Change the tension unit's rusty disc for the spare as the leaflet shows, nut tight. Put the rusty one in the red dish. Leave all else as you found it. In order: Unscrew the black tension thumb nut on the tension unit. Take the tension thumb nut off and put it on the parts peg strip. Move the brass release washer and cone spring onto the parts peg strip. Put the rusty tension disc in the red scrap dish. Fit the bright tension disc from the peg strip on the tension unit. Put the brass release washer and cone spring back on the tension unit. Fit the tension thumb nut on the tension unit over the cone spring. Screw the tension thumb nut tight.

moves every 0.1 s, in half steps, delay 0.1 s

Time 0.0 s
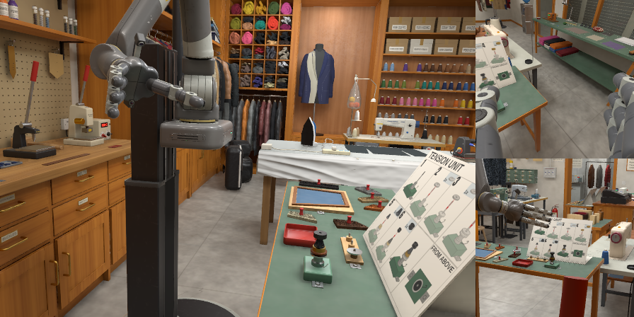C511 R459505434559529425422496437152t500408676i530590678m500590678r470590678e462408531

hold
Ri500503499r500503499
Ri500513494r500513494
Ri500520490r500520490
Ri500528482r500528482
Ri500522485r500522485
Ri500515489r500515489
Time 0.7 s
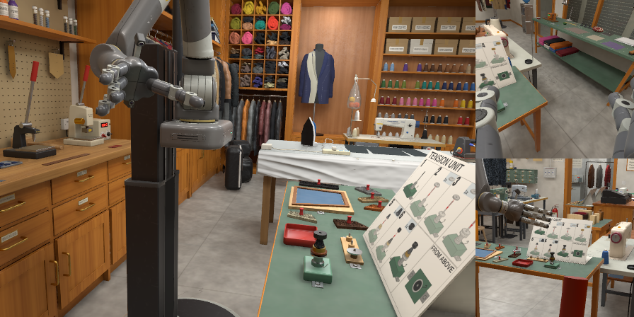C511 R459505434559529425422496437152t500407676i530613666m500590678r470613666e462408531

Ri500508494r500508494
hold
Rt500501500m500499500
R509504498503498500500t500509500m500491500
R522512498508492501500t500512500m500488500
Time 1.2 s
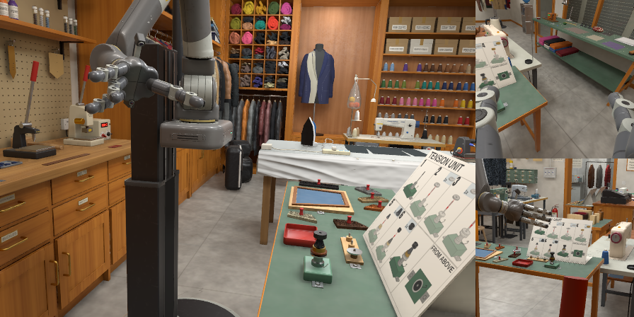C511 R460505434560530426423496437152t500409676i530624658m500588679r470624658e463408530

R539520498516486500500t500511500m500489500
R552528495522480503500t500509499m500490499
R562534495525478503500t500508499m500489499
R570538496527478505500t500507500m500489500
R572540497526478507500t500507500m500488500
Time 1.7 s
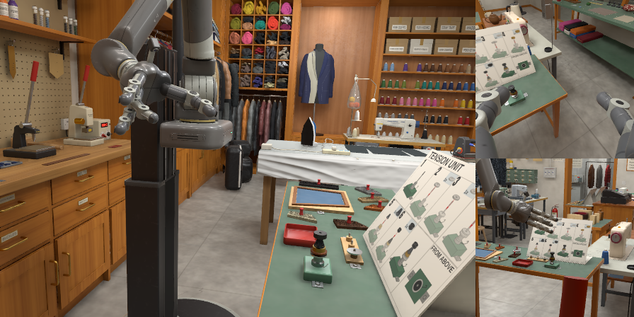C511 R472512434569543442433507426123t500424676i530623658m500570678r470623658e465409527

R570542501527478509500t500507500m500487500
R566542504529478511500t500507500m500488500
R565542505527478515500t500508500m500488500
R563542506526480517500t500508499m500488500
R561540506526482520500t500509500m500488500
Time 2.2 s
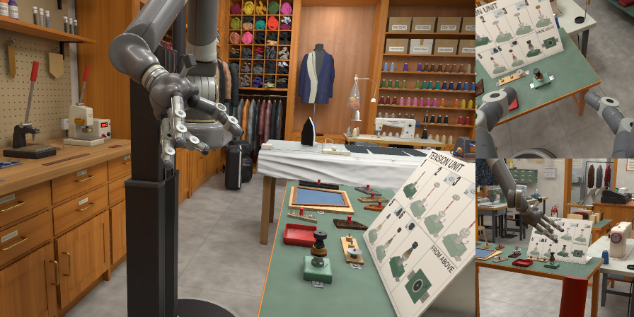C511 R493526436572564474449523417093t500434676i530623658m500551678r470623658e475414518

R558540506524482521500t500510500m500488500
R558542506523484523500t500510500m500488500
R556540504520484525500t500510500m500488500
R556538504518484529500t500510500m500494500
R556538504515486532500t500511500m500495500
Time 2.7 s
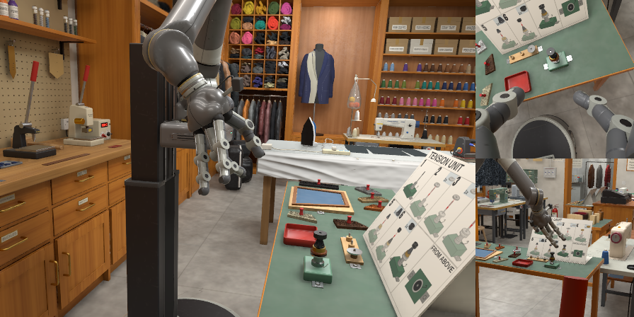C511 R507536438559581498456530415066t500446676i530623658m500535678r470623658e485418514

R558538500510488533500t500512500m500496500
R559534497509488534500t500512500
R562532495506488533500t500512500
R569530491500488536500t500501500m500498500
R577528488494488535500t500509498i500499501m500484496r500499501
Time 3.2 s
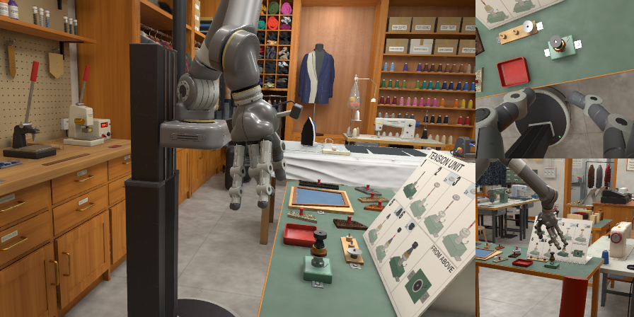C511 R525547437527596511458522412045t500462676i530623658m500531678r470623658e508427513

R580524488490490533500t500505500i500501499m500499500r500501499
R578520490486490531500t500510498i500500499m500491497r500500499
R567512491486492524500t500502501i500502498m500508502r500502498
R551508493488494517500i500503497r500503497
R529506495493496511500t500499501
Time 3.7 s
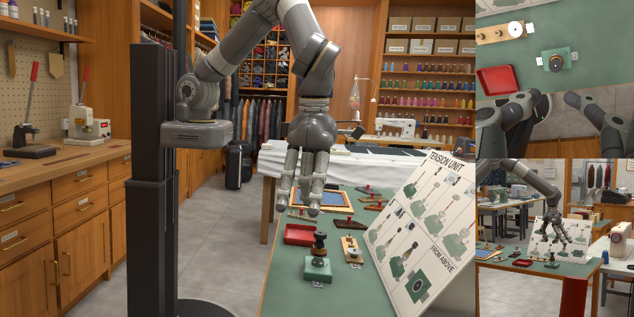C511 R543552434502600501462502408036t500468676i530621660m500527678r470621660e526436519

hold
R502500499i500504496r500504496
hold
Rt500501500i500503497m500499500r500503497
R503506500500506500500
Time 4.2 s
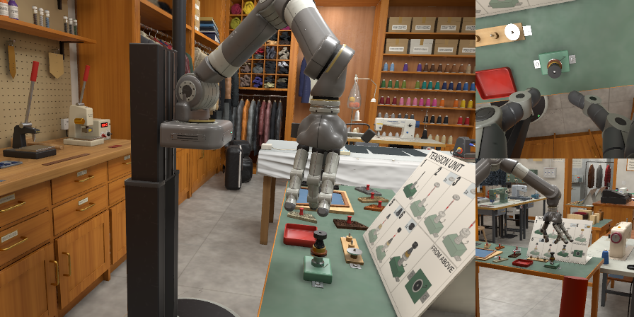C511 R544552434500600500463500407039t500467676i530622660m500530678r470622660e527437520

R503514500500512500500
R506524498500520500500t500501500
R508534497500530500500
R509540495499534498500
R509542495497534500500
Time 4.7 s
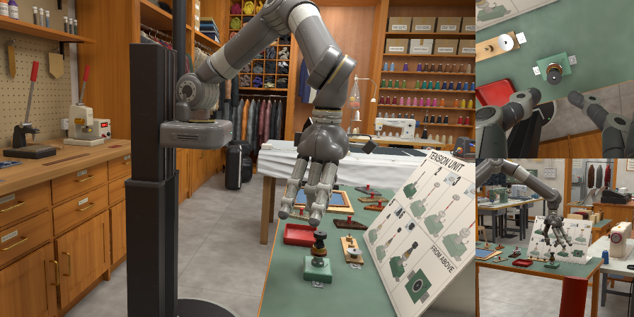C511 R546559434500600501446500416037t500468676i530621660m500529678r470621660e531441519

R508542497498534501500
R507542499500530500500
R503538500500524500500
R500532500499518498500e517524499
R500520500499510498500r500503497
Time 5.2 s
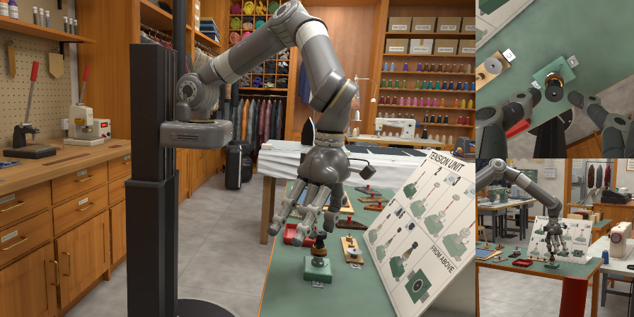C511 R548570433500600500424500435037t500469676i530621660m500529678r470621660e538451517

R498508501500504500500
Ri500503497
Rr500503497
Rt500501500i500504496m500499500r500505496
Rt500505500m500495500
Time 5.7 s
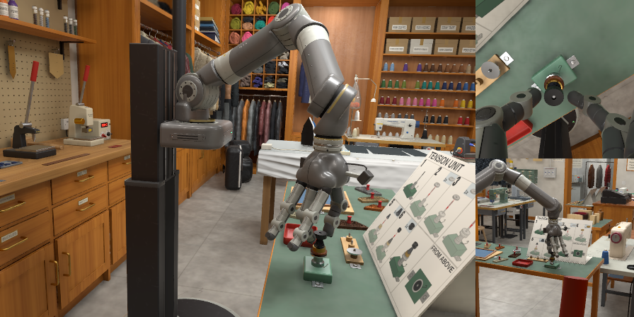C511 R548571433500600500423500437037t500469676i530620661m500529678r470620661e538452517

hold
Rt500505500m500495500
Rt500505500m500495500
Rt500505500m500495500
Rt500501500m500495500
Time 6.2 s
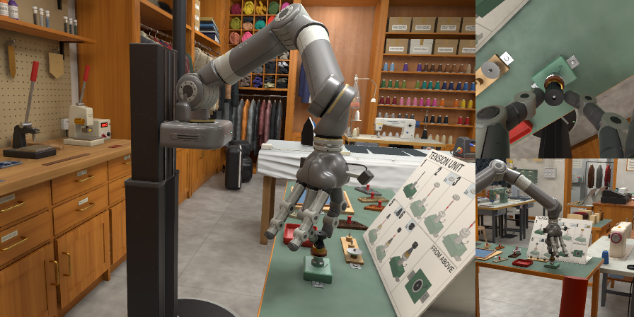C511 R548571433500600500423500437025t500474676i530620661m500522679r470623659e538452517

R500500500t500503499i500504496m500496499
Rt500507497i500501499m500489496r500499501
Rt500512495i500497502m500483493r500494505
Rt500512496i500494505m500483493r500491507
R500500500500472500500t500513496i500494505m500482493r500491507
R500498500500430500500t500512496i500496503r500492506
R500498500500404500500i500496502r500492505
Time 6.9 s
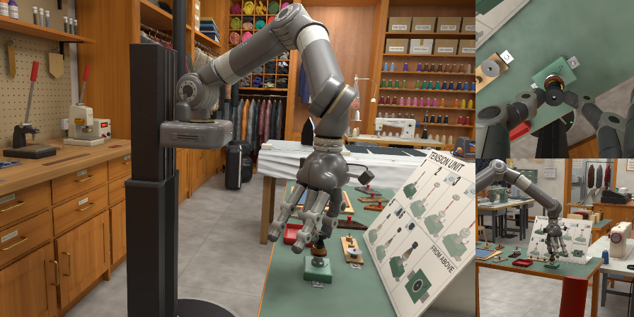C511 R548572433500600500434500425021t500476676i530612667m500521678r470614666e536450516

R500498500500396500500i500497502r500492505
R500498500500394500500i500497502r500493504
R500498500502394499500i500494503r500493504
R500498500502396499500i500496502r500493504
R500498500500396500500
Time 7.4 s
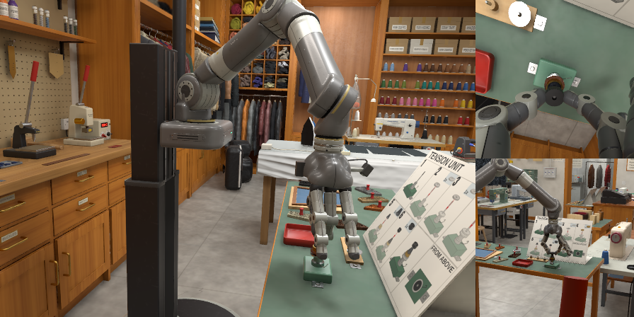C511 R548572433500600500518500402021t500476676i530607671m500521678r470604672e527445510

R498498501500396500500i500495502r500496502
R498498501500396500500
R498498501500396500500i500494503r500498501
R498498501500396500500i500494503r500498501
R498500501501396502500e472496481
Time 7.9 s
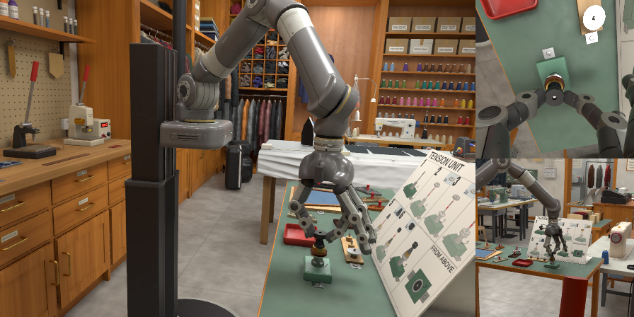C511 R548571433500600499596500472021t500476675i530599674m500521678r470598675e515440503

R498498501501396502500
R498498501502396499500
R498498501502396499500
R498498501500398500500
R498498501500396500500
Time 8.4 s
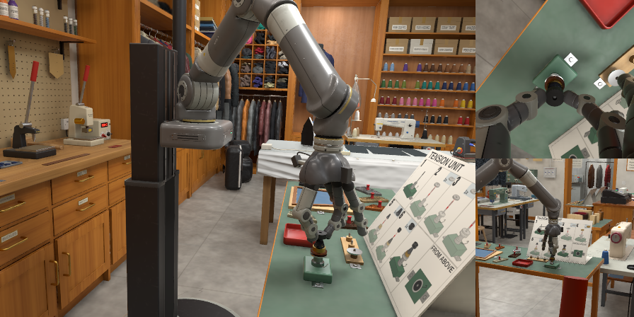C511 R548571433500600500575500566021t500477675i530595676m500521678r470597676e507439497

R497498500500396500500
R497498500500396500500
R497498500500406500500
R500498500500424500500
R500500500500434500500
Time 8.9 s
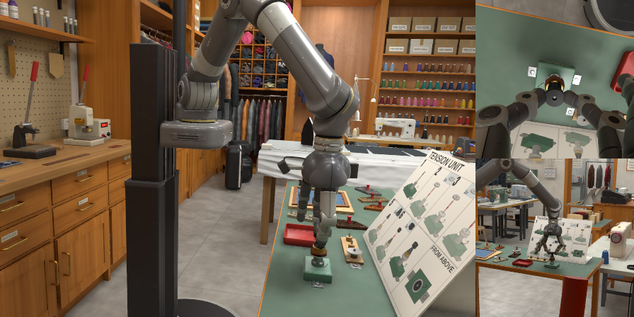C511 R548571433500600500491500600021t500477675i530595676m500521678r470597676e499440492

R499500498500448500500e476504486
R499498498500474500500
hold
hold
R500498500499504498500t500509497m500485495r500499500
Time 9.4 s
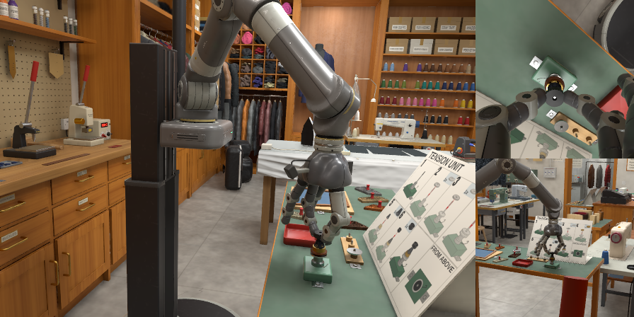C511 R548571433500600500461499592021t500477675i530595676m500521678r470597676e496441490

R499498498499510498500t500503499m500494498e490500497
R499498498500522500500t500499500m500501500r500501500e488504494
R499500498500538500500t500498500m500502500r500501500
R498500501500568500500t500497500m500502500
R500500503500594500500t500496500m500503500
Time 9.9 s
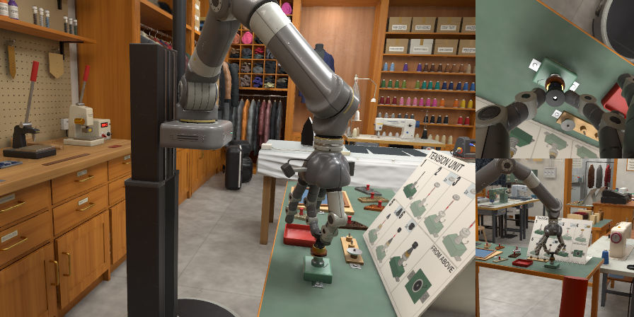C511 R547571433500600500483500599026t500475676i530595676m500524678r470597676e496441490

R501500502500604500500t500495500i500513493m500504499r500512493
R501500502500606500500i500517491r500516491
R500500500501608502500t500498500i500517490m500502500r500516490
R501500502501606502500i500516489r500513491
R501500502498606501500i500513490
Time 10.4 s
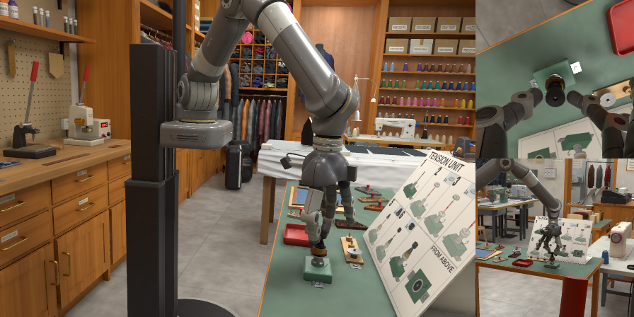C511 R548571433500600501575500566035t500470676i530612667m500528678r470613667e504440495

R500498500498606501500i500511491r500508494
R500498500500606500500
R500500500500606500500r500505496
R500500500500604500500r500505496
R500500500500606500500r500505496
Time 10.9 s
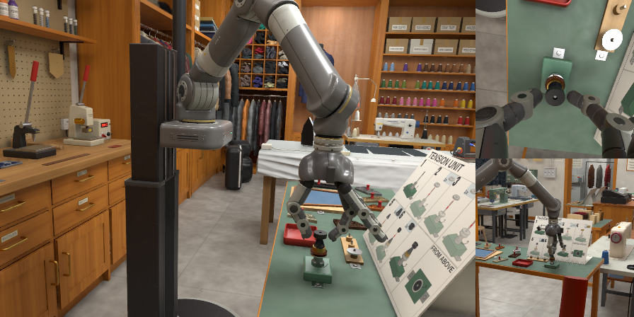C511 R548571433500600500598500481035t500470676i530624657m500528678r470619662e511440500

R498500501500606500500r500503497
R498500501500606500500
R500500500500606500500
R501500502500604500500
R501500502500604500500
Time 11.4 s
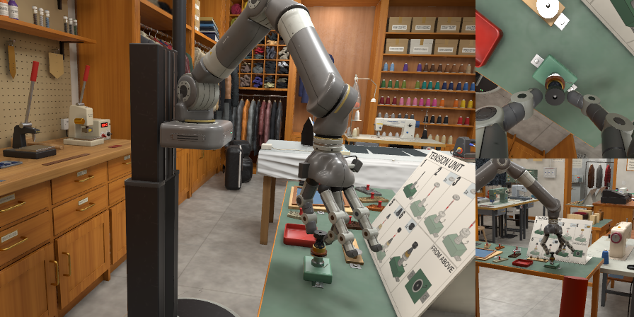C511 R548571433500600500524500403035t500470676i530624657m500528678r470624657e522442507

R500502500500606500500
R500500500498606501500
R500500500500606500500
R500500500500606500500
R500500500500604500500
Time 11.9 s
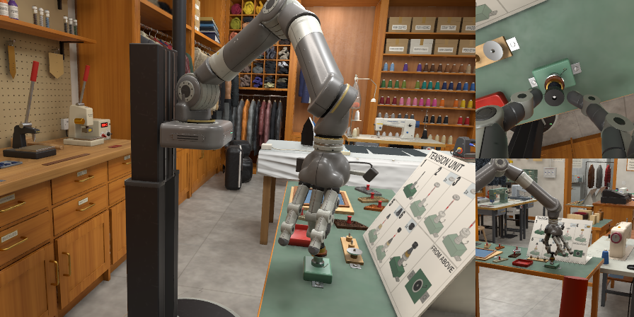C511 R548571433500600500438500422035t500470676i530624657m500528678r470624657e530446512

R501500502500604500500
R498500501500606500500
R500500500500606500500
R500502500500598500500
R500502500500560503500
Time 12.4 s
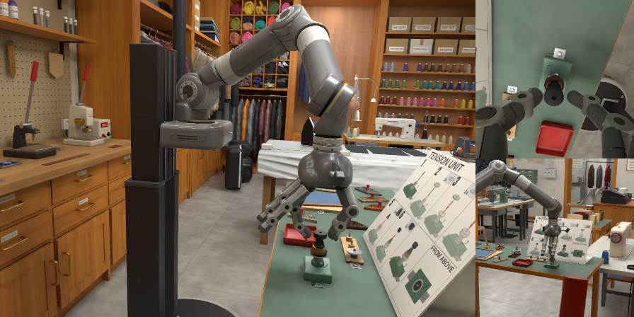C511 R548571433501600500402501522035t500470676i530624657m500528678r470624657e541455520

R500500500
R500498500500502500500
hold
R500500500t500504500m500496500
Rt500505500m500495500
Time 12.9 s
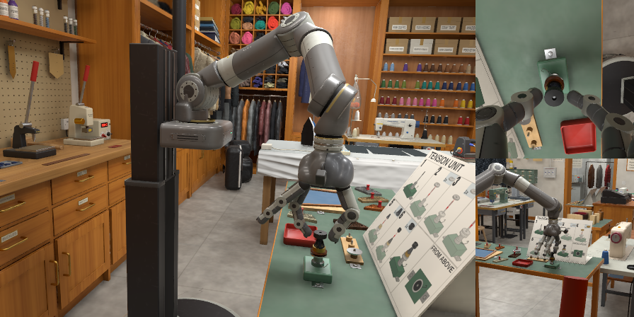C511 R548571433500600500408500539035t500470676i530624657m500528678r470624657e542456520

Rm500495500
Rt500505500m500495500
Rt500505500m500495500
Rt500499500m500495500
Rt500502499m500497499
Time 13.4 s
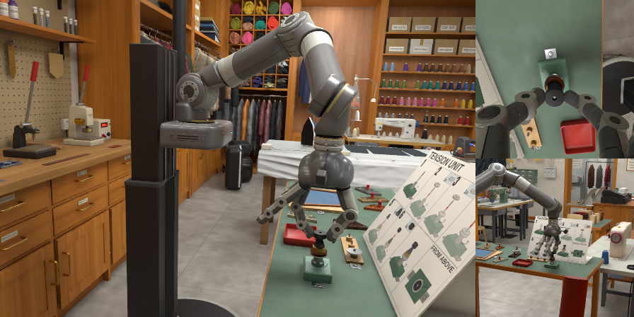C511 R548571433500600500408500539024t500475676i530624657m500522679r470624657e542456520

Rt500505498i500496503m500493497r500496504
Rt500509497i500493506m500489495r500493506
Ri500492506m500489496r500493506
R500500500500492500500i500492506m500489496r500492506
R500500500500456500500i500492506r500492506
R500498500500418500500i500492505r500492506
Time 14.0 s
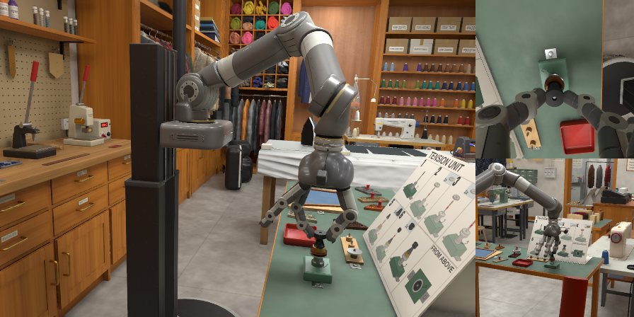C511 R548571433500600500405500532021t500476675i530615664m500521678r470616664e541455519

R498498501500400500500i500492505r500492505
R500498500500398500500i500492505r500492505
R500498500500398500500i500492505r500492505e470476481
R498500501500398500500i500492505r500492505
R498500501500398500500i500491504
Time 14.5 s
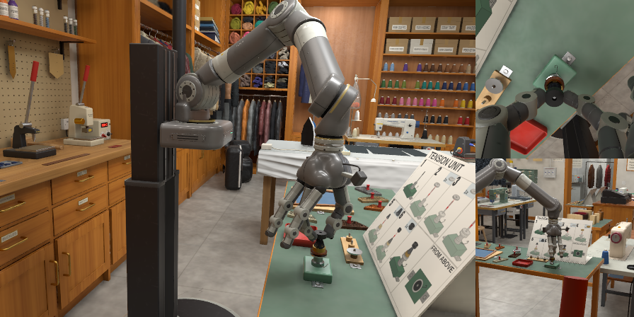C511 R548571433500600500413500450021t500476675i530605671m500521678r470605671e534449515

R498498501502398499500i500493504
R498498501502398499500
R500498500500398500500
R498500501500400500500
R500498500500398500500
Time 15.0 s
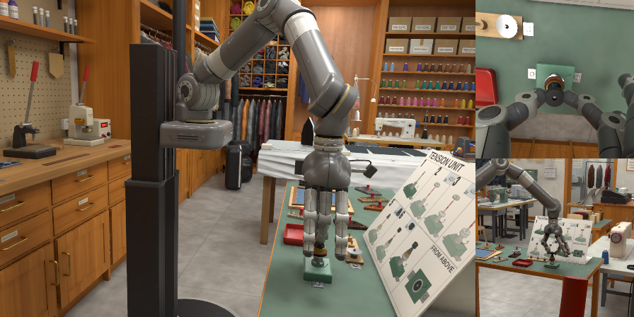C511 R548571433500600500504500400021t500476675i530596676m500521678r470600675e523442508

R497498500500398500500
R497500500500398500500
R500500500501398502500
R499498498501400502500
R497498500500400500500
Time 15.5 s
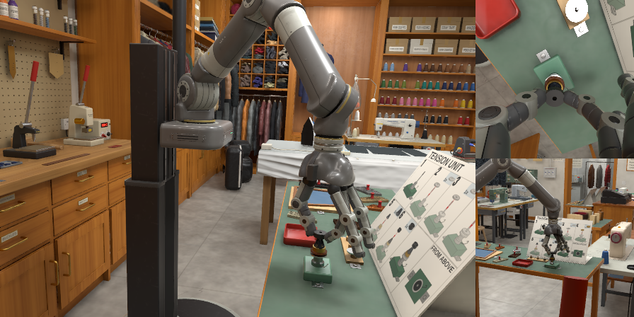C511 R548571433500600500585500448021t500476675i530595676m500521678r470600675e513440502

R497500500502398499500
R499500498500398500500
R499500498500398500500
R500498500500398500500
R500500500500400500500
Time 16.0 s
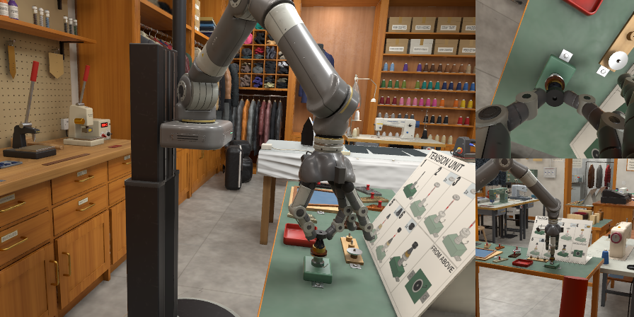C511 R548571433500600500594500533021t500477675i530595676m500521678r470600675e506439497

R500500500500398500500
R500498500500398500500
R499498498500398500500
R500500500500398500500
R500500500500398500500
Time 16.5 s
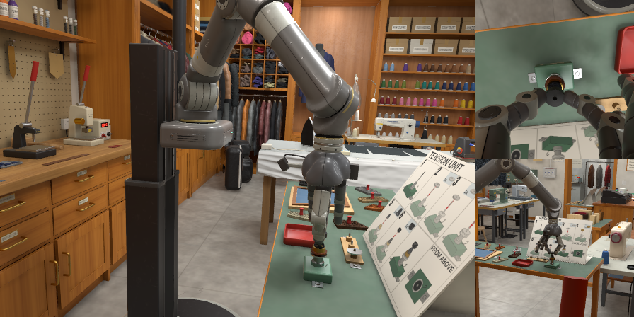C511 R548571433500600500515500599021t500477675i530595676m500521678r470600675e496440491

R500500500500406500500
R500498500500442500500
hold
hold
hold
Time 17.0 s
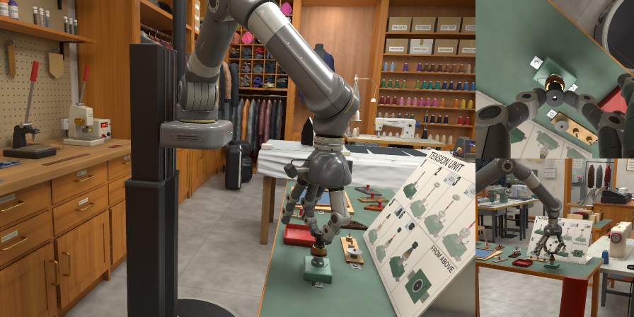C511 R548571433500600500461500592021t500477675i530595676m500521678r470600675e493441488

R500500500500504500500t500503499m500494498
R500500500500508500500t500500499m500499500
R500498500500522500500t500498500m500501500
R500500500500538500500t500497500m500503500
R500500500500566500500t500496500m500504500
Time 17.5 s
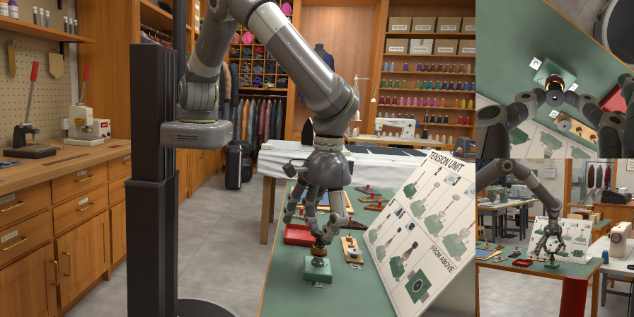C511 R548571433500600500469500595024t500475675i530595676m500522678r470600675e493441489

R500500500500594500500t500496500m500504500
R501498502500606500500
R498500501500606500500i500511494r500509494
R498500501500606500500i500517490m500501500r500514491
R500500500500606500500t500499500i500517490r500515490
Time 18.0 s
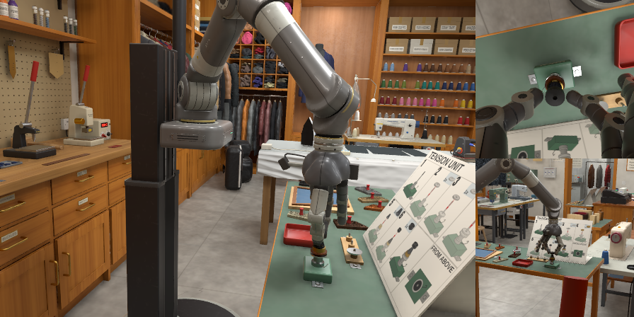C511 R548571433500600500551500586033t500471675i530597676m500527678r470601674e500440493

R500500500500606500500i500516489r500516489
R500500500500606500500i500514490r500512490
R500500500501606502500i500511491r500509493
R500498500501606502500
R500500500498606501500r500505496
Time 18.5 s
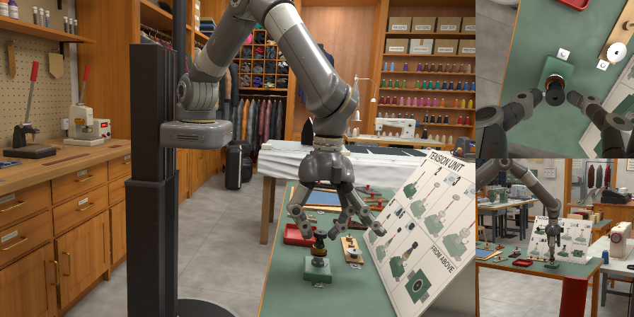C511 R548571433500600501600500491034t500470675i530623659m500528678r470621661e510440499

R498500501498606501500
R500500503500606500500r500502498
R500500500500606500500
R500500500500604500500
R501500502500604500500
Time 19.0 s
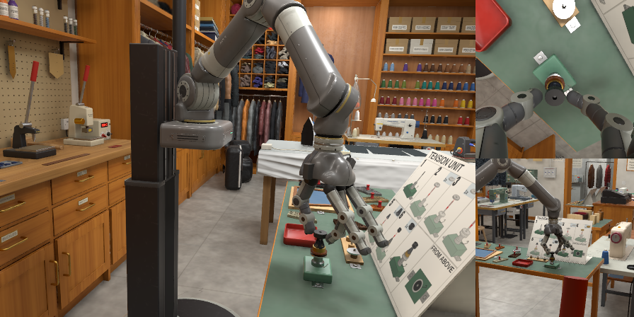C511 R548571433500600500544500410034t500470675i530624657m500528678r470624657e519441505

R500500500500606500500
R500500500500606500500
R500500500498606501500
R500500500498606501500
R500500500500604500500
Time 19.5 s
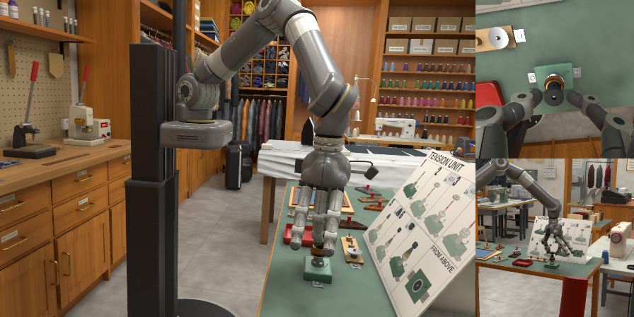C511 R548571433500600500446500416034t500470675i530624657m500528678r470625657e529446512

R500500500500604500500
R500500500500606500500
R501500502498606501500
R500502500498606501500
R500502500500598500500
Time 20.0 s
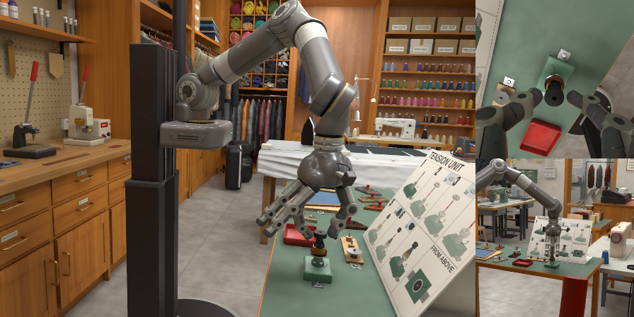C511 R548571433500600500400500492034t500470675i530624657m500528678r470625657e537451517

R500500500500560500500
hold
R498500501
hold
Rt500503501m500495500
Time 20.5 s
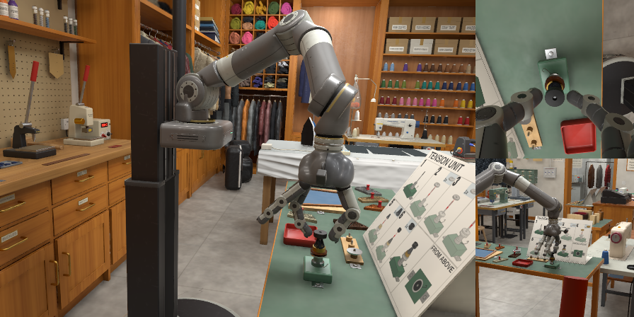C511 R548571433500600500408500539034t500470675i530624657m500528678r470625657e541455520

R500500500500500500500t500504501
Rt500504500m500495500
Rt500505500m500495500
Rt500506500m500495500
Rm500498500
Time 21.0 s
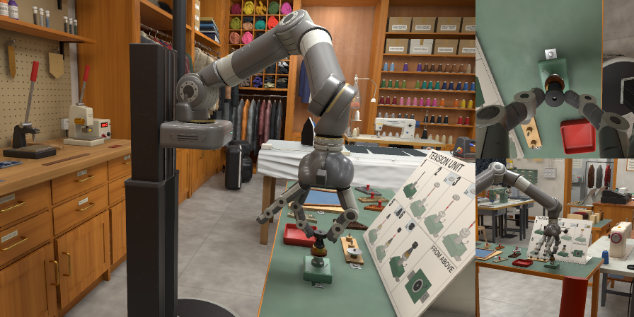C511 R548571433500600500408500538024t500475676i530624657m500522678r470625657e541455520

Rt500502499m500497499
Rt500504498i500497503m500492497r500496503
Rt500506497i500493506m500487495r500493506
Rt500507497r500493506
R500500500500492500500t500508498i500492506m500487496r500492506
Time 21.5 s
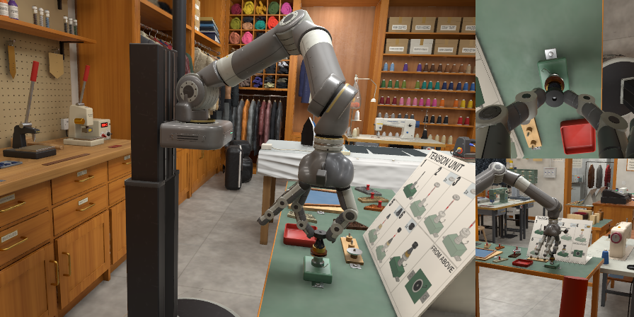C511 R548571433500600500408500538021t500476676i530619662m500521678r470619662e541455520

R500500500500456500500i500492506r500492506
R500498500500418500500t500508498i500492506r500492506
R500498500500402500500i500492505r500492505
R500500500500398500500t500508497i500492505r500492505
R498500501500398500500i500492505r500492505
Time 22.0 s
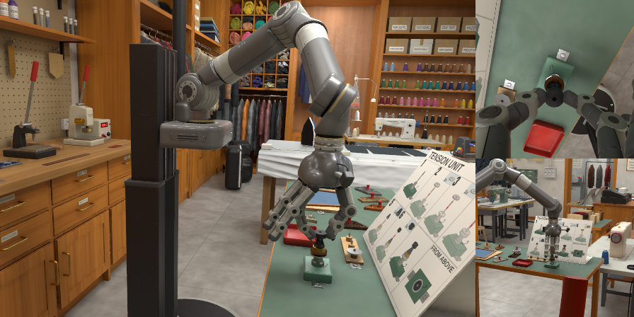C511 R548571433500600500403500477021t500476676i530609669m500520678r470608669e537451517

R498498501502398499500i500492505r500492505
R498500501502398499500
R498500501500398500500
R498498501500398500500
R498500501500398500500
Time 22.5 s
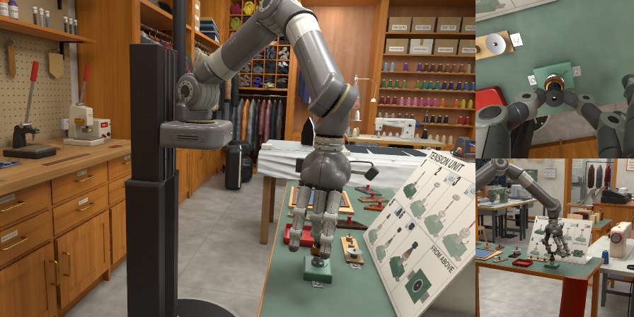C511 R548571433500600500475500403021t500476676i530600674m500521678r470600675e525443509

R497500500500398500500
R497498500500400500500
R497500500501400502500
R497500500501398502500
R497500500502398499500
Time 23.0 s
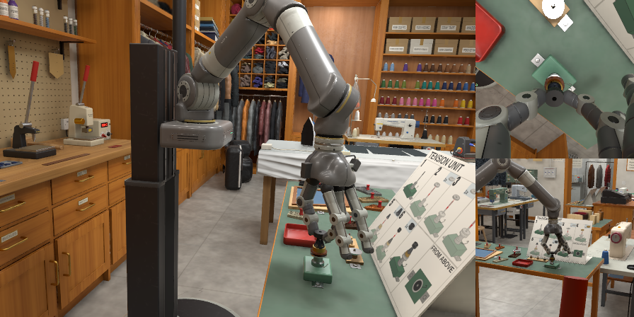C511 R548571433500600500566500425021t500476676i530600675m500520678r470599675e516440503

R497500500502398499500
R497500500500398500500
R499500498500398500500
R499498498500400500500
R499500498500400500500
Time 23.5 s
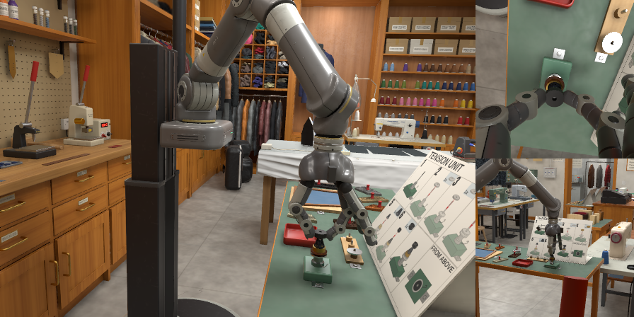C511 R548571433500600500599500514021t500476676i530600675m500520678r470599675e506439497

R499500498500398500500
R499498498500398500500
R499500498500398500500
R499500498500398500500
R499500498500398500500
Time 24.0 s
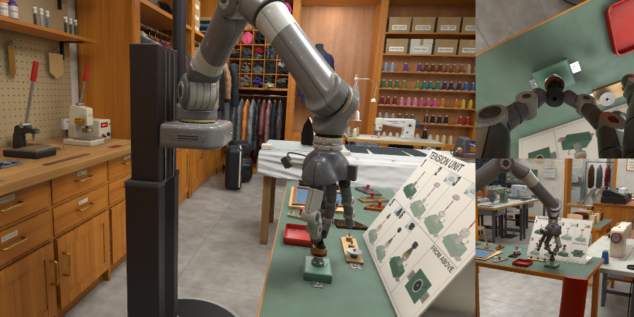C511 R548571433500600500552500586021t500476676i530600675m500521678r470599675e499440493

R499500498500400500500
R500500500500400500500
R500500500500406500500
R500500500500442500500
R500500500500480500500
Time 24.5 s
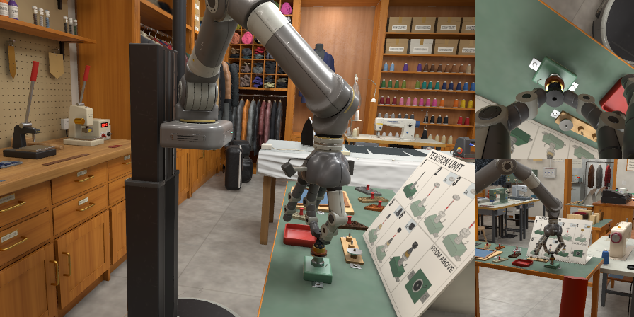C511 R548571433500600500462500593021t500476676i530600675m500521678r470599675e491442488

hold
hold
R500500500500504500500t500505499m500490497
R500500500500510500500t500502499m500497499
R500500500500522500500t500499500m500501500
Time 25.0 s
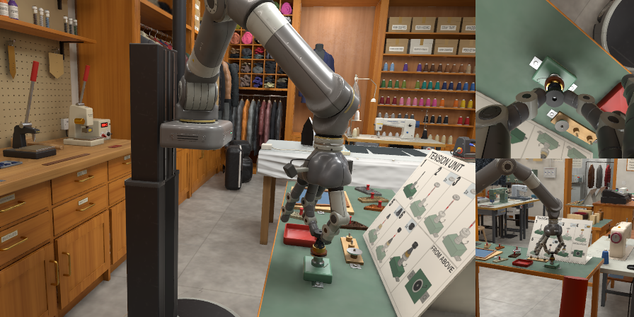C511 R548571433500600501463499593021t500476676i530600675m500521678r470599675e491442488

R500500500500538500500t500498500m500502500
R500500500498566501500t500497500m500503500
R500500500498594501500t500496500m500504500
R503498500499606498500t500494500i500512493m500506500r500512493
R500498500500606500500t500497500i500518488m500505499r500515491
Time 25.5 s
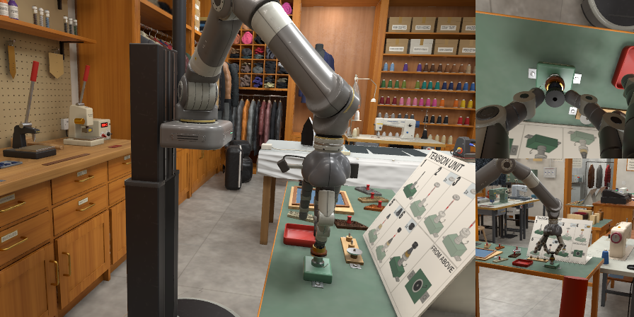C511 R548571433500600500522500597029t500472676i530600674m500525679r470600675e496441490

R498500501500606500500t500498500i500518488m500502500r500514491
R500500500500606500500i500514489r500510493
R500500500500606500500i500509493m500499500r500506495
R500500500500606500500i500506495r500506495
R500500500500606500500r500505496
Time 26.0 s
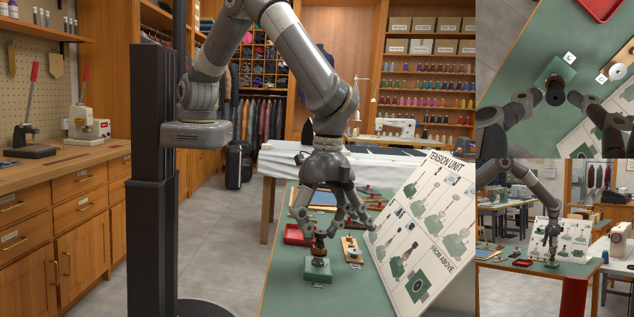C511 R548571433500600500598500521035t500470676i530623658m500528678r470616665e505439496

R501498502500606500500r500505496
R500498503500604500500r500505496
R498500501501604502500r500505496
R500502500501606502500r500505495
R502500499500606500500r500504496
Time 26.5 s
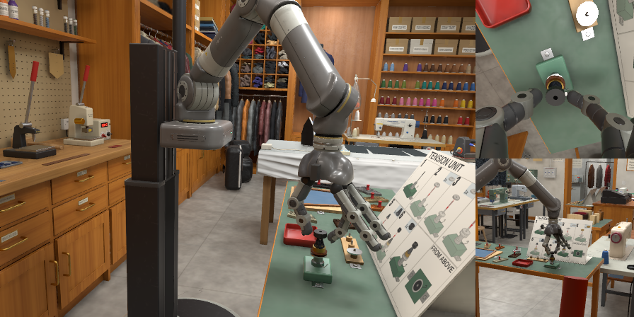C511 R548571433500600500569500428035t500470676i530624657m500528678r470621660e514440502

R500500500500606500500r500504496
R498500501498606501500
R500500500498606501500
R501500502500606500500
R500500500500604500500
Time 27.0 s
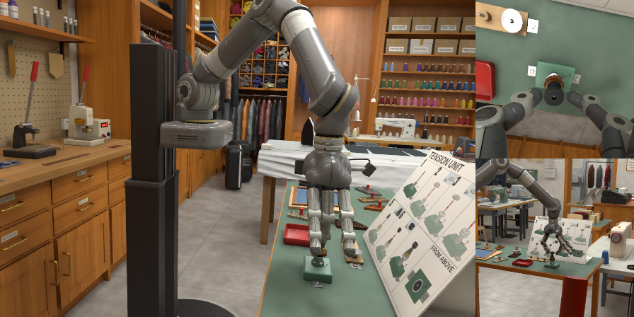C511 R548571433500600500474500403035t500470676i530624657m500528678r470621660e524443508

R500500500500604500500r500505496
R501500502500606500500
R500500500498606501500
R500500500498606501500r500501499
R501502502500606500500
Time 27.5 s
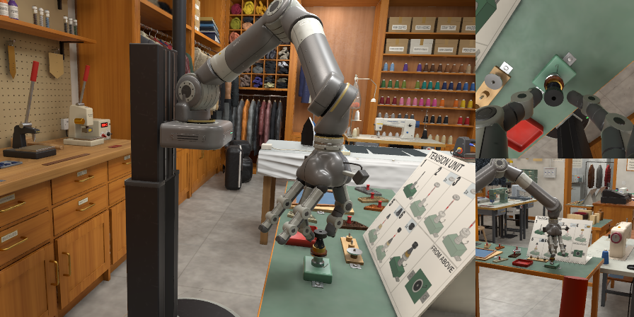C511 R548571433500600500404500472035t500470676i530624657m500528678r470625656e534449515

R500500500500606500500
R499500498500598500500
R500500500500560500500
hold
hold
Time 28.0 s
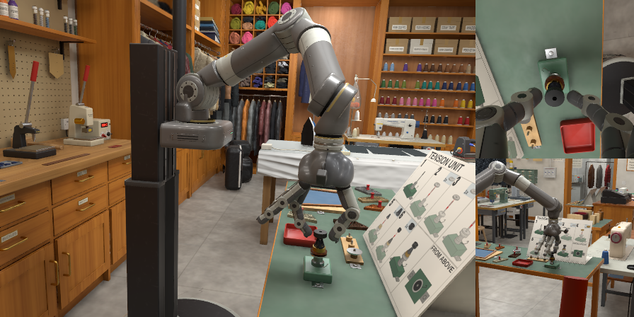C511 R548571433500600500408500539035t500470676i530624657m500528678r470625656e540454519

hold
Rt500505500m500495500
hold
Rt500505500m500495500
Rt500505500m500495500
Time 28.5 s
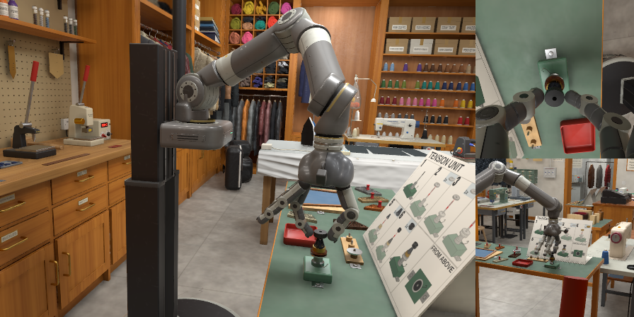C511 R548571433500600500408500538026t500474676i530624657m500524678r470625656e540454519

Rt500505500m500495500
Rt500501500m500495500
Rt500503499m500496498r500499501
Rt500505498i500497503m500492497r500495504
R500500500500494500500t500508497i500492506m500488495r500493506
R500500500500458500500i500491508r500493506
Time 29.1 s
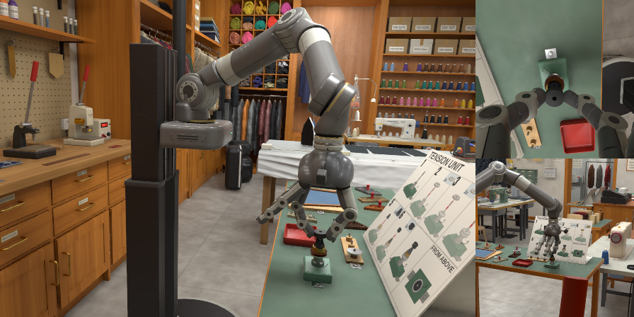C511 R548571433500600500407500536022t500476676i530621660m500521678r470621660e540454519

R500500500500418500500t500508497i500492506m500488496r500492506
R500500500500400500500i500492506r500492506
R498498501500398500500i500492506r500492506
R498498501500398500500i500492505r500492505
R498500501500398500500i500492505r500492505
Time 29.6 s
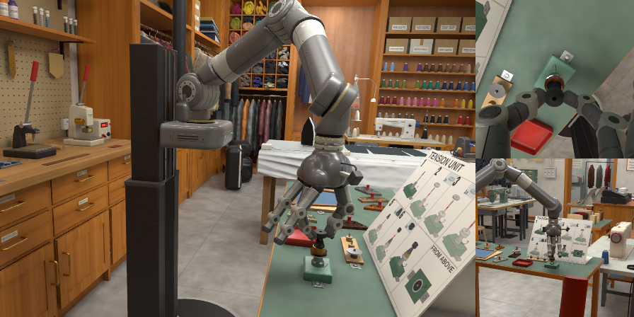C511 R548571433500600500413500450021t500476676i530609669m500520678r470610668e532447513

R498500501500398500500i500495503r500492505
R498500501502398499500i500494503r500492505
R498498501502398499500
R498498501500398500500
R498500501500398500500i500496502
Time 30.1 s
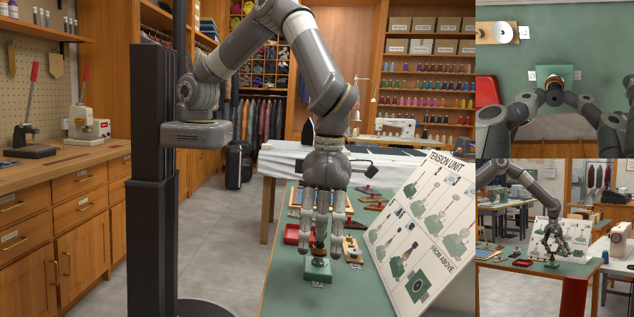C511 R548571433500600500494500400021t500476676i530600674m500521678r470600675e522442507

R497500500500398500500
R497498500500398500500i500496502
R497498500500398500500
R497500500501400502500
R497500500501400502500
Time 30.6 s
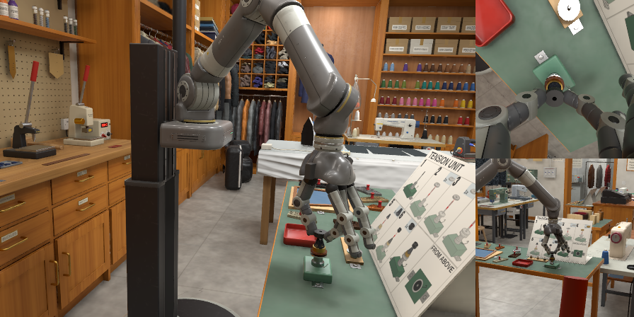C511 R548571433500600500580500440021t500477676i530596676m500521678r470599675e513439502

R499500498502398499500
R499500498502398499500
R499500498500398500500
R499500498500398500500
R499498498500398500500
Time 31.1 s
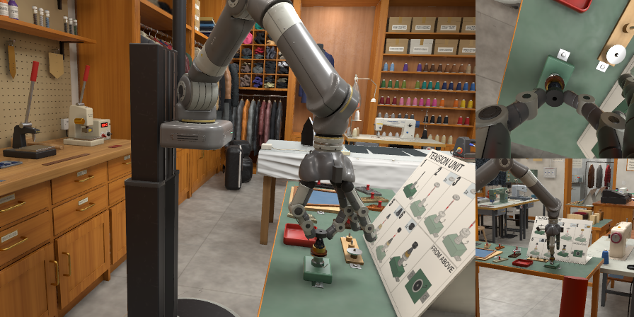C511 R548571433500600500594500533021t500477676i530596676m500521678r470599675e504439496

R499500498500398500500
R499500498500398500500
R499500498500400500500
R499500498500400500500
R500500500500398500500
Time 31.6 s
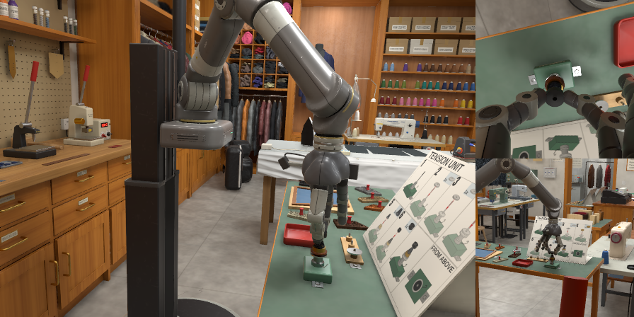C511 R548571433500600500525500597021t500477675i530596676m500521678r470599675e496440490

R500500500500398500500
R500500500500406500500
R500500500500442500500
R500500500500480500500
hold
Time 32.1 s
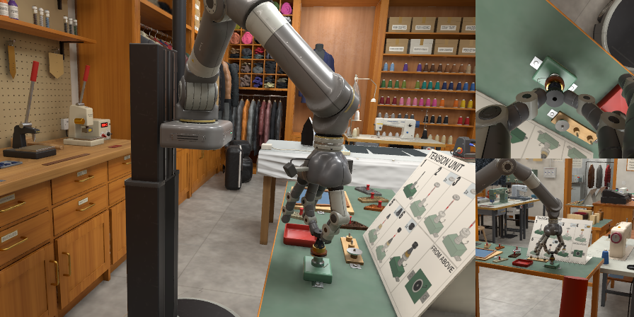C511 R548571433500600500461500592021t500477675i530596676m500521678r470599675e491442487

hold
R500500500500504500500t500506499i500499500m500490497
R500500500500510500500t500502499m500497499
R500500500500522500500t500499500i500501500m500501500
R500500500500538500500t500498500i500501500m500502500
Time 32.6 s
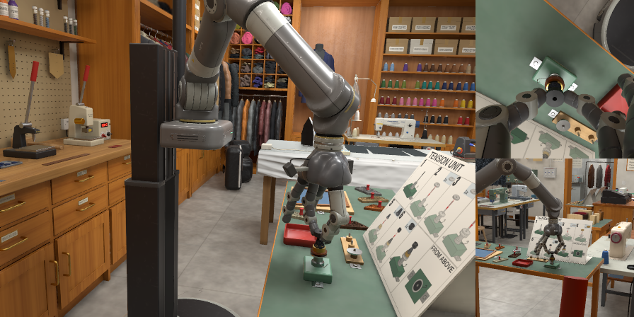C511 R548571433500600500469500595023t500476676i530596676m500522678r470599675e492442488

R500500500500566500500t500497500m500503500
R500500500500594500500t500496500m500504500
R500498500498606501500t500494500i500513492m500505500r500512492
R500498500498606501500t500496500i500517490r500518488
R500500500500606500500i500516490r500519487
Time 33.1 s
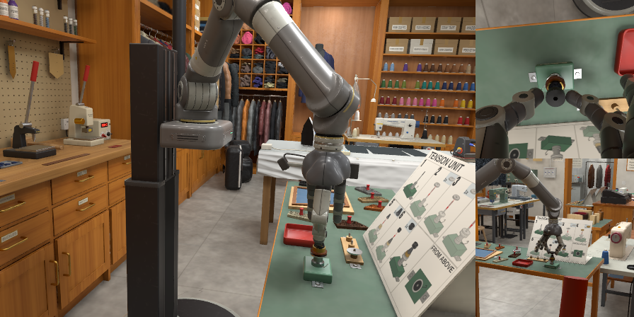C511 R548571433500600500551500586034t500470676i530606671m500528678r470608670e498440492

R498500501500606500500i500516489r500515489
R500500500500606500500i500512490r500509493
R501500502500606500500i500510492r500505495
R500500500500606500500m500499500r500503497
R500498500500606500500
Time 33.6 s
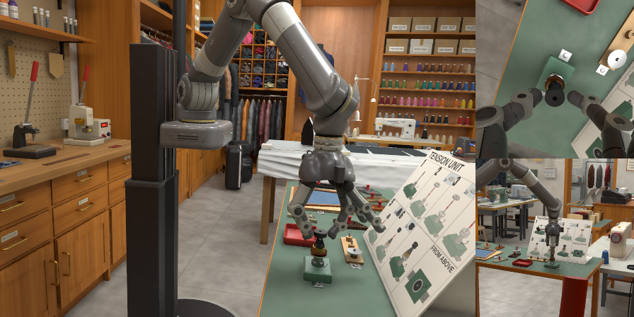C511 R548571433500600500599500511036t500470676i530623658m500529678r470623659e505439496

R500498500500606500500
R498500501498604501500
R498502501500604500500
R500500500500606500500
R500500500500606500500
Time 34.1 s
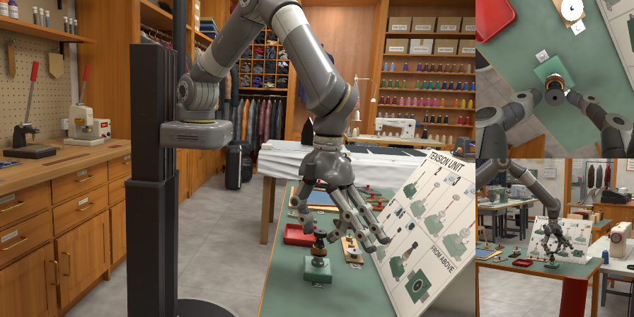C511 R548571433500600500561500421035t500470676i530625657m500528678r470624657e513440502

R501500502500606500500
R500500503500606500500
R500500500500604500500
R500500500500604500500
R500500500500606500500
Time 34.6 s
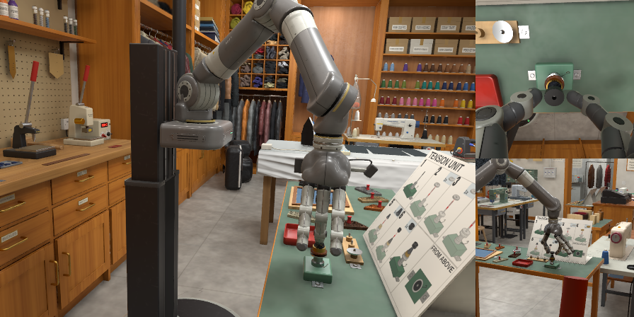C511 R548571433500600500465500406035t500470676i530625657m500528678r470624657e523442508

R500500500500606500500
R500500500500606500500
R500500500500606500500
R500500500501604502500
R501500502501604502500
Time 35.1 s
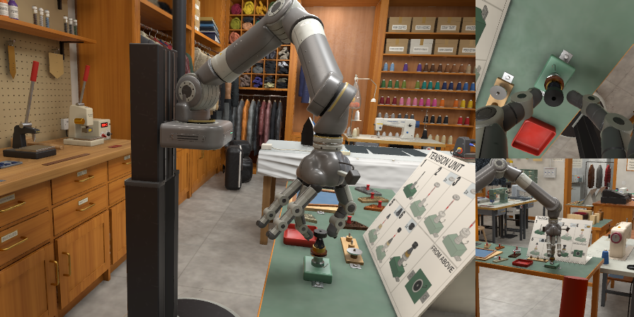C511 R548571433500600501400500492035t500470676i530625657m500528678r470624657e535449516

R500502500498598501500
R500500500498560501500
R500500500500520500500
hold
hold
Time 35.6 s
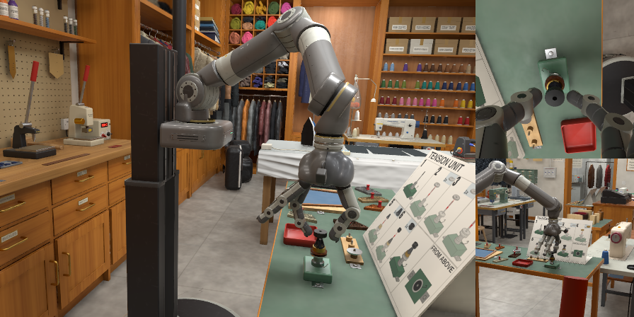C511 R548571433500600500408500539035t500470676i530625657m500528678r470624657e540454519

Rt500504500m500495500
Rt500505500m500494500
Rt500505500m500494500
Rt500505500m500494500
Rt500505500m500494500
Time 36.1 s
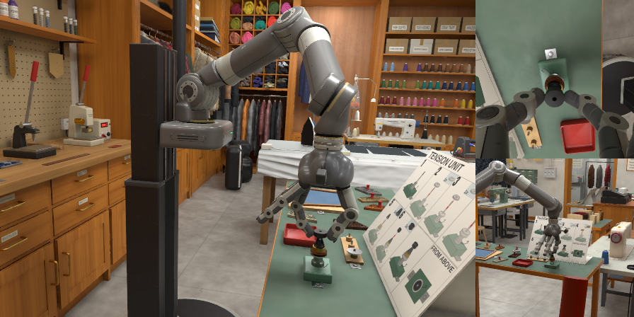C511 R548571433500600500408500538024t500474676i530625657m500522679r470624657e540454519

Rt500505500m500499499
Rt500502499i500499501m500495498r500499501
Rt500505498i500496503m500490496r500495504
R498500501500492500500t500507497i500493506m500485495r500493506
R498500501500456500500i500493506m500486495r500492506
R500500500500418500500i500492506r500492506
R500498500500400500500i500492506r500492506
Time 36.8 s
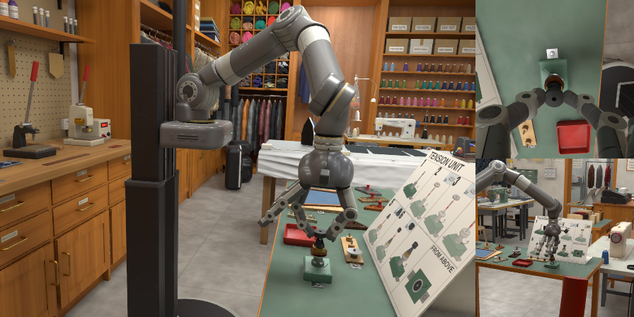C511 R548571433500600500401500516021t500476676i530618663m500520678r470617663e537451517

R500498500500398500500t500508498i500492506r500492505
R500498500500398500500i500492505r500492505
R498498501500398500500i500492505r500492505
R498500501500398500500t500508497r500492505
R498500501500398500500i500494503m500488496r500492504
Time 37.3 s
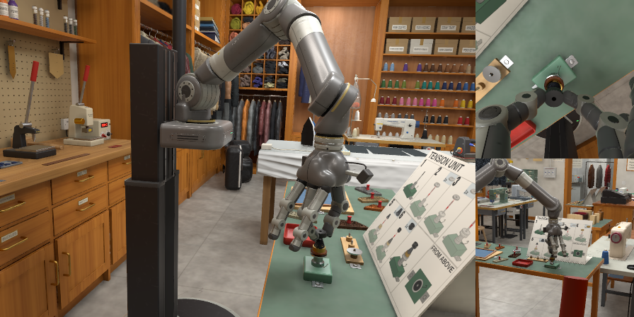C511 R548571433500600500425500434021t500476676i530607671m500520678r470607670e529445512

R498498501502400499500i500494503r500491504
R498498501502400499500r500493504
R498500501500398500500i500495502
R498498501500398500500
R497498500500398500500i500496502
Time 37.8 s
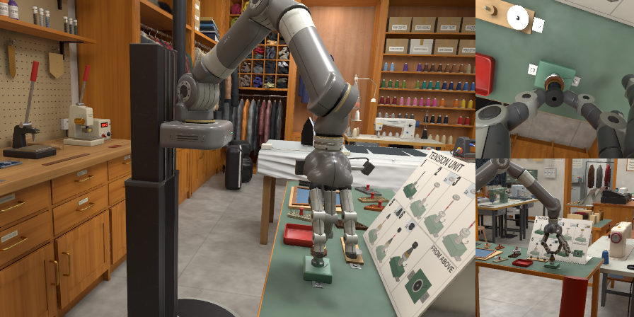C511 R548571433500600500514500401021t500476676i530599674m500520678r470596676e519441506

R497500500500398500500
R497498500501398502500
R497498500501398502500
R497500500500398500500
R497498500500400500500
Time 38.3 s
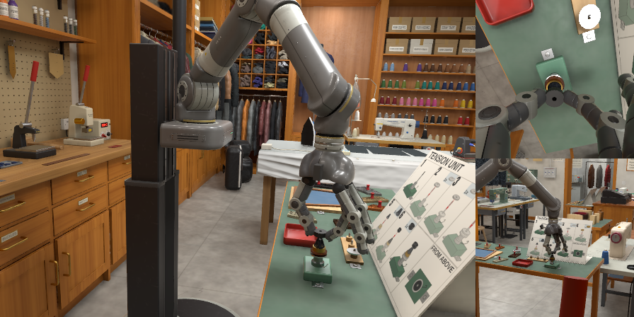C511 R548571433500600500590500457021t500476676i530596676m500521678r470595677e510439500

R499498498500400500500
R499500498500398500500
R499498498500398500500
R499498498500398500500
R499498498500398500500
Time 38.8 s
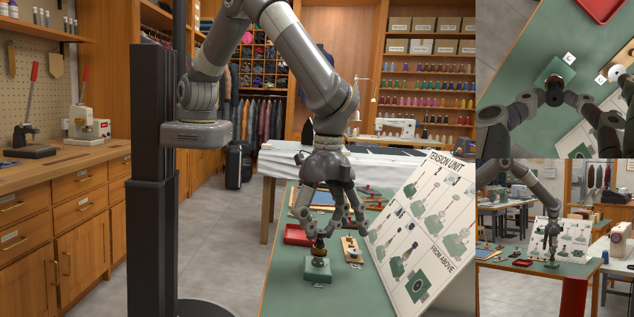C511 R548571433500600500581500559021t500476675i530595676m500521678r470595677e500439494

R499498498500398500500
R499498498500398500500
R499496498500400500500
R500498500500400500500
R500498500500406500500
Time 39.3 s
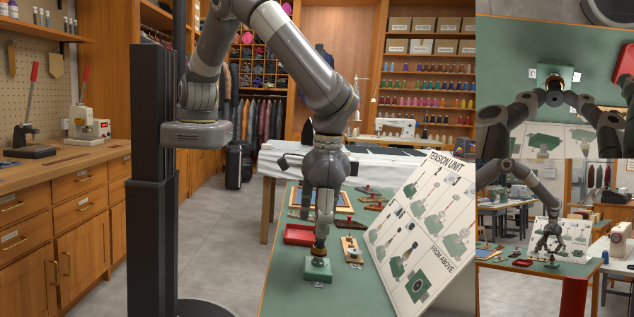C511 R548570433500600500506500600021t500477675i530595676m500521678r470595677e494440490

R500498500500442500500
R500500500500480500500
hold
hold
R502484503
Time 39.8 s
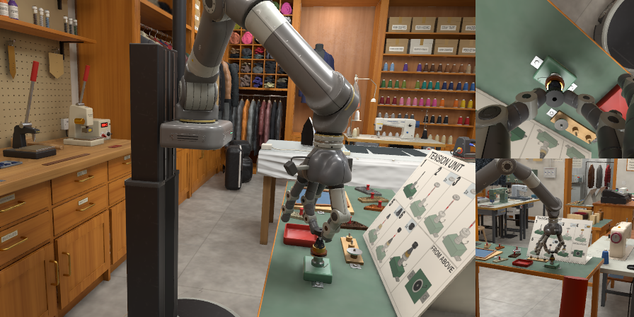C511 R548570433500600500461500592021t500477675i530595676m500521678r470595677e490442487

R509472508500498500500
R525488529500486500500
R544514549500476500500e508506497
R560530560500470500500e517514492
R563534565500466500500
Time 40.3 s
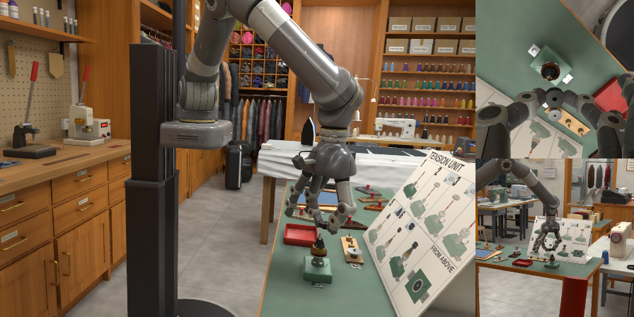C511 R555569441500600500449500586021t500477675i530595676m500521678r470595677e492441488

R566534571500464500500
R566534571500466500500
R562534566500468500500
R558532561500470500500
R545524548500476500500e524520499
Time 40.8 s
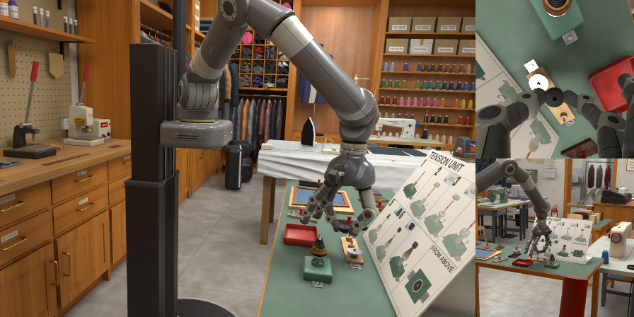C511 R570578458500600500426500568021t500477675i530595676m500521678r470595677e502445489

R530514532499484498500e511516494
R512508516e503506498
R504502505502498499500
hold
hold
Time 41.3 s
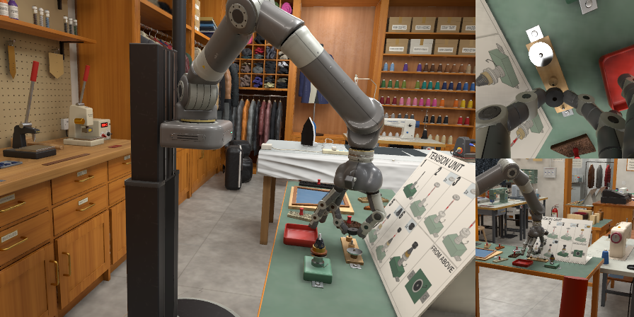C511 R577582465500600500418500557021t500477675i530595676m500521678r470595677e506448489

R503500520502500503500
R506502541505500506500
R509504547506500508500
R507508538506500508500
R503510520
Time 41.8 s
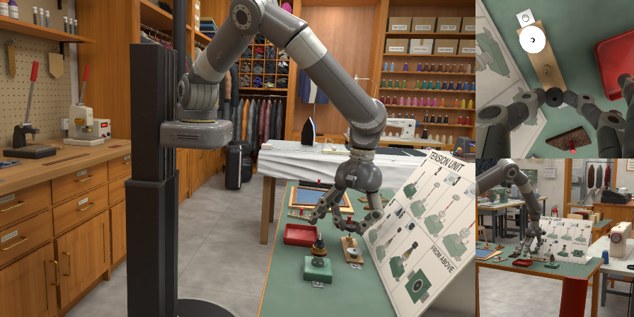C511 R578582472496600503418495557021t500477675i530595676m500521678r470595677e508449490

R501510507
R498510501
R500512500
R500514500
R500516500
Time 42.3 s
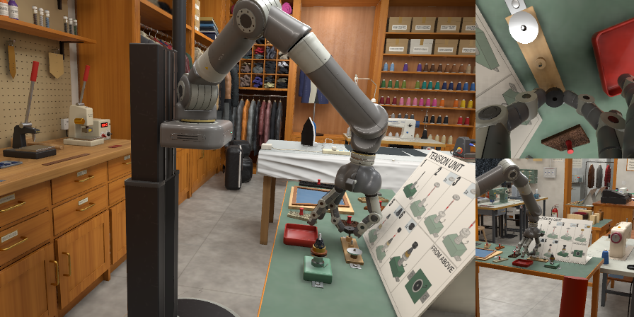C511 R579585475494600504418493557021t500477675i530595676m500521678r470595677e511451490

R500510500
hold
hold
Rt500505499i500499500m500490497
R500498500t500502500m500497499
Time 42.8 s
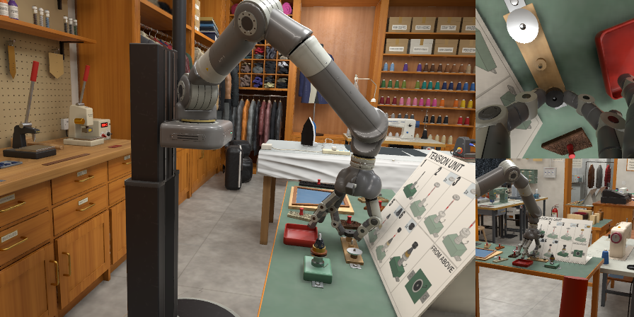C511 R579587475494600504418493557021t500477675i530595676m500521678r470595677e511452490

R500496500t500499500i500501500m500501500
R499492498t500498500i500501500m500502500
R495480497498500501500t500497500m500503500
R489468489495498504500t500496500m500504500
R475466469486494508500t500492500i500514492m500508500r500514492
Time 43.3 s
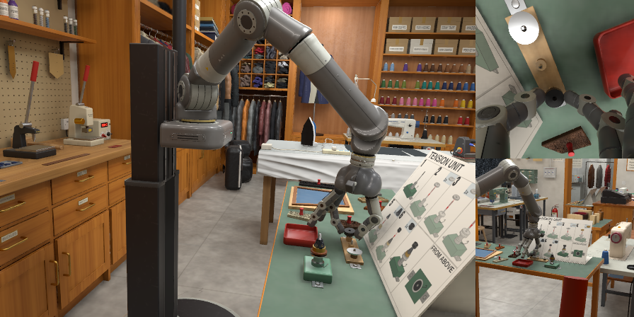C511 R578584474494600503418493557026t500474676i530596676m500523679r470595677e510449491

R459468448477492513500t500494500i500517490r500517491
R449472435471492515500i500517490r500519489
R444476429468492517500i500516489r500515489
R444486429470490516500i500513490r500512490
R446496431470490516500r500509492
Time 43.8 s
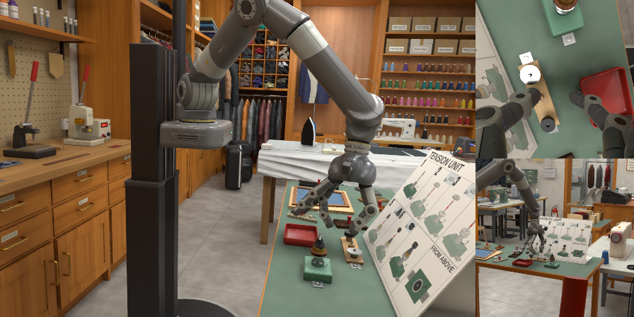C511 R566576458483596479415496552040t500467676i530617663m500531679r470616665e512441499

R449504435470492516500i500505495r500510492
R456506443468490517500r500508493
R458510446468490517500r500505496e535512518
R458512446470490516500
R465514456476494511500
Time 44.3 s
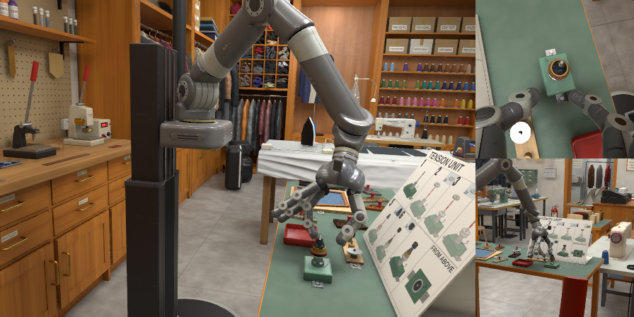C511 R553577440473584452411496545040t500467676i530624657m500531679r470625657e519443504

R477510470483496508500
R486506485491498505500
Rr500502498
hold
R500500500498500501500
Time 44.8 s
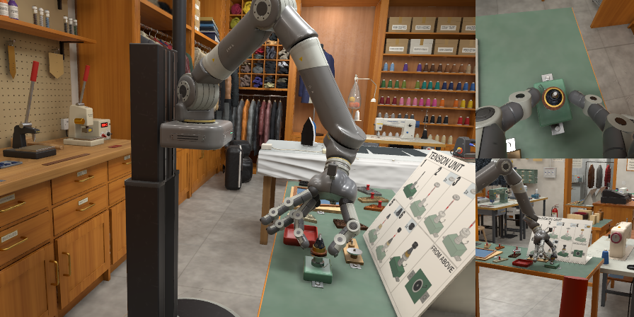C511 R548579434471577443410497543040t500467676i530624657m500531679r470623659e522444505

hold
Rt500505500m500494499r500502498
hold
Rt500505500m500494500
Rt500505500m500495500
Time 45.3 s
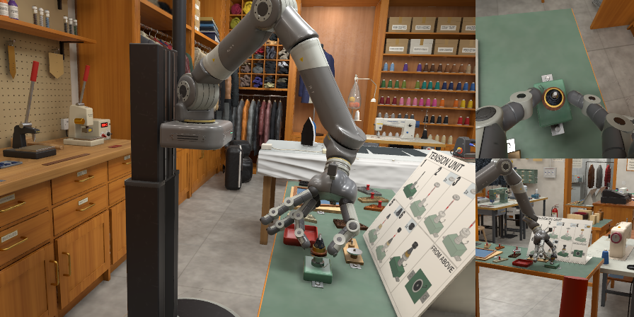C511 R548579434470576443410497543032t500471676i530624657m500526678r470622660e522445505

Rt500505500m500495500
Rt500503499i500499501m500496499r500502498
Rt500505499i500496504m500493498r500498501
Rt500503499i500493505m500495498r500496504
Rt500505499i500492506m500494498r500495504
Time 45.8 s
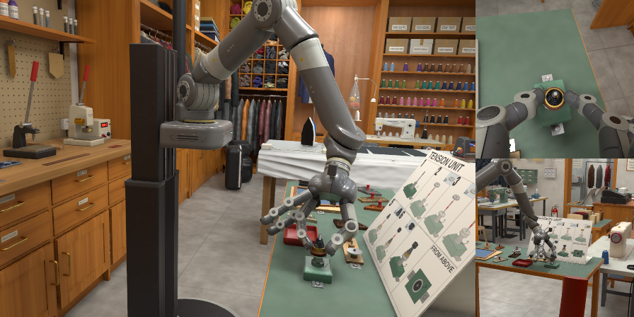C511 R548579434470576443410497543024t500475676i530623659m500522678r470619662e522445505

Ri500492506r500497502
R498498501t500503499i500495504m500497499
R498482501i500496503r500498502
R500466500i500495504r500497502
R500454500r500498501
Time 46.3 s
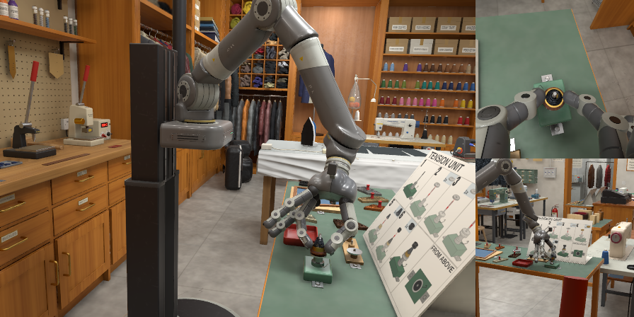C511 R548577434470576443410497543024t500475676i530613666m500522678r470614666e521442506

R502452503500498500500m500496499r500500499
R513464513500494500500i500499500r500499500
R524484527500488500500
R540512545500480500500t500503499m500495499r500497502
R556532558500474500500t500504499i500499501r500496503e525508516
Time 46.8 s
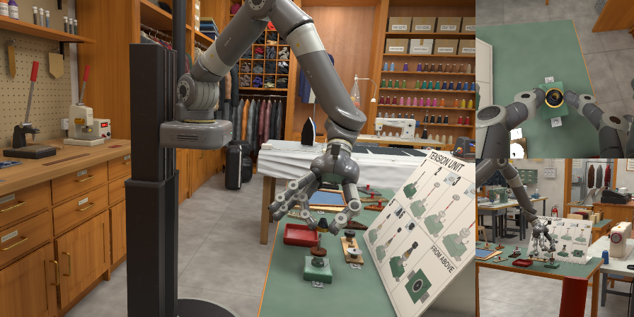C511 R552569439475577441407497536024t500475676i530609668m500522678r470612667e520437511

R559540563500472500500t500503499i500498502r500496503e531514514
R559540563500472500500i500499501m500496499r500498501e535516518
R555538561500472500500r500501500e533518520
R552534556500474500500i500501499r500502499e530516519
R537528544500480500500e524514514
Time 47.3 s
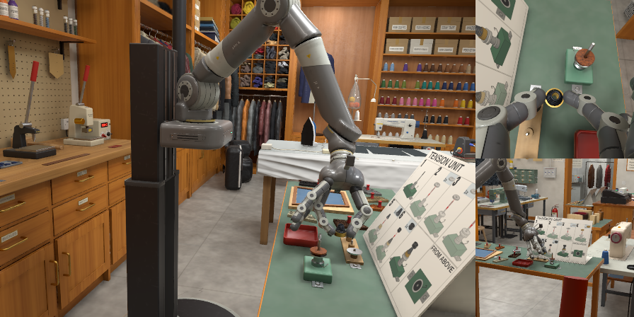C511 R568579455490576436401496511024t500475676i530608669m500522678r470609669e529441516

R525518529500488500500
R514508515500494500500
hold
hold
R500500500502500499500
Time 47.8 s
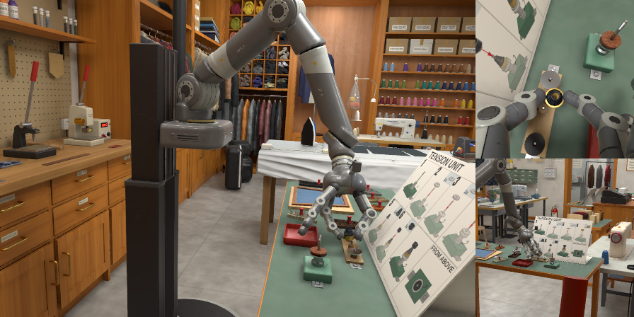C511 R573582461495576435400496502024t500475676i530609668m500522678r470610669e531443518

hold
hold
R508500507
R514502515
R518504516
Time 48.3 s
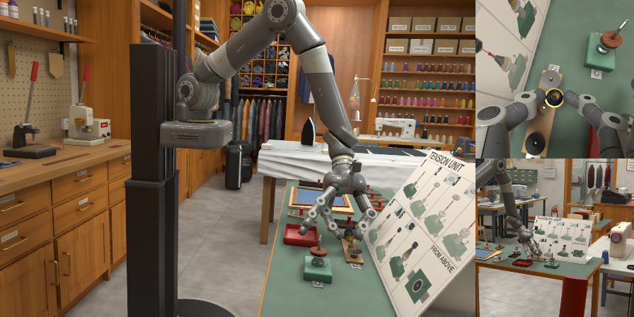C511 R574583462496577436400497502024t500475676i530609668m500522678r470610669e531443518

R515508513
R508510507
R501510502
R500510500
R500512500
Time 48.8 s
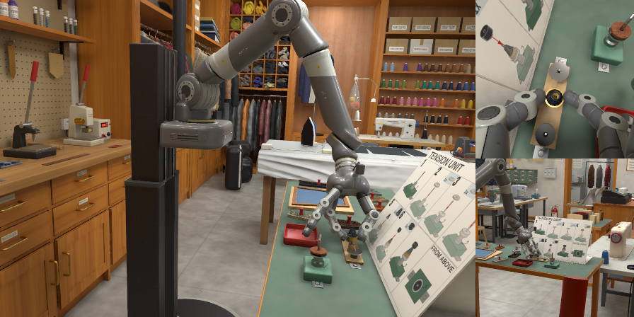C511 R576585464496577436400496503024t500475676i530609668m500522678r470610669e533445519

R500514500
R500514500
R500508500
hold
hold
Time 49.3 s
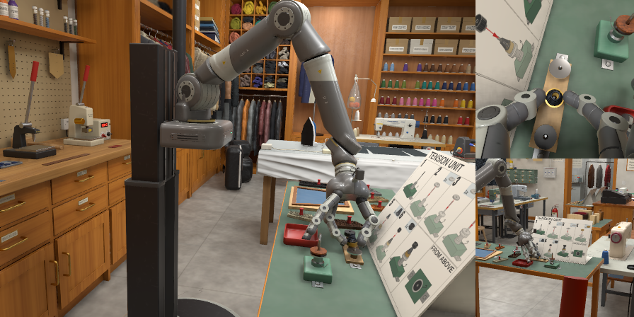C511 R576588464496577436400496502023t500475676i530609668m500522678r470610669e535447518

Rt500501500m500498499
R500498500t500501500m500499500
R500496500t500498500m500502500
R498494501t500497500m500503500
R496480498t500496500m500504500
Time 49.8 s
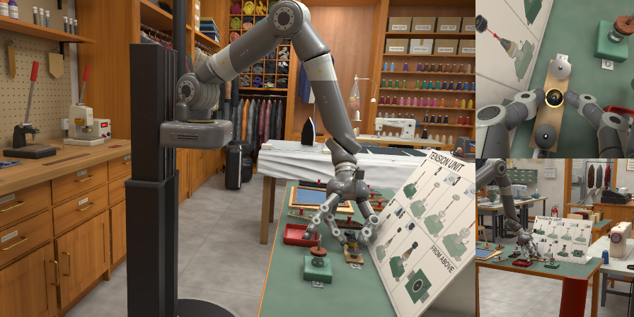C511 R576588464496577436400496502025t500475676i530609668m500523678r470610669e535447518

R490464490497504500500t500492500i500504497m500508500r500504497
R476452473491510502500i500510493m500508500r500509493
R458448456488516504500i500511492r500511491e480478500
R447454445488522504500i500509493r500510492e481484492
R439466438487524503500i500507495r500507494e488494491
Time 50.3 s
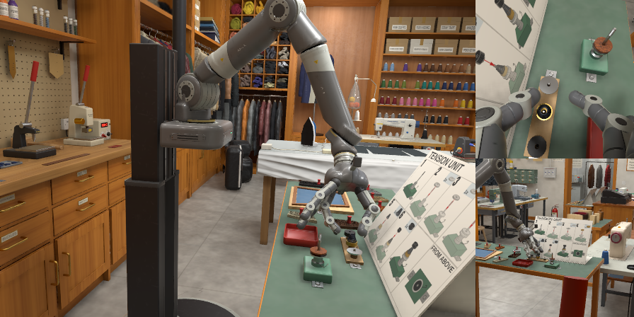C511 R571578459491573432401496509042t500467676i530617663m500532678r470617663e531441519

R441490437485524504500e506514488
R442514439484526505500i500503498r500503498e518536481
R445530439482526506500e527552476
R447536445484524505500
R461532460487518503500
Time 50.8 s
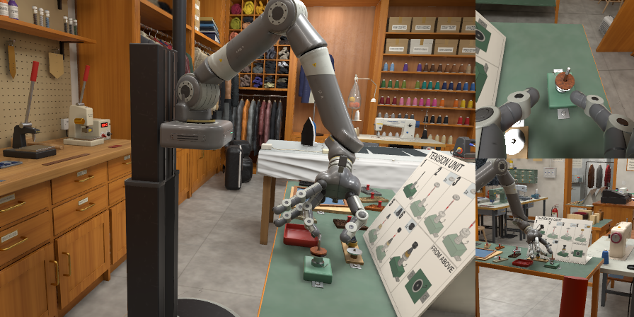C511 R553578440469562427407495535044t500466676i530625657m500533678r470625656e534450513

R475524474491512502500
R487512487
hold
hold
hold
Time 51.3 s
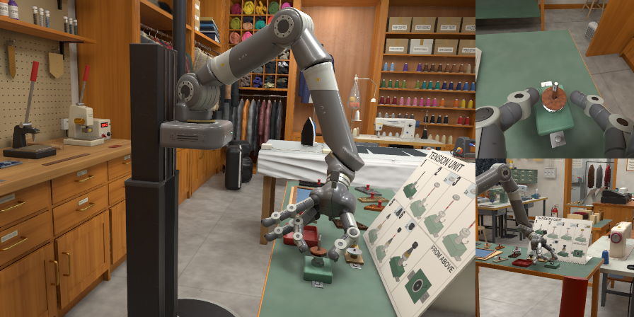C511 R548582435463558427410496543044t500466676i530625657m500533678r470625657e536455512

R501500502t500504500m500495500
R500500503t500505500
Rt500505500m500495500
Rt500502500m500499500
Rt500503499i500499501m500495498r500498501
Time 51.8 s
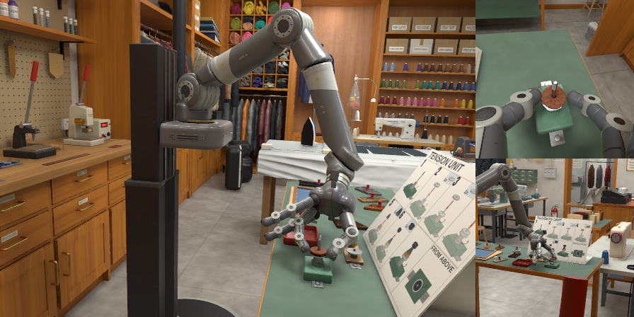C511 R548582435463558427409496542035t500470676i530625657m500528678r470625657e536455512

Rt500504499i500495504m500493498r500494505
Ri500492507r500492506
Rt500505499i500492507m500494499r500492506
Ri500492506r500492506
R500496500t500505499i500494505r500492505
R500480500i500495504r500492505
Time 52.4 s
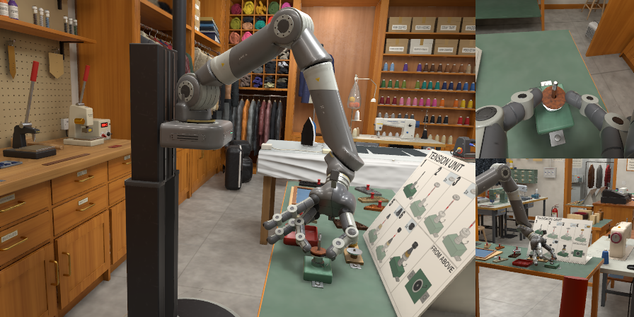C511 R548582435463558427409496542031t500471676i530614666m500525677r470614665e536454512

R500464500i500495504r500492505
R498452501i500497502m500494498r500494504
R500448503i500499500r500494504
R499456508503504498500r500494504
R499470518505508493500i500499501
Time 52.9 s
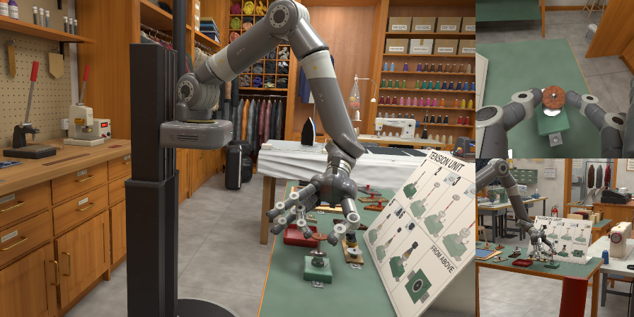C511 R548571435464558427410497542031t500471676i530609669m500525677r470604672e531445515

R499490531513514487500i500495503e470474491
R501508540519518482500
R499514544521520481500i500499500
R500516548522520480500i500499500
R500516548524520479500i500498501
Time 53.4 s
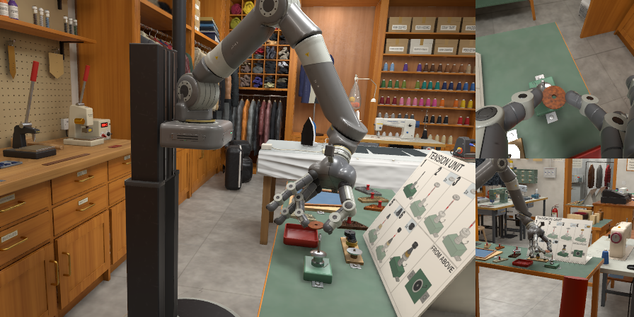C511 R548571446463573442417502555031t500471676i530606671m500525677r470600674e523439512

R499516547524520479500i500496502
R497516548522518480500i500496502
R497516548522518480500
R499516547524520479500
R497518545524520479500
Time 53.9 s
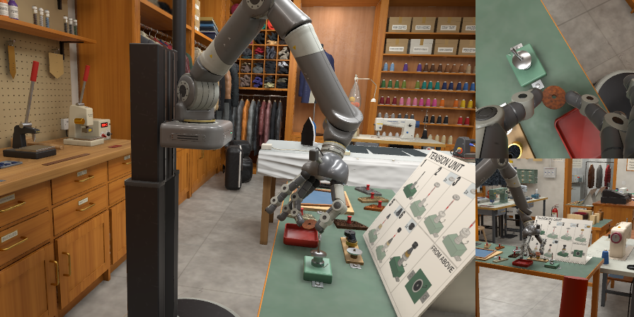C511 R547576460470589465429504570031t500471676i530601673m500525677r470600674e513435507

R497518548524520479500
R497518548524520479500
R497516545522518480500
R498516542521518481500
R499512534518514484500
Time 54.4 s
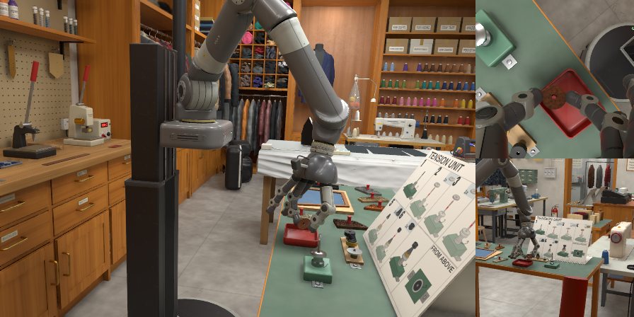C511 R547580472482597487442500581031t500471676i530601673m500525677r470600674e505433502

R497508522513510490500e467506475
R499504511506504495500e479506483
R500504503e492502493
R500502500502500499500e499502498
R500500500
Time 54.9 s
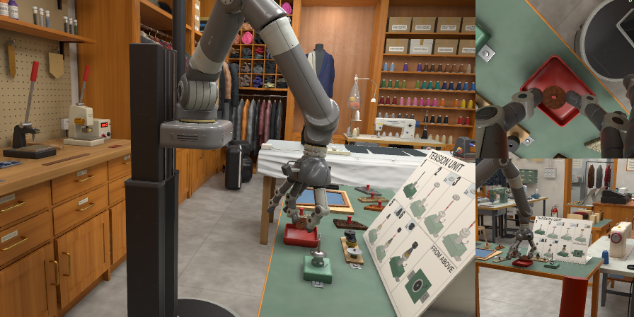C511 R547582477489599497448497585031t500471676i530601673m500525677r470600674e499434498

hold
R501500502
R501508507
R500518513
R498524514
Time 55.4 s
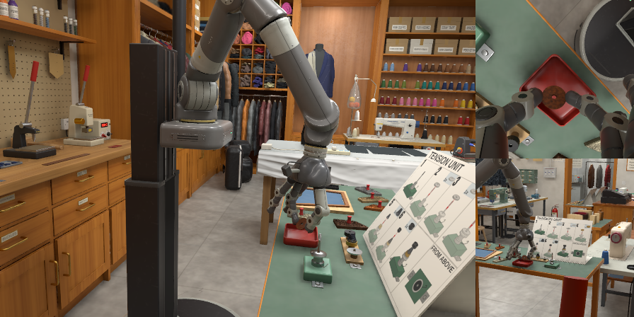C511 R547584478489599497448497585031t500471676i530601673m500525677r470600674e500435498

R500524510
R499522506
R501520502
R500512500
hold
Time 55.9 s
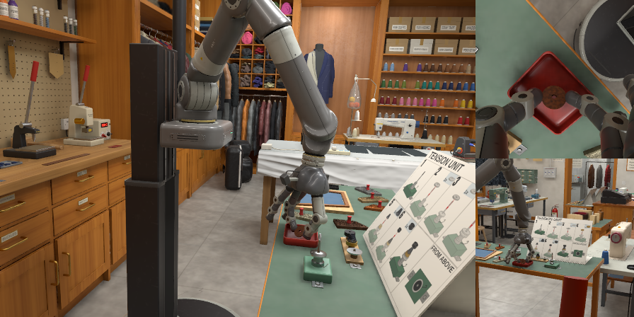C511 R547590480489599497448497585031t500471676i530601673m500525677r470600674e503438496

hold
R500498500t500503499i500499500m500495499
Rt500501500m500498500
R500496500t500499500i500501500m500501500
R500492500t500498500i500501500m500502500
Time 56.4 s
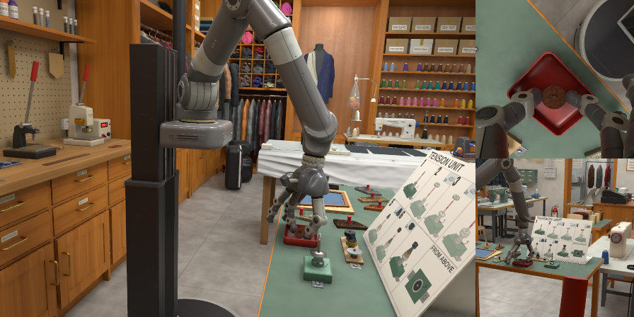C511 R547590480489599497448497585032t500471676i530600673m500526678r470600674e503438496

R502482499500498500500t500496500m500503500
R505470496498496501500t500495500m500504500
R513466490492486503500t500496500i500507496m500504500r500508495
R520466484488476507500i500515490m500504500r500516490
R525468480486472508500i500516489r500516490
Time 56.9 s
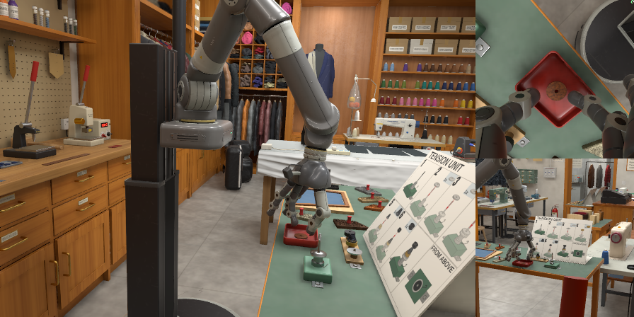C511 R549583478488599493442499581041t500466676i530604672m500530678r470603672e503433501

R527468479485470510500i500515489r500515489
R526470477483470508500i500510492r500510492
R529474475483470508500i500507495r500507494
R530480474483470508500i500504497r500505496
R532488473483470508500
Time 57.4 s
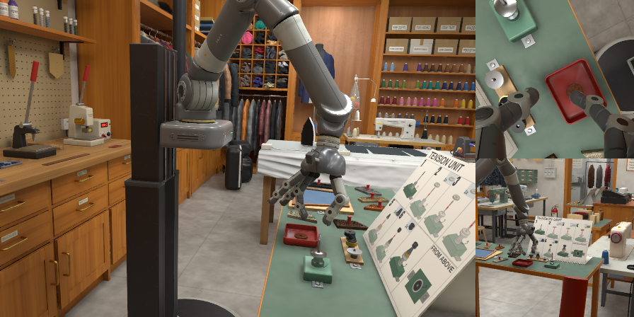C511 R555575472485596476423504563044t500465676i530622659m500532678r470622659e507431507

R530496474483470508500
R529502475483470508500
R526508477483470508500
R524510481483470508500
R520512484483470508500
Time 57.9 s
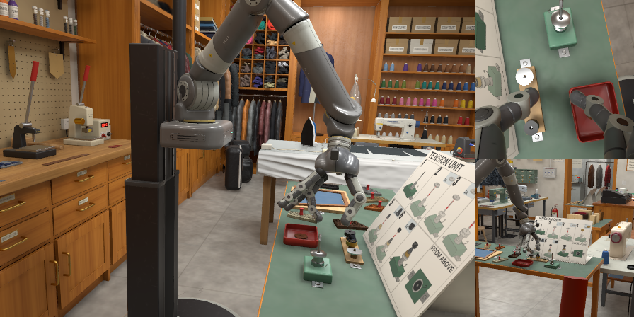C511 R563574465488590459407505538044t500465676i530625657m500532678r470625657e515433511

R519514482483470508500
R521518481483470508500e530518509
R521520481483470508500e531520507
R521520481485470507500
R520520484485472507500
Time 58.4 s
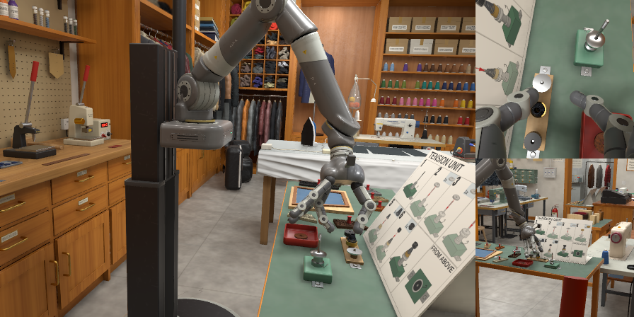C511 R570579459497581442400500506044t500465676i530625657m500532678r470625657e525438515

R515518486488480504500
R510514490492486503500
hold
hold
R500500500499500498500
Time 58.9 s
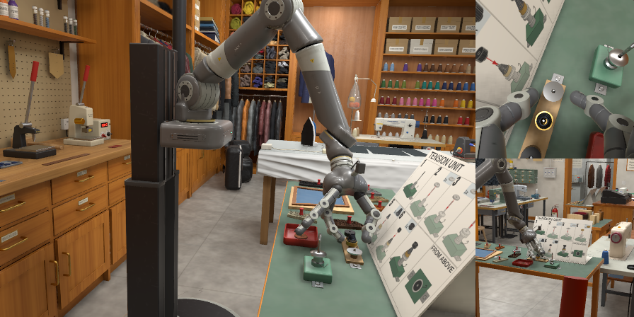C511 R574582456502577436400496492044t500465676i530624657m500532678r470625657e529442516

R500500500
hold
R499502498
R499514493
R500526487
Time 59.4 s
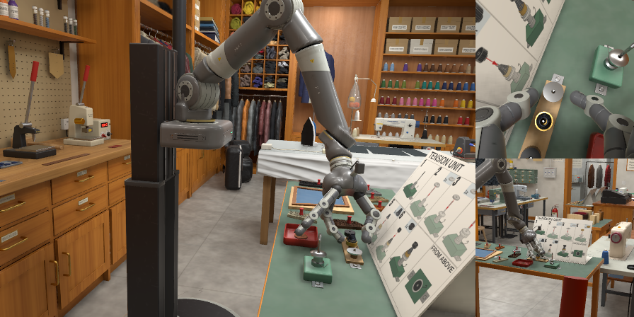C511 R574583455503576436400497492044t500465676i530624657m500532678r470625657e529443515

R500532484
R500530484
R498518491
hold
hold
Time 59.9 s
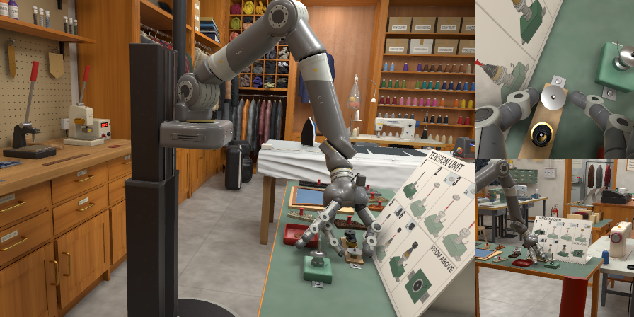C511 R574589452503576436400497492044t500465676i530624657m500532678r470625657e532447513

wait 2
Rt500505500m500495500
R500500500
Rt500505500
Rt500502500m500499500
Rt500504499i500499501m500495499r500499501
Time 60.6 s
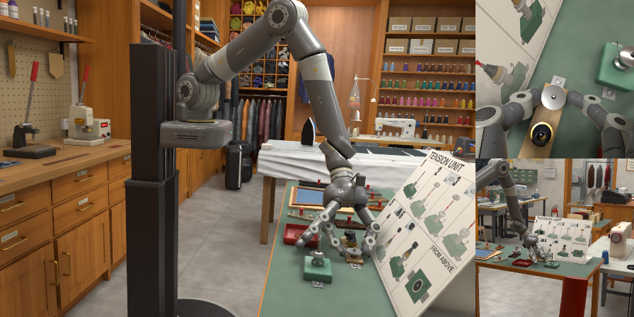C511 R574589452503576436400497492036t500469676i530624657m500528678r470625657e532447513

Rt500505498i500495504m500493498r500495505
Ri500492507m500493498r500491507
Rt500505499i500492507m500494499r500491507
Ri500492506r500492506
Ri500494505r500492506
R500490500i500495503r500492505
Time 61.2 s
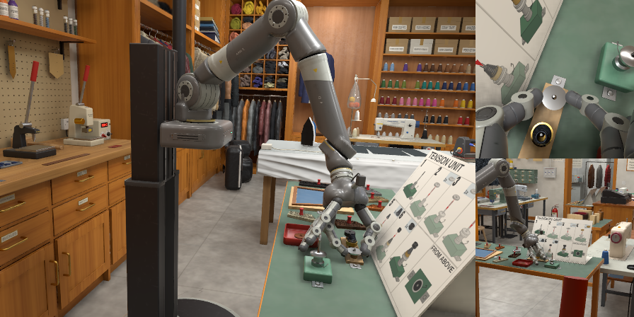C511 R574589452503576436400497492031t500471675i530614666m500525678r470614665e532447513

R500474500i500495504m500494498r500492505
R492458496500504500500e478472504
R481450489500510500500i500495503r500494503e471466502
R467444477500516500500i500499500r500495503e467464503
R454438467500522500500
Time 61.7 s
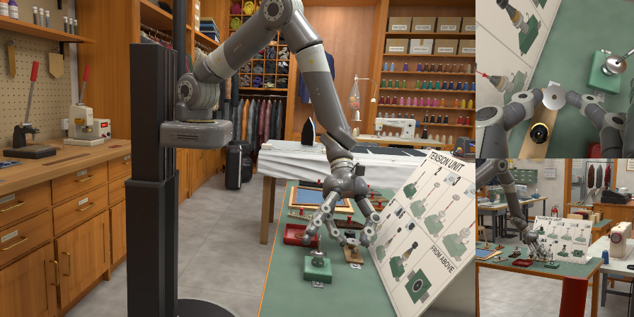C511 R572581451501576435400497495031t500471676i530608670m500525678r470605671e527442514

R444442460501526502500i500498501r500497501
R438456457501528502500i500495503r500498501
R440470456500530500500
R444482460500530500500
R454490467498526501500
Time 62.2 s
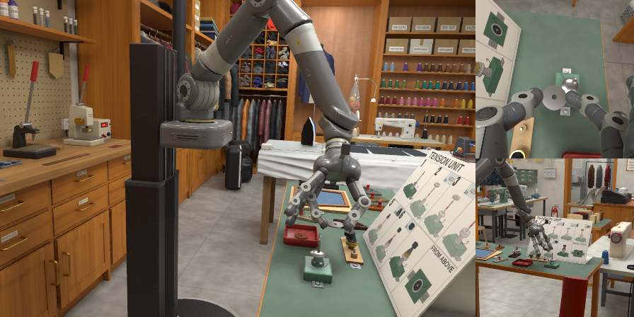C511 R556568440485577438402497520031t500471676i530604672m500525678r470600674e518434513

R465496474498520501500
R478500484501512502500
hold
hold
hold
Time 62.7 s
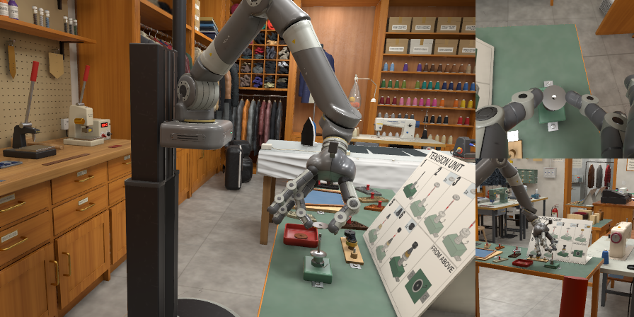C511 R548567434475577441406496535031t500471676i530603673m500525678r470600674e517435510

hold
R500508500
R502516499
R502516499
R500512500
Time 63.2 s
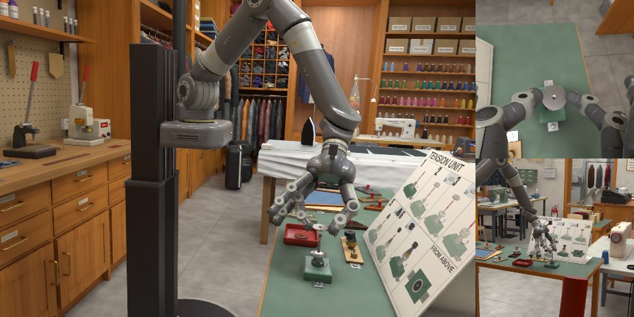C511 R548569434475577441406496535031t500471676i530603673m500525678r470600674e518437509

R498510501
R500512500
R500516500
R500518500e504512489
R500522500e506516488
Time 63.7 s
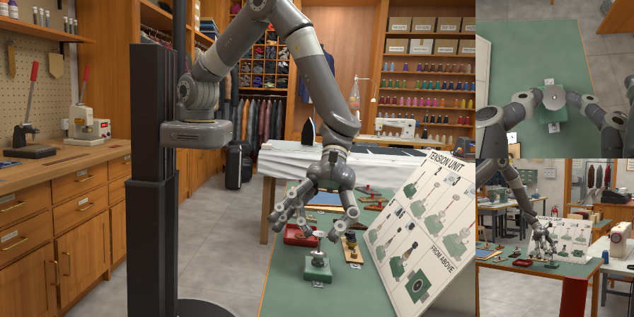C511 R548573434475577441406496534031t500471676i530603673m500525678r470600674e519439508

R500526500499500498500e510518490
R500530500
R498528501
R500520500
R501514502
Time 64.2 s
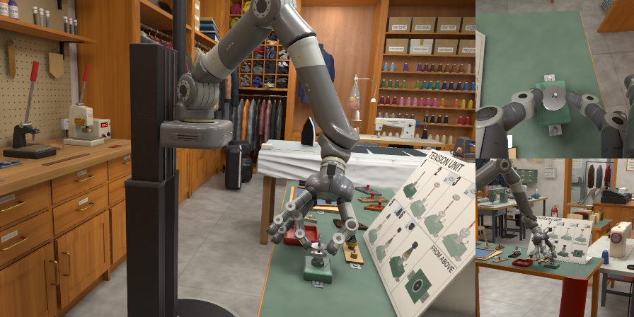C511 R548580434475577441406497535031t500471676i530603673m500525678r470600674e522444505

hold
hold
hold
Rt500503500i500499500m500495499
R499498498t500501500m500498500
R500496500t500499500i500501500m500501500
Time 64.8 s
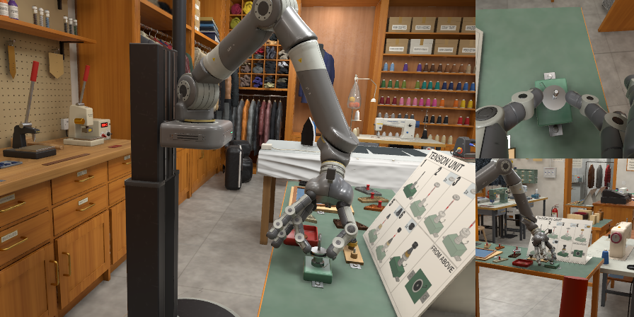C511 R548581434476577440406497535031t500471676i530602673m500525678r470600674e523444505

R501492502t500498500i500501500m500502500
R504480505t500496500m500503500
R510464513500498500500m500503500
R526454533500490500500i500508495m500503500r500509495
R545454554501484502500i500513491m500503500r500516490
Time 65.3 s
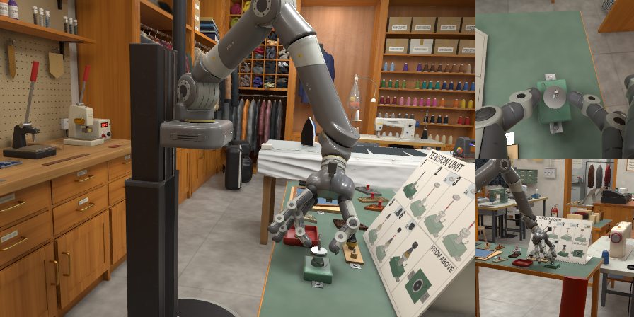C511 R550576436477577440406497533038t500467676i530603673m500529678r470600674e521439509

R557466567500484500500i500517488r500516490
R561482572498484501500r500515489e512484534
R561506572498480501500i500510492r500510492
R560528570500478500500r500507494
R557542567500480500500r500504496
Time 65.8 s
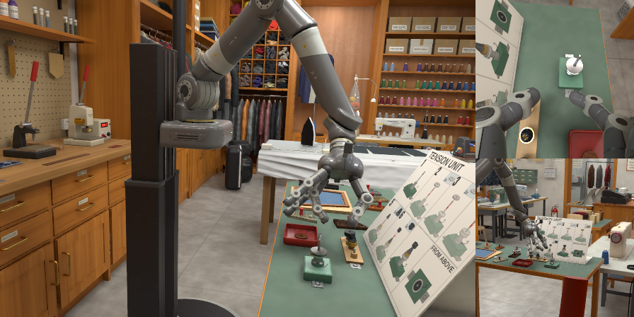C511 R566571455488576436401497515041t500467676i530622660m500531678r470621660e525436519

R550546560500482500500i500502498
R537538544500486500500
R523526530502492499500r500501499
R511514514502496499500
hold
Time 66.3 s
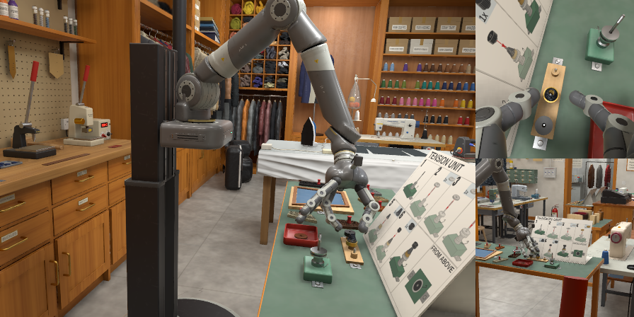C511 R576581468495576436400497503041t500467676i530624657m500531678r470624657e533441522

hold
hold
R499514493
R499528486
R499534483
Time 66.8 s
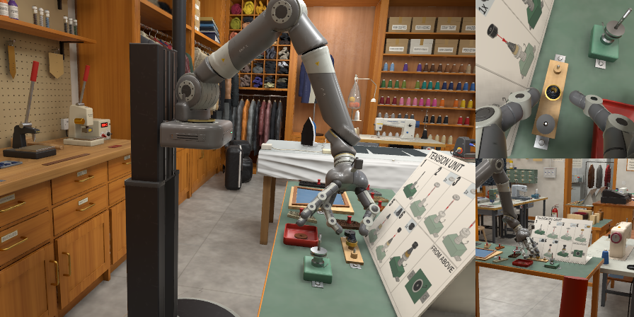C511 R576584467496576436400497503041t500467676i530624657m500531678r470624657e534444521

R499530486e508524484
R497518492e503514488
hold
hold
hold
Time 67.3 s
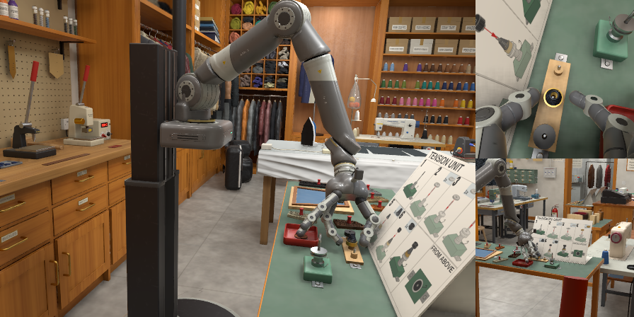C511 R576588465496576436400497503041t500467676i530624657m500531678r470624657e535447519

Rt500506500m500492500
Rm500490500
Rm500495500
Rt500506500m500495500
Rt500501500m500498500
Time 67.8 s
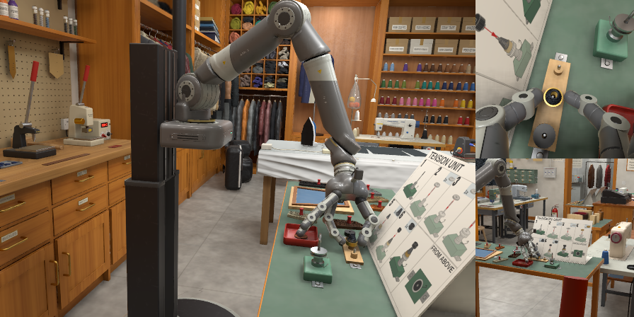C511 R576588465496576436400497503028t500472676i530624657m500524678r470624657e535447519

Rt500504499i500497503m500494498r500498502
Rt500504498i500493506m500493497r500495505
Rt500506498m500492497r500493506
Ri500492506m500493499r500492506
Ri500492506m500494499r500492506
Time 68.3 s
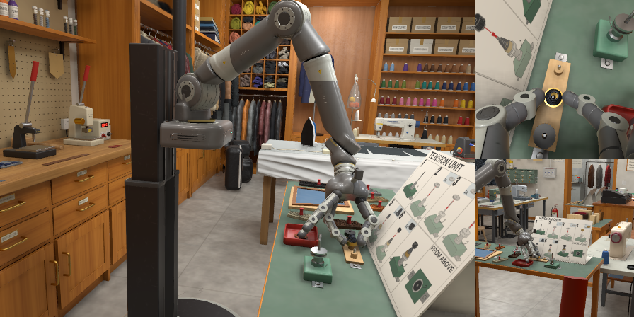C511 R576588465496576436400497503023t500474676i530618663m500520677r470618663e535447519

R500490500i500492506r500492506
R500472500i500492505r500492505
R490460490500504500500i500493505r500492505
R473458473500510500500i500494503r500492505
R457462455500518500500i500494503r500492504
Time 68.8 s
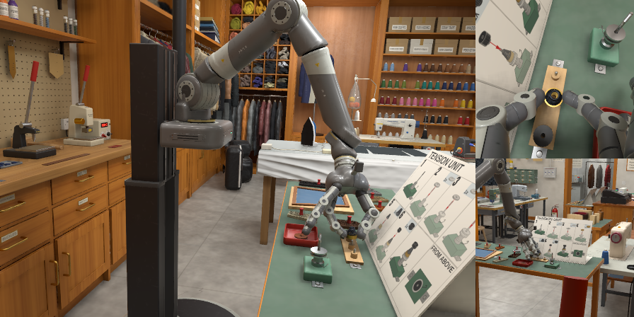C511 R573581462494576436400497506023t500474676i530607671m500521678r470606670e531442519

R445464439500524500500i500497501
R440462433500526500500i500496502r500496502e462484471
R436462431501528502500
R437462433501528502500
R439466436500526500500
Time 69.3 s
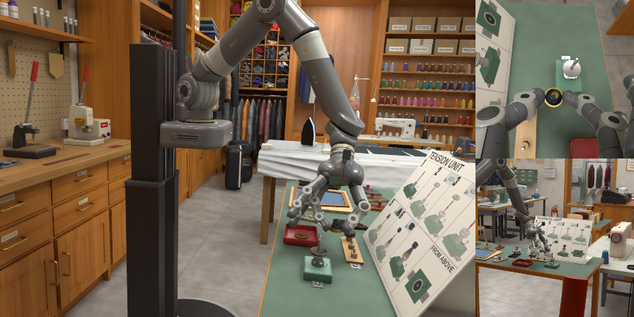C511 R557571444478577440405496530023t500474676i530601673m500521678r470600674e522437513

R450470445500522500500
R464478460498516501500
R479486476498510501500
hold
R499498498
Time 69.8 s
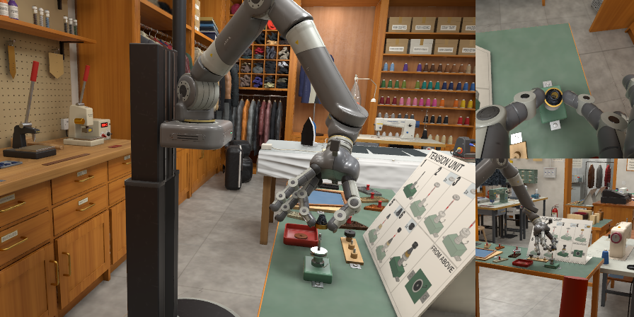C511 R548566434470577443410497542023t500474676i530601673m500521678r470600674e518436510

hold
hold
R500510500
R498518501
R500516500
R500512500
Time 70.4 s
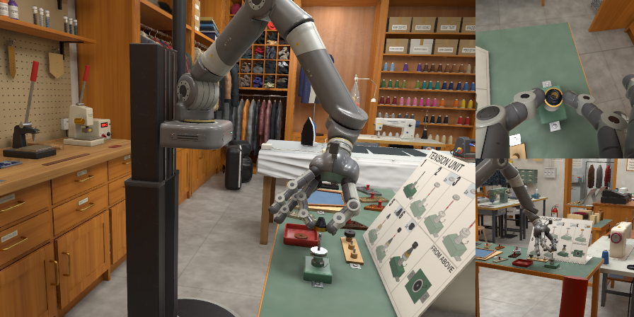C511 R548568434470576443410496543023t500474676i530601673m500521678r470600674e519438509

R500510500
R500512500
R500516500
R501520502
R501522502
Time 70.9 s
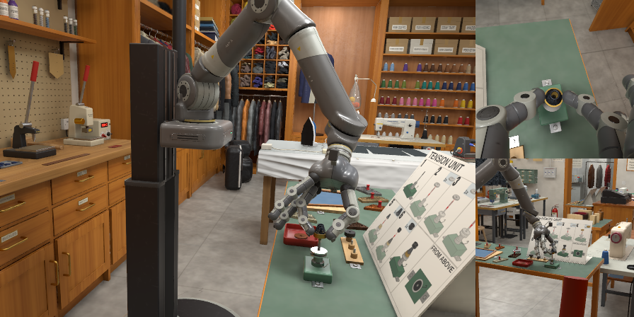C511 R548572434470576443410496542023t500474676i530601673m500521678r470600674e521440508

R500526500
R499526498e505518486
R500522500
R498516501
R500508500
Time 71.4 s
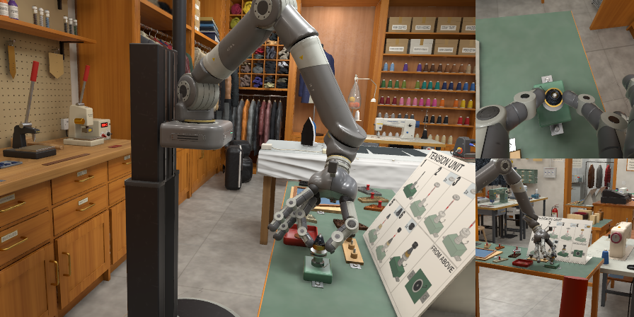C511 R548579434470576443410496543023t500474676i530601673m500521678r470600674e523444505

hold
hold
Rt500503499m500495498
R498498501t500501500m500498500
Rt500499500m500501500
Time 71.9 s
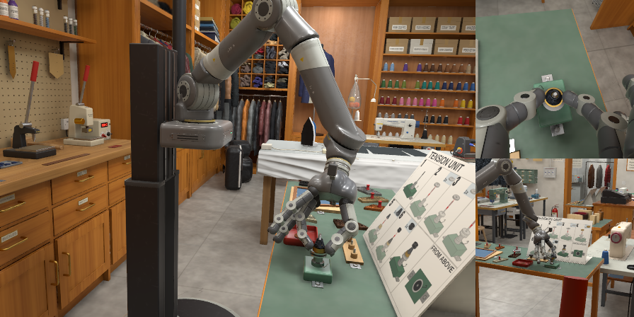C511 R548579434470576443409497542023t500474676i530601673m500521678r470600674e523444505

R501494502t500498500m500502500
R504484505502500499500t500496500m500503500
R510474513505502496500t500495500m500504500
R525482531515506490500t500495500i500512493m500508500r500512493
R539496550523508484500i500516490r500516490
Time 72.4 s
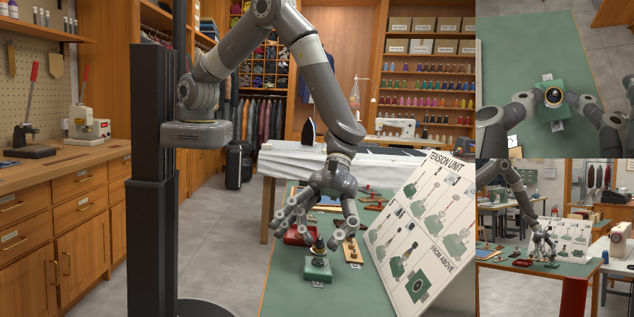C511 R550575437471579445410497543031t500470676i530601673m500525678r470600674e520441506

R550502560526508482500i500518488r500516490
R551504565529508482500i500514490r500514490
R552506566531508481500i500509493r500510492
R551506565530508479500i500505495r500507494
R551506565530508479500i500503498
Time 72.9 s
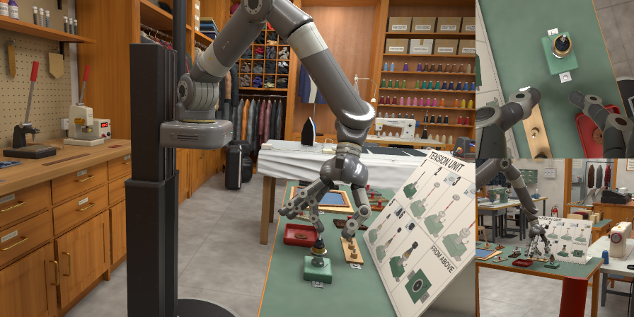C511 R563577455482593469413500550040t500468676i530622659m500530678r470622660e514439502

R552506566530508479500
R549508563529508482500r500501499e473516465
R546508558528508483500
R535506544522506486500
R525504531516504488500
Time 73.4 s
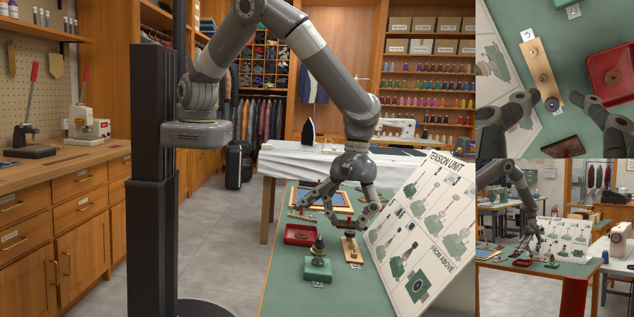C511 R575578471495600493417500556040t500468676i530624657m500530678r470624657e509442496

R512502516
R504500505
hold
hold
R498512501
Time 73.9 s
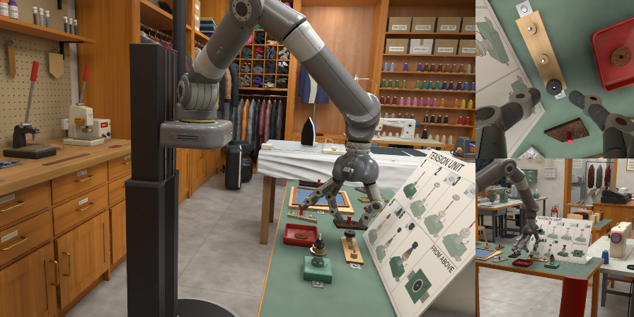C511 R579579475500600499418500557040t500468676i530624657m500530678r470624657e507443494

R500524500
R500528500
R501528502
R501526502500500500500
R500524500
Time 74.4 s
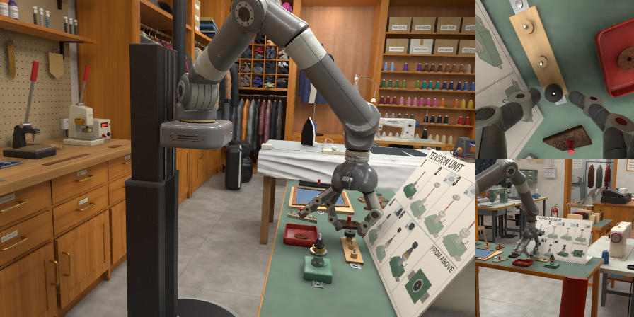C511 R579586476500600500418500557040t500468676i530624657m500530678r470624657e510448492

R500514500
hold
hold
hold
Rt500504500m500496500
Rt500505500m500495500
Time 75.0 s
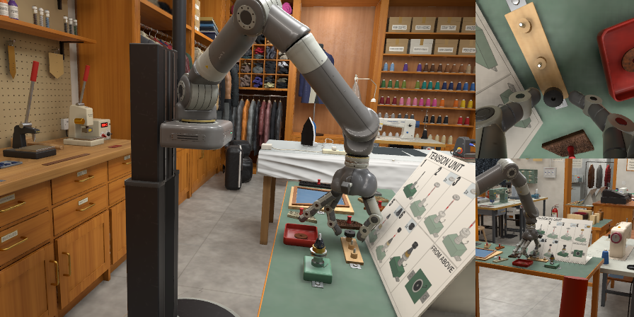C511 R579588476500600500418500557040t500468676i530624657m500530678r470624657e511449492

Rm500495500
Rt500505500m500495500
Rt500505500m500495500
Rt500505500m500495500
Rt500505500m500495500
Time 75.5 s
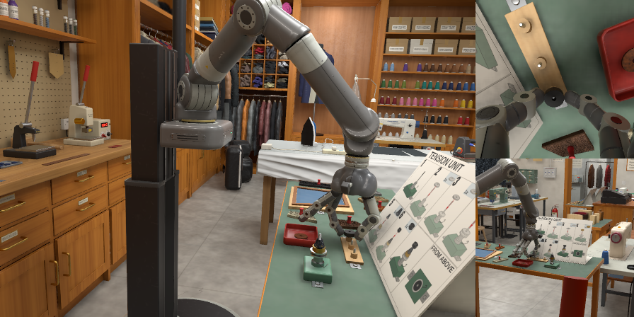C511 R579587476500600500418500557024t500475676i530624657m500522678r470624657e511449492

Rt500499500m500495500
R500500500t500502499m500497499
Rt500505498i500496504m500493497r500496504
Rt500509497i500493506m500489495r500493506
Ri500493506r500493506
Ri500492506r500492506
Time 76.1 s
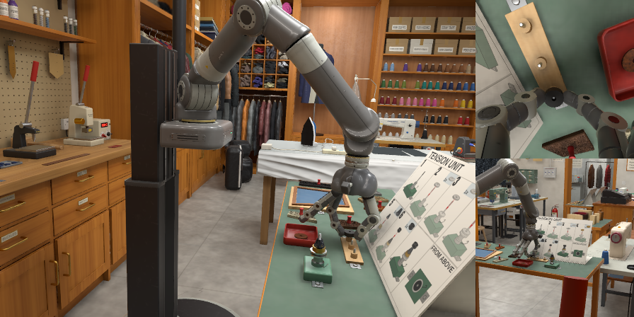C511 R579588476500600500418500557022t500475676i530622659m500520678r470622660e511449492

Ri500492506r500492506
R500496500i500492506r500492506
R500482500i500492505r500492505
R498468497i500492505r500492505
R486462483500506500500i500492505r500492505
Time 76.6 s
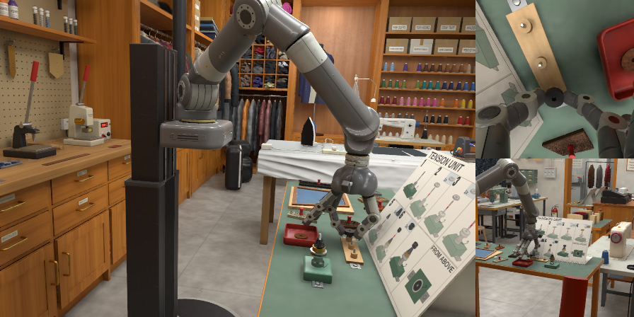C511 R579585475500600500418500557021t500476676i530609669m500520678r470609669e509446493

R474464467500514500500i500492505r500492505
R461468447500522500500
R448470434501528502500
R442472426501530502500
R444472425502528499500
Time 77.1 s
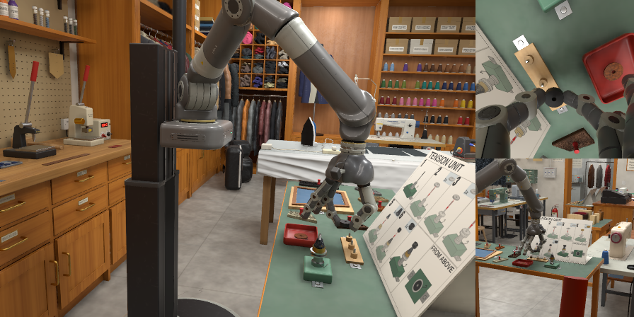C511 R569576462500600500430500571021t500476676i530600675m500520678r470600675e499441491

R443472428500528500500
R443472428500530500500
R447472430500528500500
R452476436500526500500
R463482450498520501500
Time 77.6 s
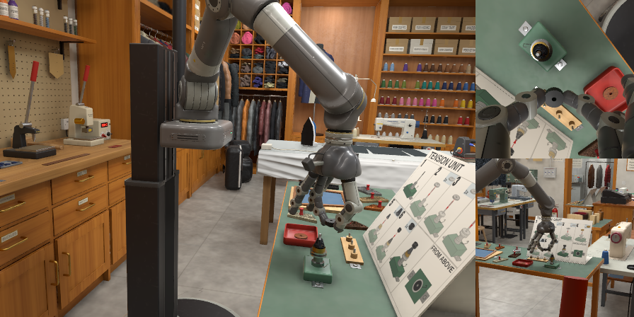C511 R556569444500600500450500586021t500476676i530600675m500520678r470600675e491440489

R474488467498514501500
R488494484
hold
R500500500
hold
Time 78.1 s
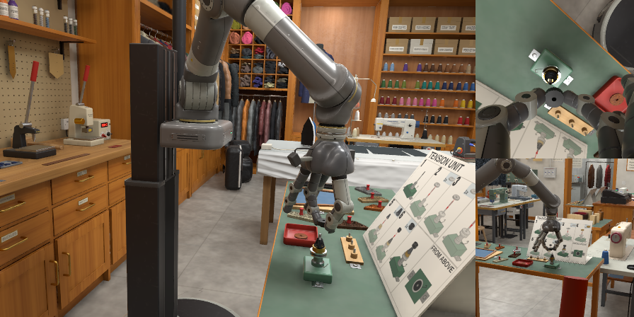C511 R550566436500600500460500591021t500476675i530600675m500520678r470600675e488440488

hold
R495502494
R490504487
R489506486
R491508489
R495508494
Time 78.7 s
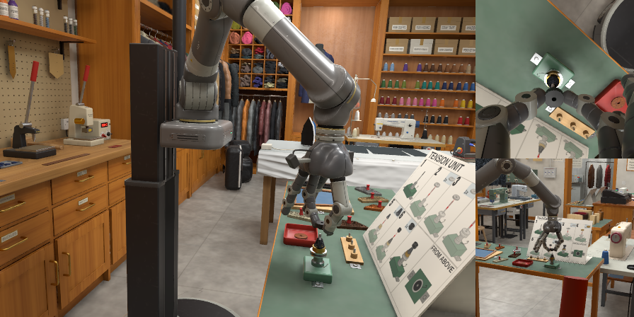C511 R548567434500600500460500591021t500476676i530600675m500520678r470600675e488440487

R499510498
R500512500
R500512503
R500510503
R501512502
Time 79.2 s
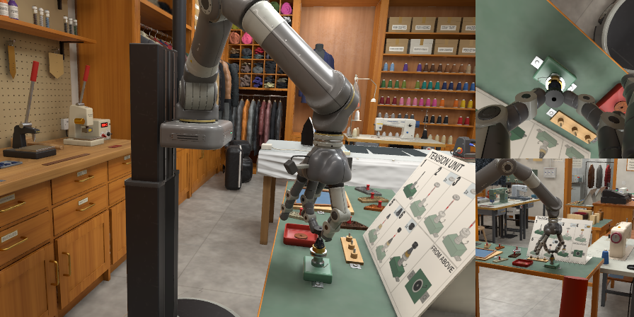C511 R547570433500600500460500591021t500476675i530600675m500520677r470600675e488442486

hold
R499502498
hold
hold
R499500498500546500500
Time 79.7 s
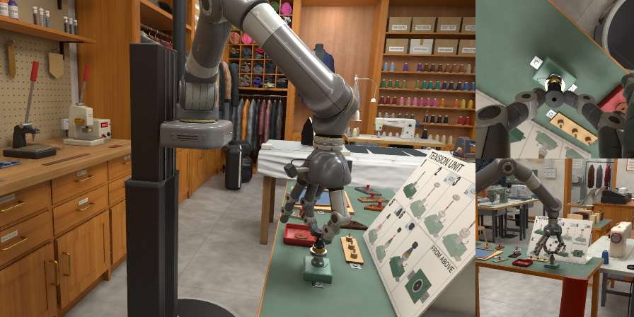C511 R548571433500600500459500591021t500476675i530600675m500520677r470600675e488443486

R500500500500594500500
R500500500500610500500
R499500498500610500500
R499500498500608500500
R500500500500608500500
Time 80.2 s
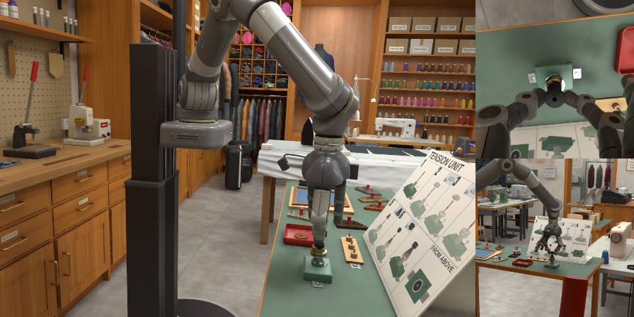C511 R548571433500600500553500585021t500477675i530600675m500521677r470600675e495441490

R500500500500610500500
R500500500500610500500
R500500500500608500500
R500500500500608500500
R499500498500608500500
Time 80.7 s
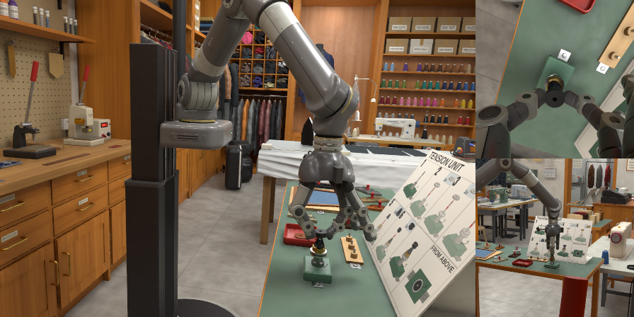C511 R548571433500600500600500496021t500477675i530600675m500521677r470600675e504439496

R499500498500608500500
R500500500500608500500e528502516
R500500500501608502500
R499500498501608502500
R500500500498608501500
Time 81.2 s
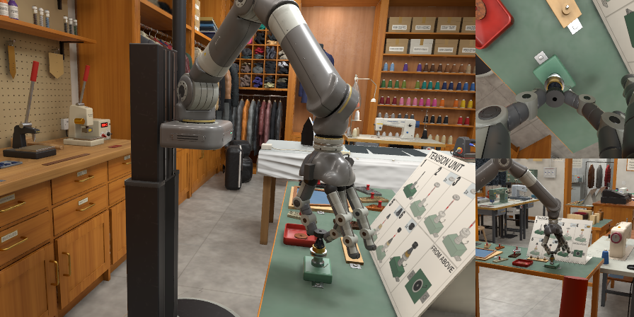C511 R548571433500600501547501412021t500477675i530600675m500521677r470600675e513440501

R498500501498608501500
R498500501500608500500
R500500500500608500500
R500500500500608500500
R498500501500608500500
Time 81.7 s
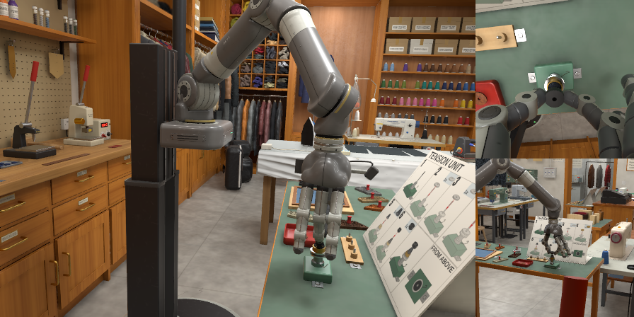C511 R548571433500600500448500415021t500476675i530600675m500521677r470600675e523442507

R498500501500608500500
R500500500498608501500
R500500500498608501500
R500500500500608500500
R500502500500608500500
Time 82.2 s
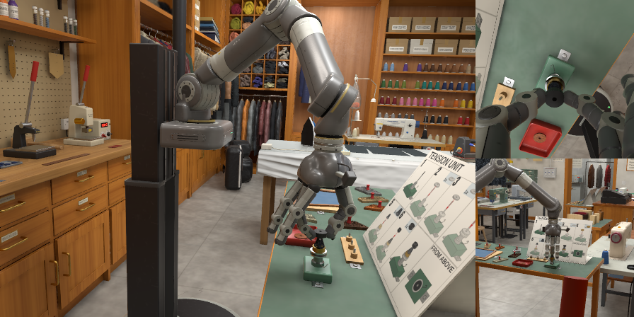C511 R548571433500600500400500503021t500476675i530600675m500521677r470600675e533448514

R500500500500606500500
R500500500500600500500
R500500500498562501500
R500500500498520501500
R500500500500502500500
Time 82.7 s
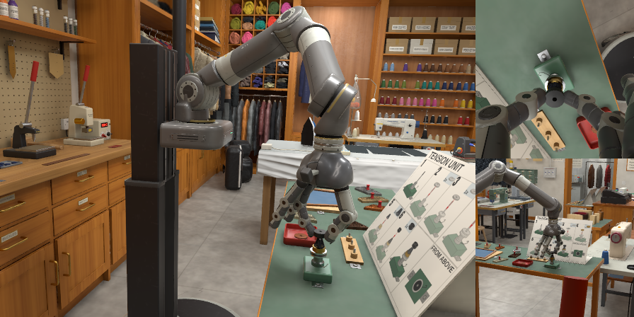C511 R548571433500600500425500566021t500476675i530600675m500521677r470600675e540453519

hold
Rt500506498m500492498
R500500500500496500500t500502499m500497499
R500500500500492500500t500499500m500501500
R500500500500480500500t500498500m500502500
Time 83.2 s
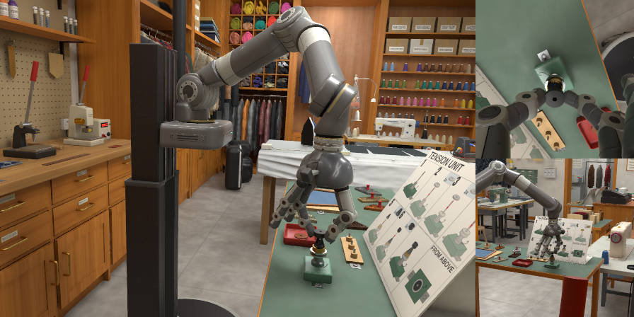C511 R548571433500600500423500564023t500476675i530600675m500522678r470600675e539453519

R500500500500462500500t500496500m500503500
R500500500500434500500t500496500m500504500
R500500500500408500500t500496500
R498498501500396500500i500506497r500506497
R498498501500394500500i500514491m500502500r500514491
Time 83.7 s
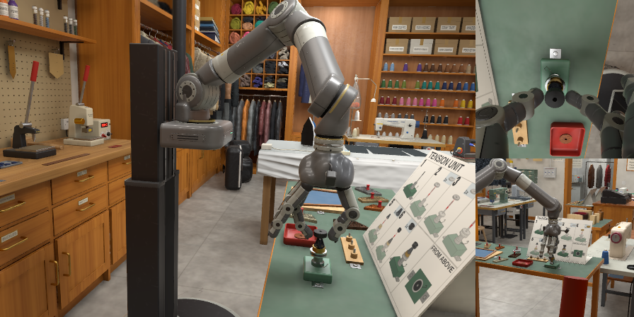C511 R548571433500600500400500500032t500471676i530601674m500526678r470601674e533448514

R500500500502394499500t500499500i500518488r500514491
R500500500502396499500i500515489r500512492
R499498498500396500500i500511491r500512490
R500498500500396500500i500508493r500510492
R500500500500396500500r500508493
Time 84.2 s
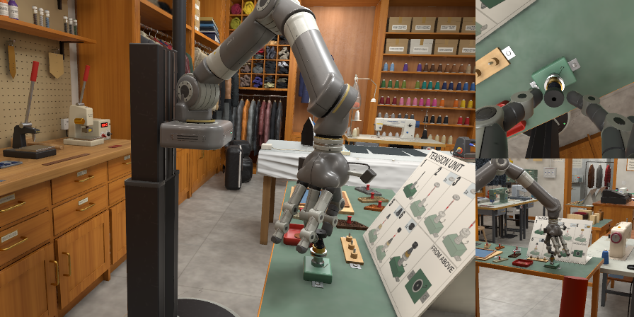C511 R548571433500600500447500415034t500470676i530621660m500528678r470620661e523442508

R500500500500396500500
R498500501500396500500
R500498500500396500500r500502498
R500498500500396500500
R500500500501396502500
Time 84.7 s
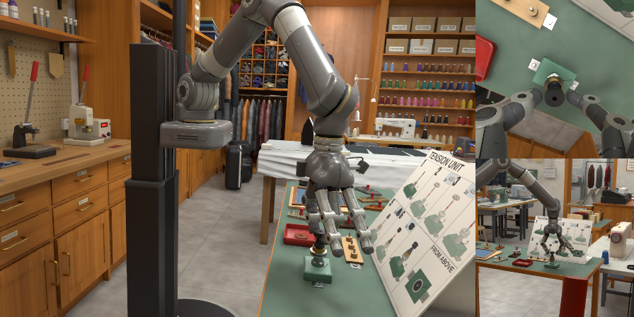C511 R548571433500600499544499410034t500470676i530624657m500528678r470622659e514440502

R498500501501396502500
R500500500502396499500
R500498500502394499500
R500498500500396500500
R500500500500396500500
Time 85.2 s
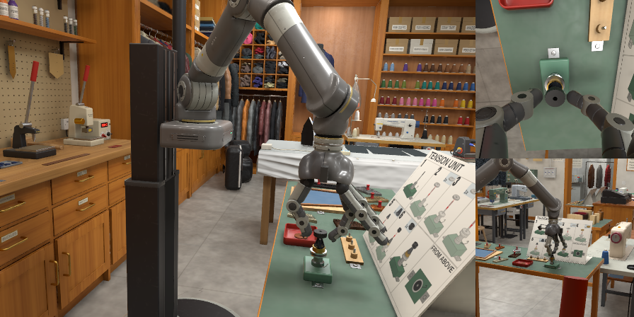C511 R548571433500600500599500490034t500470676i530624657m500528678r470623659e505439496

R500500500500396500500
R499500498500396500500
R500500500500396500500e464506477
R501500502500396500500
R500500500500396500500
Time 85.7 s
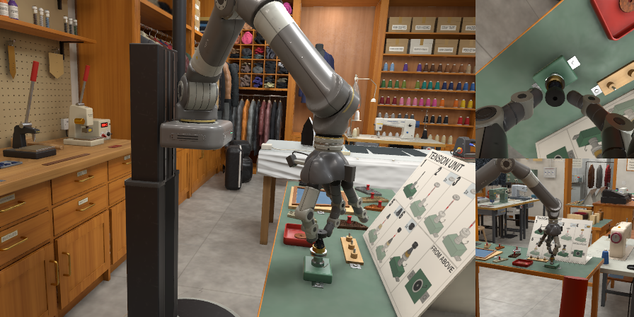C511 R548571433500600500562500579034t500470676i530624657m500528678r470623659e496440490

R500500500500396500500
R500500500500394500500
R500500500500394500500
R500500500500404500500
R500500500500442500500
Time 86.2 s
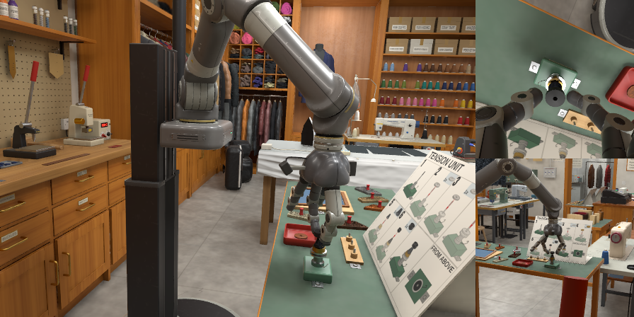C511 R548571433500600500468500595034t500470676i530624657m500528678r470623659e488443486

R500500500500480500500
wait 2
Rt500504500m500496500r500502498
hold
Rt500504500m500496500
Rt500504500m500496500
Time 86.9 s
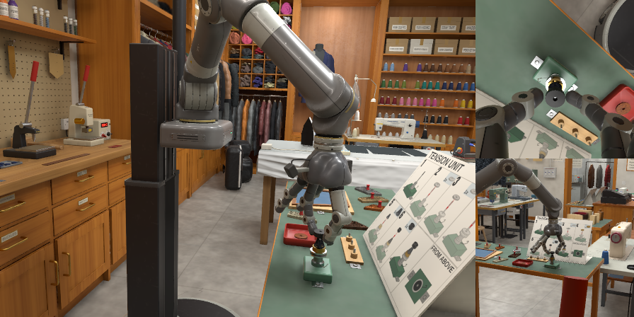C511 R548571433500600500459500591028t500473676i530624657m500525678r470622660e488443485

Rt500504500m500500501
Rt500504500
Rt500501500m500496499
Rt500503499i500496503m500491497r500500499
Rt500506498i500493506m500486495r500496503
Ri500492506r500493506
R500498500500508500500t500508498i500492506m500487496r500493505
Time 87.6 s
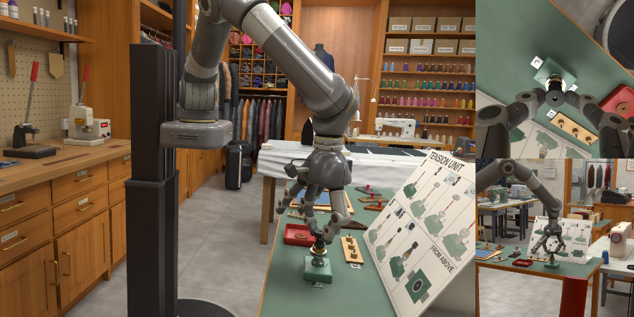C511 R548571433500600500460500591023t500476676i530618662m500523678r470615665e488443485

R500498500500546500500i500492506r500495504
R500500500500588500500i500492505r500496503
R500500500500606500500i500492505r500494504
R500498500500608500500i500492505r500497502
R500498500500608500500i500492505
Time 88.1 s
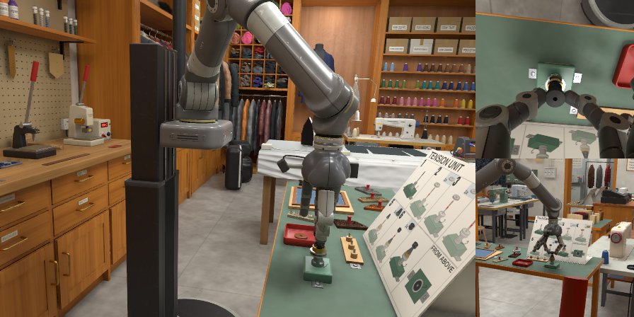C511 R548571433500600500524500597023t500477676i530608669m500523678r470608670e492441488

R500500500500610500500i500492505r500499501
R500500500500610500500i500491504
R500500500500608500500
R500500500500608500500i500495502r500501499
R500500500500608500500
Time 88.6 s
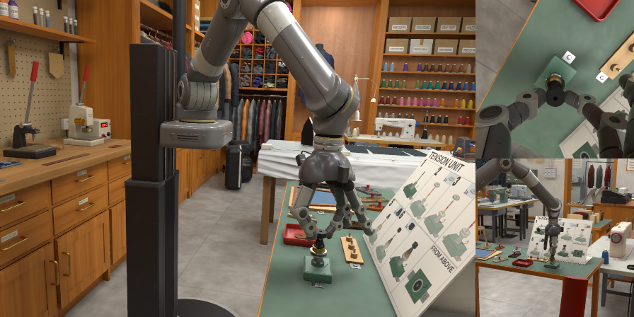C511 R548571433500600500599500517022t500477676i530596675m500522678r470606671e502439494

R500500500500608500500
R500500500500608500500r500497501
R500500500500608500500t500507497r500495503
R500500500500608500500
R500500500500608500500m500489496r500494503
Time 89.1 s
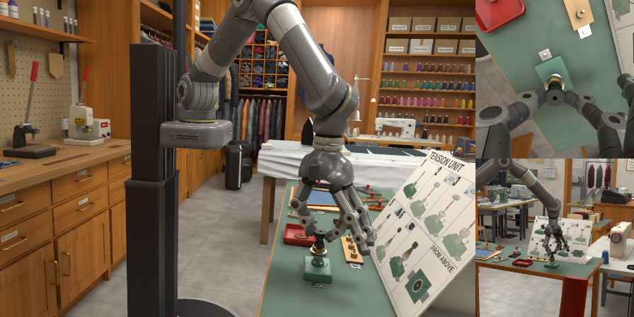C511 R548571433500600500564500423022t500477676i530595676m500521678r470604673e511439500

R500500500500608500500r500497502
R500500500500608500500
R500500500500608500500r500498501
R500500500500608500500r500500499
R500498500500608500500e532510521
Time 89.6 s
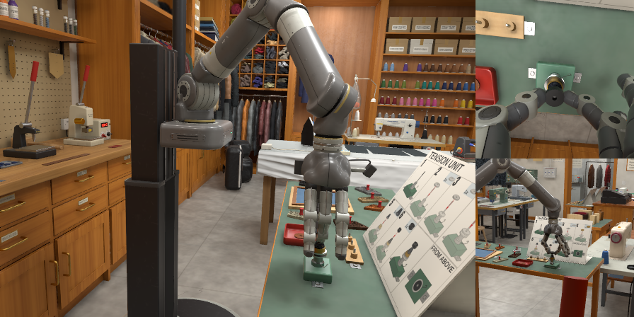C511 R548571433500600500466500406022t500476676i530595676m500521678r470599675e521442506

R500498500498608501500r500499500
R500500500500608503500r500496502
R500500500500608500500
R500500500500608500500
R499498498500608500500
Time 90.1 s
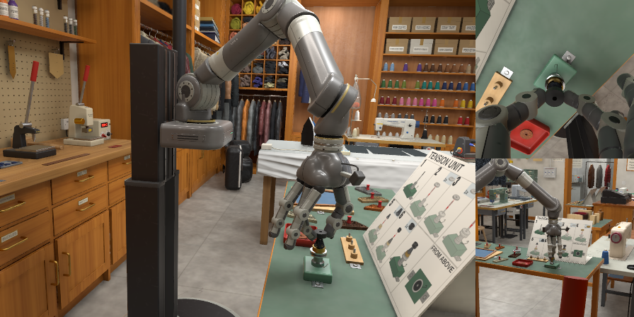C511 R548571433500600500404500472021t500476676i530595676m500521678r470597676e529445511

R499500498500608500500
R500500500498608501500
R500500500498600501500
R500500500500562500500
hold
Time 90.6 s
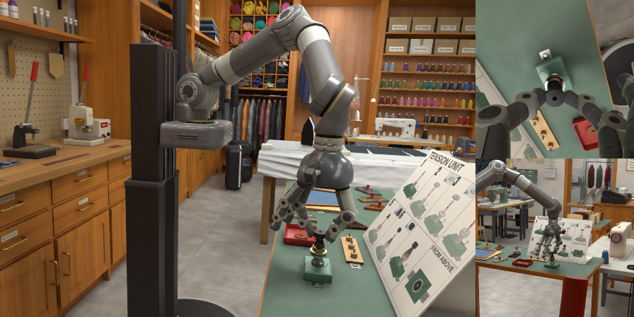C511 R548571433500600500423500564021t500476675i530595676m500521678r470596676e539453518

R499498498500502500500
hold
Rt500505498m500492497r500499500
R497500500500496500500t500502499m500497499
R498500501500490500500t500499500m500501500r500501500
R500498500500478500500t500498500m500502500r500501500
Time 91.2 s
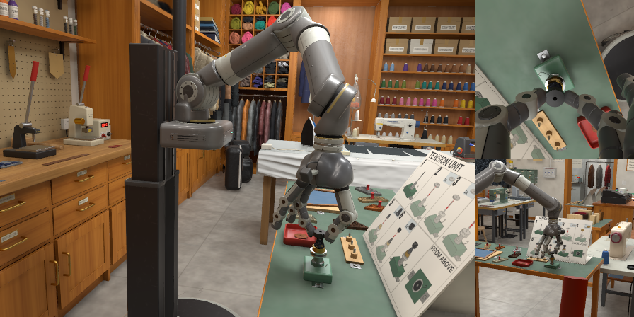C511 R548571433500600500424500565023t500476675i530595676m500522678r470595676e539453518

R500500500500462500500t500497500m500503500
R500500500500434500500t500496500m500504500
R498500501500408500500t500496500
R500498500500396500500i500504498r500503498
R500498500500396500500i500515492m500502500r500515491
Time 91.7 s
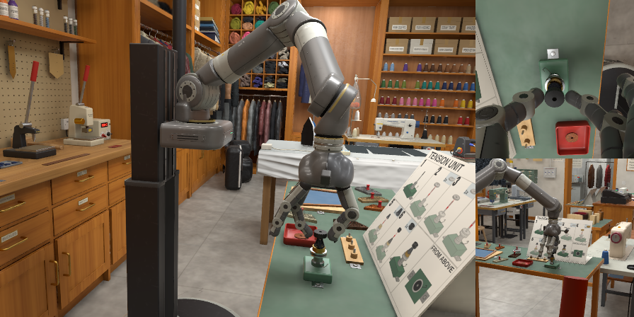C511 R548571433500600500401500510032t500471676i530595676m500526678r470596676e533448514

R500500500500396500500i500520489r500517490e458474472
R500500500500394500500i500520488r500516490
R500498500502394499500i500516489r500514490
R500500503502396499500i500511492r500512491
R500500500500396500500r500509493
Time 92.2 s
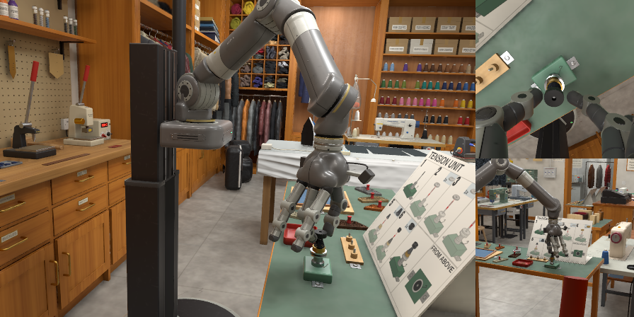C511 R548571433500600500431500427034t500470676i530618663m500528678r470615665e524443508

R500500500500396500500i500503497r500505496
R500498500500396500500i500502498
R500498500500396500500i500503497r500501499
R498500501500396500500
R500500500500394500500
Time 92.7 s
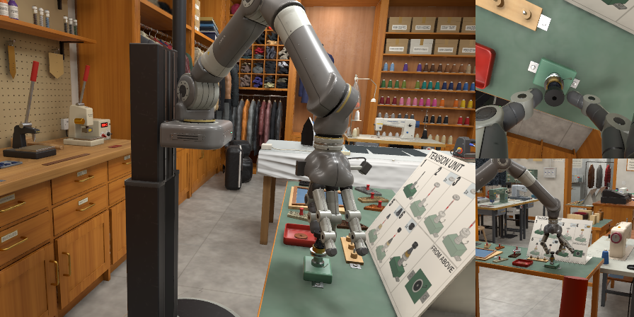C511 R548571433500600500534500406034t500470676i530622660m500528678r470624658e513439501

R500500500501396502500
R500500500501396502500r500502498
R500500500502396499500
R500500500502396499500
R498500501500396500500
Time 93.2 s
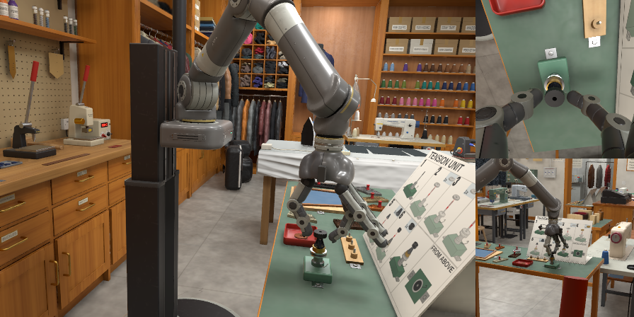C511 R548571433500600500598500480034t500470676i530622659m500528678r470623659e504439495

R500500500500396500500
R500500500500396500500
R499500498500396500500
R500500500500396500500
R501500502500394500500
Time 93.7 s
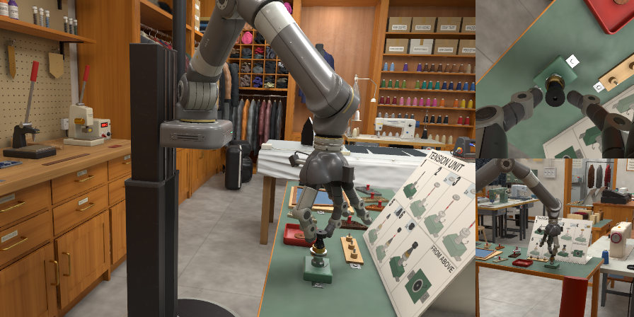C511 R548571433500600500569500572034t500470676i530622659m500528678r470623659e496440490

R501500502500394500500
R500500500500396500500
R500500500500396500500
R500500500502404499500
R500500500502442499500
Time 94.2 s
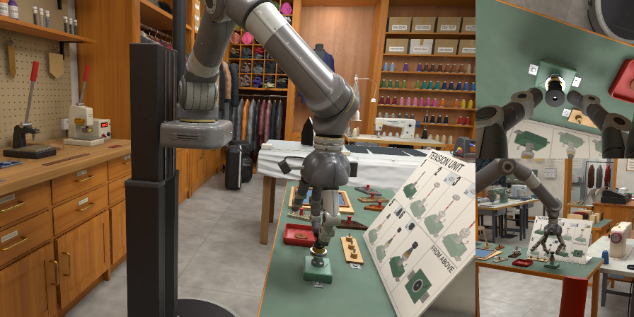C511 R548571433500600500476500597034t500470676i530622659m500528678r470623659e488443486

R499500498500480500500
hold
hold
Rt500504500i500503497m500496500r500502498
Rm500495500
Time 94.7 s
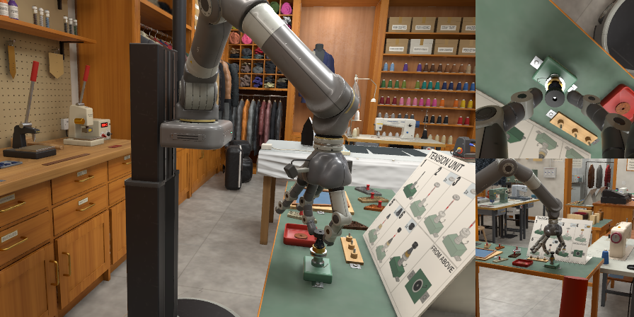C511 R548571433500600500459500591034t500471676i530622659m500528678r470623659e488443485

Rt500504500m500495500
Rt500504500i500503497m500495500
Rt500504500m500495500
Rt500499500m500499500
Rt500502499i500503498m500495498r500502498
Rt500505498i500499500m500491496r500499501
R500500500500508500500t500508498i500495504m500488496r500494505
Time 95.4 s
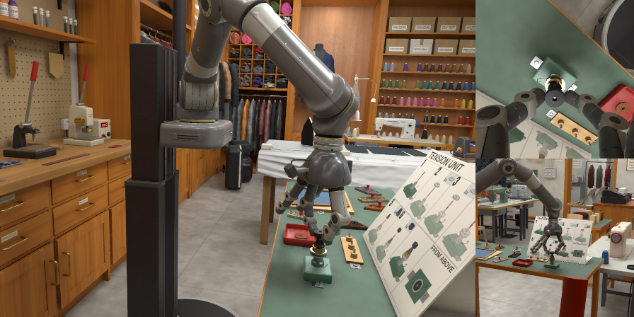C511 R548571433500600500460500592025t500474676i530622659m500523678r470621660e488443485

R500500500500546500500t500507498i500492506r500492507
R500498500500588500500t500507498i500492506r500491507
R501498502500606500500i500492506r500492506
R501500502500608500500i500492505m500488496
R500500500500608500500i500492505r500497502
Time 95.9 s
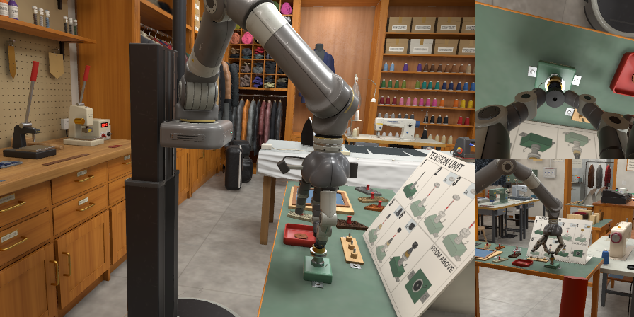C511 R548571433500600500524500597023t500476675i530612667m500522678r470611668e493441489

R502498499498608501500i500492505r500498501
R502498499498610501500i500492505
R500500500500608500500i500492505r500498501
R499500498500608500500i500494503r500496502
R499498498500608500500
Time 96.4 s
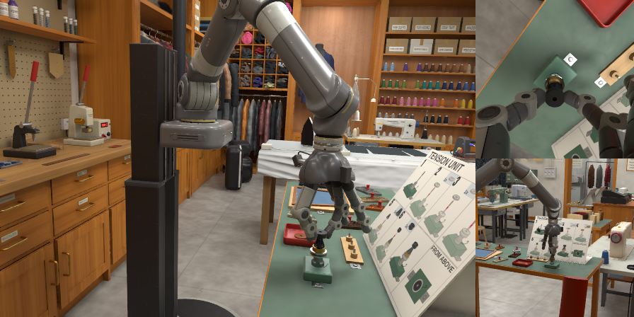C511 R548571433500600500593500537023t500476675i530601674m500522678r470608670e500439493

R499498498500608500500r500495503
R499500498500608500500i500498501r500495503
R499500498500608500500e528502516
R499498498500608500500
R499500498500608500500
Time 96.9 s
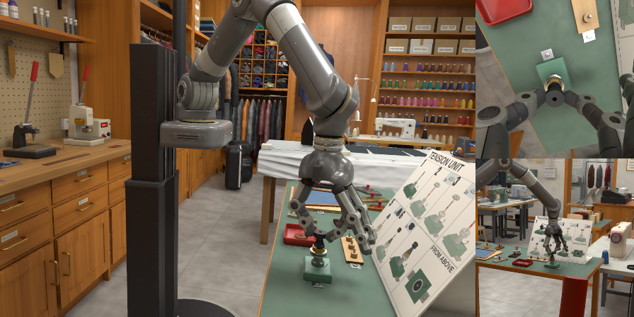C511 R548571433500600500579500439023t500476675i530597676m500522678r470601674e509439499

R497500500500608500500
R497500500500610500500
R497500500501610502500
R498500501501608502500
R498500501500608500500
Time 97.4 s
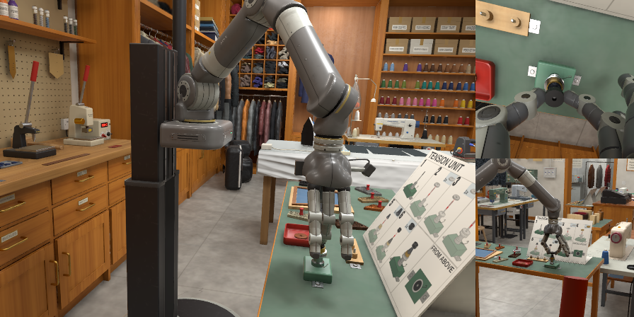C511 R548571433500600501476501403023t500475676i530596676m500522678r470600675e520442506

R498500501498608501500
R498500501498608501500
R498500501500608500500
R498500501500608500500
R498500501500608500500
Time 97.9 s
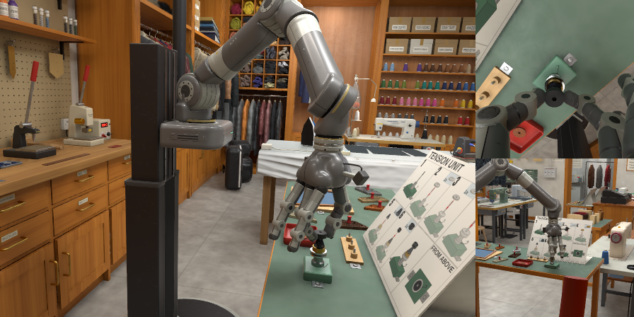C511 R548571433500600500407500462023t500475676i530596676m500521678r470600675e528445511

R498500501500608500500
R500500500500608500500
R500500500501600502500e530526519
R501500502500562500500
hold
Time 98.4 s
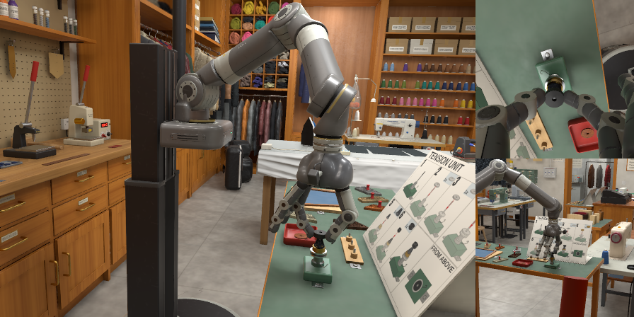C511 R548571433500600500419500559023t500475676i530596676m500521678r470600675e538452517

hold
hold
R500498500501496502500t500504499m500495499
R500498500500492500500t500499500m500499500
R500500500500478500500t500498500m500501500
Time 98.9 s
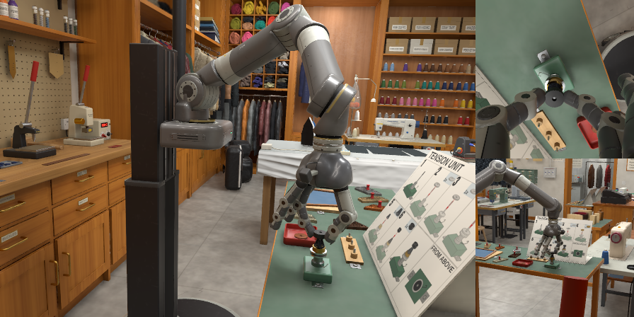C511 R548571433500600500424500565023t500475676i530596676m500522678r470600675e538452518

R500500500500462500500t500497500m500502500
R500500500500434500500t500496500m500504500
R500500500500408500500
R498498501500396500500i500510495m500504500r500508495
R500498500500394500500i500517490r500514491
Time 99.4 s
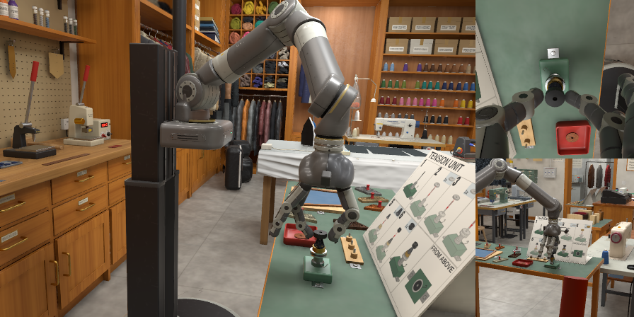C511 R548572433500600500402500520031t500471676i530596676m500525678r470600675e534449515

R500500500500396500500i500517490r500518487
R500500500500396500500i500515490r500514490
R500498500502396499500i500513490r500512491
R498498501502396499500i500510492r500508494
R500500500500396500500
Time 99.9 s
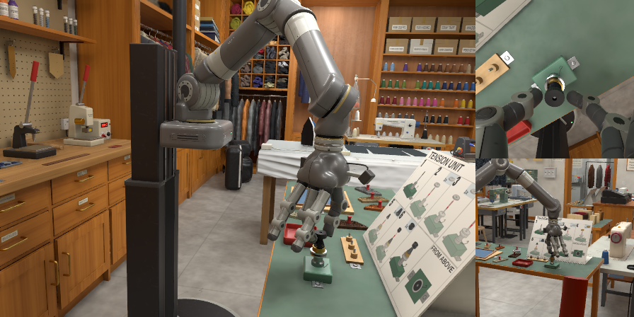C511 R548571433500600500438500421034t500470676i530619662m500528678r470622660e522442507

R500500500500394500500i500505496r500502498
R500500500500394500500
R500498500502396499500
R500500500502396499500i500502498r500502498
R500500500500396500500r500503497
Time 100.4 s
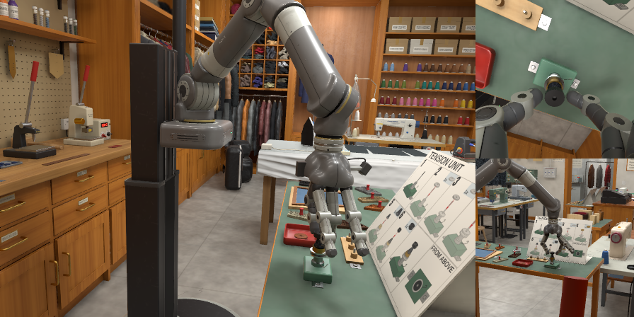C511 R548571433500600500535500406034t500470676i530623659m500528678r470622659e513440501

R498500501500396500500
R498500501500396500500
R500500500500396500500
R500500500500396500500
R500500500500396500500
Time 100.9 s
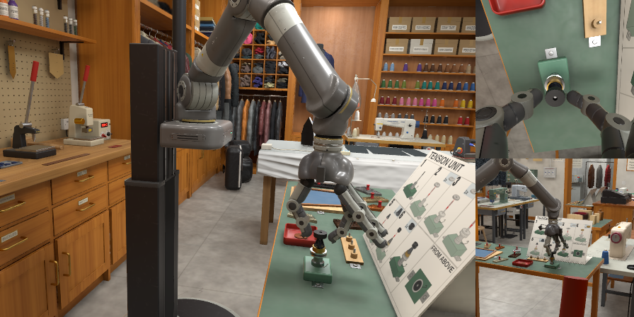C511 R548571433500600500598500480034t500470676i530623659m500528678r470622659e504439496

R500500500500396500500
R500500500500396500500
R500500500500396500500
R500500500500396500500
R500500500500394500500
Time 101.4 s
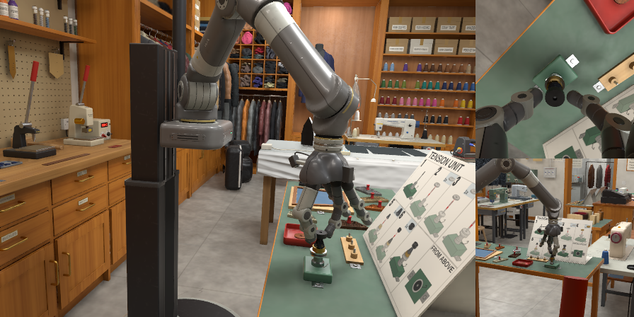C511 R548571433500600500569500572034t500470676i530623659m500528678r470622659e496440490

R500500500500394500500
R500500500500396500500
R500500500500396500500
R500500500500404500500
R500500500500442500500
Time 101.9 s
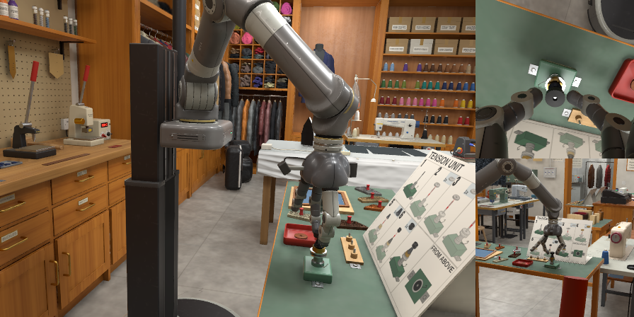C511 R548571433500600500476500597034t500470676i530623659m500528678r470622659e488443486

R500500500500480500500
hold
hold
Rt500504500i500502498m500495500r500502498
Rt500505500
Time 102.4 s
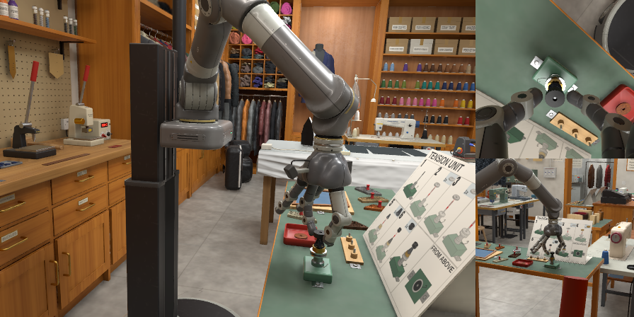C511 R548571433500600500459500591033t500471676i530623659m500527678r470622659e488443485

Rm500495500
Rt500505500m500494500r500503497
Rt500505500m500494500
Rm500499499
Rt500501499m500496498
Rt500504498i500500499m500491496r500501499
Rt500506497i500496503m500486495r500497502
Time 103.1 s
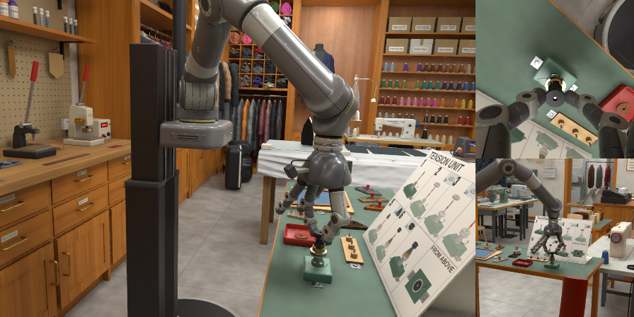C511 R548571433500600500460500591023t500476676i530621660m500522678r470620661e488443485

Rt500507498i500492506r500493505
R500498500500508500500i500493505r500493505
R500498500500544500500i500496503m500488496r500496503
R500498500500584500500i500499501r500499501
R500498500500602500500
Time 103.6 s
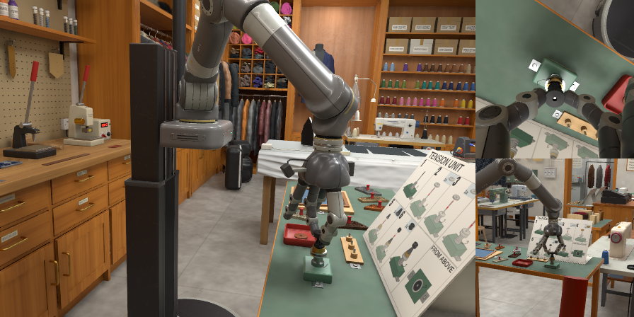C511 R548571433500600500492500600021t500477676i530607671m500521678r470607671e490442487

R500498500500608500500e523492513
R500498500500608500500
R500498500500608500500
R500498500500608500500
R500498500500608500500
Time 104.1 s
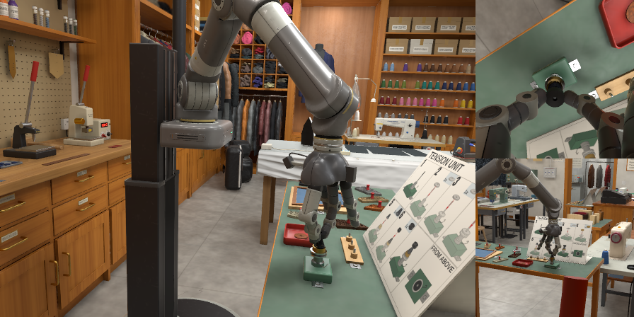C511 R548571433500600500582500558021t500477676i530609670m500521678r470609670e498440491

R500498500500608500500
R500500500500610500500
R499500498501610502500
R499498498501608502500
R499498498500608500500
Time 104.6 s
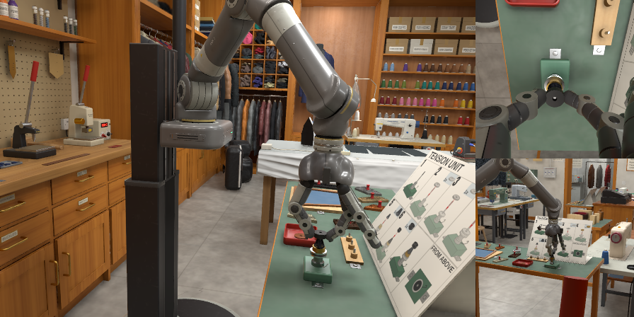C511 R548572433500600501591500458021t500477676i530609670m500521678r470609670e507439497

R500498500498608501500
R500500500498608501500
R499500498500608500500
R497498500500608500500
R497500500500608500500
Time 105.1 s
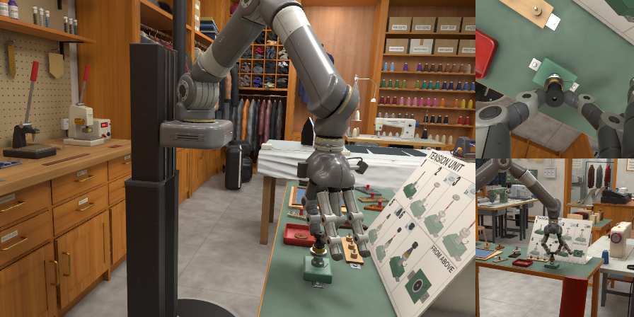C511 R548571433500600500520500402021t500476676i530609670m500521678r470609670e514440502

R498500501500608500500
R498498501498608501500
R498500501498608501500
R498500501500608500500
R498500501500608500500
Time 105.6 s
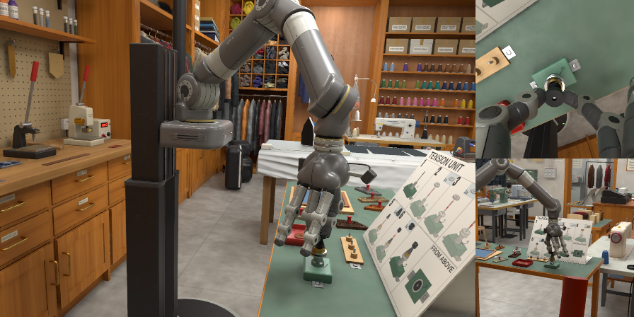C511 R548572433500600500419500442021t500476676i530609670m500521678r470609670e526444509

R500500500500608500500
R500498500500608500500
R500500500500608500500
R500500500500608503500
R500500500500602503500e532526521
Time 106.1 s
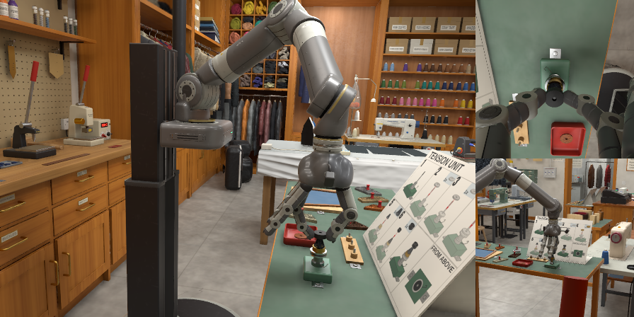C511 R548572433500600500409500542021t500476676i530609670m500521678r470609670e537451516

R500500500500566500500
hold
R500498500500502500500
hold
Rt500506498i500499500m500491498r500499500
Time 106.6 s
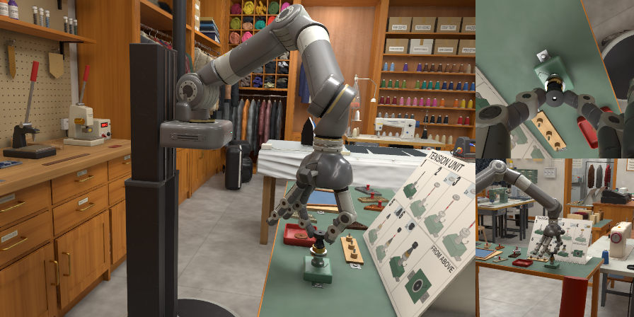C511 R548572433500600500425500566021t500476676i530609670m500521678r470609670e538452518

R500500500500496500500t500502499m500497499
R500500500500492500500t500499500i500501500m500501500r500501500
R500500500500480500500t500498500i500500501m500502500r500500501
R500500500500466500500t500497500i500501500m500503500r500498502
R498500501500436500500t500495500m500504500r500500501
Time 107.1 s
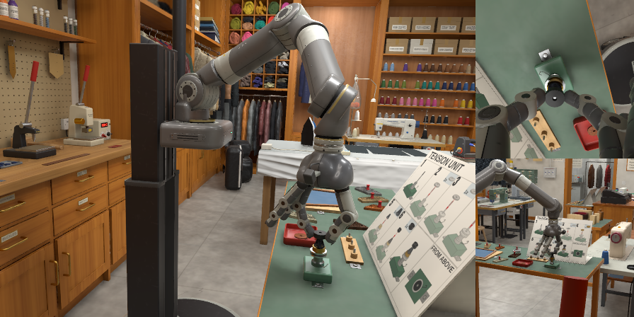C511 R548572433500600500418500557025t500475676i530609670m500523678r470609670e538452517

R500498500500408500500t500495500i500507495m500505500r500508494
R500498500500396500500i500511491r500512491
R500498500500394500500r500509493
R500500503500394500500i500509493
R500500500502396499500i500509493r500510491
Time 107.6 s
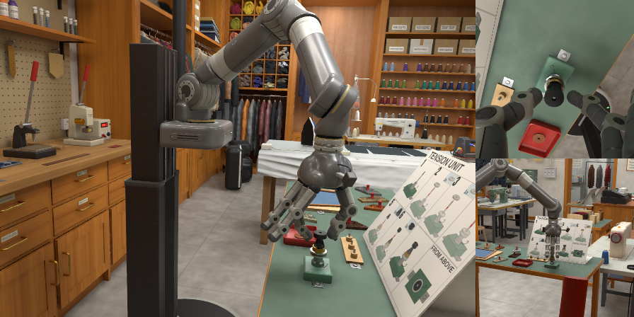C511 R548571433500600500404500471035t500470676i530614666m500528679r470614666e530446512

R500500500502396499500r500511490
R500500500500394500500r500512490
R500498500500394500500i500503497
R500498500500394500500i500502498r500508493
R500500500502394499500r500503497
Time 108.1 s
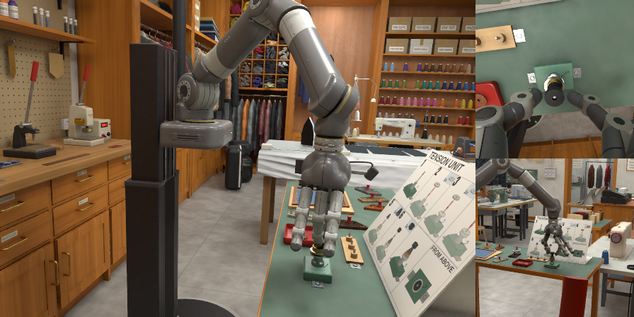C511 R548571433500600500484499401035t500470676i530624658m500528679r470624658e518441505

R498500501502396499500
R498500501500396500500
R500500500500396500500
R500500500500394500500
R500500500500394500500
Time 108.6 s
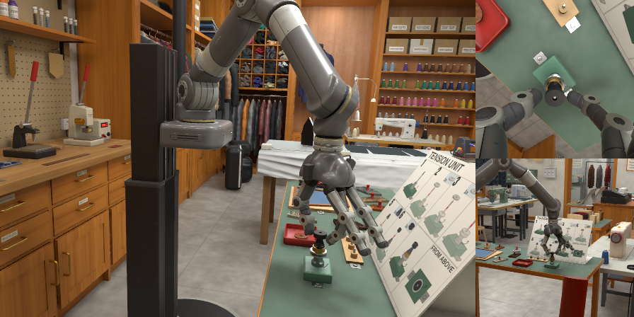C511 R548572433500600500576500435035t500470676i530624657m500528679r470625657e509439499

R500500500500396500500
R500498500500400500500
R500500500500436500500
R500500500500478500500
hold
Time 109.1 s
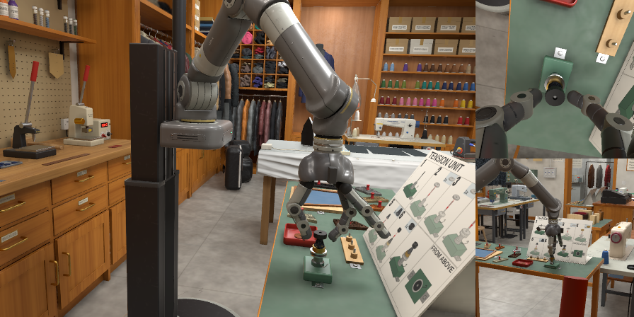C511 R548572433500600500600500499035t500470676i530624657m500528679r470625657e503439495

hold
Rt500504500m500496500
Rt500505500m500494500
Rt500505500
Rt500505500m500494500
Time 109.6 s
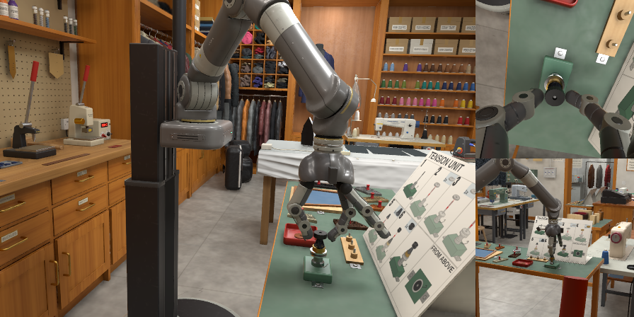C511 R548571433500600500600500498029t500473676i530624657m500525679r470625657e503439495

Rt500505500m500494500
Rt500505500m500499500
Rt500502499m500495498
Rt500506497i500496504m500489495r500495504
Rt500510496i500493506m500481493r500493506
Rt500511496i500493506m500481493r500493506
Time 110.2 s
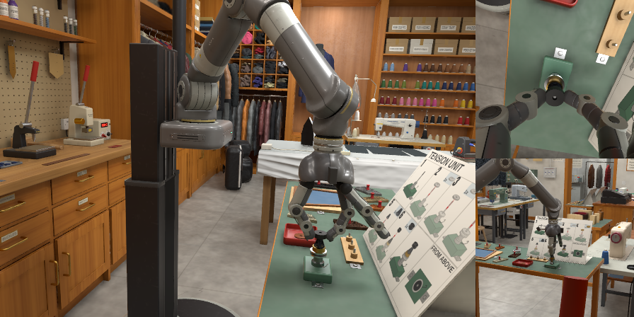C511 R548572433500600500600500498022t500476676i530623658m500521678r470622659e503439495

R498498501500504500500i500492506r500492506
R498498501500538500500i500492506r500492506
R498500501500574500500i500492506r500492506
R498498501500570500500i500492505r500492505
R498498501500548500500i500492505r500492505
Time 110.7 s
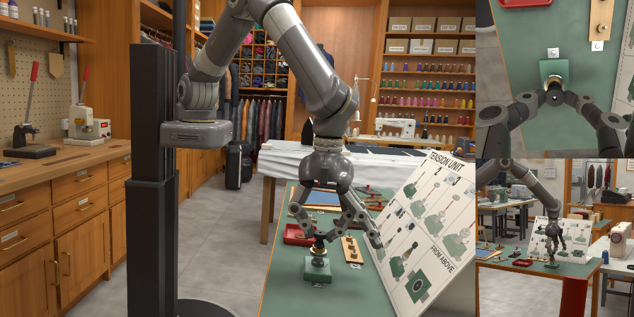C511 R548572433500600500593500464020t500477675i530611668m500521678r470611668e506439496

R500500500500536500500i500493504r500492505
R500498500500532500500i500492504r500492505
R500498500500532500500r500492504
R500500500500536500500i500494503r500495502
R498498501500558500500i500494503r500497501
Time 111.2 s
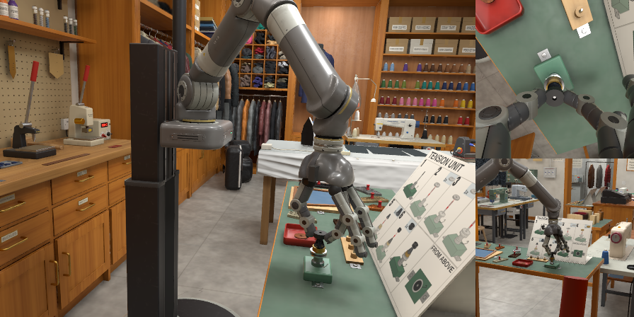C511 R548572433500600500575500434020t500477676i530600674m500521678r470599675e509439499

R500498503500584500500r500497501
R500500500500596500500
R500500500500598500500
R500498500500598500500
R500500500500598500500
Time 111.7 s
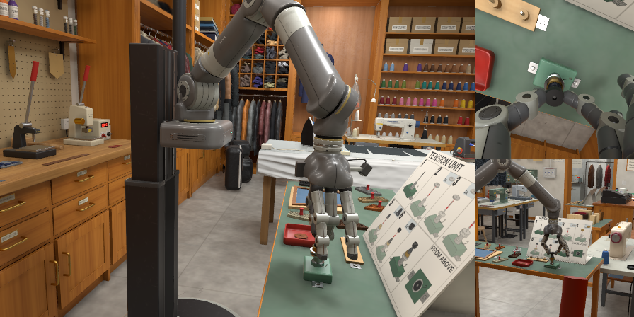C511 R548572433500600500493500400020t500477676i530595676m500520678r470595676e518441504

R500500500500598500500
R500498500500600500500
R500500500500598500500e528510519
R500500500500598500500
R500498500500598500500
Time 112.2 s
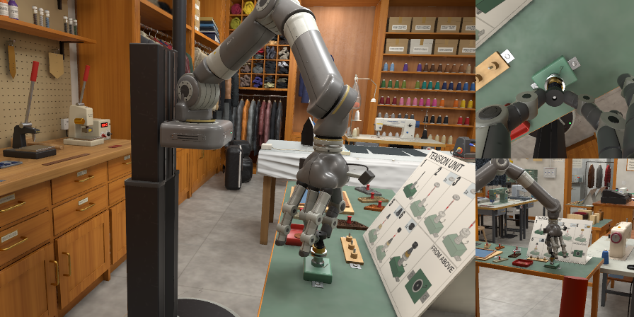C511 R548572433500600500415500448020t500477676i530595676m500520678r470595676e526444510

R500500500500598500500
R500500500500598500500
R500500500500598500500
R499500498498590501500
R499500498500578503500
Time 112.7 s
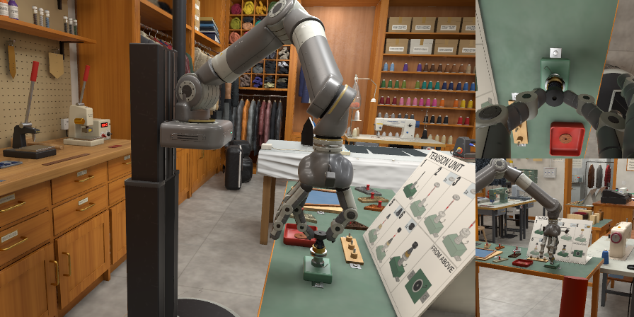C511 R548572433500600500407500536021t500476676i530595676m500520678r470595676e536450516

R499498498500560500500
R499500498500544500500
R499500498500526500500
hold
hold
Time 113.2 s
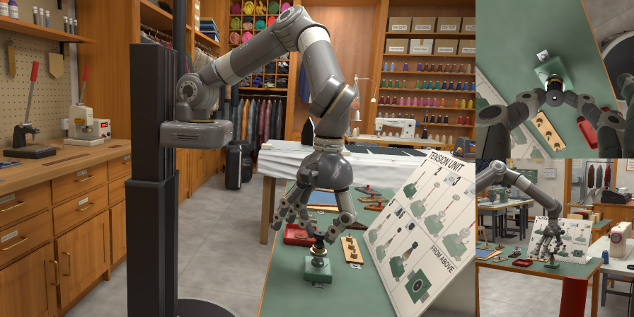C511 R548572433500600500425500566021t500476676i530595676m500521678r470595676e539453518

R500498500t500509497m500485495
Rt500503499m500494498
R499496498t500499500m500501500
R499492498t500498500m500502500
R498478501t500497500m500503500
R500464503t500496500m500503500
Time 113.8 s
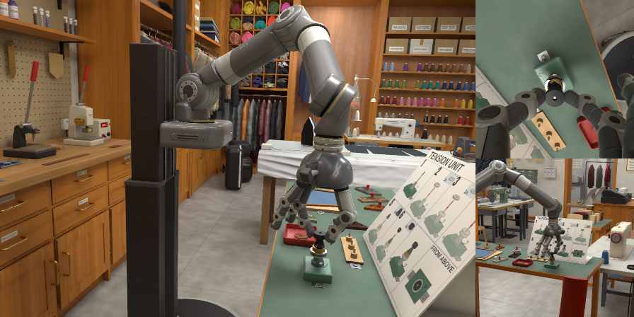C511 R548570433500600500425500566026t500474676i530595676m500523679r470595676e539452519

R501450502t500489500i500513493m500511500r500513493
R500442500500500497500t500482500i500519489m500518499r500517491
R498450501500500487500t500476500i500523485m500524499r500517490
R494462499498500478500i500516489r500516489
R494468499498500471500i500512491r500513490
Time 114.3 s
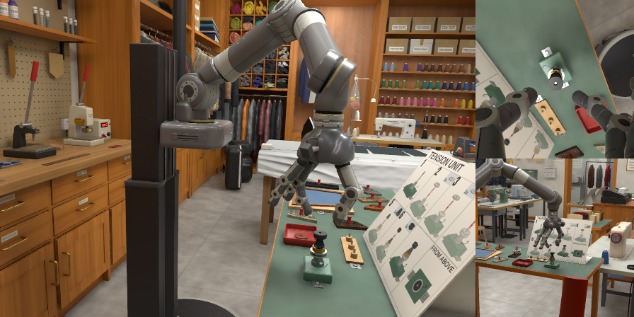C511 R548557433507600499425505566064t500456676i530614665m500543678r470612667e532442521

R496470501500500467500i500507494r500511492
R494468499500500467500
R496468501500500467500i500502498
R497470500498500468500r500501499
R497472500499500470500
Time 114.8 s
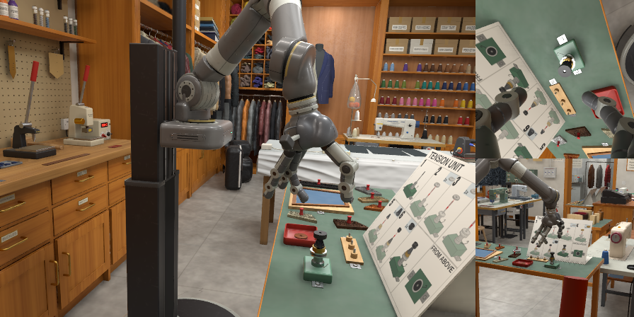C511 R547549433536593498430528566079t500448676i530624657m500550678r470624657e518431517

R497478500499500476500
R497486500498500484500
R498494501499500493500
hold
R500500500
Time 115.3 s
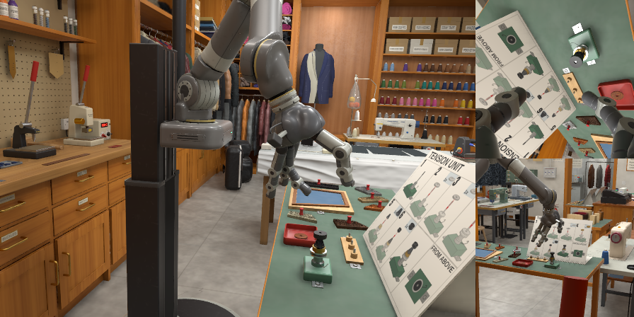C511 R547544433550587497435539566079t500447676i530624657m500550678r470625657e512428516

hold
hold
hold
hold
hold
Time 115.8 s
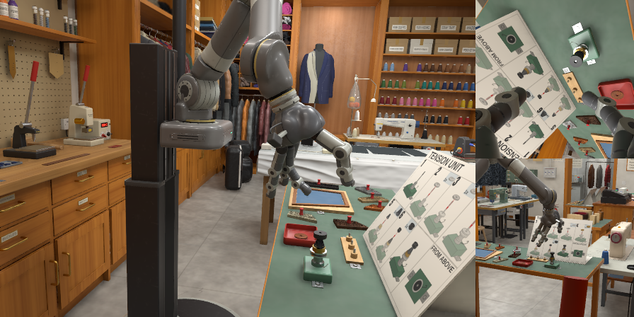C511 R547544433550587498435539566079t500447676i530624657m500550678r470625657e512428516

hold
hold
hold
hold
hold
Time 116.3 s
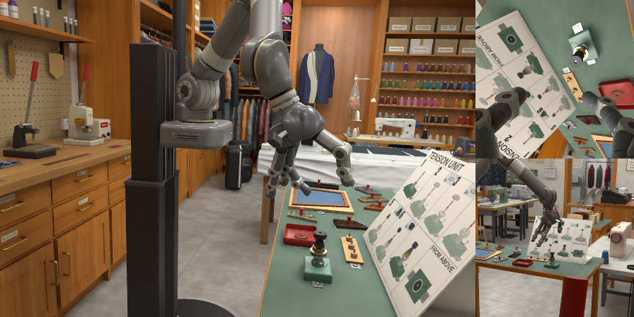C511 R547544433550587498435539566079t500447676i530624657m500550678r470625657e512428516

done
